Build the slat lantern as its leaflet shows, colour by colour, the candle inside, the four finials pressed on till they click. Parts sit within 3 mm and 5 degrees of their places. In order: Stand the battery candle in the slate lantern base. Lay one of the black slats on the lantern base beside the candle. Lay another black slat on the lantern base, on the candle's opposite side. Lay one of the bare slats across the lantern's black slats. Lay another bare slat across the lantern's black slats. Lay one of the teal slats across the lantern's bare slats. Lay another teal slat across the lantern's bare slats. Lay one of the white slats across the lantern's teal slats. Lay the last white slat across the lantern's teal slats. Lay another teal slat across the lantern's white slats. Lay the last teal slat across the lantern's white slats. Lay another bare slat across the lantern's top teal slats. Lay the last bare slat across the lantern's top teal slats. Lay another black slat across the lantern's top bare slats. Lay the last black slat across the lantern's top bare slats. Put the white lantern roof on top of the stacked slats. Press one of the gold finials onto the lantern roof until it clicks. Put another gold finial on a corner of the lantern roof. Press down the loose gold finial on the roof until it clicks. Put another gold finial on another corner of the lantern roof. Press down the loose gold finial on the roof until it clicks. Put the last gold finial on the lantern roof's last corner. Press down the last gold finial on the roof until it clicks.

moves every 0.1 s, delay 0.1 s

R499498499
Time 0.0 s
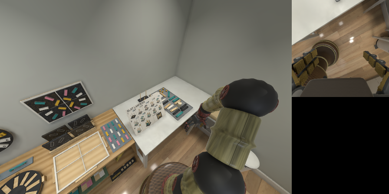C545 R603699355500600500598500522132e571550296

B501498502
B503492506
B507484511
B511476517
B514469523
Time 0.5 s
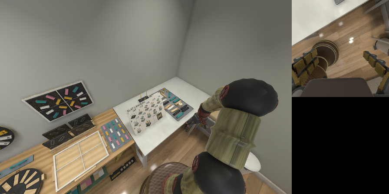C545 R604698356501600500598499522132e572549296

R502500500 B517462529
B520456533
B522451537
B525446540
B527442543
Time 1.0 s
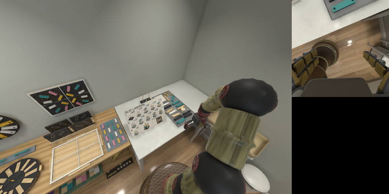C545 R603699356501600500598499522132e570550295

B528439545
B529438547
B530437547
B530437547
B529438546
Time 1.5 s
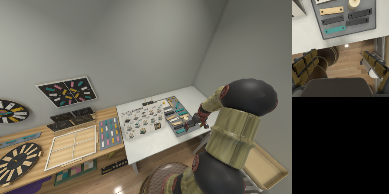C545 R603699356500600500598500522132e569550294

B528441545
B526444542
B524448539
B521453535
B519459531
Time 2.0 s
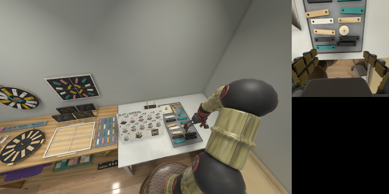C545 R603699355500600500598500522132e568550294

B516465526
B513472521
B509479515
B505487510
hold
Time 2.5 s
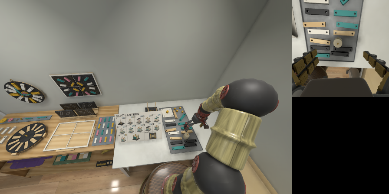C545 R602699355500600500598500522132e569549294

hold
hold
hold
hold
hold
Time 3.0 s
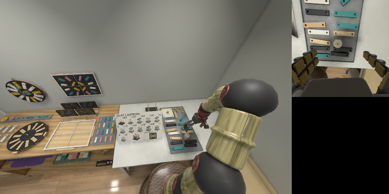C545 R603699355500600500598500522132e571549296

hold
hold
R494505497500500500460
R490513496500500500460
R490524497500500500460
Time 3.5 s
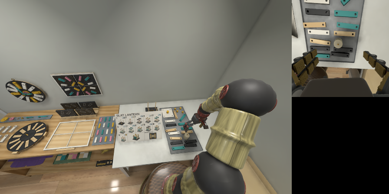C545 R602701355500600500598500521132e571550297

R492533497
R495538497
R498535499501499500500
R499526498
R499516498
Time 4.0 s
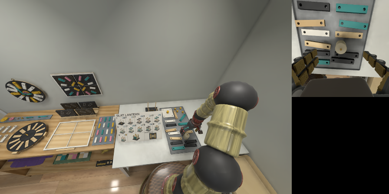C545 R599720354500600499597500522130e575559307

R499506498501500499460
R499500499501500500460
R500498500500500500460
R500498500500500500460
R499499499500500500466
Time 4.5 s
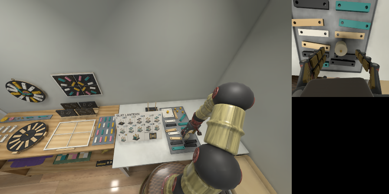C545 R599723354500600500597500522089e577562309

hold
R500498499
hold
R499498499
hold
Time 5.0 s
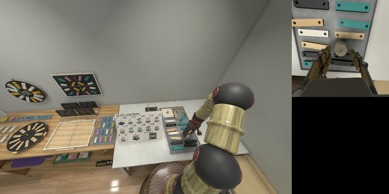C545 R599723354500600500598500522060e577562309

hold
hold
R499497498
hold
hold
R499498499
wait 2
R501501500
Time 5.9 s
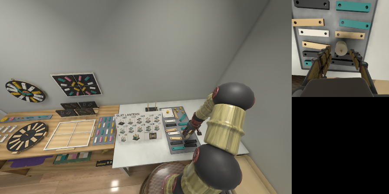C545 R599723354500600500598500522060e576562309

R501503501
R500503500
R500503499
R499503498
R499503498
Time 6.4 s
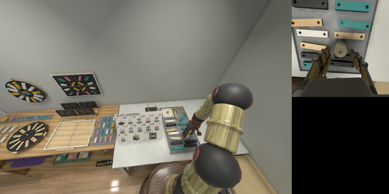C545 R600725354500600500598500522060e577563310

R499503499
R499503499
R499503499
R500503499
R500503499
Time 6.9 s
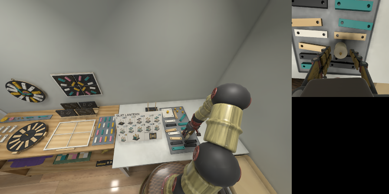C545 R599727354500600500598500522060e578565312

R499504498
R499504498
R499503499
R500503500
R499502499500500500479
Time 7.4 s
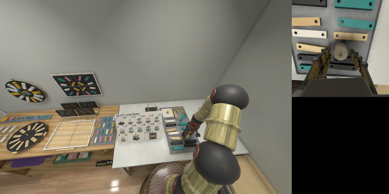C545 R599730354500600500598500522060e579567313

R499501499
hold
hold
hold
hold
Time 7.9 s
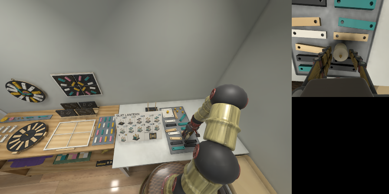C545 R599731354500600500598500522052e579568314

hold
hold
hold
R500490499501500499494
R500479499
R499466499500500500500
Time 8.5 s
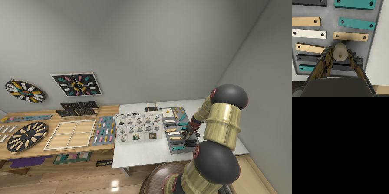C545 R599730354500600500597500522043e578567313

R498457499
R496447502
R492441506500501500500
R484442514500502500500
R476448521499502501500
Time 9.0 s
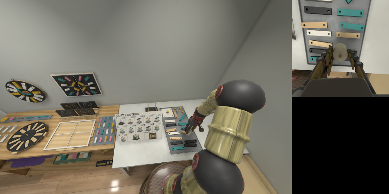C545 R598706356501600501598499522043e570552299

R467459530499502501500
R461470536500502501500
R456482540500502501500
R454491541500502501500
R453496541500502501500
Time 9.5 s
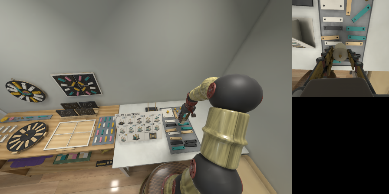C545 R580686372501600500598499518043e559547298

R453498541501503501500
R453499542
R453499542501502500500
R453499542501502500500
R453500542501503501500
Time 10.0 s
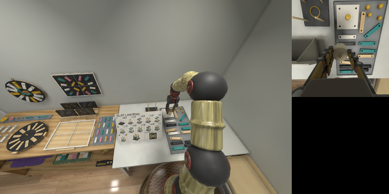C545 R555686394501600499599499514043e550553311

R454499542
R454499541501502501500
R456499539
R460500536501501501500
R468504529501501501500
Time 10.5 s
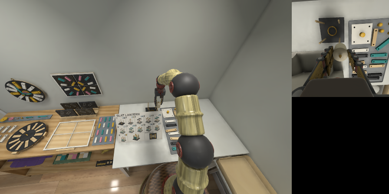C545 R530686416501600499600499510043e539564326

R476509521
R487513512
R495514504
R500508500
R501501499500501500500
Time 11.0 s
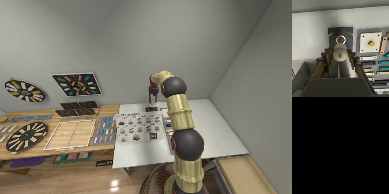C545 R518691426500600500600500509043e534573333

hold
R501499499
hold
hold
R502498499
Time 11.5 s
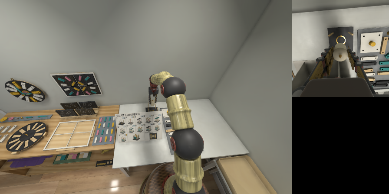C545 R518692426500600500600500508043e533574334

R503498499
hold
hold
hold
R501507499
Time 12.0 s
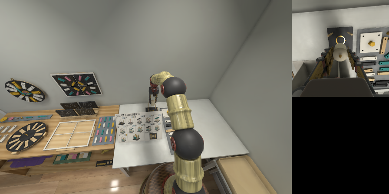C545 R519692427500600500600500508043e534574334

R502517500
R502527501
R502532501501499501500
R502534500
R501533498
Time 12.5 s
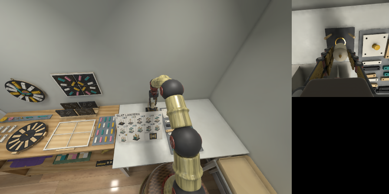C545 R519706427500600500600500509043e534580338

R501533498
R501532499
R501525499
R501518498
R500508499
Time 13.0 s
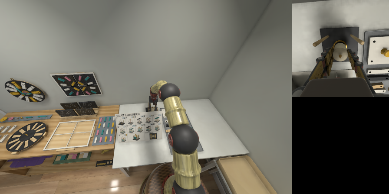C545 R519723427499600500600501509043e533589343

hold
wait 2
R501498499
hold
R501499499
R500500499
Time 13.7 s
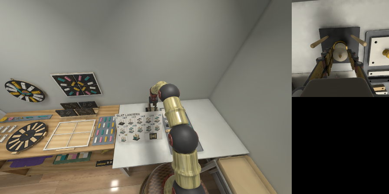C545 R519724427499600500600501509043e533591344

R500502499
R500503499
R501503499
R501502500
R501502500
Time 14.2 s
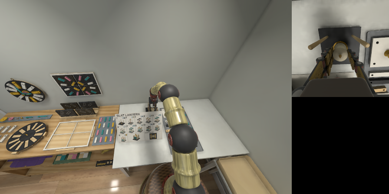C545 R519727427499600500600501509043e533592345

R501502499
R501501499
hold
hold
R501498499
hold
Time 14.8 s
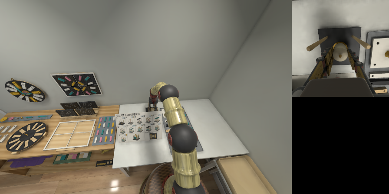C545 R519727428499600500600501509043e533593345

hold
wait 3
R500499498500500500512
hold
hold
R501498499
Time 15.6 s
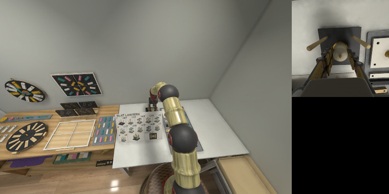C545 R519727427499600500600501509044e533593345

hold
hold
R501494499
R500486499
R500475500
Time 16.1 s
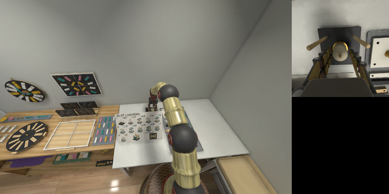C545 R519727427499600500600501509055e533592345

R500464499
R501456498
R501449499500501500500
R504452497500504500500
R509461494500507500500
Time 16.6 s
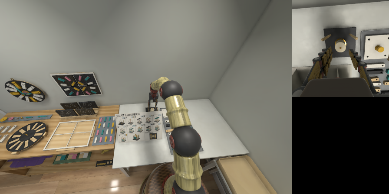C545 R519707427499600501600501508055e534581339

R518474487499511500476
R528485480499515500500
R538493473499520500500
R545496469500525500500
R549498466500529500500
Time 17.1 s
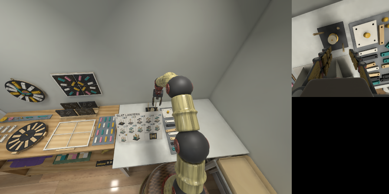C545 R531695419499600501599501484055e540569330

R550498465499532500500
R549499465499533500500
R548499466499534499500
R547504466499533499500
R546511467499532499500
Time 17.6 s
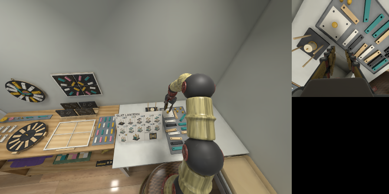C545 R558695402499600501572502430031e552560319

R540523470499530499500
R532534477499527499500
R522544484499524499500
R511551491499520499500
R504551495500514499500
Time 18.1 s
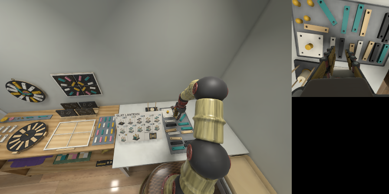C545 R577710389499600500525500403031e562564320

R500544498
R499533498501501499500
R499522499
R499512499
hold
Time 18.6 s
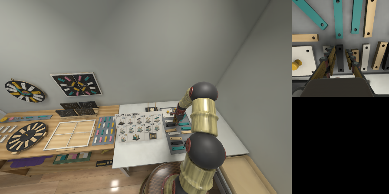C545 R579732387500600500512500401031e565577329

R499499499500500500500
hold
hold
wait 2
R497498499
hold
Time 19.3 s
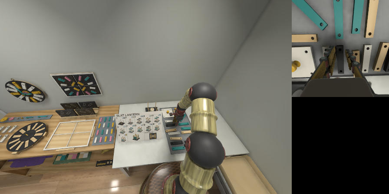C545 R579734387500600500512500401031e565578330

hold
hold
R499499500
R499501500
R499503499
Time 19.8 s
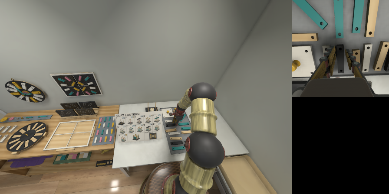C545 R578734388500600500512500401031e565578330

R499504499
R499503499
R499503499
R500503499
R500503499
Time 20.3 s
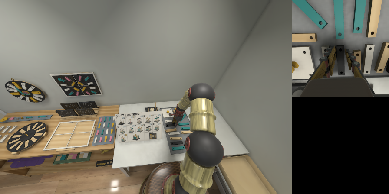C545 R578737388500600500512500401031e565580331

R499502499
R499500498
hold
hold
R499498499500501500481
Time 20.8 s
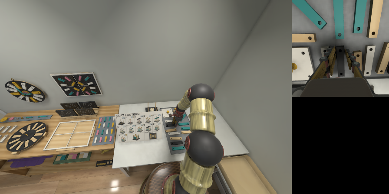C545 R578738387500600500512500401031e566580332

R499499499
hold
hold
hold
hold
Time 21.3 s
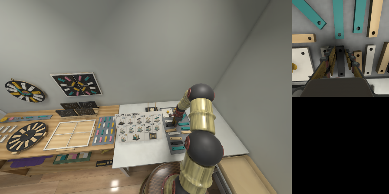C545 R578738387500600500511500401027e566581332

hold
hold
hold
hold
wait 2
R500489499
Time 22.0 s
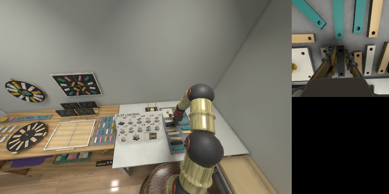C545 R578738387500600500511500401023e566581332

R500478499
R499465499
R498455500
R495445504500500500500
R491440508
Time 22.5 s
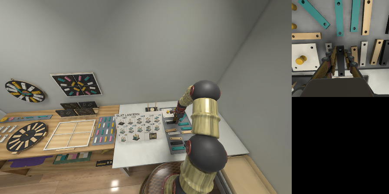C545 R578722388500600501511501401023e564571326

R482442518
R474450526
R465463536500501500500
R460475542500501501500
R457487544500501501500
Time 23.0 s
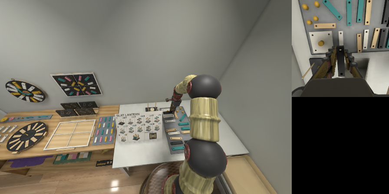C545 R564696402501600500510500401023e556561320

R456494545
R455498544
R456498544501501501500
R458498542
R461499540
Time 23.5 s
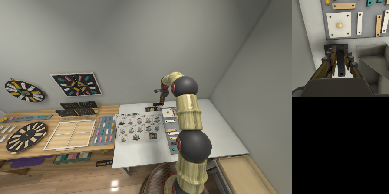C545 R541694426500600499509499400023e545572332

R468504532
R477508523
R487512513
R495513505
R500508500
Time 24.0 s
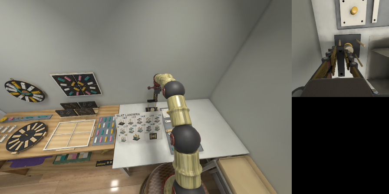C545 R527699439500600500509500400023e538585342

R502501499501501500500
R501498499
hold
hold
hold
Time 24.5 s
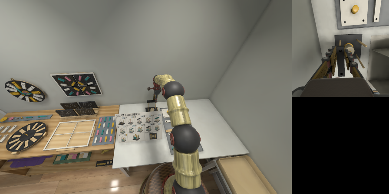C545 R527701439500600501508501400023e537586343

R502498499
hold
hold
hold
R501500499
R501502499
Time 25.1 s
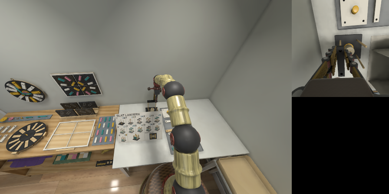C545 R527701439500600501508501400023e537586343

R501503499
R501503499
R500503499
R500503498
R500503498
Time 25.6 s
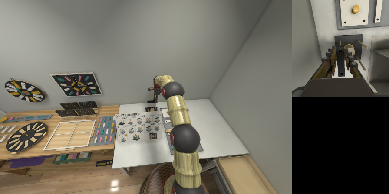C545 R527703439500600501508501400023e538587344

R501504499
R501503499
hold
hold
hold
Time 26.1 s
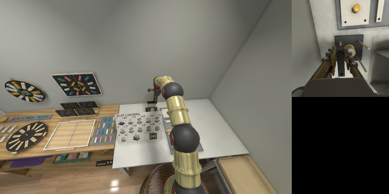C545 R527705439500600501508501400023e538588344

hold
R500504499
R500510499
R500514499
R500513499
R500513498
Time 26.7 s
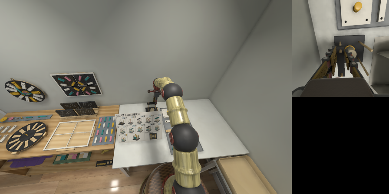C545 R527710439500600500508500400023e537591346

R500513498
R500513499
R500513499
R501513499
R501513499
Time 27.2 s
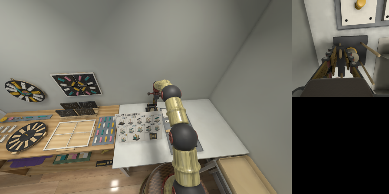C545 R527719439500600500508500400023e537595348

R501513499
R500513499
R500512499
R500513498
R500513498
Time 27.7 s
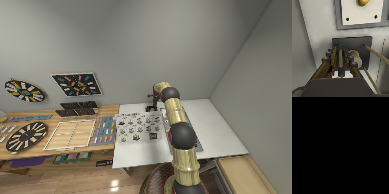C545 R527727439500600500508500400023e537600350

R500513499
R501512499
R501511498
R500505499
R500500499
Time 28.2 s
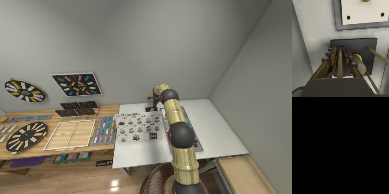C545 R527734439500600500508500400023e537605351

hold
hold
R501498499500500501510
R501498499500500500508
R500498499500500500500
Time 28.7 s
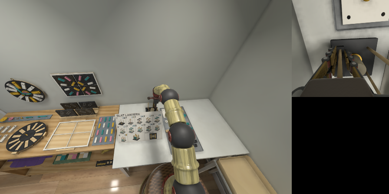C545 R527734439499600500508501400023e537606351

hold
hold
R501498499
R501497499
R501489499
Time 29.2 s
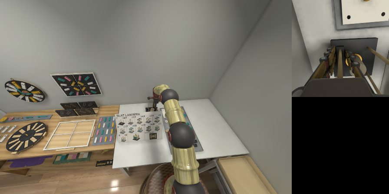C545 R527734439499600500508500400031e537606351

R500479499
R500466499
R500457498
R500447500
R501442499500499500500
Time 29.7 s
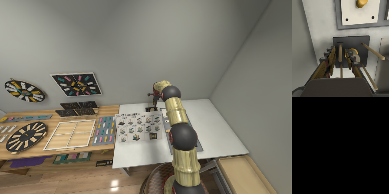C545 R527718439499600501508501400031e537597348

R503446496500495500500
R506455493499490500500
R513470484499486500500
R521483475499481500500
R529492465500474500500
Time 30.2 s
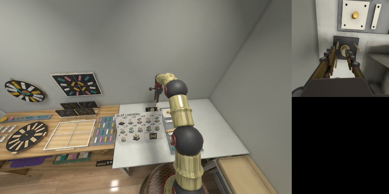C545 R531696434499600501525501403031e539581340

R534495459500469500500
R534497456499466500500
R531498458499465500500
R525499459500464500500
R521499459500464500500
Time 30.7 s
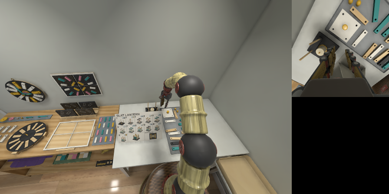C545 R548695414499600501576501435031e547567327

R518499458499464499500
R515498458499464499500
R512498458500464500500
R510498458500464500500
R507499458499464499500
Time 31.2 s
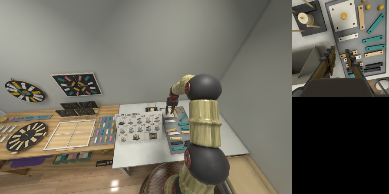C545 R557695391499600501600501498031e552557314

R506499458499464499500
R506498457500464500500
R506498456500464500500
R506499455500464500500
R506500454499464500500
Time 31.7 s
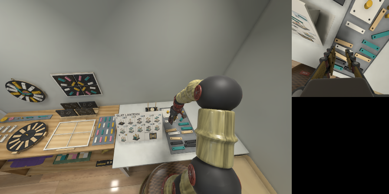C545 R561695369499600501578500562031e553549299

R506505453499464500500e501491482
R506512454500464500500e502495486
R506525457500465499500e504503497
R505537463500466499500e506512510
R503547475500468500500e509521528
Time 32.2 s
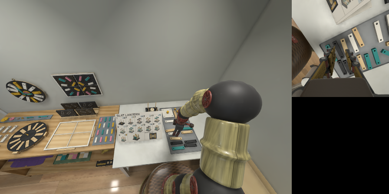C545 R565704345500600500522500597031e554546290

R502553486500473500500
R502550493500483500500
R501541497500493499500
R500529498
R499518498
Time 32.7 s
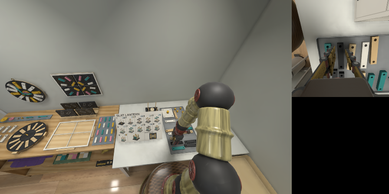C545 R566730339500600500488500599031e559560307

R500508499
hold
hold
hold
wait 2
R499501499
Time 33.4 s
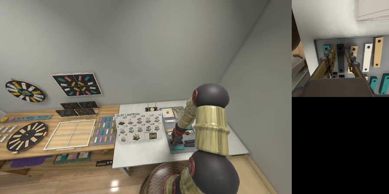C545 R566734339500600500489500599031e560564311

R499503499
R500504499
R500503499
R500503499
R500503499
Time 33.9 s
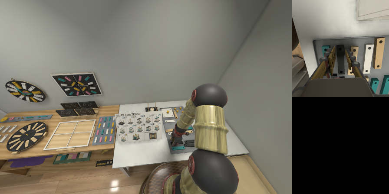C545 R565736339500600500489500599031e560566313

R500504499
R500503499
R500501499
hold
R500499499500499500481
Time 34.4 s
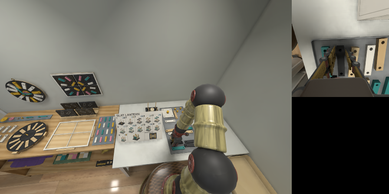C545 R566738339500600500489500599031e560568314

hold
hold
R499499499
hold
R500499499
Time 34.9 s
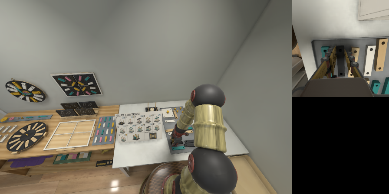C545 R565738339500600500488500599024e560568315

hold
hold
hold
hold
R500491499
R500481499
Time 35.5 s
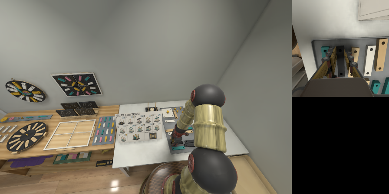C545 R565738339500600500488500599023e560568315

R500469499
R499460499
R499450503
R498445509500501501500
R496445518
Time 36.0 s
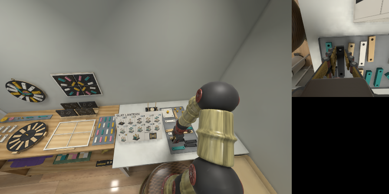C545 R565721340501600501488499599023e557555301

R493449528
R491459540
R489470550
R487483556
R487491557500501501500
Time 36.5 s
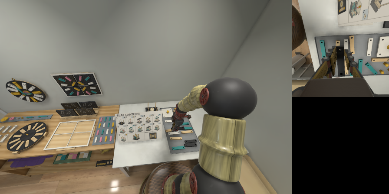C545 R561696358500600500489500599023e552546293

R487496557
R486498557
R482498555501501500500
R476498552
R468498548
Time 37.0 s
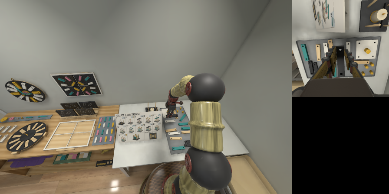C545 R553694388500600499490501600023e549555311

R459499541
R452499533502501501500
R448499526
R448498520
R452499516
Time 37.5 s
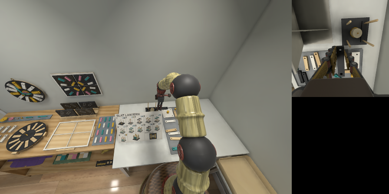C545 R530694409500600500492500600023e539564324

R462503512
R473509508
R486513504
R496513501
R500507500
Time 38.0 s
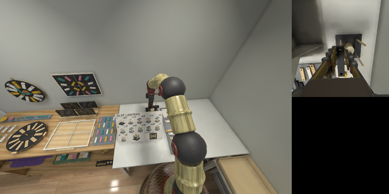C545 R512698415500600500491500600023e531570329

R501501499
hold
hold
hold
R500501499500501500500
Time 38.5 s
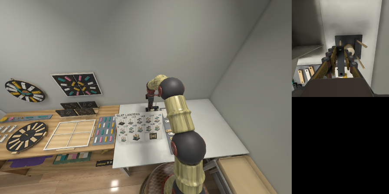C545 R511701415499600500491500600023e530572330

R500503499
R500504499
R501503499
R501503499
R501503499
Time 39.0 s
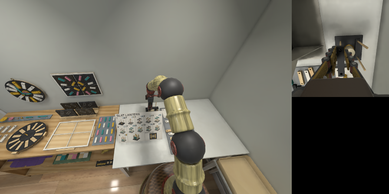C545 R511703415499600500492500600023e530573331

R501504499
R500504499
R500502499
R500499499500500500500
hold
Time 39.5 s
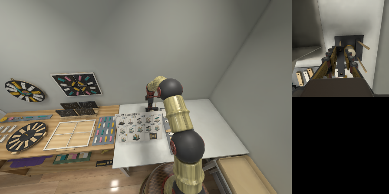C545 R510705415499600500492500600023e529574332

hold
R501504499
R501510499
R501514499
R501514500
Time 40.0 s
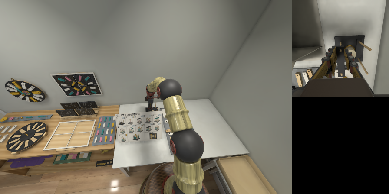C545 R511709416499600500492500600023e529576333

R501513499
R501513499
R501513499
R501514499
R501513499
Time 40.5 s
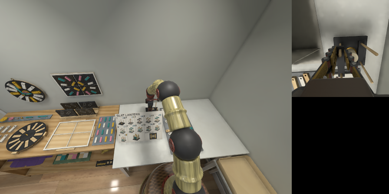C545 R511717416499600500492500600023e529580336

R501512499
R501512499
R501513499
R501513499
R501513499
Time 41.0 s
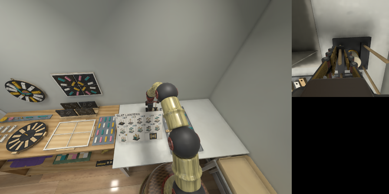C545 R511725416499600500492500600023e528585339

R501514499
R501513499
R501512499
R501511499
R501506499
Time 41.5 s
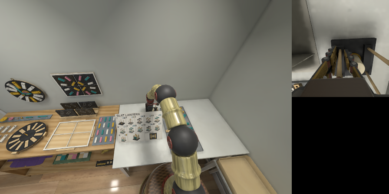C545 R511733416499600500492500600023e528590341

hold
hold
R501498499500500500510
R501498499500500500508
hold
hold
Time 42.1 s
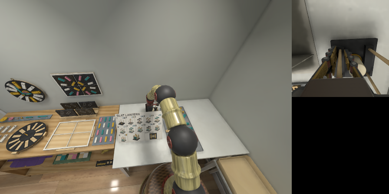C545 R511734416499600500492500600024e527591342

R501497499
R501490499
R501480499
R501467500
R501457499
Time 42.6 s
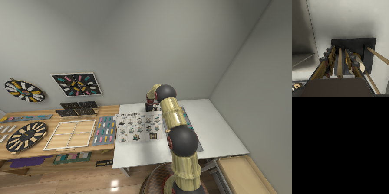C545 R511731415499600500492500600031e528589340

R501447499
R501443499
R503446500
R508455498
R519469496
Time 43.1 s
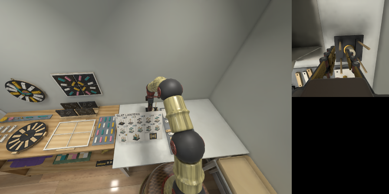C545 R511704416499600501492499600031e530573331

R532481494499501500500
R545491490
R554496488500501500500
R558498483
R557498478500501500500
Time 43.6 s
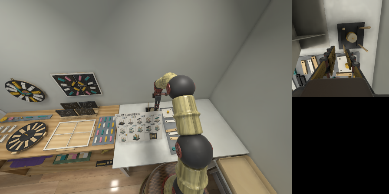C545 R530695412499600500493500600031e540566325

R552499468
R544499459500501499500
R533498450
R523498444500501499500
R515499439
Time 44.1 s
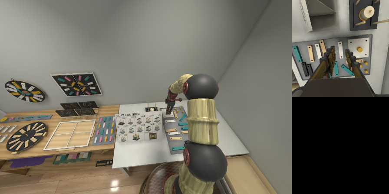C545 R556695394499600501495499600031e551557314

R511500438499501499500
R509505439499502499500
R508513442
R507526451
R506537462
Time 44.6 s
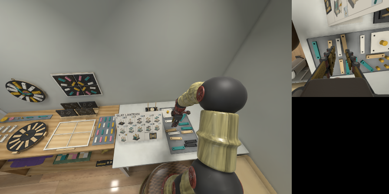C545 R563698363499600501497499600031e554548296

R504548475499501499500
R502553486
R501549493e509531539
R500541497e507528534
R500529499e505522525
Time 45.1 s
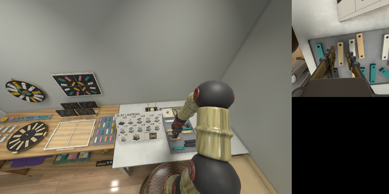C545 R565724350500600500498500600031e558560308

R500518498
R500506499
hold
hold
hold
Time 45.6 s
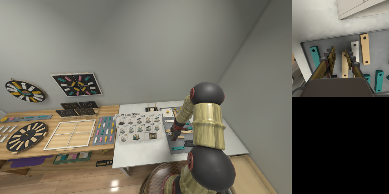C545 R566734350500600500498500600031e559566315

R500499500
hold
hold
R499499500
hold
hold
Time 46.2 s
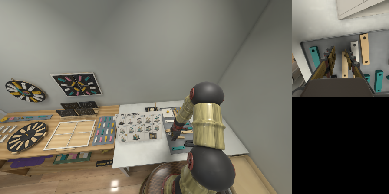C545 R565734351500600500498500600031e559566316

hold
R505498501500501500469
R511497504
R515497507500502500500
R515498507
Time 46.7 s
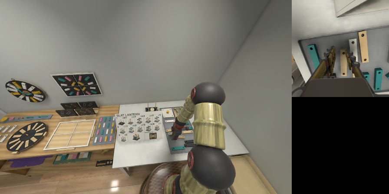C545 R568733352500600500499500600031e560566316

R511502505500501500500
R506505503
R502505500
R500504499
hold
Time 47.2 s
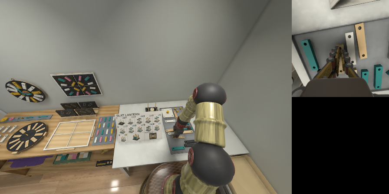C545 R573736354500600500501500600001e564569318

R499500499
hold
hold
R500498499
hold
R500498498
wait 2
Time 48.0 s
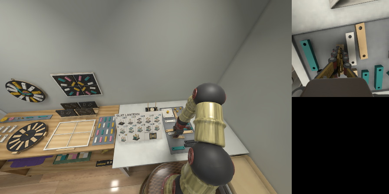C545 R573736354500600500501500600000e564569318

R499498499
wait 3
R500499499
R500500499
R500501499
R500501498
R499501495
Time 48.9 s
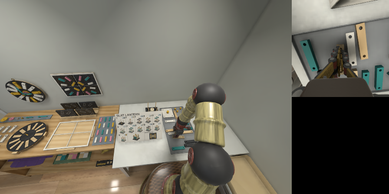C545 R573737354500600500501500600000e564570319

R499500492
R499500491
R500500493
hold
hold
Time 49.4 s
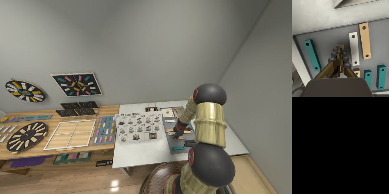C545 R573737352500600500501500600000e564569318

hold
R499495498500500500525
R499490498
R498489500
R496492500
R496496499499500501500
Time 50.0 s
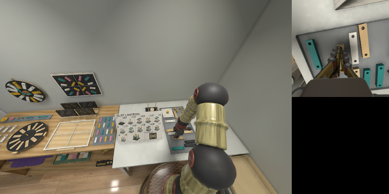C545 R572734352500600500501500600003e563567316

hold
R500498500500500500500
hold
R500498499
R500499498
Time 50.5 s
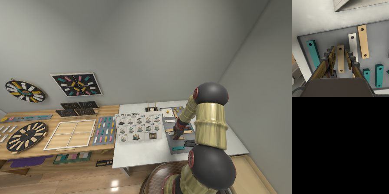C545 R571733352500600500501500600031e563566315

hold
hold
hold
R499499499
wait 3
R501500499
R502502500
R501503500
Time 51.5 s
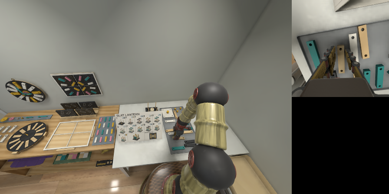C545 R572734352500600500501500600031e563567316

R500503500
R500502500
R500502499
R499502499
R499503499
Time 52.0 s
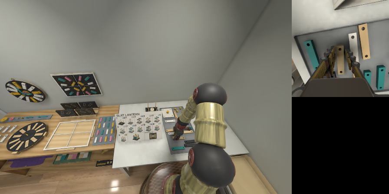C545 R572736352500600500501500600031e564569317

R500503499
R500503498
hold
R499500499
R499499499500500500482
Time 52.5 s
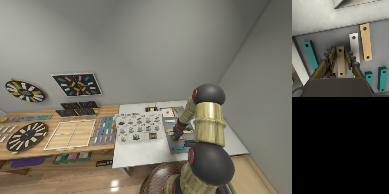C545 R572738352500600500501500600031e564570319

hold
R500499499
hold
hold
hold
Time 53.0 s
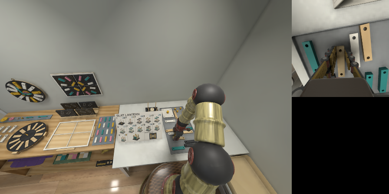C545 R572738352500600499501501600024e564571319

hold
hold
hold
hold
R500489499
R500479499
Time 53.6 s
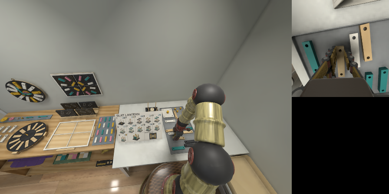C545 R572738352500600499501501600023e564571319

R499466499500501500500
R499456500500503500500
R498446504500507500500
R497441509500511500500
R494443520499514500500
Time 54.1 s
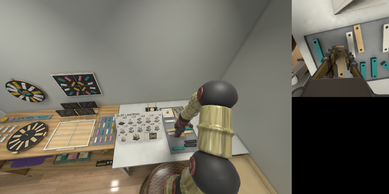C545 R572719353500600501507499600023e560557306

R490450532499517500500
R487463545499520501500
R484475554500521501500
R482486558500522501500
R481494559501523501500
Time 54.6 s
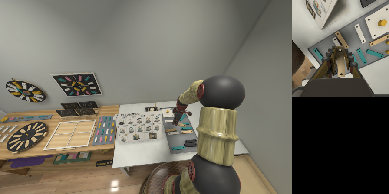C545 R566696373500600500539500592023e555550302

R478498557501524500500
R473498555501525500500
R467498553501525500500
R463499550501524501500
R458499545501523501500
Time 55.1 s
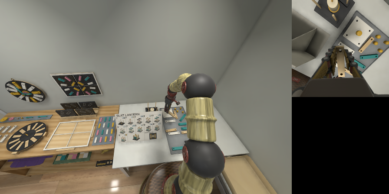C545 R552694403500600499576501565023e549561320

R454498541502523501500
R450498537502522500500
R448499533501520500500
R449499531501517501500
R453500528501515501500
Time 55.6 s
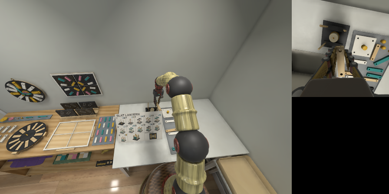C545 R526694425500600500596500529023e537573333

R462503522501511501500
R472508516501508501500
R485512508500505501500
R495513503500503501500
R500508500501502501500
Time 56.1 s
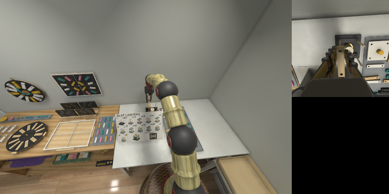C545 R508698435499600500600501509023e529584341

hold
hold
hold
hold
R502499499
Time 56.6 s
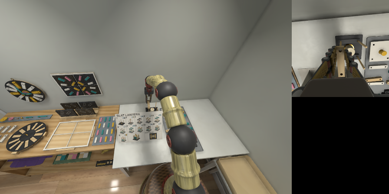C545 R507700436498600501600502507023e528585341

R503499499
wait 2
R501498499
hold
R501499499
R501502499
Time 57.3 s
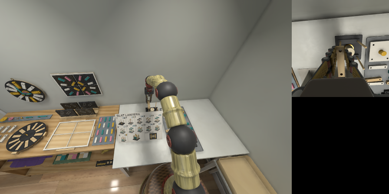C545 R508701436498600501600502507023e528585341

R500504499
R500504499
R501503499
R501503498
R501503498
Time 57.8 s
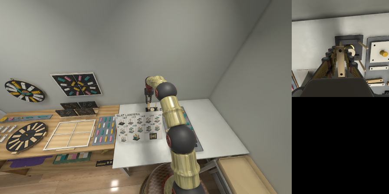C545 R507703436498600501600501507023e528587342

R501504499
R501503500
hold
hold
R501504499
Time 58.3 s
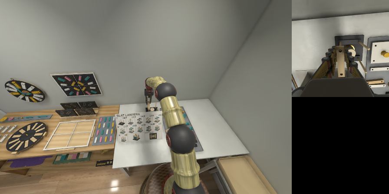C545 R507705436498600501600501507023e528588343

R501510499
R501514499
R501513499
R501513499
R501512499
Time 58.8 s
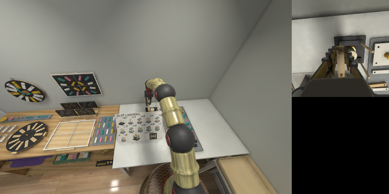C545 R507712436498600501600501507023e528591344

R501512499
R501512499
R501513499
R501513499
R501513499
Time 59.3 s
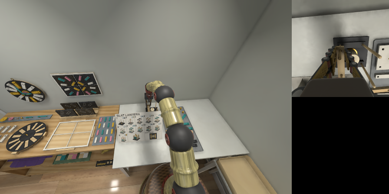C545 R507720436498600501600501507023e527595346

R501513499
R501514499
R501513499
R501511499
R501514499
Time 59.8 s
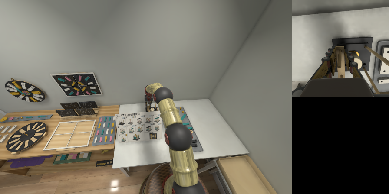C545 R507726436498600501600502507023e527600349

R501515499
hold
hold
hold
R502502498
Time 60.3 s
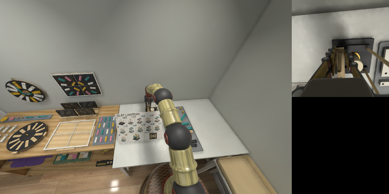C545 R507729437498600502600502508023e526602350

R502499500500500500510
R502498500500500500508
hold
hold
hold
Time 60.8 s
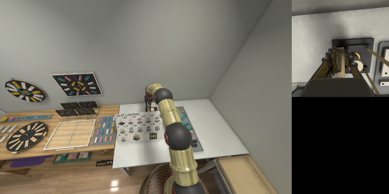C545 R507729437498600502600502508023e527602349

hold
hold
hold
hold
hold
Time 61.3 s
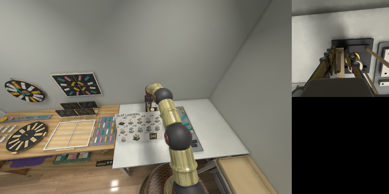C545 R507729436498600502600502508031e527601349

R501498499
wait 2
R501489499
R500479499
R500467499
R501460498
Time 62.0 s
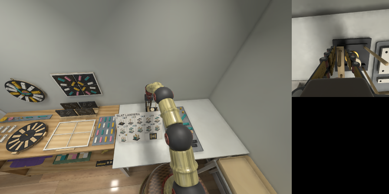C545 R507723436498600502600502508031e527599347

R501451499
R502448499499499500500
R506453496499496500500
R512465490500494500500
R522479482500491500500
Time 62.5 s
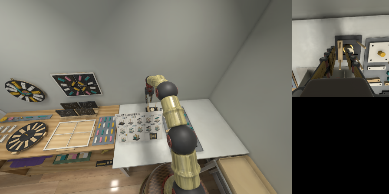C545 R509699435498600502599502512031e529585341

R531488474500489500500
R539494467499486500500
R545497463499482500500
R547498461500480500500
R547498460500478499500
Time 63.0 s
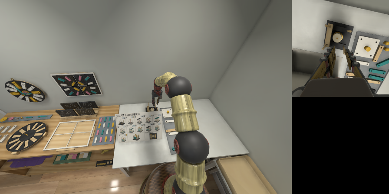C545 R528695420498600501593502538031e538571331

R546498460500477499500
R546499461499476499500
R546499461499475499500
R546499461500475499500
R546498461500475499500
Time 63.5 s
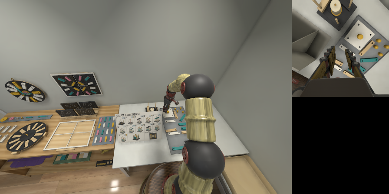C545 R554695399498600501567500575031e550560318

R546498460499475499500
R546498461499475499500
R546500461500476499500
R545507462500478499500
R542515464500479499500
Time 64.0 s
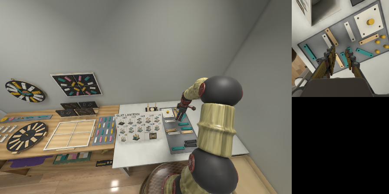C545 R579695379498600501526499597031e560553306

R535527469499481498500
R527538477499483498500
R516548485499485499500
R509553492500487499500
R503549496500492499500
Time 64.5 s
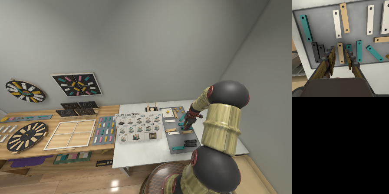C545 R594715366499600500493500600031e570560309

R500540498
R499527499
R499518499
R499508500
hold
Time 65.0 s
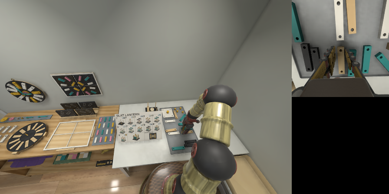C545 R595733366499600499489501599031e575572319

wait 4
R499499499
hold
hold
R499498499
hold
hold
R500501499
R500503499
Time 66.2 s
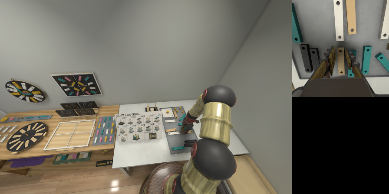C545 R594733366500600500489500599031e575572319

R500504498
R500503499
R499503499
R499503499
R499504499
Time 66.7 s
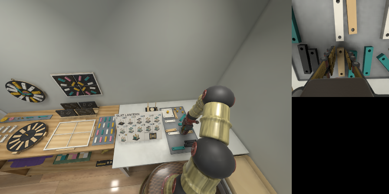C545 R595736366500600499489500599031e576574321

R500503499
hold
R499499499
R499499499501500500481
hold
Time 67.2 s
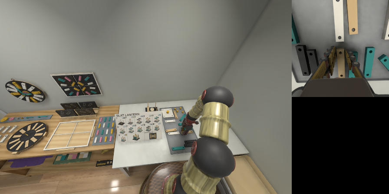C545 R595738366500600500489500599031e576576321

hold
hold
hold
R499499499
hold
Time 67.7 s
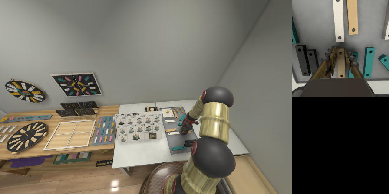C545 R595738366500600500489500599024e576576321

hold
hold
hold
R499490499
R499479499
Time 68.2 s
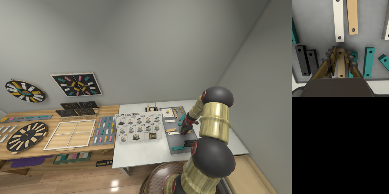C545 R595738366500600500489500599023e576576321

R500465499500501499500
R499455499499502500500
R496445504499508500500
R492441509500514500500
R484443518500519500500
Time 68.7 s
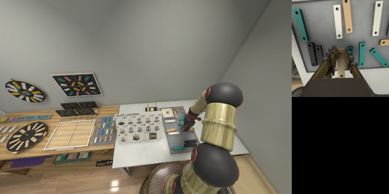C545 R594719366500600500495500600023e571563312

R475450526499522501500
R468462536499524501500
R463474544500526501500
R460486547501528500500
R458494547501529500500
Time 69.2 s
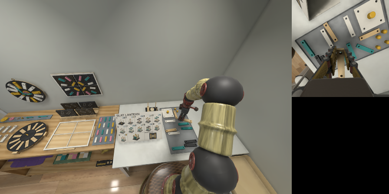C545 R580696383500600500536500593023e561555309

R457497547501530501500
R457498547501530501500
R458498547501529501500
R458499547501529501500
R457499548501528501500
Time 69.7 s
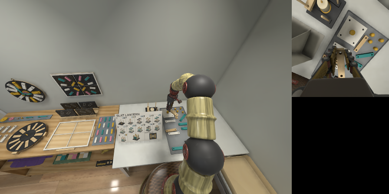C545 R558694408500600500579500561023e552563323

R458499547501525500500
R460499545502522500500
R463500541502519501500
R470503533501515501500
R478508524501510501500
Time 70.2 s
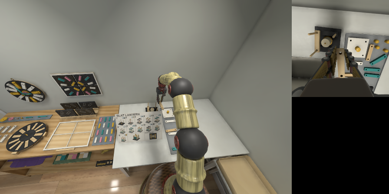C545 R536694432500600501598500520023e542578337

R488513514501507501500
R495513505501504501500
R499508500501502500500
hold
hold
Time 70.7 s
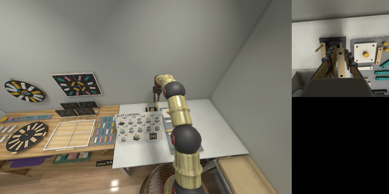C545 R529701439500600501600500508023e538586343

hold
hold
hold
R501498499
hold
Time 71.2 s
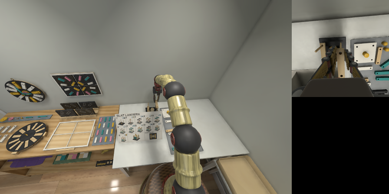C545 R529701439500600501600500508023e538586343

R501498499
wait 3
R501500498
R501502498
R501504498
R500504499
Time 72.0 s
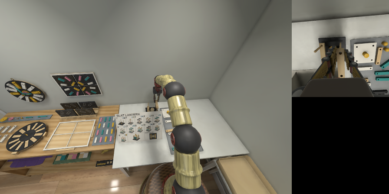C545 R529702439500600501600500508023e539587343

R500504499
R500503499
R501503498
R501503498
hold
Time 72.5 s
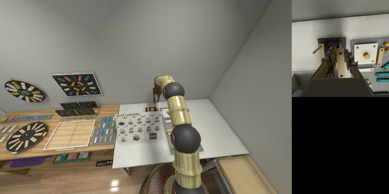C545 R529705439500600501600500508023e538588344

R500499499
hold
hold
R500506499
R500513499
R501518499
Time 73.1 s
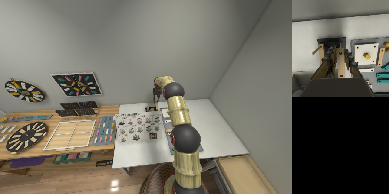C545 R529706440500600501600500508023e538589345

R501518499
R500519498
R500518499
R500518499
R501518498
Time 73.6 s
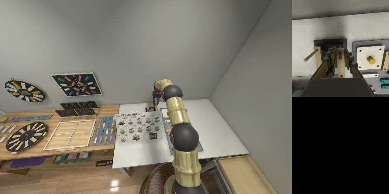C545 R529717439500600501600500508023e538595347

R500518499
R500518499
R500517498
R500513499
R501507499
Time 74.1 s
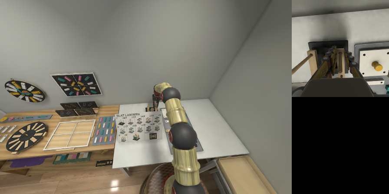C545 R529728439500600501600500508023e538602350

hold
hold
hold
R500498499500500500510
R500498499500500500507
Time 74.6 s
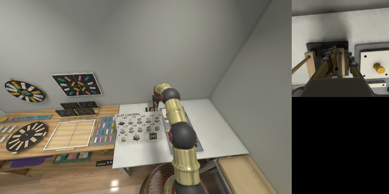C545 R529730440500600501600500508023e538603350

hold
hold
hold
hold
R500493499
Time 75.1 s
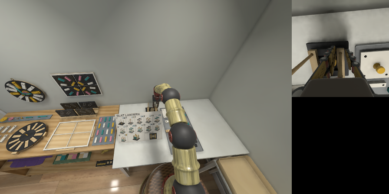C545 R529730440500600501600500508030e538603350

R500484499
R500472499
R500461498
R500453499
R501451499
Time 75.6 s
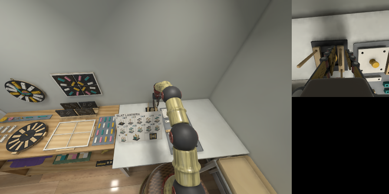C545 R529720439500600501600500508030e538596347

R497456499
R491466498499500500500
R479479496497500500500
R467490495496500500500
R460499494495500500500
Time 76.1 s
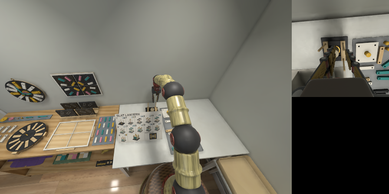C545 R524700439500600500600500507030e536587344

R461502493495500500500
R471510494496500501500
R484521496498500501500
R495533497
R500539498
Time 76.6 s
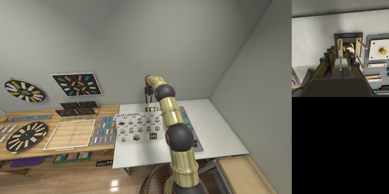C545 R508705436500600492600501508030e528594346

R501536498
R501525499
R501512500
R501504498500500500500
hold
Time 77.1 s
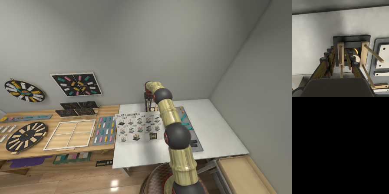C545 R507721436500600492600501507030e527603349

R501498499
hold
R501494499
R501485499
R501472499
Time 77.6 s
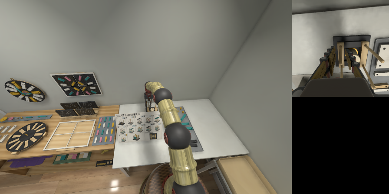C545 R507720436500600492600501507030e527603349

R501460499
R503454498500499500500
R505454497500496500500
R512463493500493501500
R523475487499491501500
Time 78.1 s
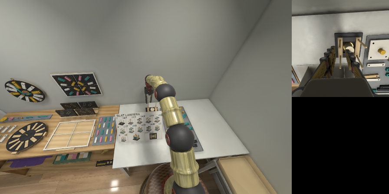C545 R508699435500600493599501512030e528591345

R536487480499488501500
R546494475500483501500
R552497470500479501500
R554498469500477501500
R555498469500474501500
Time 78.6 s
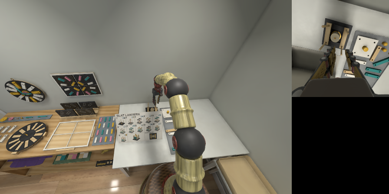C545 R530695423500600493591503541030e538577336

R555499469500472501500
R555498469501472501500
R555498469501472501500
R555498469501471501500
R554498469501471500500
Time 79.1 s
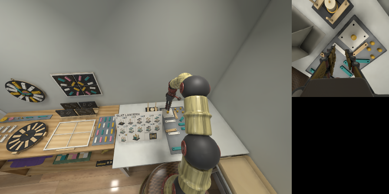C545 R561695408500600495558504581030e552566326

R553502469502472500500
R552507470502473501500
R548517473501475501500
R540530477501478500500
R528543483501481500500
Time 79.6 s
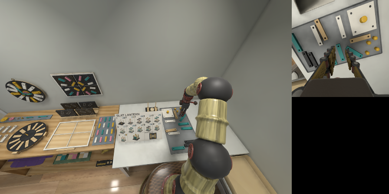C545 R589701393500600498511502599030e565562318

R515553490501483500500
R506553495501487499500
R501548497501494499500
R499536499501498499500
R499525499
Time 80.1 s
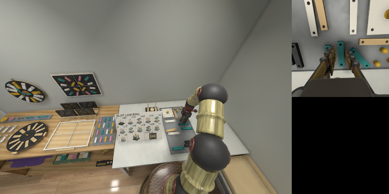C545 R596728389499600499489501599030e573576326

R499513500
hold
R499499499
hold
hold
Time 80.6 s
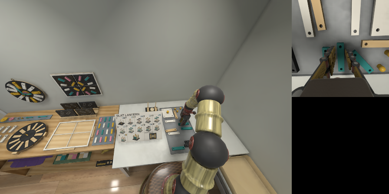C545 R596733389500600500488500599030e574581329

hold
hold
R498498499
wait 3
R499500499
R499502499
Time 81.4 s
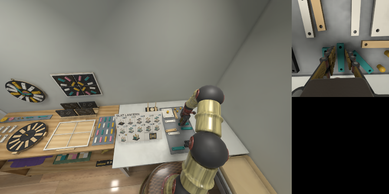C545 R595733389500600500488500599030e574581329

R499503499
R499503499
R499503499
R499503499
R500503499
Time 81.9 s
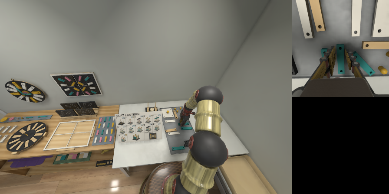C545 R595736389500600500488500599030e574582330

R500503499
R500502499
hold
R499498499
R499498499501501500482
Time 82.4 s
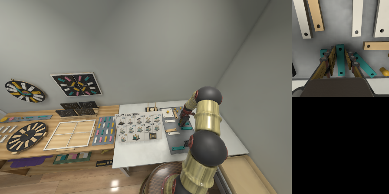C545 R595738389500600500488500599030e575584331

hold
R500499499500500500500
hold
hold
R499498499
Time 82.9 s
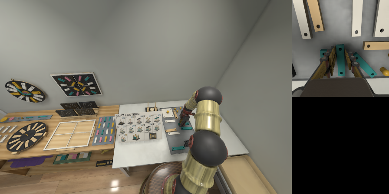C545 R595738389500600500489500599028e575584331

hold
hold
hold
hold
R499489499
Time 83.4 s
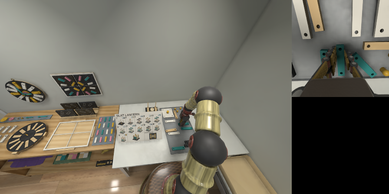C545 R595738389500600500489500599023e575584331

R499478499
R499464499
R498454498
R494444501
R488440503
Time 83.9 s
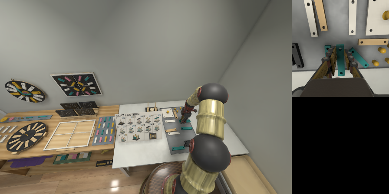C545 R595722389500600501489499599023e573575325

R476443508
R463450512
R451463515499501501500
R444475518
R440487519
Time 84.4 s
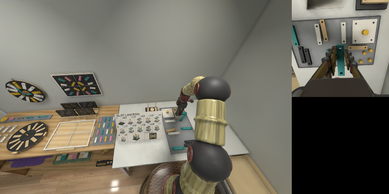C545 R577696395500600500490500599023e562560316

R438494519500501501500
R438498519
R438498520
R438499519
R438499519500501501500
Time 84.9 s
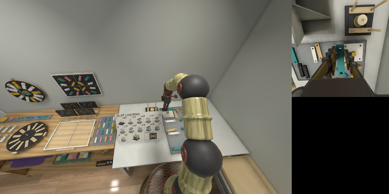C545 R544694406500600500491500600023e547562320

R440499518
R445500517
R456504514
R467508510
R482512506
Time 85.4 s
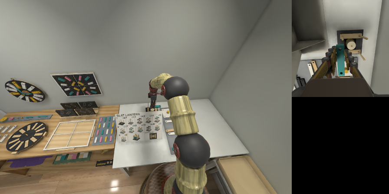C545 R516696414500600499492501600023e534568327

R493514502
R499509500
hold
hold
hold
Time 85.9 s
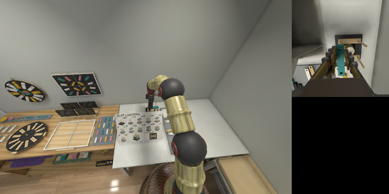C545 R512701416499600500492500600023e530572330

hold
R502499499
R503498499
hold
hold
hold
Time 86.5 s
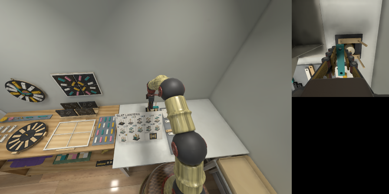C545 R512700416499600500492500600023e531572330

R501499499
R501501499500501500500
R501503499
R501504499
R501504500
R501503499
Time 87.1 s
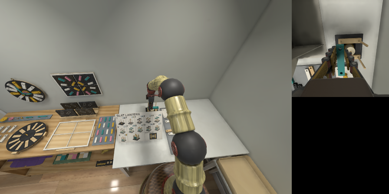C545 R512702416499600499492501600023e531573331

R501503499
R501504499
R501504499
hold
hold
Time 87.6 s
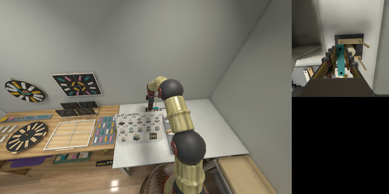C545 R512705416499600500492500600023e530575332

hold
hold
R501505499
R501512499
R501516499
R501515499
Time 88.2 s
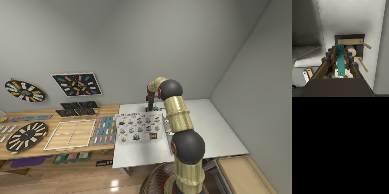C545 R512708416499600499492501600023e530577333

R501515499
R501515499
R501515499501500500500
R501515499
R501516499
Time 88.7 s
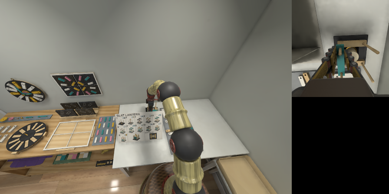C545 R512718416499600500492500600023e529582336

R501516499
R501514499
R501511499
R501505499
hold
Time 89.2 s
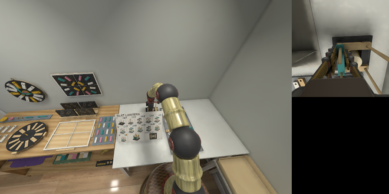C545 R512727416499600500492500600023e529587339

R501498499
hold
R501498499500500500510
R501498499500500500508
hold
hold
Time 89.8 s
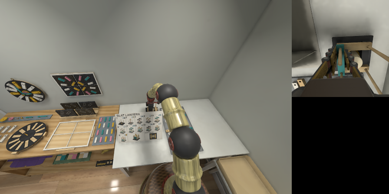C545 R512727416499600500492500600024e529587339

hold
hold
R501497499
R501490499
R501480500
R501467500
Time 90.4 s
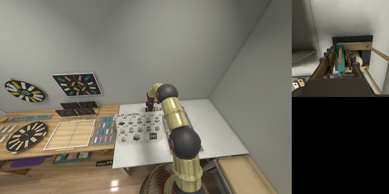C545 R512726415500600500492500600031e529586338

R501458499
R501451499500501500500
R503450498499503500500
R509457498499508500500
R519469497499513500500
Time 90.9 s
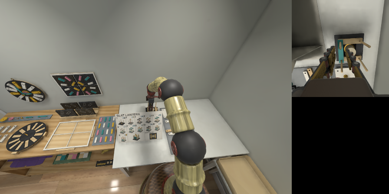C545 R512703416499600500494500600031e531574331

R533483495500518500500
R545491494500523500500
R552497492499529500500
R555498491499533500500
R554499491500535500500
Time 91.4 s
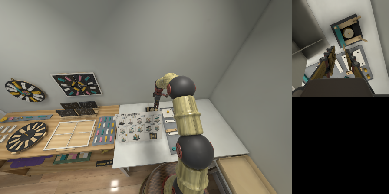C545 R531695414499600500533500595031e540567326

R551498492500535500500
R548498492499535499500
R546498493499535499500
R546499493500535499500
R546499492500535499500
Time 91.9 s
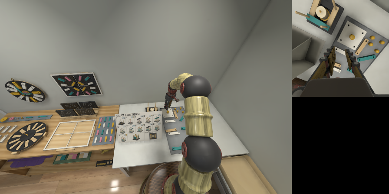C545 R559695410499600500584501554031e553565324

R546498492500535499500
R547499492500535499500
R548505492499535499500
R547513492499535499500
R542526493500533499500
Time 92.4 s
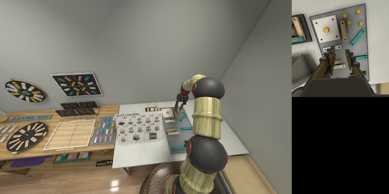C545 R585696407499600500599501489031e565566323

R534537494500531499500
R522548495500529499500
R511553496500524499500
R503550497500514499500
R499540499500505499500
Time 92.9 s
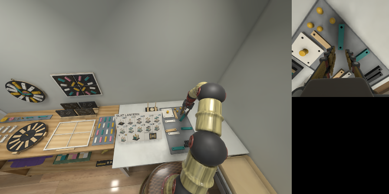C545 R601718405499600500578500437031e575579330

R498529498501501499500
R498518498
R499507499
hold
hold
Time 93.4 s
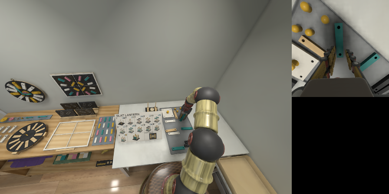C545 R601733404500600500575500433031e577588335

hold
hold
hold
R497498498
hold
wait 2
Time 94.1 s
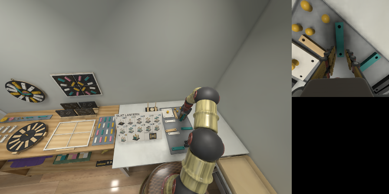C545 R601733404500600500575500434031e577588335

R499499499
R499501499
R499503499
R500504499
R500503499
R499502499
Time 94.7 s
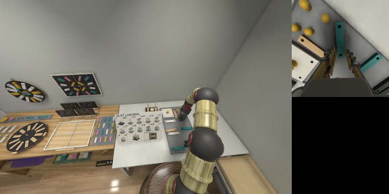C545 R601735405500600500575500434031e577590336

R499503499
R499503499
R499502499500500500481
R500501499
hold
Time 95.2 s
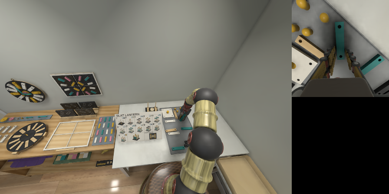C545 R600738405500600500575500434031e577591337

hold
hold
hold
hold
hold
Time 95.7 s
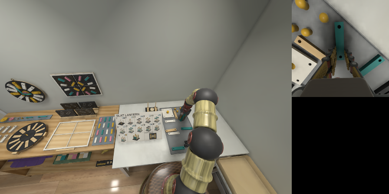C545 R601738405500600500575500434023e577592337

R499489499
R499479499
R499466499500501500500
R498456498
R495446501500504500500
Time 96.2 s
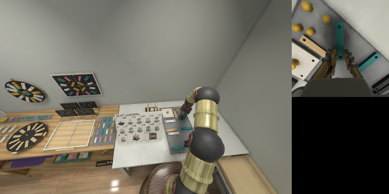C545 R600731404500600500574500433023e576586334

R489441503499507500500
R479442508499509500500
R467449512499510500500
R456461516499511500500
R448474519500512501500
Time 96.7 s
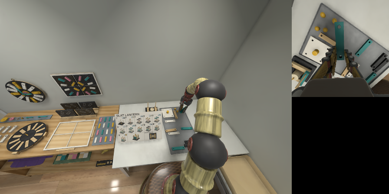C545 R592702408501600500565500424023e568570326

R444485521500513501500
R442492521500514501500
R441497521501514500500
R441498521501514500500
R442498521501514501500
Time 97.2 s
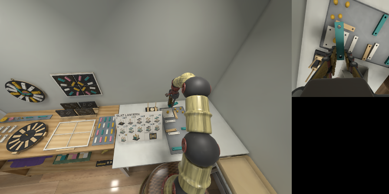C545 R562694419501600500544500410023e554570329

R442498521500513501500
R442498521500512501500
R442498521501512501500
R445499519501511501500
R450499518501509500500
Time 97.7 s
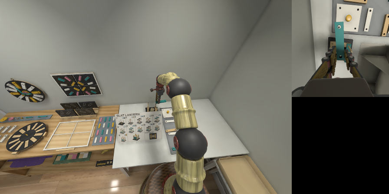C545 R530694430500600500521500402023e539577336

R460504514501506500500
R471508510501504501500
R485512505500503501500
R495512502500502501500
R500508500
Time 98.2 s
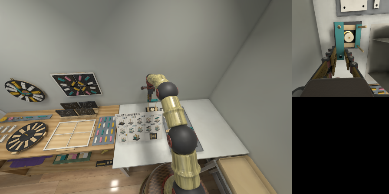C545 R510698437501600500509500400023e529587342

hold
hold
hold
hold
hold
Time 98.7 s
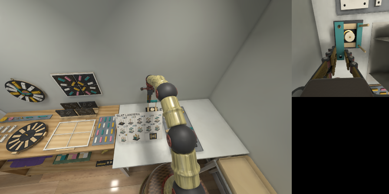C545 R510700438500600500508500400023e529588343

R502499499
R503499499
R503498499
hold
hold
hold
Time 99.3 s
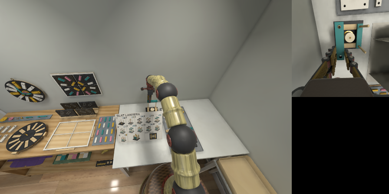C545 R510700438500600500508500400023e529588343

R501499499
R501502499
R501503499
R501504499
R501503499
R501503498
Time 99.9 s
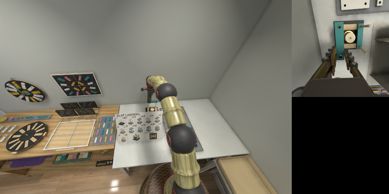C545 R510703438500600500508500400023e529589343

R501503498
R501504498
R501504499
hold
hold
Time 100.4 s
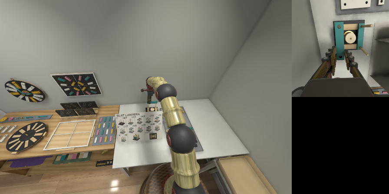C545 R510705438500600500508500400023e529590344

hold
hold
hold
R501507499
R501515499
R501519499
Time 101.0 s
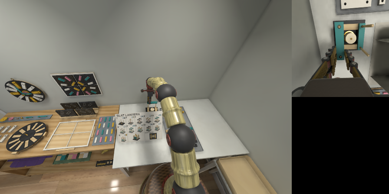C545 R510708438500600500508500400023e529591345

R501518499
R501518498
R501519498
R501518499501501500500
R501519499
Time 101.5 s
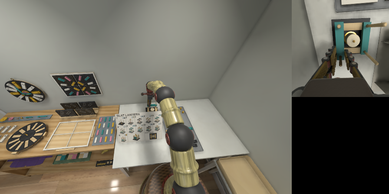C545 R510719438500600500508500400023e528597347

R501518499
R501515499
R501507499
hold
hold
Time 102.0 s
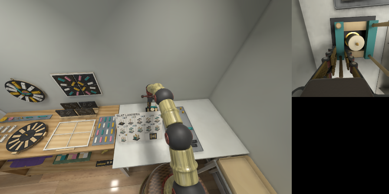C545 R510727438500600500508500400023e528603349

R501499498500500500510
R501499498500500500508
hold
hold
R501499499
hold
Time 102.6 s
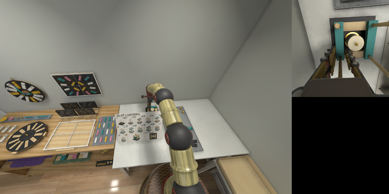C545 R510727438500600500508500400031e528603349

R501493499
R501485499
R501473499
R501463499
R501454500
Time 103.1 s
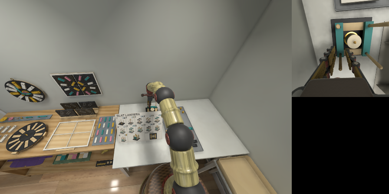C545 R510720437500600501508501400031e528599347

R501449499
R505452497
R511462492
R522476486499499500500
R533487480
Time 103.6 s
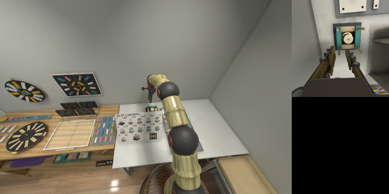C545 R514697436500600501508501400031e531585341

R542494474
R548496469
R552498467
R552498467500499500500
R552499467
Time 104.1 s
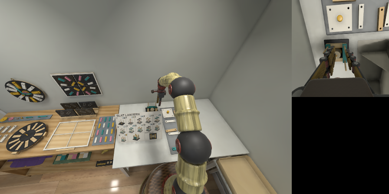C545 R538695421499600501509501400031e542572332

R552499467499499499500
R551503467
R549508469
R544520471499499499500
R535532476
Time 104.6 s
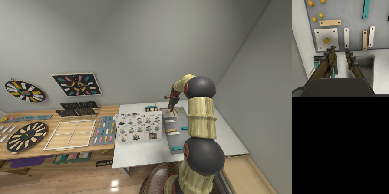C545 R566698405499600501510501401031e555564322

R524544483
R514551491
R506552494
R501545497
R499534498
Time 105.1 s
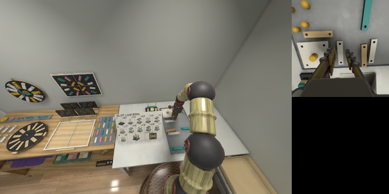C545 R576724398500600499511499401031e562575329

R498522499501499500500
R498512500
R499504499
hold
hold
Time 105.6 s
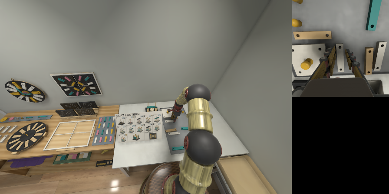C545 R576734398500600500512500401031e563583333

hold
hold
hold
R498498499
R497498499
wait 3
R500499499
R499501499
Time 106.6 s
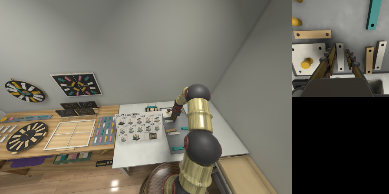C545 R575734399500600500512500401031e563583333

R499503499
R499504499
R499504499
R499503499
R499503498
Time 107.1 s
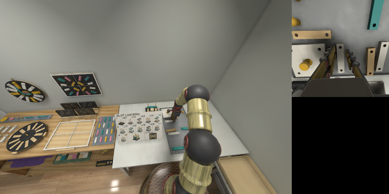C545 R575736399500600500512500401031e563584335

R499503498
R500502499
R500500500
hold
R499498499500500500481
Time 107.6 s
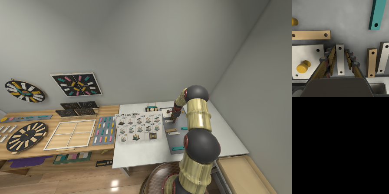C545 R575738399500600500512500401031e563586335

hold
R499499499
hold
hold
hold
hold
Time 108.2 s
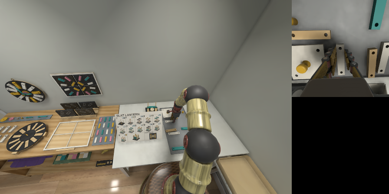C545 R575738399500600500512500401023e563586335

hold
hold
hold
R500490499
R500480499
R499468499
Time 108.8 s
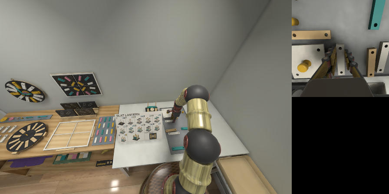C545 R575736399500600500512500401023e563585335

R498460498500498500500
R496450501500492500500
R492445503499485500500
R483444509500479500500
R474449513500476500500
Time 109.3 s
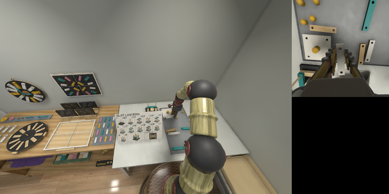C545 R572711400500600501527501404023e560571326

R463459519499473500500
R456470523499470500500
R451482526500468500500
R448491527501468500500
R447496527500468500500
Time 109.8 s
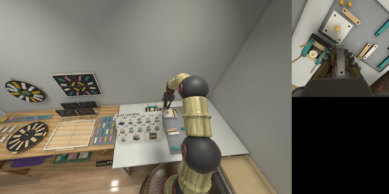C545 R550695412501600500574499433023e550565324

R447498527500468501500
R448499527501470501500
R449499526501472501500
R452498524501475501500
R456499523501479501500
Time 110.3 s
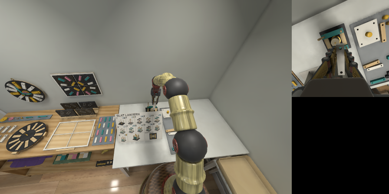C545 R522695426501600500599499483023e536574333

R466504518501485501500
R476509512500489500500
R488513506500493500500
R496512502501496501500
R500507500501498501500
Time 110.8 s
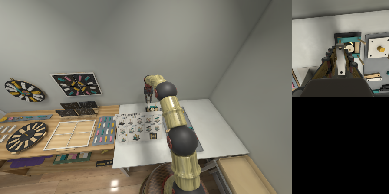C545 R507700433502600500600498507023e528584340

hold
Re499503506
hold
hold
hold
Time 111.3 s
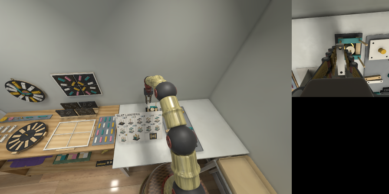C545 R507701434501600501600499508023e527585340

R501500499
R501502499
R501504499
R501503499
R501503498
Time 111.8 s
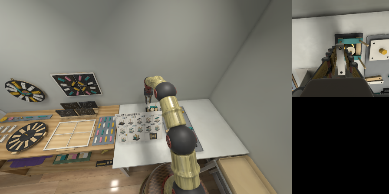C545 R507703434501600500600499508023e527586341

R501503498
R501504499
R501505499
hold
hold
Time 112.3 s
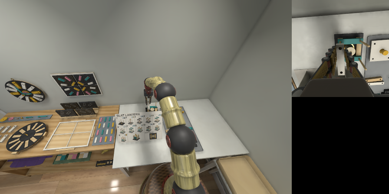C545 R507705434501600500600499508023e527587342

hold
R501503498
R501509498
R501513499
R501513499
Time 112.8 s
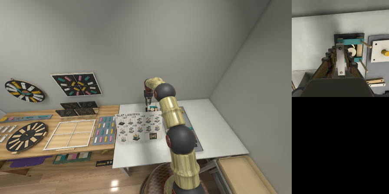C545 R507709434501600500600499508023e527588342

R501512499
R501511499
R501512499
R501513499
R501512499
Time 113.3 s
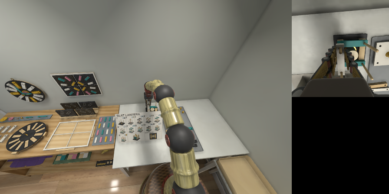C545 R507717434501600500600499508023e526593344

R501511499
R501511499
R501510499
hold
R501500499
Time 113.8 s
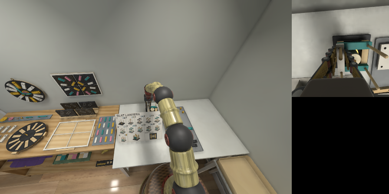C545 R507723434501600500600499508023e526597346

hold
hold
hold
hold
R502498499
R503498499
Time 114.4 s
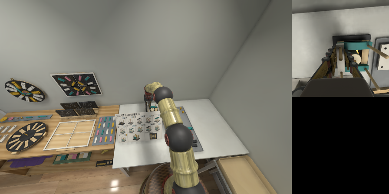C545 R507723434501600501600499508023e526597346

hold
hold
R502498498500500500510
R502498498500500500508
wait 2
R501498499
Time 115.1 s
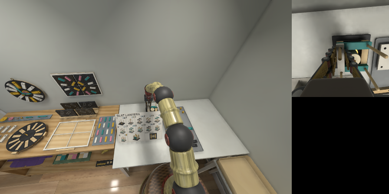C545 R508723433501600500600499508024e527597346

hold
R500497500
R501489499
R501479499
R501465499
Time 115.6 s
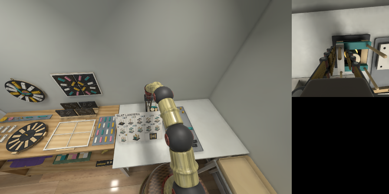C545 R508722433501600500600499508031e526596345

R501455498
R503450498500502500500
R506454494500505500500
R514467487500507500500
R524480478499509500500
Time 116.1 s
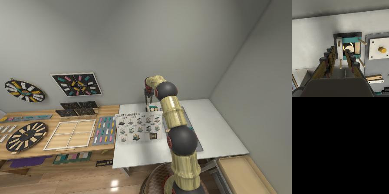C545 R509700433501600501600499504031e528583339

R535490468499514500500
R542495461500518500500
R546498456500521500500
R547498455500523500500
R547498455499525500500
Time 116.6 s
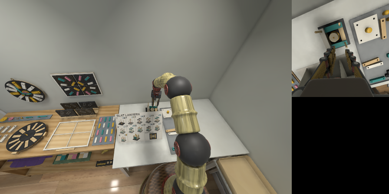C545 R527695415501600501597500476031e538567327

R547498455499527500500
R547499455499528500500
R546499455499528500500
R546498455499527500500
R547499455499527499500
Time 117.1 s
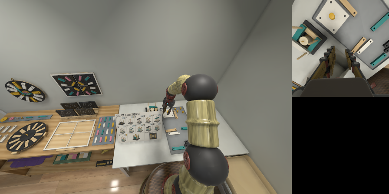C545 R553695392500600501573501432031e550556312

R546503456499526499500
R544510457499525499500
R539523463499522500500
R531536470499519500500
R521549480499517499500
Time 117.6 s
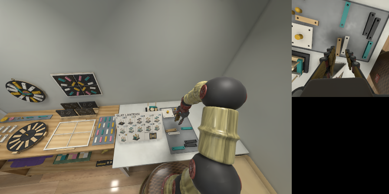C545 R577700370499600501534501406031e560553303

R512555489499515499500
R504553494500510499500
R500545498
R499532499501501499500
R499520499
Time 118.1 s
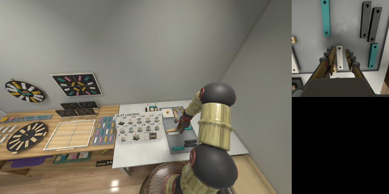C545 R583728364499600500512500401031e568567315

R499509499
R499502499
hold
hold
hold
hold
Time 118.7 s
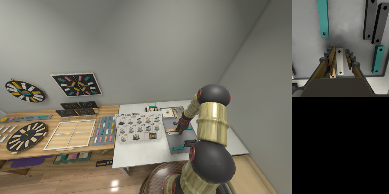C545 R583734364500600500511500401031e569571319

Re500501508
R498499499
hold
hold
R499498499
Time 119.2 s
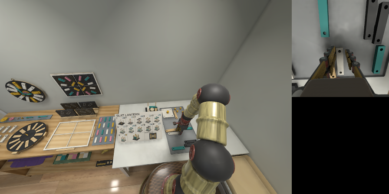C545 R583734364500600500511500401031e569571319

hold
R499499499
R500501499
R500503499
R499504499
R499504499
R499503499
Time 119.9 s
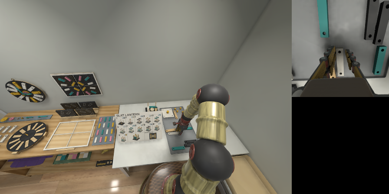C545 R583736364500600500511500401031e569572320

R500503499
R500503499
R500502499500500500481
hold
R499499499
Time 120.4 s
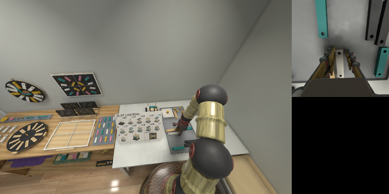C545 R583738364500600500511500401031e570574322

hold
hold
hold
hold
hold
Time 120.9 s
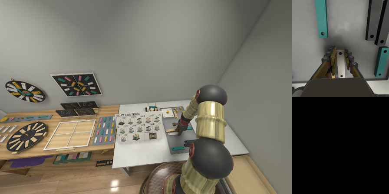C545 R583738364500600500511500401024e570574322

hold
R499490499
R499479499
R500466500500499500500
R499457499500497500500
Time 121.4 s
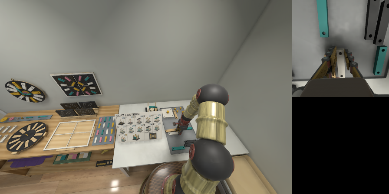C545 R583734364500600501511501401023e569571319

R498447502500492500500
R496441506499487500500
R492443516499483500500
R487449527499480500500
R481461539499477500500
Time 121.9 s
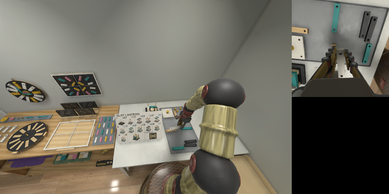C545 R581707368500600501529501404023e563555306

R477473548500475501500
R475486554500473501500
R473494555501472501500
R471498554501472500500
R470498553502472500500
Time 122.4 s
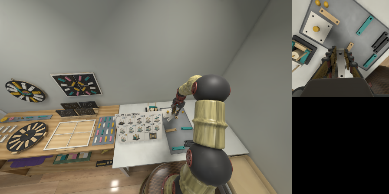C545 R569695393500600499570499429023e557558314

R466498551502472501500
R463498549501473501500
R460499546501474500500
R458499544501476500500
R457499540501479500500
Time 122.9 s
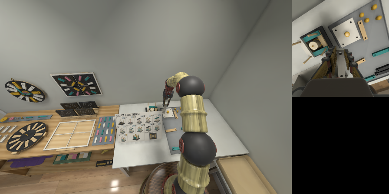C545 R550694421501600499596499473023e548570331

R460499536502482501500
R468504528502487501500
R477508520501491501500
R487512510501494500500
R495513504501496500500
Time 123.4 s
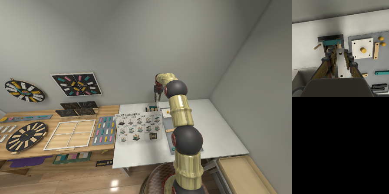C545 R531696438501600500600499503023e539584342

R499508500
hold
hold
hold
hold
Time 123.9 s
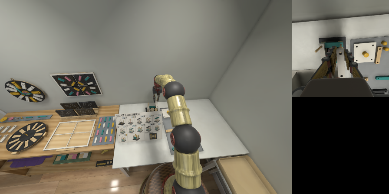C545 R529700439501600501600499507023e538586343

hold
R501498499
R502498498
hold
hold
hold
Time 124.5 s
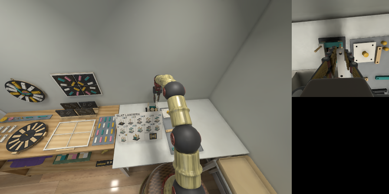C545 R529701439501600501600499507023e538586343

R500499499
R500501499
R501503499500499500500
R501504499
R501504499
R500503499
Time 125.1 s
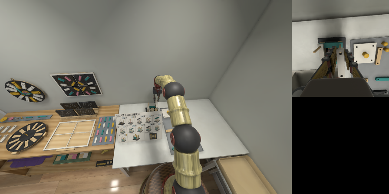C545 R529703439501600501600499508023e538587344

R500503499
R500503499
R501503498
R501501498
hold
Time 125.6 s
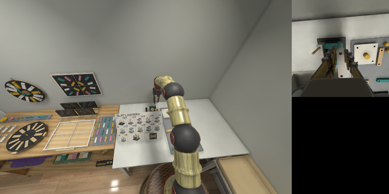C545 R529705439501600501600499508023e538589344

R500498499
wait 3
R501504499
R501511499
R500516498
R500516499
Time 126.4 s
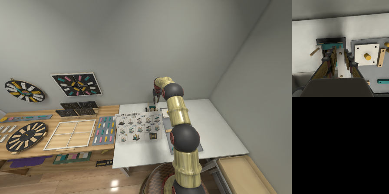C545 R529709440501600501600499508023e538590345

R500515499
R500515499
R500516498
R500516498
R500513499
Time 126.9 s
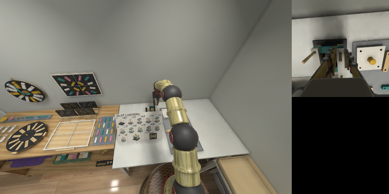C545 R529719439501600501600499508023e538596348

R501510499
R501506499
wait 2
R500498498
R500498498500500500510
R500498499500500500508
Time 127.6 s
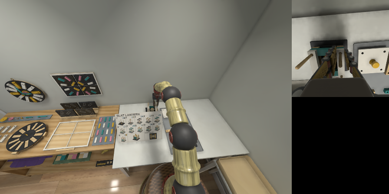C545 R529723439501600501600499508023e538599349

hold
hold
hold
hold
R500496498
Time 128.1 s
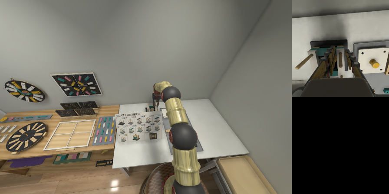C545 R529723440501600501600499508031e538599349

R501489499
R501479499
R500466499
R500456499
R502452498500498500500
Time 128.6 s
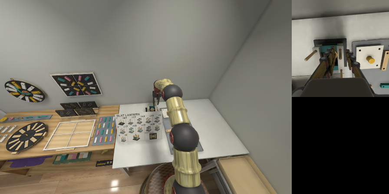C545 R529713439501600501600499508031e538594346

R506455494500496500500
R514466488499493500500
R523477481499490500500
R534490472500486501500
R543495465500483501500
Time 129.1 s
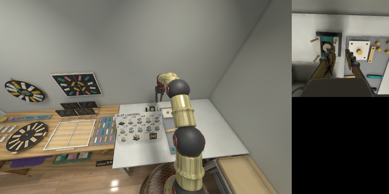C545 R537695434500600501598499521031e541580339

R548498460499479500500
R549498459500476499500
R549499459500475499500
R548499459499473499500
R548499460499472500500
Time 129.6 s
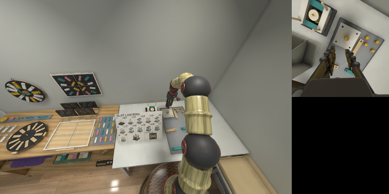C545 R563695413500600502580499560031e553567327

R549498460499472500500
R549498459499472499500
R548499459500473499500
R547504459500474499500
R546511461499475499500
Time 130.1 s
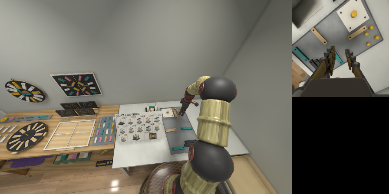C545 R590695392499600501539499592031e565560315

R539523467499477499500
R531536474499479499500
R520548482500482499500
R510555489500485499500
R504552495500491499500
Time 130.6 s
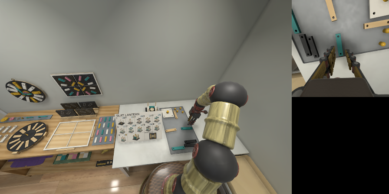C545 R607714378499600500501500600031e577565314

R500544498500496499500
R499531499
R499520499
R499508500
hold
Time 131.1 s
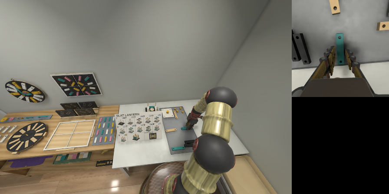C545 R608733377500600499495500600031e582578323

hold
hold
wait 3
R498498499
hold
hold
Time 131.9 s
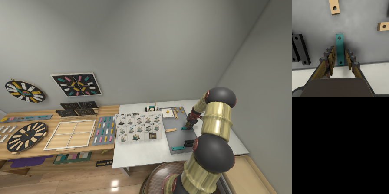C545 R608734377500600500495500600031e582578323

hold
R500500498
R500502498
R500503498
R500503499
R499503499
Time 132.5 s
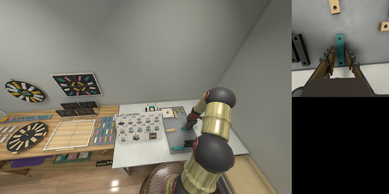C545 R608735377500600500495500600031e582579324

R499503499
R499503499
R500504499
R500503499500500500481
hold
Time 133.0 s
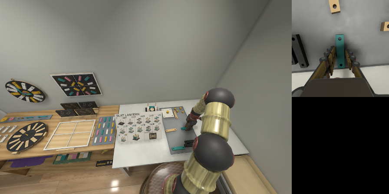C545 R608738377500600500495500600031e583581325

R499499499
hold
hold
Re501499504
hold
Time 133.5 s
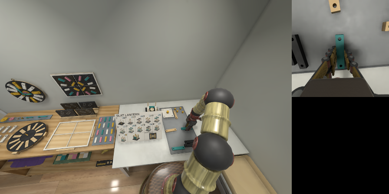C545 R608738377500600500495500600023e583582325

hold
hold
R499489499
R499478499
R500465499
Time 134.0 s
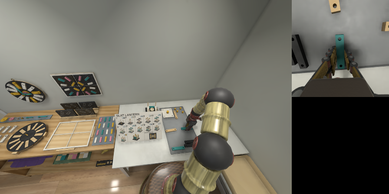C545 R608737377500600500495500600023e583580325

R499457499
R495447501
R489442504
R479443510500499500500
R468450514
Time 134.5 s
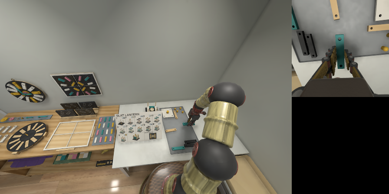C545 R606713378500600500495500600023e576565315

R457461519
R449474522499500501500
R445486525
R443494526500499501500
R442497525
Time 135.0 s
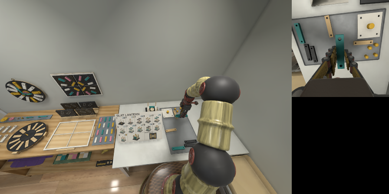C545 R583695389501600500494500600023e563557312

R442498525
R442498525
R442499525500499502500
R442499526
R443500525
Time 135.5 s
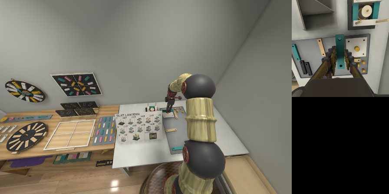C545 R552694402500600499493501600023e549561319

R445500524
R450500522
R460503518
R471508512
R484513507
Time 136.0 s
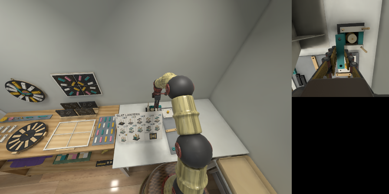C545 R524695414500600499492501600023e537568327

R494514503
R499509500
hold
hold
hold
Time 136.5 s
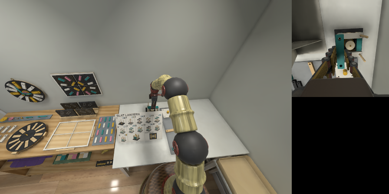C545 R519701416499600500492500600023e534572330

hold
R502499499
R503499499
hold
hold
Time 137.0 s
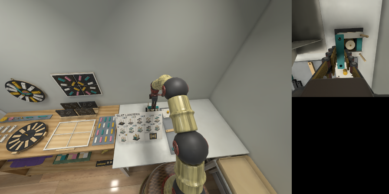C545 R520701416499600500492500600023e534572330

hold
R500499499500499500500
R500501499
R501503499
R501504499
R501504499
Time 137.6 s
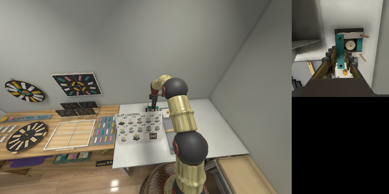C545 R520702416499600499492501600023e534572331

R501504499
R501504499
R501503499
R501502499
hold
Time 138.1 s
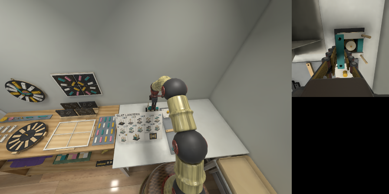C545 R520705416499600499492500600023e534574332

R500499499
hold
hold
R501507499
R501516499
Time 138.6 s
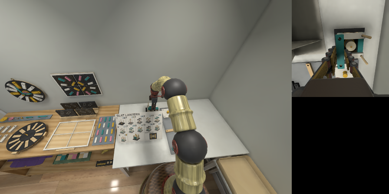C545 R519706416499600499492500600023e534574332

R501523499
R501523500
R501521499
R501515499
R501508498
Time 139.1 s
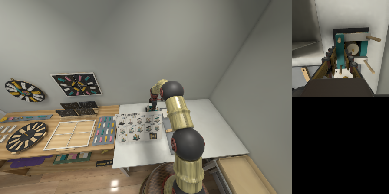C545 R520717416499600499492501600023e534581336

hold
hold
R501499499500500500510
R501499499500500500508
hold
hold
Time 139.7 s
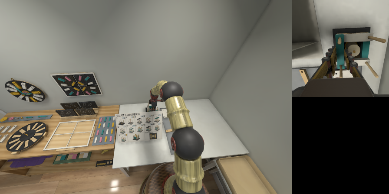C545 R520720416499600499492500600023e533582337

hold
hold
R500493500
R500484500
R501473499
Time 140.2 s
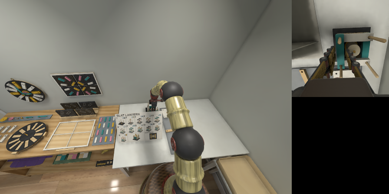C545 R520719416499600499492501600031e533582337

R501463498
R503458498
R506458497
R513466493
R524477489
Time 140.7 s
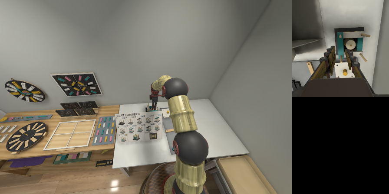C545 R521701416499600500492500600031e535571330

R536488482
R546495476500499500500
R550498470
R548498462
R541498456
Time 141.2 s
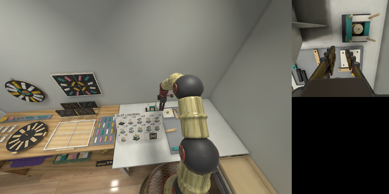C545 R541695406499600500491500600031e545562321

R534498450
R527499445499499499500
R521499442
R518498441
R518498441
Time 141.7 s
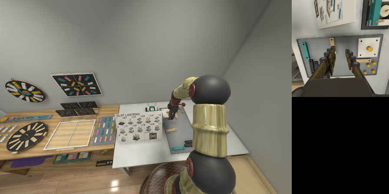C545 R559695379499600500490500599031e552552304

R519499441e504485469
R519499441499499499500
R518503442
R518510444
R516521450
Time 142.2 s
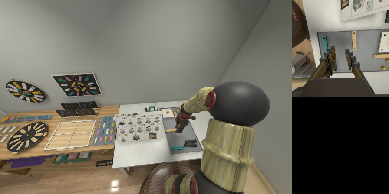C545 R570696348499600501489499599031e555545285

R513534459
R509545471
R505552483500499499500
R502552492e519532543
R500546496500500499500e516532541
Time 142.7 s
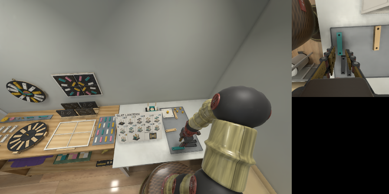C545 R576716330499600500488500599031e562552291

R500535498e512526532
R499524499
R500513499
hold
hold
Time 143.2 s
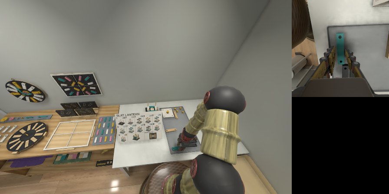C545 R576734328500600500488500599031e568563305

hold
hold
hold
R499499499
R498499499
hold
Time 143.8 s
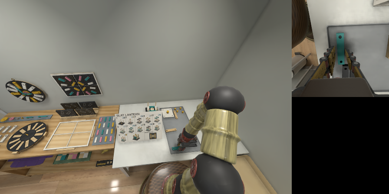C545 R576734329500600500488500599031e568563306

hold
hold
R499499500
R499502500
R499504500
R499504499
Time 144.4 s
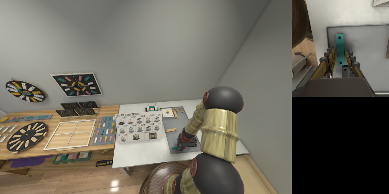C545 R576735329500600500488500599031e568564307

R500503499
R500503499
R500503499
R499503499
R499503499500501500481
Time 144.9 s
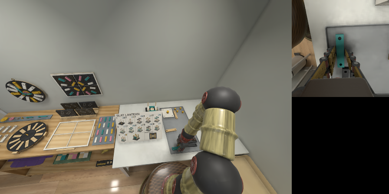C545 R576737329500600500488500599031e568566308

hold
R500500499
hold
hold
hold
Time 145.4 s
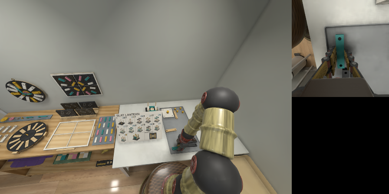C545 R576739329500600500489500599023e569567309

hold
hold
R499489499
R499478499
R500465499
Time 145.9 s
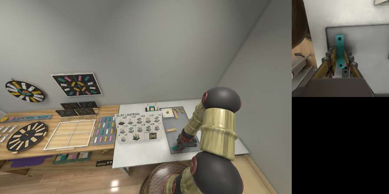C545 R575736329500600500489500599023e568566308

R500456500
R498446505
R496441512
R494443524
R491450536
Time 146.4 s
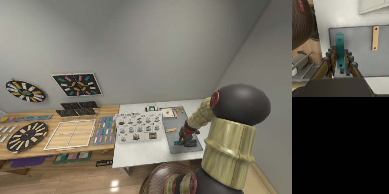C545 R575709333501600500489500599023e560549290

R488463548
R486475556500500501500
R485486561
R485494562
R485498561
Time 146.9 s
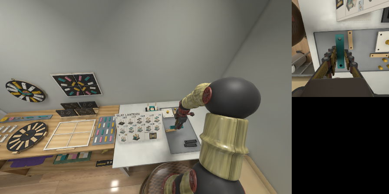C545 R567694361500600499489501599023e555546292

R484498561501501501500
R483498560
R482499561
R478499559
R473499557
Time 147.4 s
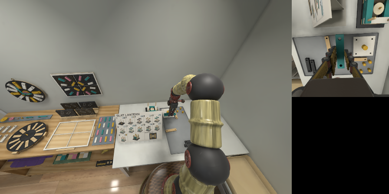C545 R557694394500600498490502599023e552556313

R467499554502501500500
R463499551
R458498548
R455498544
R454499540
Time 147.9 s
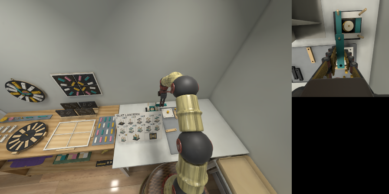C545 R537694422500600499491501600023e544569330

R457500537501500501500
R465503530
R475508521
R486512511
R494513504
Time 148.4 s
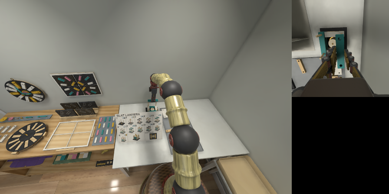C545 R519697437500600499491501600023e534584341

R499508500
R501502499
hold
hold
hold
hold
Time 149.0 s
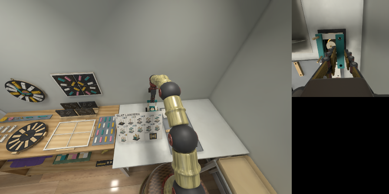C545 R518700438499600500491500600023e533587343

hold
R502498498
hold
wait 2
R501499499
R501502499
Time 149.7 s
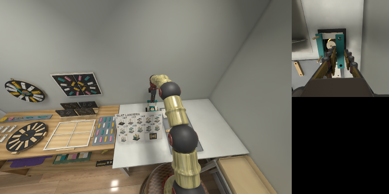C545 R518701438499600500491500600023e533587343

R501504499500501500500
R500504499
R500503499
R501503499
R501504499
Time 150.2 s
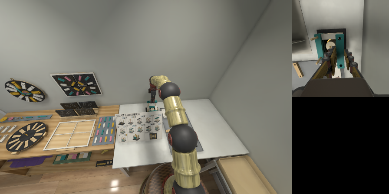C545 R518703438499600499492500600023e533588344

R501504499
R501502499
hold
hold
R500507498
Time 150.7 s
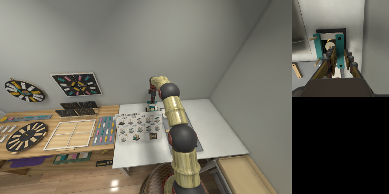C545 R518705438499600499492500600023e533589344

R500516498
R501523499
R501523499
R501522498
R501515499
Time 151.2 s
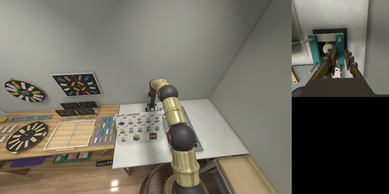C545 R518716438499600499492501600023e533595347

R501507499
hold
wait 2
R500498499500500500510
R500498499500500500508
hold
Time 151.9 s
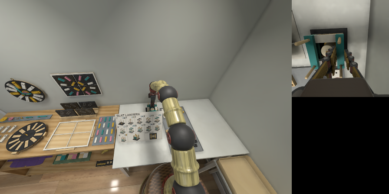C545 R518719438499600499492500600023e532597348

hold
hold
hold
R501497499
R501490499
R501480499
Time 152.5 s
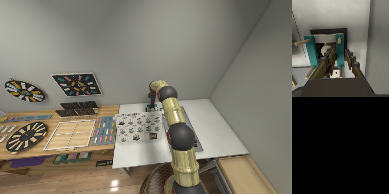C545 R518719438499600499492501600031e532597348

R501467499
R501459498
R504457498500504500500
R510462496500508500500
R522473495500511500500
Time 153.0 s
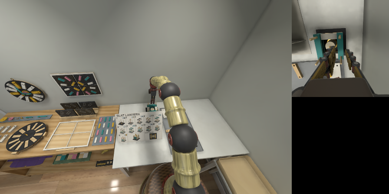C545 R519702438499600500494500600031e533587344

R534483493499515500500
R546493489499521500500
R554497487500527500500
R559498486500531500500
R559498486499533500500
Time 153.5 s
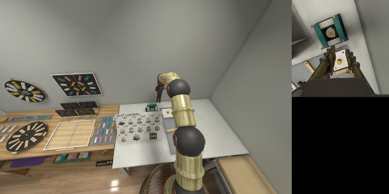C545 R538695434499600500529500596031e544579339

R558499486499534499500
R557500486500535499500
R556505486500535499500
R554513487499533499500
R546526489499530499500
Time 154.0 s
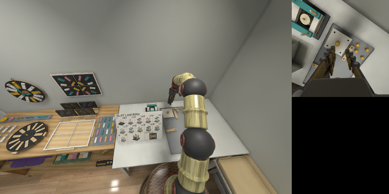C545 R570696428499600501581501558031e559576336

R536538491500528499500
R522548493500524499500
R510552496500519499500
R502548498500512499500
R500540498
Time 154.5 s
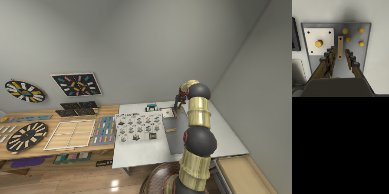C545 R587718425499600499599501513031e568588341

R499528498501500499500
R499517499
R498507499
hold
hold
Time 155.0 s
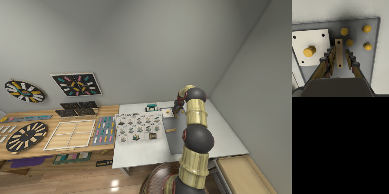C545 R588733424500600500600500509031e569597345

hold
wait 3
R498498499
hold
hold
hold
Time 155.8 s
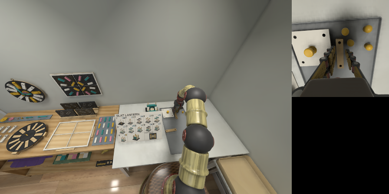C545 R587733424500600500600500509031e569597345

R499499498
R500501498
R500503498
R500504498
R499503499
R499503499
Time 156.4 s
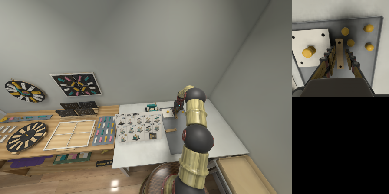C545 R587735424500600500600500509031e569598345

R499503499
R499504498
R499503499500501500481
R499502498
hold
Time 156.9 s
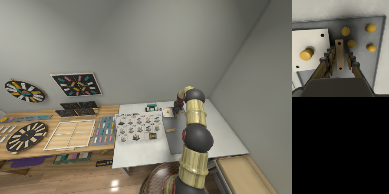C545 R587738424500600500600500509031e569600346

hold
hold
hold
hold
hold
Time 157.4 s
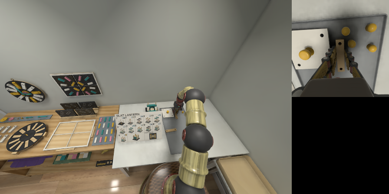C545 R587738424500600500600500508023e569600346

hold
R500489499
R500478499
R499464499
R498454499
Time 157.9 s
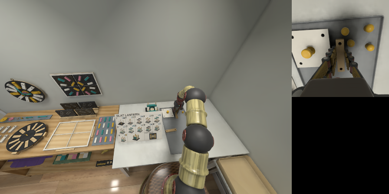C545 R587734424500600500600500508023e569597344

R495444500
R489440501
R476442503
R463449505
R451463506
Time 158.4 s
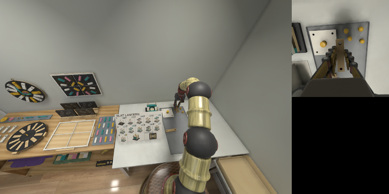C545 R582706425500600500600500508023e564580337

R443475508
R438487508
R437494508
R440498507
R444499507
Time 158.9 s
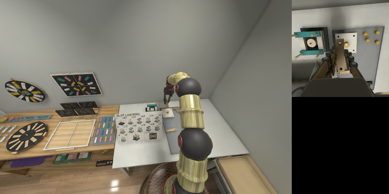C545 R552694429501600500600499508023e549575336

R454502506
R466507504
R481513501
R493514500
R499508499
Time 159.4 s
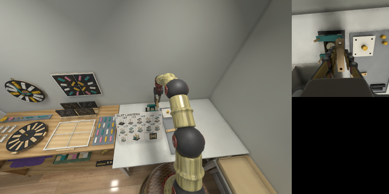C545 R530698431500600499600500508023e539580338

hold
hold
hold
hold
hold
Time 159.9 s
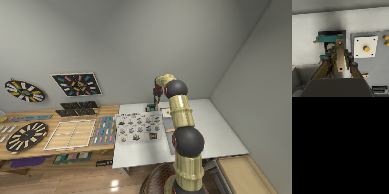C545 R529700432500600500600500508023e539581339

R502499499
hold
hold
R501498499
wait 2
R500499499
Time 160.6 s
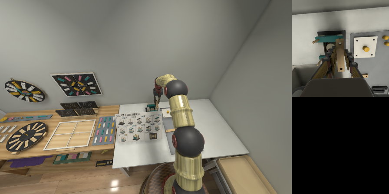C545 R530701432500600500600500508023e539581339

R500502499
R500504499
R501504499
R501503500
R500503499
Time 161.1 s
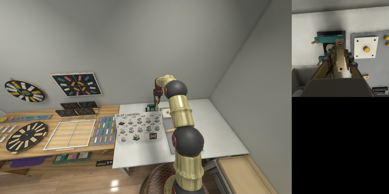C545 R530703432500600500600500508023e539582340

R500503499
R500503499
R501503499
hold
hold
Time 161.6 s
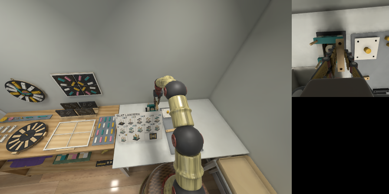C545 R530705432500600500600500508023e539583341

R500498498
hold
hold
R500505499
R501512499
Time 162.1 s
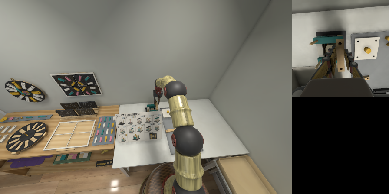C545 R530706432500600500600500508023e539583341

R501516499
R500515499
R500513499
R500511498
R501506498
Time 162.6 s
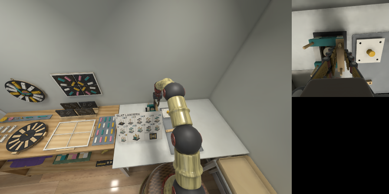C545 R530715432500600500600500508023e539588343

hold
hold
hold
R500498500501500500510
R500498500501500500508
R500499499
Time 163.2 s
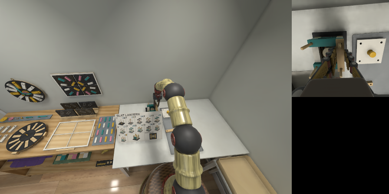C545 R530716432500600500600500508023e539589344

hold
hold
hold
hold
hold
R501493499
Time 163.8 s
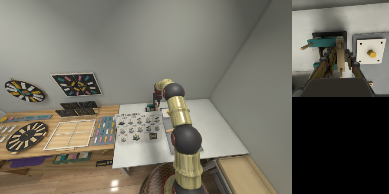C545 R530716432500600500600500508031e538589343

R500485499
R500473499500499500500
R500463498500498500500
R503459495500496500500
R508464489499492500500
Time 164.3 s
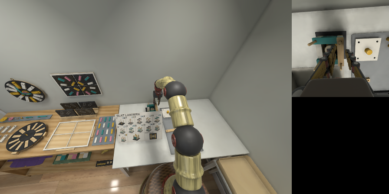C545 R530706431500600501600500510031e539583340

R514475479499487500500
R521487468500482500500
R528495457500477500500
R533497451500471500500
R533498449500467500500
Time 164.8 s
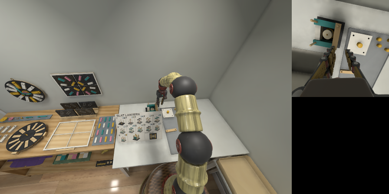C545 R539695418500600501593500537031e544569329

R531498448499465500500
R529499448499464500500
R528499449499464500500
R526502449499465499500
R524508450500467499500
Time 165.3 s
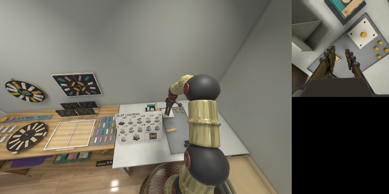C545 R556695391499600501550500586031e551556312

R521519457500470499500
R516531469499473499500
R509544481499475500500e509519523
R504553492499477500500e508528533
R501553497500483499500e506531534
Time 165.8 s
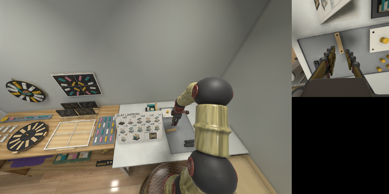C545 R566709373499600500497500600031e556557310

R499547498501491499500e504530531
R499534498
R500523498
R500512499
R499504499500500500500
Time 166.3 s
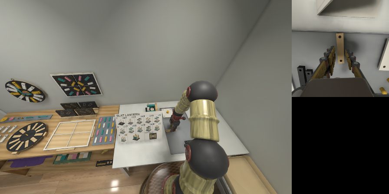C545 R567733371500600500481500598031e559571323

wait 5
R499498499
hold
hold
hold
R499500499
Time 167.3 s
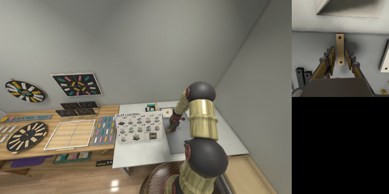C545 R566734371500600500481500598031e559572324

R499502500
R499503500
R500503499
R500504498
R500503499
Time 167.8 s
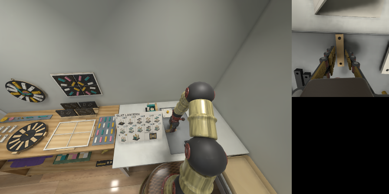C545 R566736371500600500481500598031e559573325

R500503499
R499503499
R499502499
hold
hold
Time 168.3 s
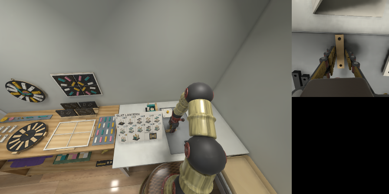C545 R566738372500600500481500598031e559575326

R500499499500500500481
hold
R500499499
hold
hold
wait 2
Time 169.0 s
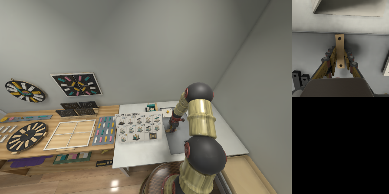C545 R566738372500600500481500598024e559575326

hold
hold
hold
R499490499
R499480499
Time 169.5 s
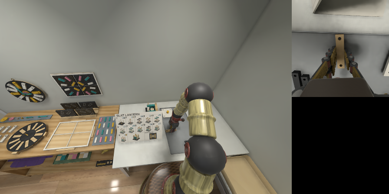C545 R566738371500600500481500598023e559575326

R500468499
R500459499500502500500
R500449499500508500500
R499443500500515500500
R497443505499519500500
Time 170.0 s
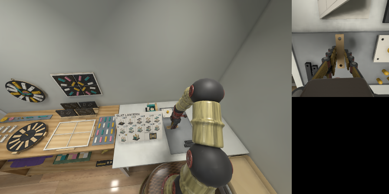C545 R566717371500600501489499599023e557562315

R493447512499522501500
R488459523499523501500
R483472534499524500500
R477485544500527500500
R472493550501530500500
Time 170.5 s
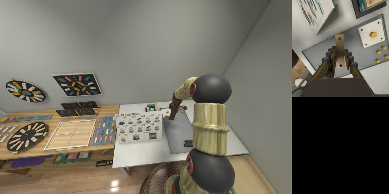C545 R560695384500600500531500595023e553553308

R467497548501532501500
R462498545501532501500
R457498540501532501500
R453498536501531501500
R450499532501530501500
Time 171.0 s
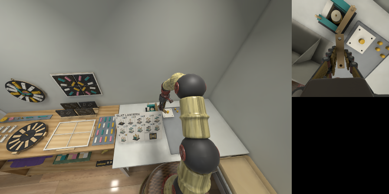C545 R539694408500600500580500560023e545562322

R449499530501528501500
R451499528501525501500
R456499525501521501500
R465504519501515501500
R475508514501510501500
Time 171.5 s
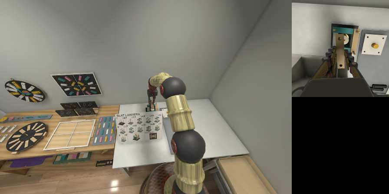C545 R513695423500600501598500518023e533572332

R487512508501507501500
R496512503501505501500
R500508499
hold
R501498499
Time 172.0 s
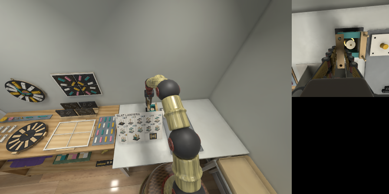C545 R507701426499600502600501508023e528578336

hold
hold
hold
R502498499
R503498499
hold
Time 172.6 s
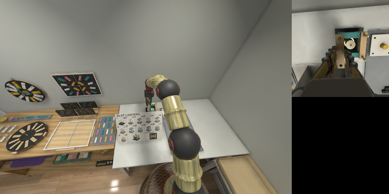C545 R508701426499600502600501508023e529578336

hold
hold
R501500499
R501502499
R501503499
R501503499
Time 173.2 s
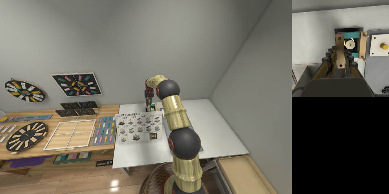C545 R508702426499600502600501508023e529579336

R501504499
R501504499
R501503499
R501503499
R501503499
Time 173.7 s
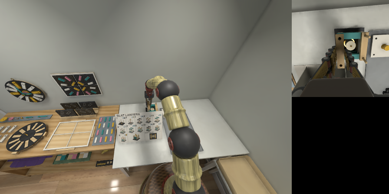C545 R508704427499600502600501508023e528580337

hold
hold
hold
R501504498
R501510498
R501516499
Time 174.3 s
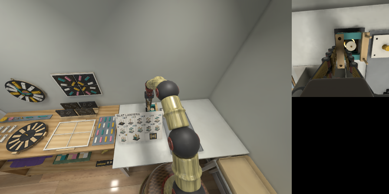C545 R508706427499600502600501508023e528581338

R501518499
R502515499
R501510499
R501504499
hold
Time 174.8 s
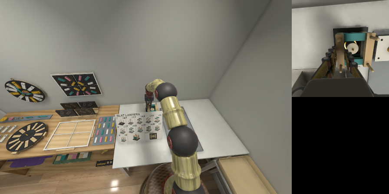C545 R508715426499600501600501508023e528586340

hold
R501498499500500500510
R501498499500500500508
hold
hold
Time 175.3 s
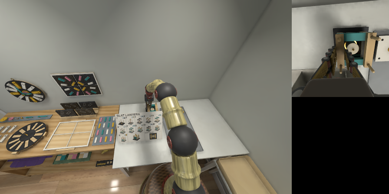C545 R508716426499600501600501508025e528586340

hold
hold
R501494499
R501485499
R501473499
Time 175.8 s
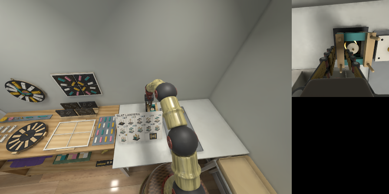C545 R508715426499600501600501508031e528586340

R501463499500501500500
R505460497500503500500
R512465493500504500500
R522475487499506500500
R533486480499509500500
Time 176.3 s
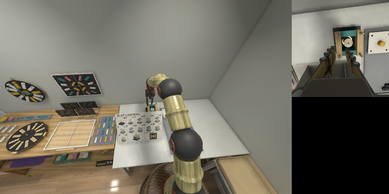C545 R511697425499600502600501504031e530576334

R543495475499512500500
R550498470500514500500
R553498467500516500500
R553497465499518500500
R551498464499519500500
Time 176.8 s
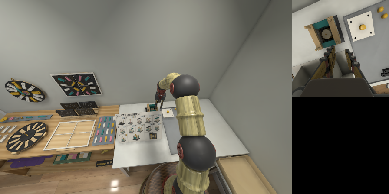C545 R536695410499600502598502478031e541565324

R549499463499520499500
R548499461499521499500
R546498459499522499500
R545498457499522500500
R544498456499522500500
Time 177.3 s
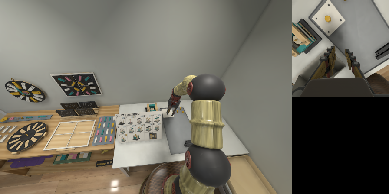C545 R563695390499600502581502442031e553556312

R543499455499522499500
R542499455499521499500
R542498456499521499500
R542498455498520499500
R542502456499519499500
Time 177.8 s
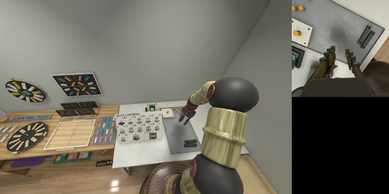C545 R587695366499600502552502414031e562550299

R541509457499519499500
R536520461499517499500
R529532468499515499500
R521544478499513499500
R512553487499512499500
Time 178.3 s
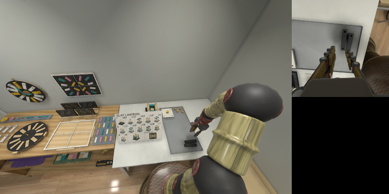C545 R606706347499600501522501402031e573551294

R505553493499509499500
R501546497
R499535499
R498525499
R499513500
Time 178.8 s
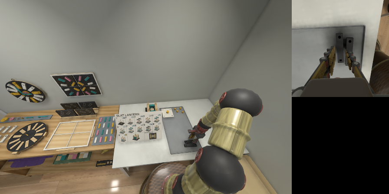C545 R608731344499600500511500401031e584567306

R499504499
hold
hold
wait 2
R498499499
hold
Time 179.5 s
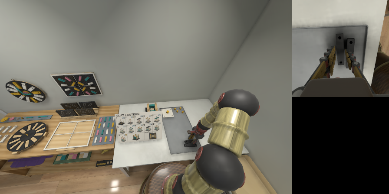C545 R608734344500600500512500401031e585569309

hold
hold
R500500499500501500469
R500502500
hold
R500499499
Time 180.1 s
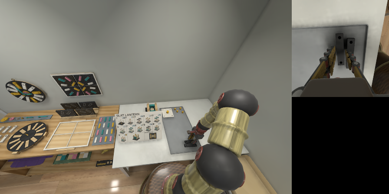C545 R608735344500600500511500401031e585570309

hold
hold
R499501499
R499503499
R500502500
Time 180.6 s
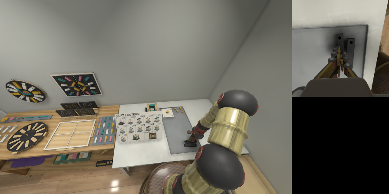C545 R608735344500600500511500401000e586570310

hold
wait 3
R499499499
hold
R499500499
R499501499
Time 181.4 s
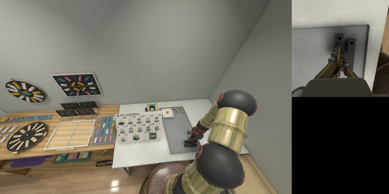C545 R608737344500600500511500401000e586571310

R499501499
R499501501
R499501504
R499501505
R498501505
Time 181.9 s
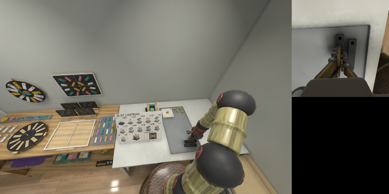C545 R609737346500600500511500401000e586572311

hold
hold
R499500499
hold
R499500499500499500525
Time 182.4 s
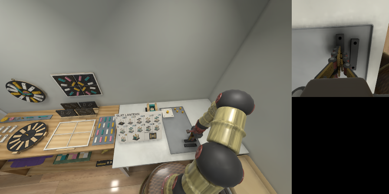C545 R608737347500600500511500401000e586572312

R499496499
R499492499
R499490499
R498491498
R498494498
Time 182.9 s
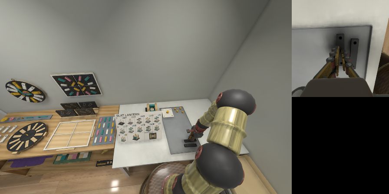C545 R608735347500600500512500401010e585570310

hold
hold
hold
R500500499
R501501499
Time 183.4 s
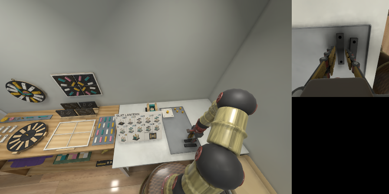C545 R608734347500600500512500401031e584569310

R501503499500499500500
R500503499
R499503498
R499502498
R499503499
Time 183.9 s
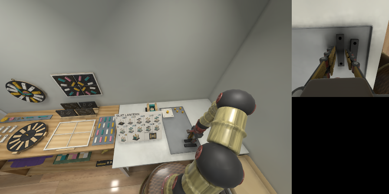C545 R608736347500600500513500401031e585571311

R499503499
R499503499
R500502499
R500501499500500500482
R500500500
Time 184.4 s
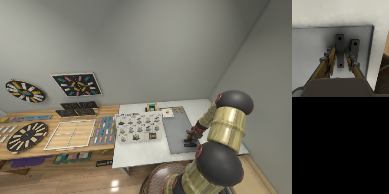C545 R608738346500600500513500401031e586573312

hold
hold
hold
hold
hold
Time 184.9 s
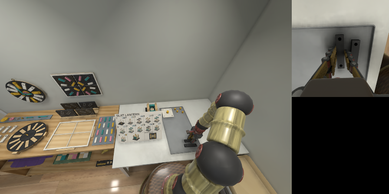C545 R608739347500600500513500401024e586573312

hold
hold
R499489499
R499478499
R499465499
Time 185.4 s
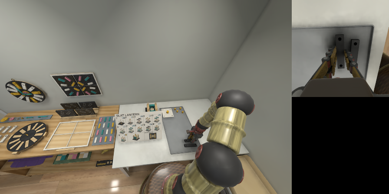C545 R608736347500600500513500401023e586572311

R498456498
R496446503
R491441508500501501500
R482443517
R474450525
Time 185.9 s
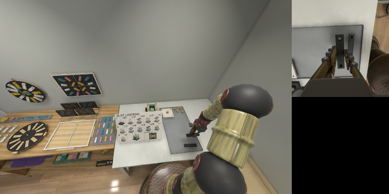C545 R606709350500600501512501401023e576556299

R465463533499500500500
R459475540
R455487543
R454494543500501501500
R454497543
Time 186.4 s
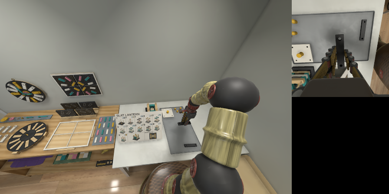C545 R585695369501600499511499401023e563550299

R453498544
R453499544
R453499543501501501500
R452499542
R450500540
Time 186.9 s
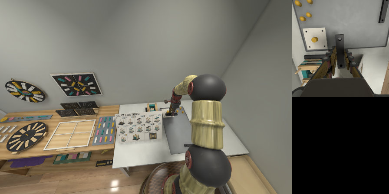C545 R560694393501600499510499400023e554556312

R447499537
R445499533
R446499529501501501500
R449500525
R458504519
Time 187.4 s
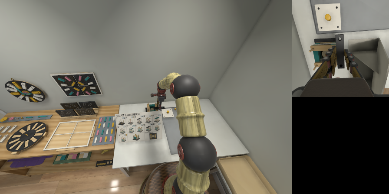C545 R532694411500600499509499400023e541564324

R469508514
R483513507
R494514502
R499509500
R501502499500500500500
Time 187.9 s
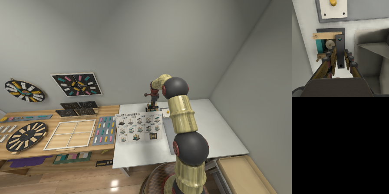C545 R520700416500600500509500400023e534571330

hold
hold
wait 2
R502499499
hold
hold
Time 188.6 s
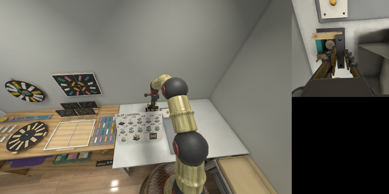C545 R520701416500600499509499400023e534572330

R501498499
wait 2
R501499499
R501502499
R501504500500501500500
R501504500
R501503499
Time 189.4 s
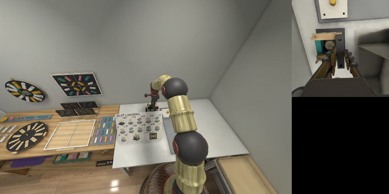C545 R520702416500600499508499400023e534573331

R501503498
R501503499
R501504499
R501505498
R501505498
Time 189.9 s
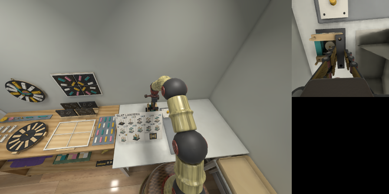C545 R520705416500600500508500400023e534574332

R501503498500500500500
R501503498
R500504498
R500505498
R501505498
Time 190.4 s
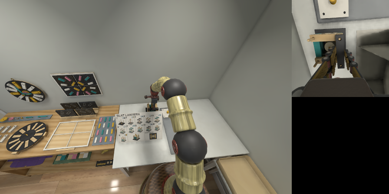C545 R520707416500600500508500400023e534575333

R501504498
R501503498
R501503498
R501504498
R501505498
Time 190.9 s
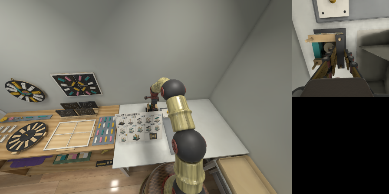C545 R520710416500600500508500400023e534577334

R501504498
hold
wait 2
R501499498500500500510
R501499498500500500508
hold
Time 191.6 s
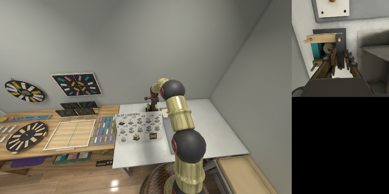C545 R520712416500600500508500400023e534577334

hold
R500498500
hold
R501494499
R501486499
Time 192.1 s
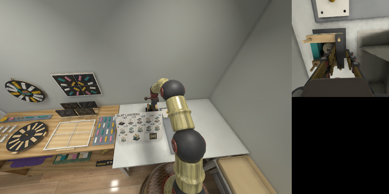C545 R520712416500600500508500400031e533578334

R501476499
R502466498
R508464496
R517470492
R527481486
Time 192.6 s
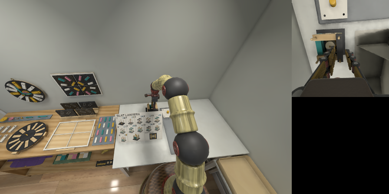C545 R521699415500600500508500400031e535570329

R539490481
R548496476
R552498470
R551499465
R548498461
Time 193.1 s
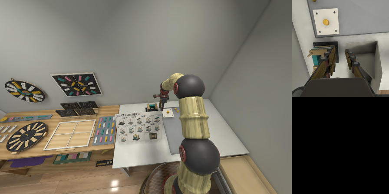C545 R543695405500600500508500400031e545562320

R544499457
R540498455
R538499453499501500500
R538498452
R538499451
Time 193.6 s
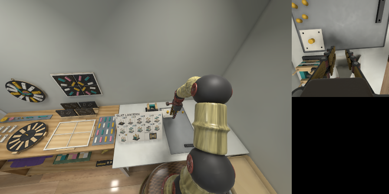C545 R567695382499600500507500400031e556553307

R538498451
R538499452
R537499452
R537502453500500499500
R536509453
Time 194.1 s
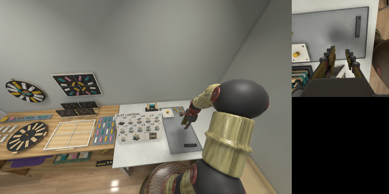C545 R588695357499600500507500400031e563548292

R532520457
R526532466
R519543476
R511552485
R505553492
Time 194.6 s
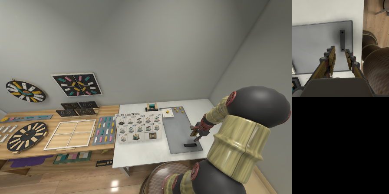C545 R604709338499600501507501400031e574552291

R501546497
R499536499
R498525499
R499514499
R499505499
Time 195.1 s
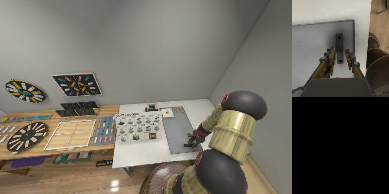C545 R606732335499600500507500400031e584566303

hold
hold
hold
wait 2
R498499499
hold
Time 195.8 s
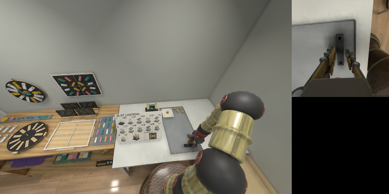C545 R606734335500600500507500400031e584567304

hold
hold
R499499499500501500500
R500501499
R500503499
R499504499
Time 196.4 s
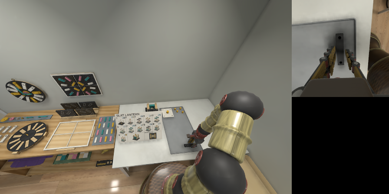C545 R605735335500600500506500400031e584568305

R499503500
R499503500
R500503499
R500503498
R499502499500500499481
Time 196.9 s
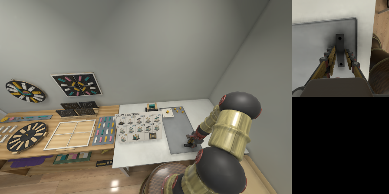C545 R605737336500600500506500400031e585570306

R499501499
R499500499
hold
hold
hold
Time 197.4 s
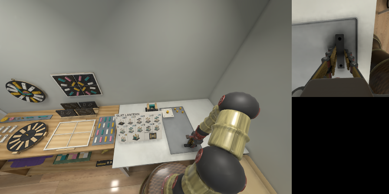C545 R605739336500600500506500400024e586571307

hold
hold
R499490499
R499479499
R500467499
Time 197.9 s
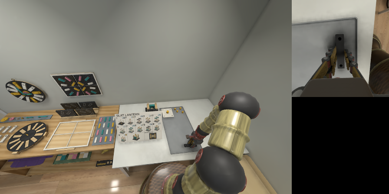C545 R605737335500600500506500400023e585570306

R499457500
R497448503500500501500
R493442507
R486444516
R479449525
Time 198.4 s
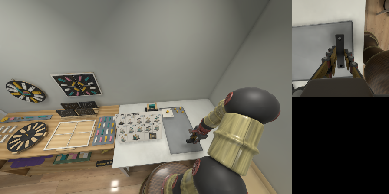C545 R604713337500600501506501400023e574554293

R471460535
R466472541
R462485545
R461492547500499501500
R460497547
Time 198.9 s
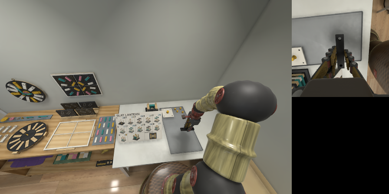C545 R588695356501600500506500400023e563547292

R460498547
R459499547
R459499547
R459499548
R460499548501499500500
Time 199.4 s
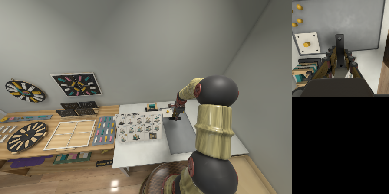C545 R567694381501600499507499400023e555553306

R460499547
R460499547
R460499547
R460499548
R460499548
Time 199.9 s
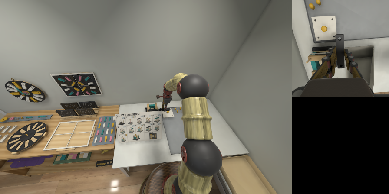C545 R545694407501600499508499400023e546563322

R461499547
R462499544
R465500540
R473504532
R481509523
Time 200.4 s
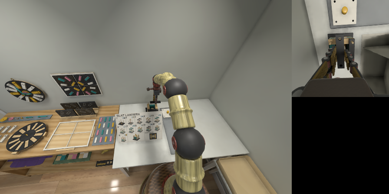C545 R524694431501600499508499400023e536579337

R490513513
R496513505
R499508500
hold
R501498499
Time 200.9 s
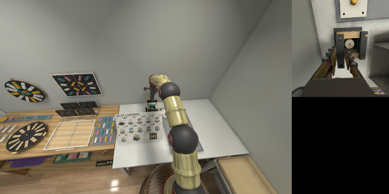C545 R518700438501600500508500400023e533587343

hold
hold
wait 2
R502498498
hold
hold
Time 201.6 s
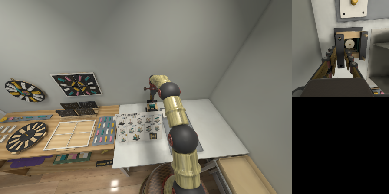C545 R518700438501600500508500400023e533587343

hold
R501500499
R501502499
R501503499500499500500
R501503499
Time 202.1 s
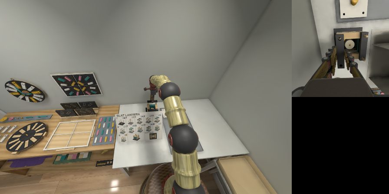C545 R518701438501600500508500400023e533588343

R501503499
R501504499
R500503499
R500503499
R501504498
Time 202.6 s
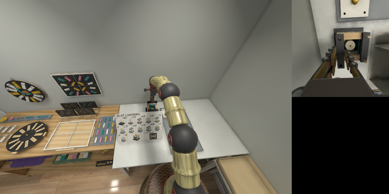C545 R518704438501600500509500400023e533589344

R501504498
R501503499
R501503499
R501504499
R500504498
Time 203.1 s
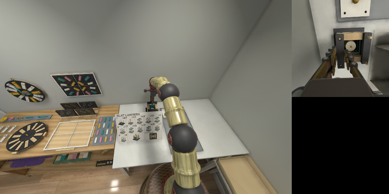C545 R518707438501600500509500400023e533591345

R500504498
R501503498
R501503499
R501504499
R501504499
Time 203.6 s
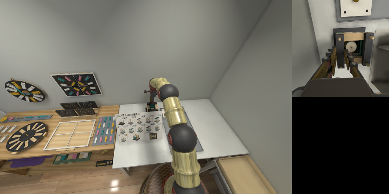C545 R518710438501600500509500400023e533592345

R501503499
R500502498
hold
hold
R501498499
hold
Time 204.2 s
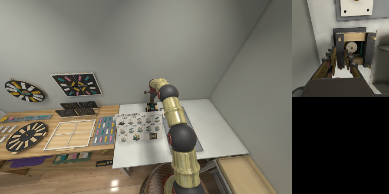C545 R518712438501600500509500400023e532593346

R501498499500500500510
R501498499500500500508
hold
hold
hold
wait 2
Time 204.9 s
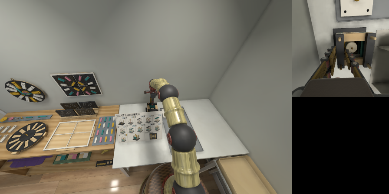C545 R518712438501600500509500400031e532593346

hold
R500495498
R500487498
R501477499
R503466499
R508464496500500500511
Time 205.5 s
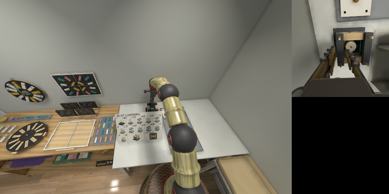C545 R518707438501600500509500400031e533591344

R518470494
R530480490
R543490487
R552497484500499501500
R557501481
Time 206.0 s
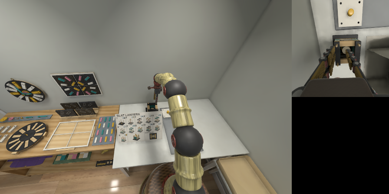C545 R531694435501600500509500400037e539580339

R557505482500499500500
R553515483
R544528485500499499500
R532541489
R521547492500499500500
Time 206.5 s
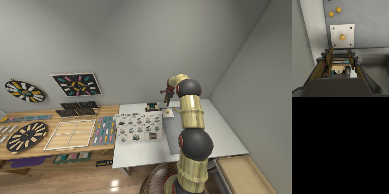C545 R559702427500600500511500401042e553578337

R510544495
R502536497
R499525498
R499514498500500499500
R499505498
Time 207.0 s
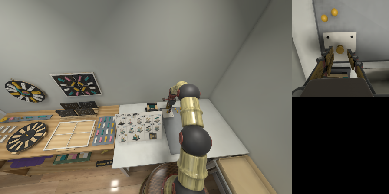C545 R565724425499600500512500401042e557589342

R499500499
hold
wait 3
R498497499
hold
hold
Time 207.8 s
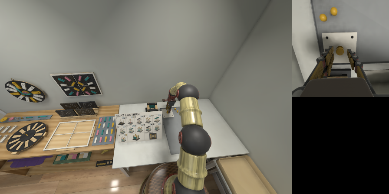C545 R565726425500600500512500401042e557591343

hold
R499499499
R498501500500501500500
R498503500500502500500
R498503499
R499503498
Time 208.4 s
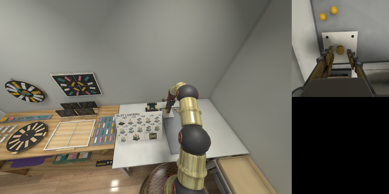C545 R564727425500600500510500401042e556591343

R499503498
R500504499
R500504499
R499503499
R499503499
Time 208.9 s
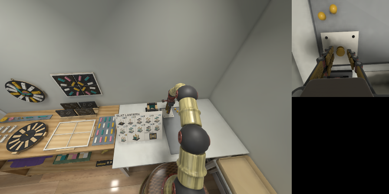C545 R564730425500600499510500400042e556593344

R499503498
R500503498
R500502499501500500475
hold
R499499499
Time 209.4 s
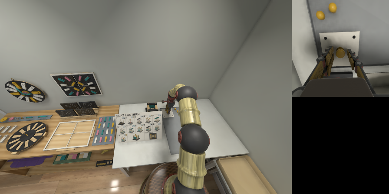C545 R564733425500600500510500400042e557595345

hold
hold
hold
hold
hold
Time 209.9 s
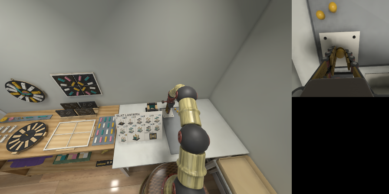C545 R564733425500600500510500400026e557595345

hold
R500489499
R500478499
R499464499500498500500
R498455498500495500500
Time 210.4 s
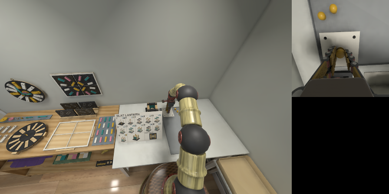C545 R564729425500600500510500400025e556592343

R497445499500484500500
R493442500499473500500
R484446501499467500500
R474456501500464500500
R465469501500463500500
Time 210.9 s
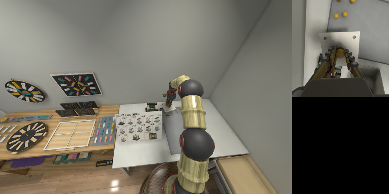C545 R561702425500600500544501410025e554577335

R459478502500463500500
R456488502500464500500
R454493502500464500500
R452497501500465500500
R452498501500467500500
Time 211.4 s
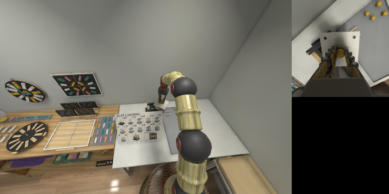C545 R539692426501600500592500460025e543573333

R458503501500473501500
R468508501501480501500
R482513500501487501500
R493512500500492501500
R500508499
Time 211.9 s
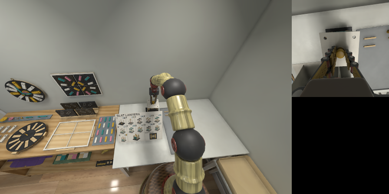C545 R519695427501600501600499505025e534576334

hold
R501498498501500500500
hold
hold
hold
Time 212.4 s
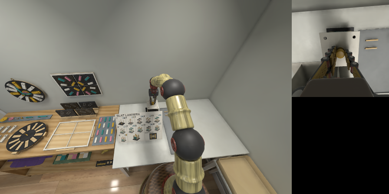C545 R519698427500600501600500509025e533577335

hold
R502498500
R503498500
R503499499
hold
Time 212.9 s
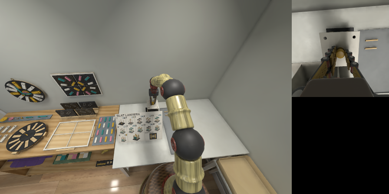C545 R519698427500600501600500508025e534577335

hold
hold
R500499499
R500501499
R501503499
R501504499
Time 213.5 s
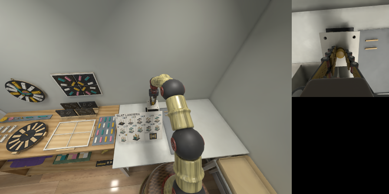C545 R519699427500600501600500508025e534578336

R501503499
R501503499
R501503499
R501503499
R500503499
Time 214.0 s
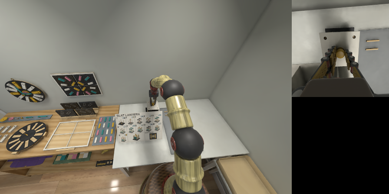C545 R519702427500600501600500508025e534579336

R500503499
R501503499
R501503499
R501503499
R501503499
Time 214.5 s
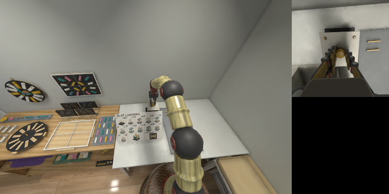C545 R519705427500600501600500508025e533580337

R501503499
hold
hold
R501500498500500500514
hold
hold
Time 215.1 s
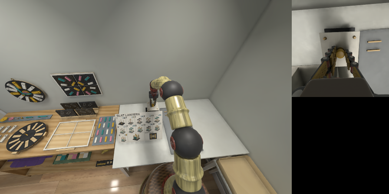C545 R519706427500600501600500508025e533581338

hold
hold
R500497499
R500495499
R501487499
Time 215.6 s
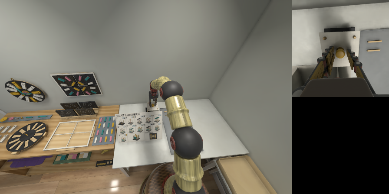C545 R519706427500600501600500508040e533581338

R502477499
R504468500500499500500
R510466501500498500493
R522473503500497500500
R535484505499497500500
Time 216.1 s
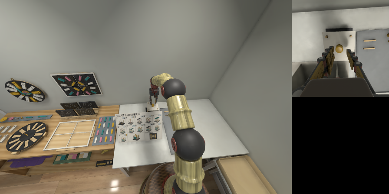C545 R521694428500600501599499510040e535575334

R548492508499495500500
R557497509500493500500
R561499509500492500500
R562498509500492500500
R562499509501492500500
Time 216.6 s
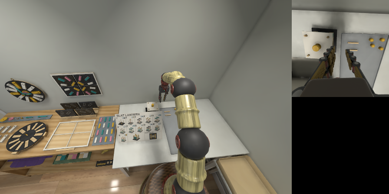C545 R547690432500600500598500521033e547577336

R562501510501491500500
R560507509500491499500
R555516508500492499500
R545529507501492499500
R534542504501493499500
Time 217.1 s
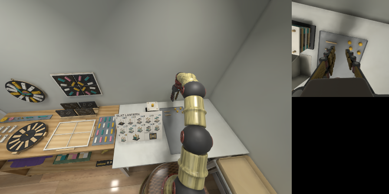C545 R579694439499600500593501536033e563586342

R519552501500494499500
R508555500500496499500
R501551499501498499500
R498541498
R498527498
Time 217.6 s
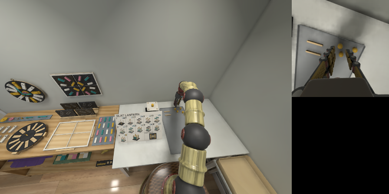C545 R590722440499600499589501545033e570604349

R498516499
R498507499
hold
hold
hold
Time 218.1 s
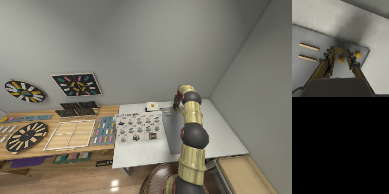C545 R590731441500600500589500545033e570609351

hold
R499498498
R497497498
R497497498
hold
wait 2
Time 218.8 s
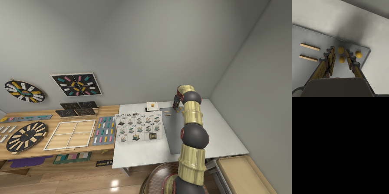C545 R590730440500600500589500545033e569609350

R500499498
R500501497
R500503497
R500503498
R500503499
R499503498
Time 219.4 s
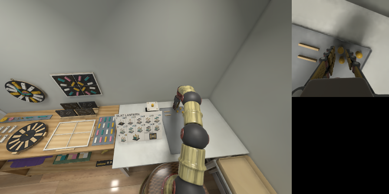C545 R590732440500600500589500545033e570610351

R499503498
R499503498
R499503499
R499503499
R500503499
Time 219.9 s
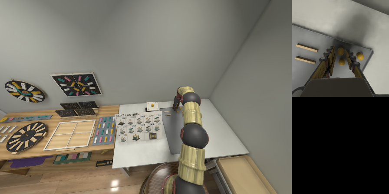C545 R590735440500600500589500545033e570612351

R500503499
hold
R499499498
R499498498500499500479
R499499499
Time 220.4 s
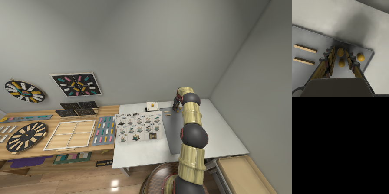C545 R590737440500600500589500545033e570613351

hold
hold
R499498498
hold
hold
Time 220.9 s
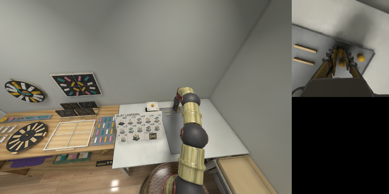C545 R590738440500600500589500546021e570613352

hold
hold
hold
R500489499
R500478499
R499464499
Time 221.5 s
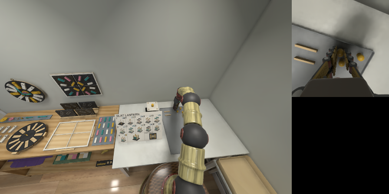C545 R590735440500600500589500546020e570613351

R498455498500501500500
R494446499500503500500
R488441498499504500500
R476442499499505500500
R464448499499507500500
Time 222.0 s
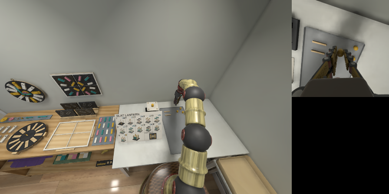C545 R586709440500600500591500542020e567596346

R452461498500507500500
R444473498500507500500
R439485498499508501500
R438492498499508501500
R438497498500508501500
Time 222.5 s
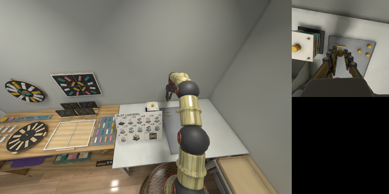C545 R558693439500600500596500528020e554584342

R437497498500508501500
R437497497500508501500
R438498497500507500500
R441499498500506500500
R446500498500505501500
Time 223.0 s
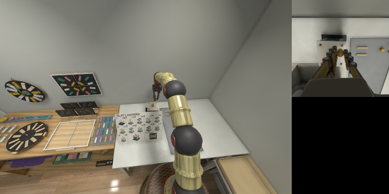C545 R524693438500600500599500514020e538583341

R458504498501504501500
R471509498501503501500
R484513499500502501500
R495514499500501501500
R500509499
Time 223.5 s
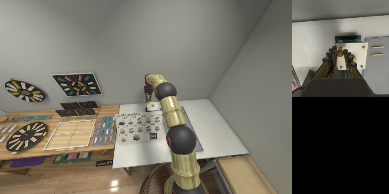C545 R507698438500600500600500508020e528587342

hold
hold
hold
hold
hold
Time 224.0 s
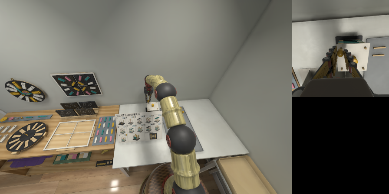C545 R507700437499600500600501508020e528588342

R502498499
R503498500
hold
R502499499
hold
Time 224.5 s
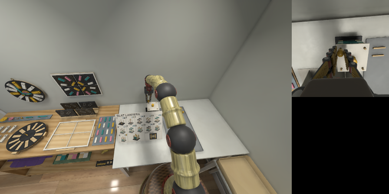C545 R507700438499600500600501508020e528588342

hold
R502498499
R503499499
R503500499500501500500
R502502499
R502503499
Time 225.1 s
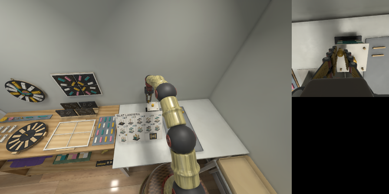C545 R508701438499600500600501507020e528588343

R501504499
R501503499
R501503498
R501503498
R501505498
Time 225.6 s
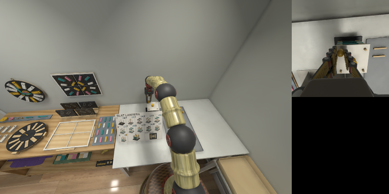C545 R508703438499600501600501507020e528589343

R501508499
R501510499
R500511498
R500499499
hold
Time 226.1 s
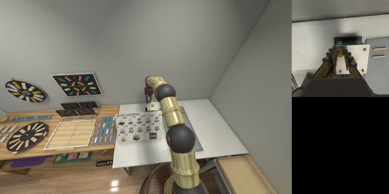C545 R508703439499600501600501507020e527591345

hold
hold
hold
hold
R500499497
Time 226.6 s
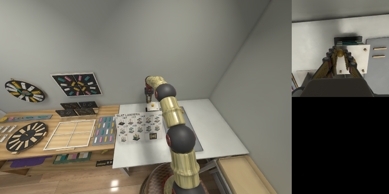C545 R508703438499600500600501507020e528590344

R500498496
hold
R501499498
R501502498
R501504498
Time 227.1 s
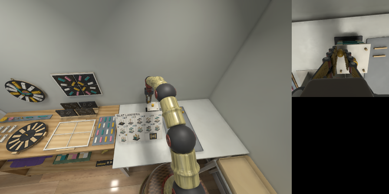C545 R508704437499600500600501507020e528589343

R501505498
R502505498
R502504498
R502505498
R502507498
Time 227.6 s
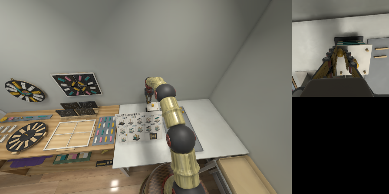C545 R508705438499600501600501507020e528590344

R502508498
R502511498
R502512498
R502513498
hold
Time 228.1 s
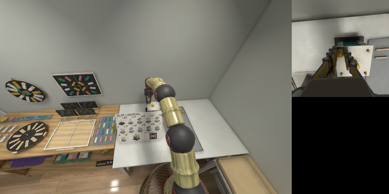C545 R507707439499600501600501507020e528592345

hold
hold
hold
R503503498
R503501498500500500512
R503500498
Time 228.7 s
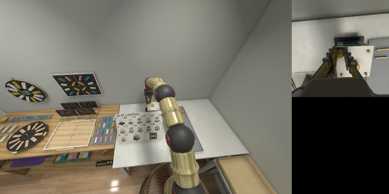C545 R507708438499600500600501507020e528592345

hold
hold
hold
hold
hold
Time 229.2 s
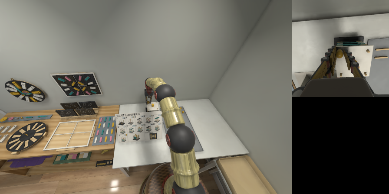C545 R508707438500600501600500507029e528592344

R501500498
R501499498
R501495498
R501488498
R501474499
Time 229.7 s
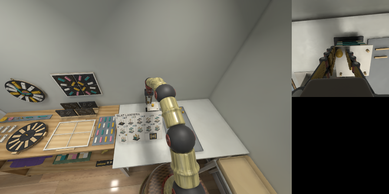C545 R508707437500600500600500507032e528591344

R503463499
R511463498
R520472497
R534483497
R545492496
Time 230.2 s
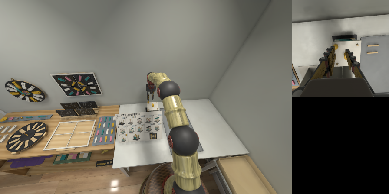C545 R514691437500600501600500507032e531583340

R554497495
R559498494
R561498493
R561499493
R560498494500499499500
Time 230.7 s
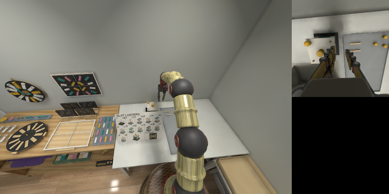C545 R544690435499600500600501507032e544578338

R560498494
R559499494
R559501494
R557508493
R553517494
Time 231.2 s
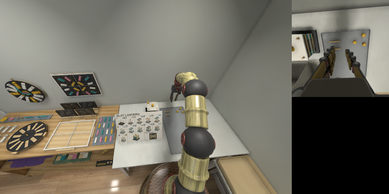C545 R577691433499600500600501508032e560579337

R542530495
R531541496
R517550497
R507553498
R501549497
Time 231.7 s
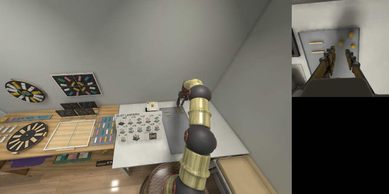C545 R595713432499600500600501508032e571590342

R499539498
R498527499
R498518498
R498508498
hold
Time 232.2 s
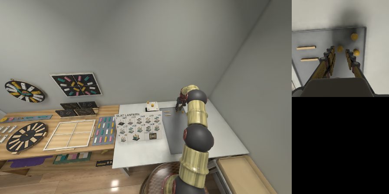C545 R595731431500600500600500508032e573602346

hold
hold
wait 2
R498498499
hold
R498497499
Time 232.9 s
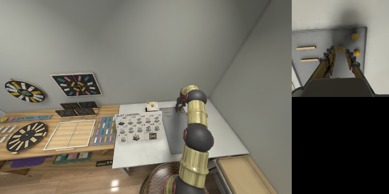C545 R595731431500600500600500508032e572602346

hold
hold
hold
R500499498
R500501499
R500503500
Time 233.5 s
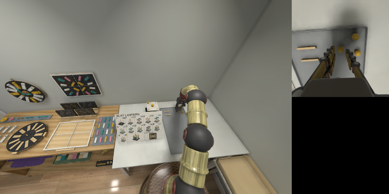C545 R595731431500600500600500508032e572602346

R500503500
R499503499
R499503498
R499503498
R500503499
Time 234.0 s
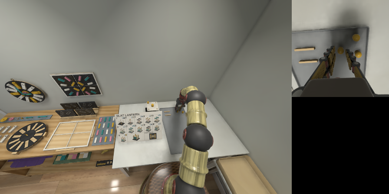C545 R595734431500600500600500508032e573604347

R500503499
R499503499
R499503499
R499503499
R499502498500500500480
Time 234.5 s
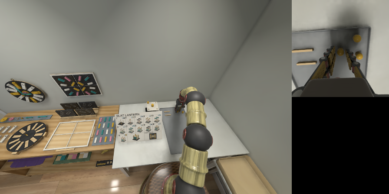C545 R595737431500600500600500508032e573606348

R499500498
hold
hold
hold
hold
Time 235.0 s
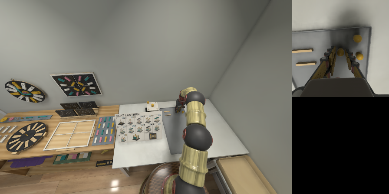C545 R595737431500600500600500508026e573607348

hold
hold
hold
R499490499
R499480499
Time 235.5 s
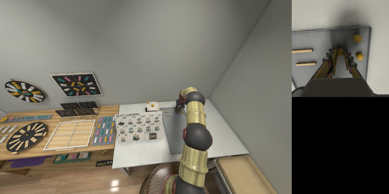C545 R595737431500600500600500508020e573607348

R500468499
R499459499
R496449498
R491444497
R482444496
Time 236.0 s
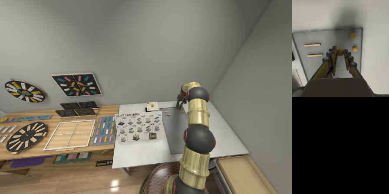C545 R594717431500600501600500508020e571595343

R471448495
R460458493
R451468491
R445480489
R442489489
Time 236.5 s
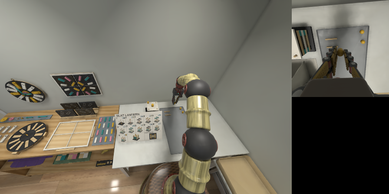C545 R574694428500600501600499508020e561577335

R441496488
R441498488
R441497489
R441498488
R441499488
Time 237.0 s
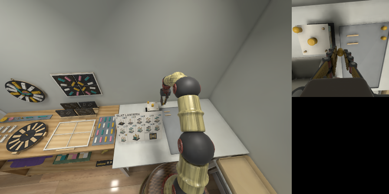C545 R542693422501600500600499508020e546571330

R443499489
R447498490
R453499490
R464504492
R475510495
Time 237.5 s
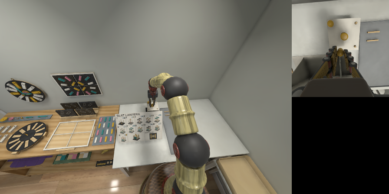C545 R514693416501600500600499508020e533569327

R487515497
R496514498
R501507499
hold
hold
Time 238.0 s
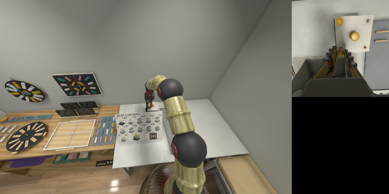C545 R508700415500600500600500508020e529572329

hold
R501499499
hold
R502499499
R503499499
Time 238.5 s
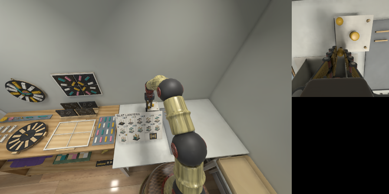C545 R508700415500600500600500508020e529572329

R503499499
hold
hold
hold
R501500500
R501503500
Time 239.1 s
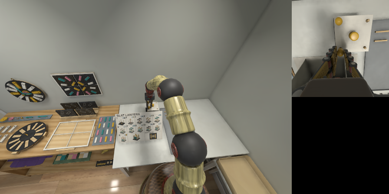C545 R509700415500600500600500508020e529572329

R502504500
R502504499
R501503499
R501503499
R501503499
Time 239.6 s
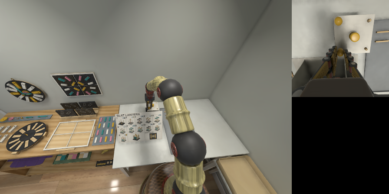C545 R509703415500600500600500508020e529574330

R501504499
R501504499
R502502499
R502503499
R502505499
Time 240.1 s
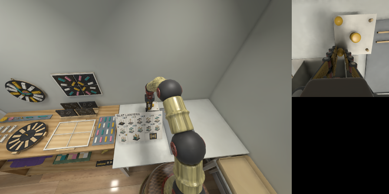C545 R509705415500600500600500508020e529575331

R502507499
R501509499
R502511498
R502512498
R502511497
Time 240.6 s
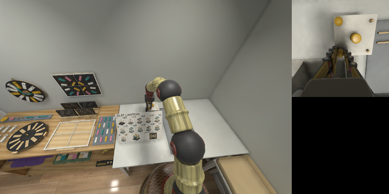C545 R509706417500600501600500508021e528576333

hold
hold
hold
R501498499500500500490
hold
hold
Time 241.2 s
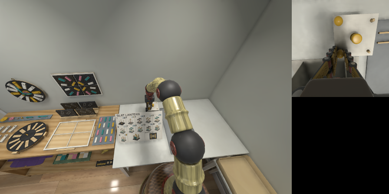C545 R509707416500600501600500508020e528576333

hold
R501498499500500500512
hold
hold
hold
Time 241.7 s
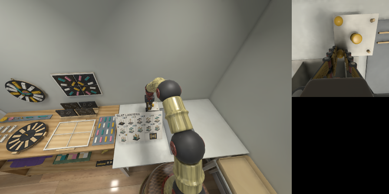C545 R509707416500600500600500508020e528576332

hold
hold
hold
R502497499
R501495498
R500489498
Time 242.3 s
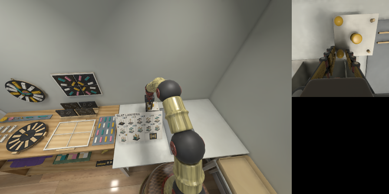C545 R509707416500600500600500508032e529576332

R500482498
R500481499
R500484499
R500490499
hold
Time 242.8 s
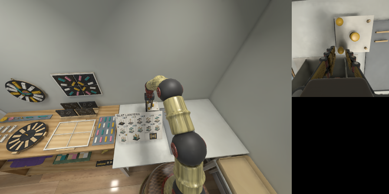C545 R508700415500600501600500508032e529572329

hold
R502499499500500500468
hold
hold
R501498499
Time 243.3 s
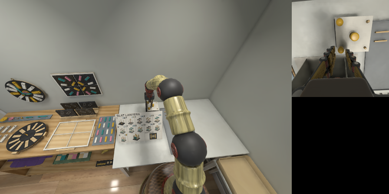C545 R508699415500600500600500508032e529572329

hold
hold
hold
hold
hold
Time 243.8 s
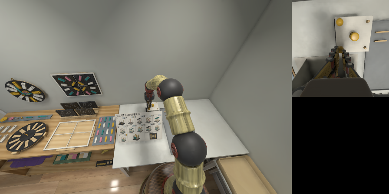C545 R508699415500600500600500508004e529572329

hold
hold
hold
R501499499
R501500499
R501502500
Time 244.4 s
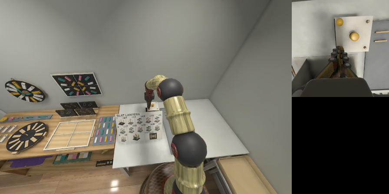C545 R508699415500600500600500508000e529572329

R501503500
R501504499
R501504499
R501505498
R501507498
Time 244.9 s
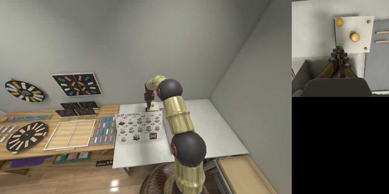C545 R508701416500600501600500508000e529573330

R501510499
R501512498
R501514498
R501516498
R501518498
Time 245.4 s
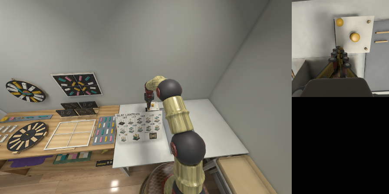C545 R508701417500600501600500508000e528574332

R501521498
R501500501500500500500
R501500499
R500500499500500501500
hold
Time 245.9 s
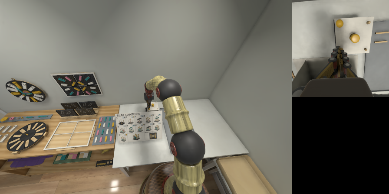C545 R508701417501600501600499508000e528574331

hold
hold
R502492495500499501500
R504483496
R510474501500499500500
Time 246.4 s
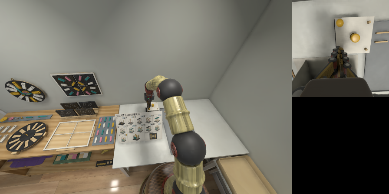C545 R508700415500600500600500509000e529573329

R519474504499499500529
R532482508500498500500
R544492511500497500500
R553497512500497500500
R558498514500496500500
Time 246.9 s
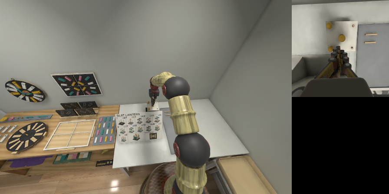C545 R521691419500600500599500512000e536569329

R560498514500495500500
R560499514500495500500
R559499514501495499500
R559499514501495499500
R559498513500495499500
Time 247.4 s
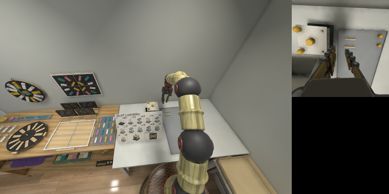C545 R553691428499600500598501521029e550574333

R559498513500495499500
R558499514501495499500
R557501514501495499500
R556507513500495499500
R552516512500495499500
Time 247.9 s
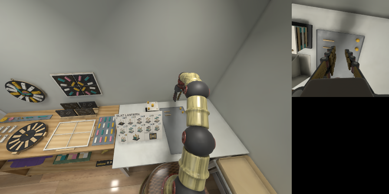C545 R585691436499600500595501530029e566584340

R543529510501496499500
R532540507501497499500
R518550503501497499500
R507553501501497499500
R501549499
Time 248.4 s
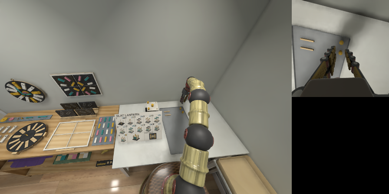C545 R606710442499600499593501537029e577604347

R499540499
R498529498
R498518498
R498507499
hold
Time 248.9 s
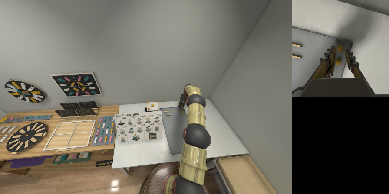C545 R607730442500600499592500539029e578616351

R499499498
hold
hold
hold
R498497498
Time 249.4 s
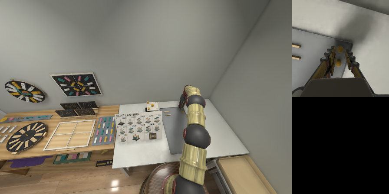C545 R607731442500600500592500539029e578617351

R497496498
hold
hold
hold
hold
R500500500
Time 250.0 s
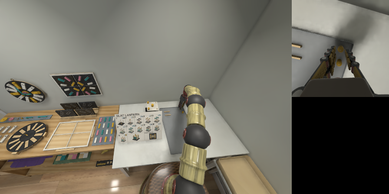C545 R607731442500600500592500539029e578616351

R500502501
R499503500
R499503498
R499502498
R499502498
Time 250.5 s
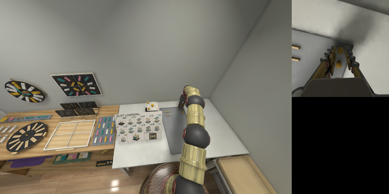C545 R607733443500600500592500539029e578618351

R499503498
R499503499
R499503499
R499503499
R499503498
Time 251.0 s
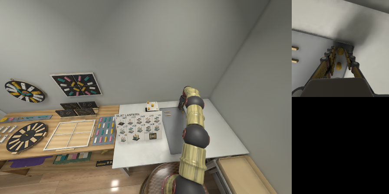C545 R607736443500600500592500539029e578620352

R500502498501500500483
R500500498
R499499498500500500500
hold
hold
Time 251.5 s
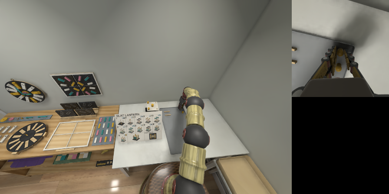C545 R607737443500600500592500539022e579621352

hold
hold
hold
R500489499
R500479499
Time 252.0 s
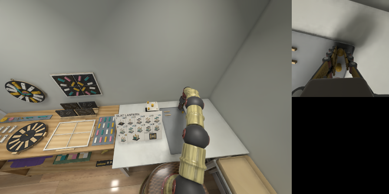C545 R607737442500600500592500539020e578621352

R499466499
R498458497
R495448498500502500500
R490443498499503500500
R479443499499504500500
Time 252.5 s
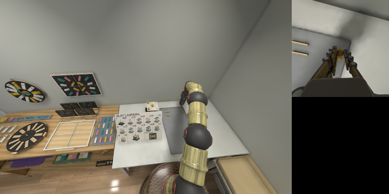C545 R605716442500600501593500537020e577608349

R468449498499505500500
R456459497500506500500
R448470497500506501500
R442482497499506501500
R440491497499507501500
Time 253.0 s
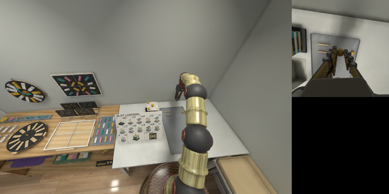C545 R584694442500600501596500527020e567590344

R439496497500507500500
R439497497500506500500
R439498496500506501500
R440498496500506501500
R444498496500505501500
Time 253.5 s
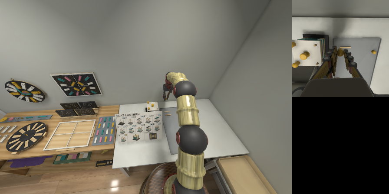C545 R552693440500600500599500515020e551584342

R449499497500504501500
R461504498500503501500
R473510498
R486514498500501500500
R495514498
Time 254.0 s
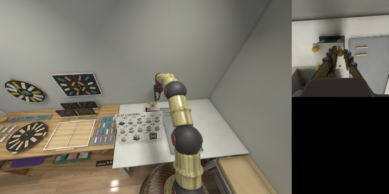C545 R530696439500600500600500509020e540585342

R499508499
R501501499501500501500
hold
hold
hold
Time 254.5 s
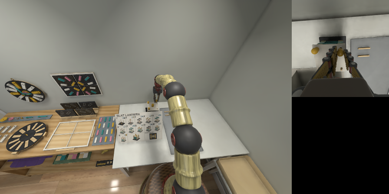C545 R529700439499600501600501509020e539586343

hold
hold
R501498499
hold
R501498499
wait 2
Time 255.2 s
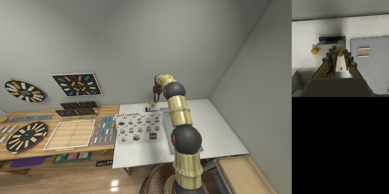C545 R529700439499600500600501509020e539586343

R501500499
R501502499
R501503499
R501503499
R501503499
R500503499
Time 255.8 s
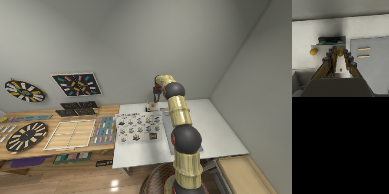C545 R530702439499600500600501509020e539588343

R500503499
R501503498
R501504498
R501503499
R501503499
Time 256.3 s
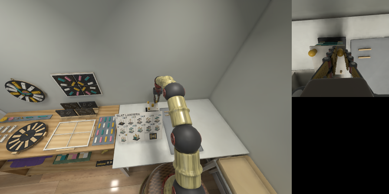C545 R530704439499600501600501509020e539589344

R501503499
R501503498
R501499499
hold
hold
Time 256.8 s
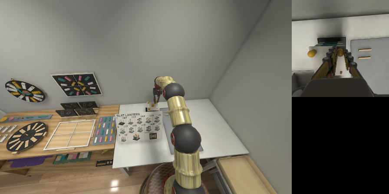C545 R530705440499600501600501509020e539589345

hold
hold
hold
R501499498500500500511
hold
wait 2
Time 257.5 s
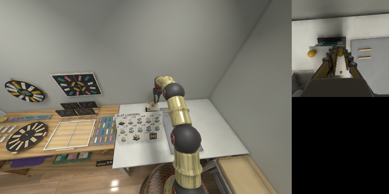C545 R530705439499600500600501509022e539589344

hold
hold
hold
R500493499
R499487499
R498484500
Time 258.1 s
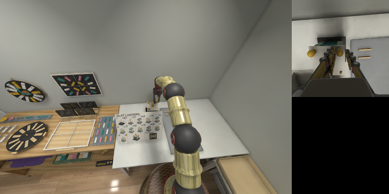C545 R530705439499600500600501509031e539589344

R498485499
R499489499
hold
hold
R501499499500500500469
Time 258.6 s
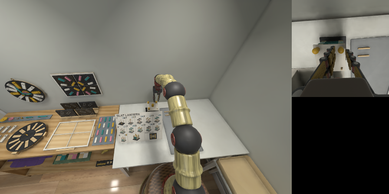C545 R529699439499600500600501509031e539586343

hold
hold
hold
R500498499
hold
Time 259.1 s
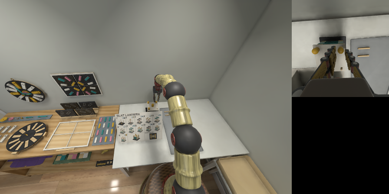C545 R529699439499600500600501509024e539586343

hold
hold
hold
hold
hold
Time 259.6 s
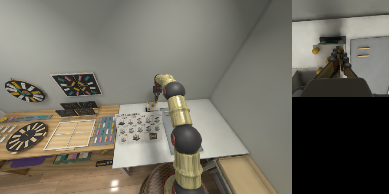C545 R529699439499600500600501509000e539586343

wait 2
R500500499
R500502499
R500503498
R500504498
R500504499
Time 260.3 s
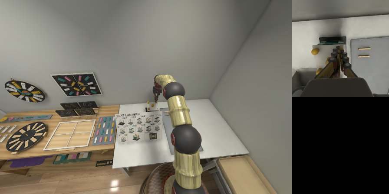C545 R529701439499600500600501509000e538587343

R500505499
R500508498
R500510498
R500512498
R500514498
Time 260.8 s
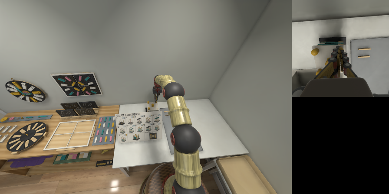C545 R529701441500600501600500509000e538588345

R500516498
R500518498
R500521497
R500523497
R501500501500500500500
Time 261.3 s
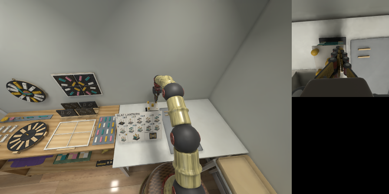C545 R528701443500600501600500509000e538590348

hold
R500500500
hold
hold
hold
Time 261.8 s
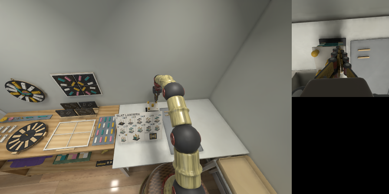C545 R529701441500600501600500509000e538588344

R501491497500501500500
R503482497500502500500
R511473496500504500500
R522474494500507500533
R536483493500511501500
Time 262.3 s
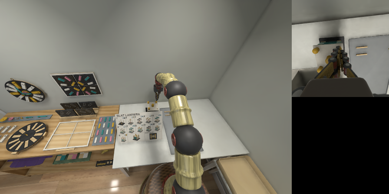C545 R532694439500600501600500504000e540584341

R549493492499514501500
R558498491499517500500
R562498491500520500500
R563498489500522500500
R563498488500523499500
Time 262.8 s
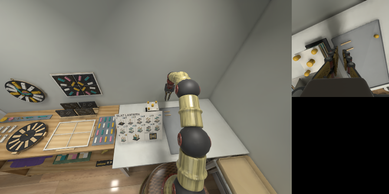C545 R561691436499600501596501473018e552579338

R562498489500523499500
R562499489500523499500
R561504489500523499500
R558511490500522500500
R549525491500520500500
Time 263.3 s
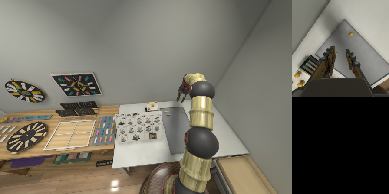C545 R595693431500600501575501434033e568580337

R538538493500518499500
R523550494499516499500
R511555497500513499500
R504552498500508499500
R500544498501503499500
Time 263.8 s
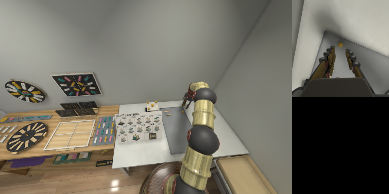C545 R610718429499600500552500415033e579595341

R498531499
R497520498501500499500
R498508499
hold
hold
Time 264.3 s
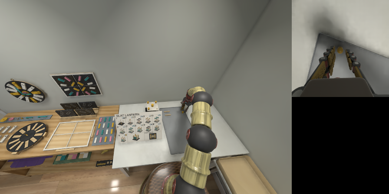C545 R611731429500600501551500414033e580604345

hold
hold
hold
R498498499
R497498498
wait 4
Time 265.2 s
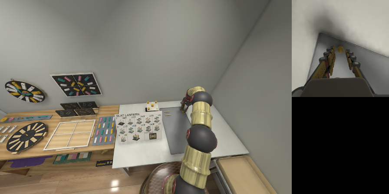C545 R610731429500600501551501414033e580604345

R500500499
R500502500
R500503499
R500503499500500500500
R499502499
R499502499
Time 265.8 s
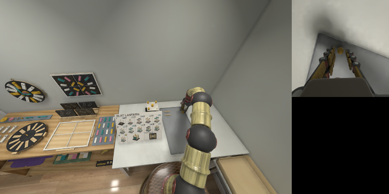C545 R610733429500600501551500414033e581606345

R499502499
R499503499
R499503499
R499503498
R500503498
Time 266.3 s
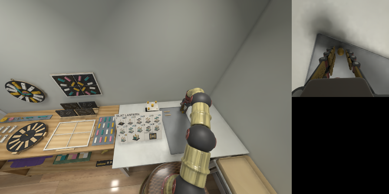C545 R610735429500600501551500414033e581607346

R500503499500500500479
R499501499
R499499499
hold
hold
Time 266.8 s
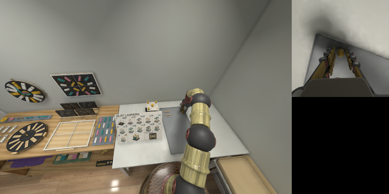C545 R610738429500600500551500414033e581609346

hold
hold
hold
hold
R499489499
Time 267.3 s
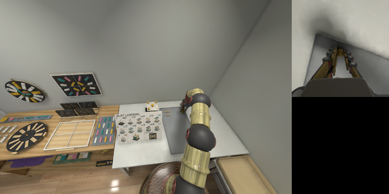C545 R610738429500600500551500414020e581609346

R499479498
R499466498
R498457498500498500500
R495447499500493500500
R489442498500488500500
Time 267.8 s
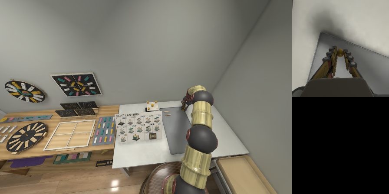C545 R610725429500600501552501414020e580600343

R478443496500485500500
R467448494499482500500
R455460493499479500500
R446471492499478500500
R441484491499477500500
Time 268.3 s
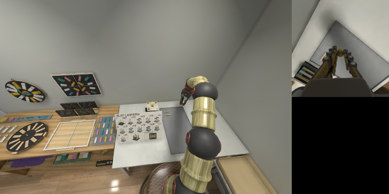C545 R596698427501600502575501434020e570580335

R439492491500477500500
R438497490500477501500
R439497490500477501500
R439499490500477500500
R439499491500479500500
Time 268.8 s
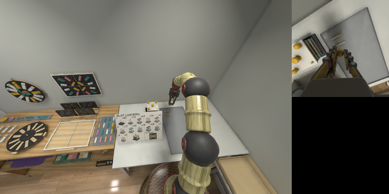C545 R564693422501600502596500472020e555571330

R442498491500482501500
R449500491500485501500
R461505493500489501500
R472510495500492501500
R485514497500495501500
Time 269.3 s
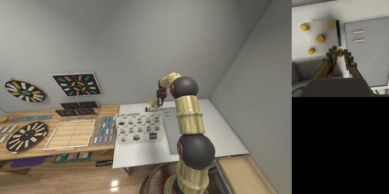C545 R535695418501600502600499504020e542569328

R495514499500497500500
R500508499
hold
hold
hold
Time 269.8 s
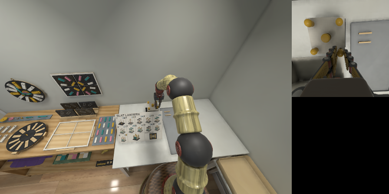C545 R531701417501600502600499509020e539571329

hold
R501499500
R502499500
hold
hold
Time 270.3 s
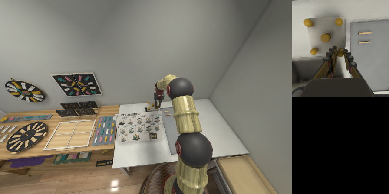C545 R531701417501600502600499509020e540571329

hold
R500499498
R500502499
R499504499500501500500
R500504499
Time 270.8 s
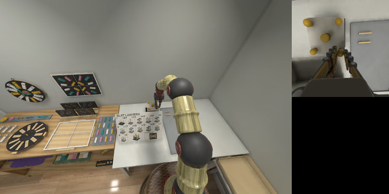C545 R531702417501600502600499509020e540572330

R500502499
R501502499
R501502499
R501503499
R501503499
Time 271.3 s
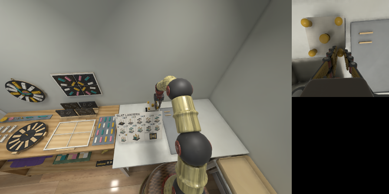C545 R531704417500600502600499508020e539573331

R500503499
R500503499
R501504499
R500499499
hold
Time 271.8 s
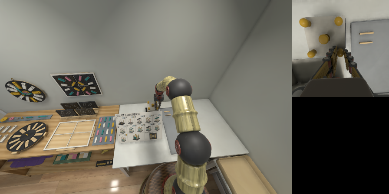C545 R531705418501600502600499508020e539574332

hold
R501499499
hold
hold
R501499499500500500512
R501499498
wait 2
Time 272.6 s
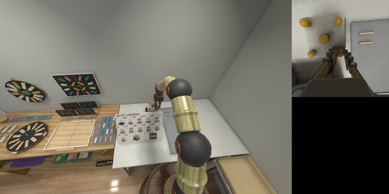C545 R531705417501600501600499508020e539574331

hold
hold
hold
R500494499
R499488499
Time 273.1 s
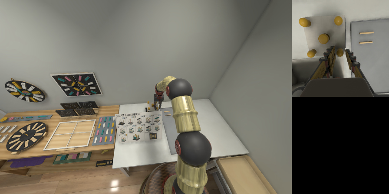C545 R531705417501600501600499508032e539574331

R498485499
R499485498
R500489498
hold
hold
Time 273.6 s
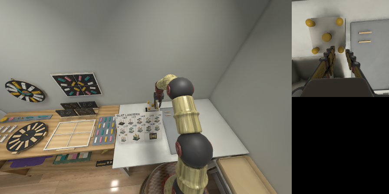C545 R531699417501600501600499508032e539571329

R500499500500500501468
R500498499
hold
hold
hold
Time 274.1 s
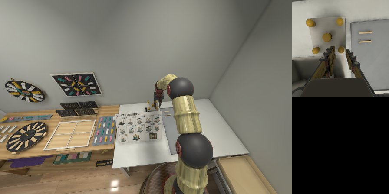C545 R530699417500600501600500508031e539571329

hold
hold
hold
hold
hold
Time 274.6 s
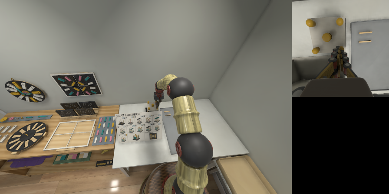C545 R530699417500600501600500508000e539571329

hold
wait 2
R501500500
R501502500
R500503500
R500503500
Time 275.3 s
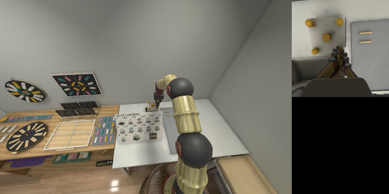C545 R530700417500600501600500508000e539571329

R500504499
R501505498
R501507498
R500510498
R500512498
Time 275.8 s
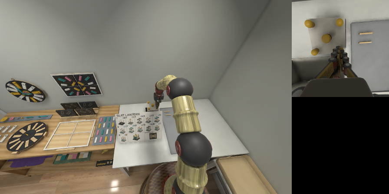C545 R530701418500600502600500508000e539572331

R500513498
R500516498
R500518498
R500520498
R501500501500500500500
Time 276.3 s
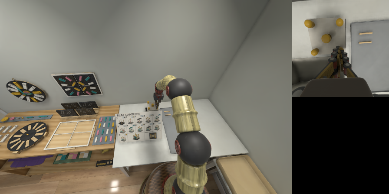C545 R530701420500600502600500508000e539573334

R500500499
hold
R501500495
hold
hold
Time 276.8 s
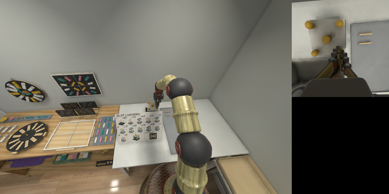C545 R530701418501600502600499508000e539572330

R500492495
R501483496499500500540
R502469500500500500540
R504463504500500500540
R509462512500500500540
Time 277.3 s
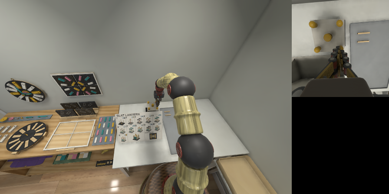C545 R531692418501600502600499508000e540569327

R515468520499500500540
R519479527499500501540
R520489528500500501540
R516496522500500500540
R511497514501500499540
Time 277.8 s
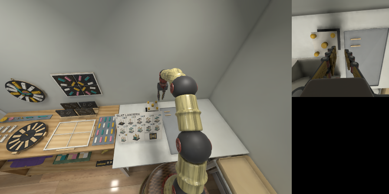C545 R539681430500600501600500508031e543570331

R505498505501500499540
R501497501501500500536
hold
hold
R500499499
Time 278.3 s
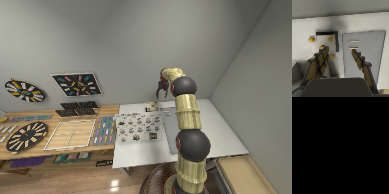C545 R541680433500600502600500508076e544572334

hold
hold
hold
hold
hold
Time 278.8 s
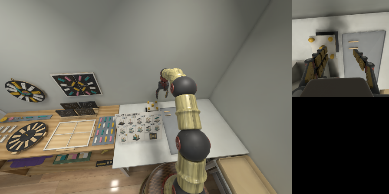C545 R541680433500600502600500508080e544572333

hold
hold
hold
hold
hold
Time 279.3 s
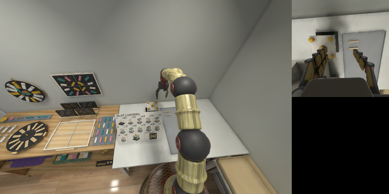C545 R541680433500600502600500508080e544572333

done
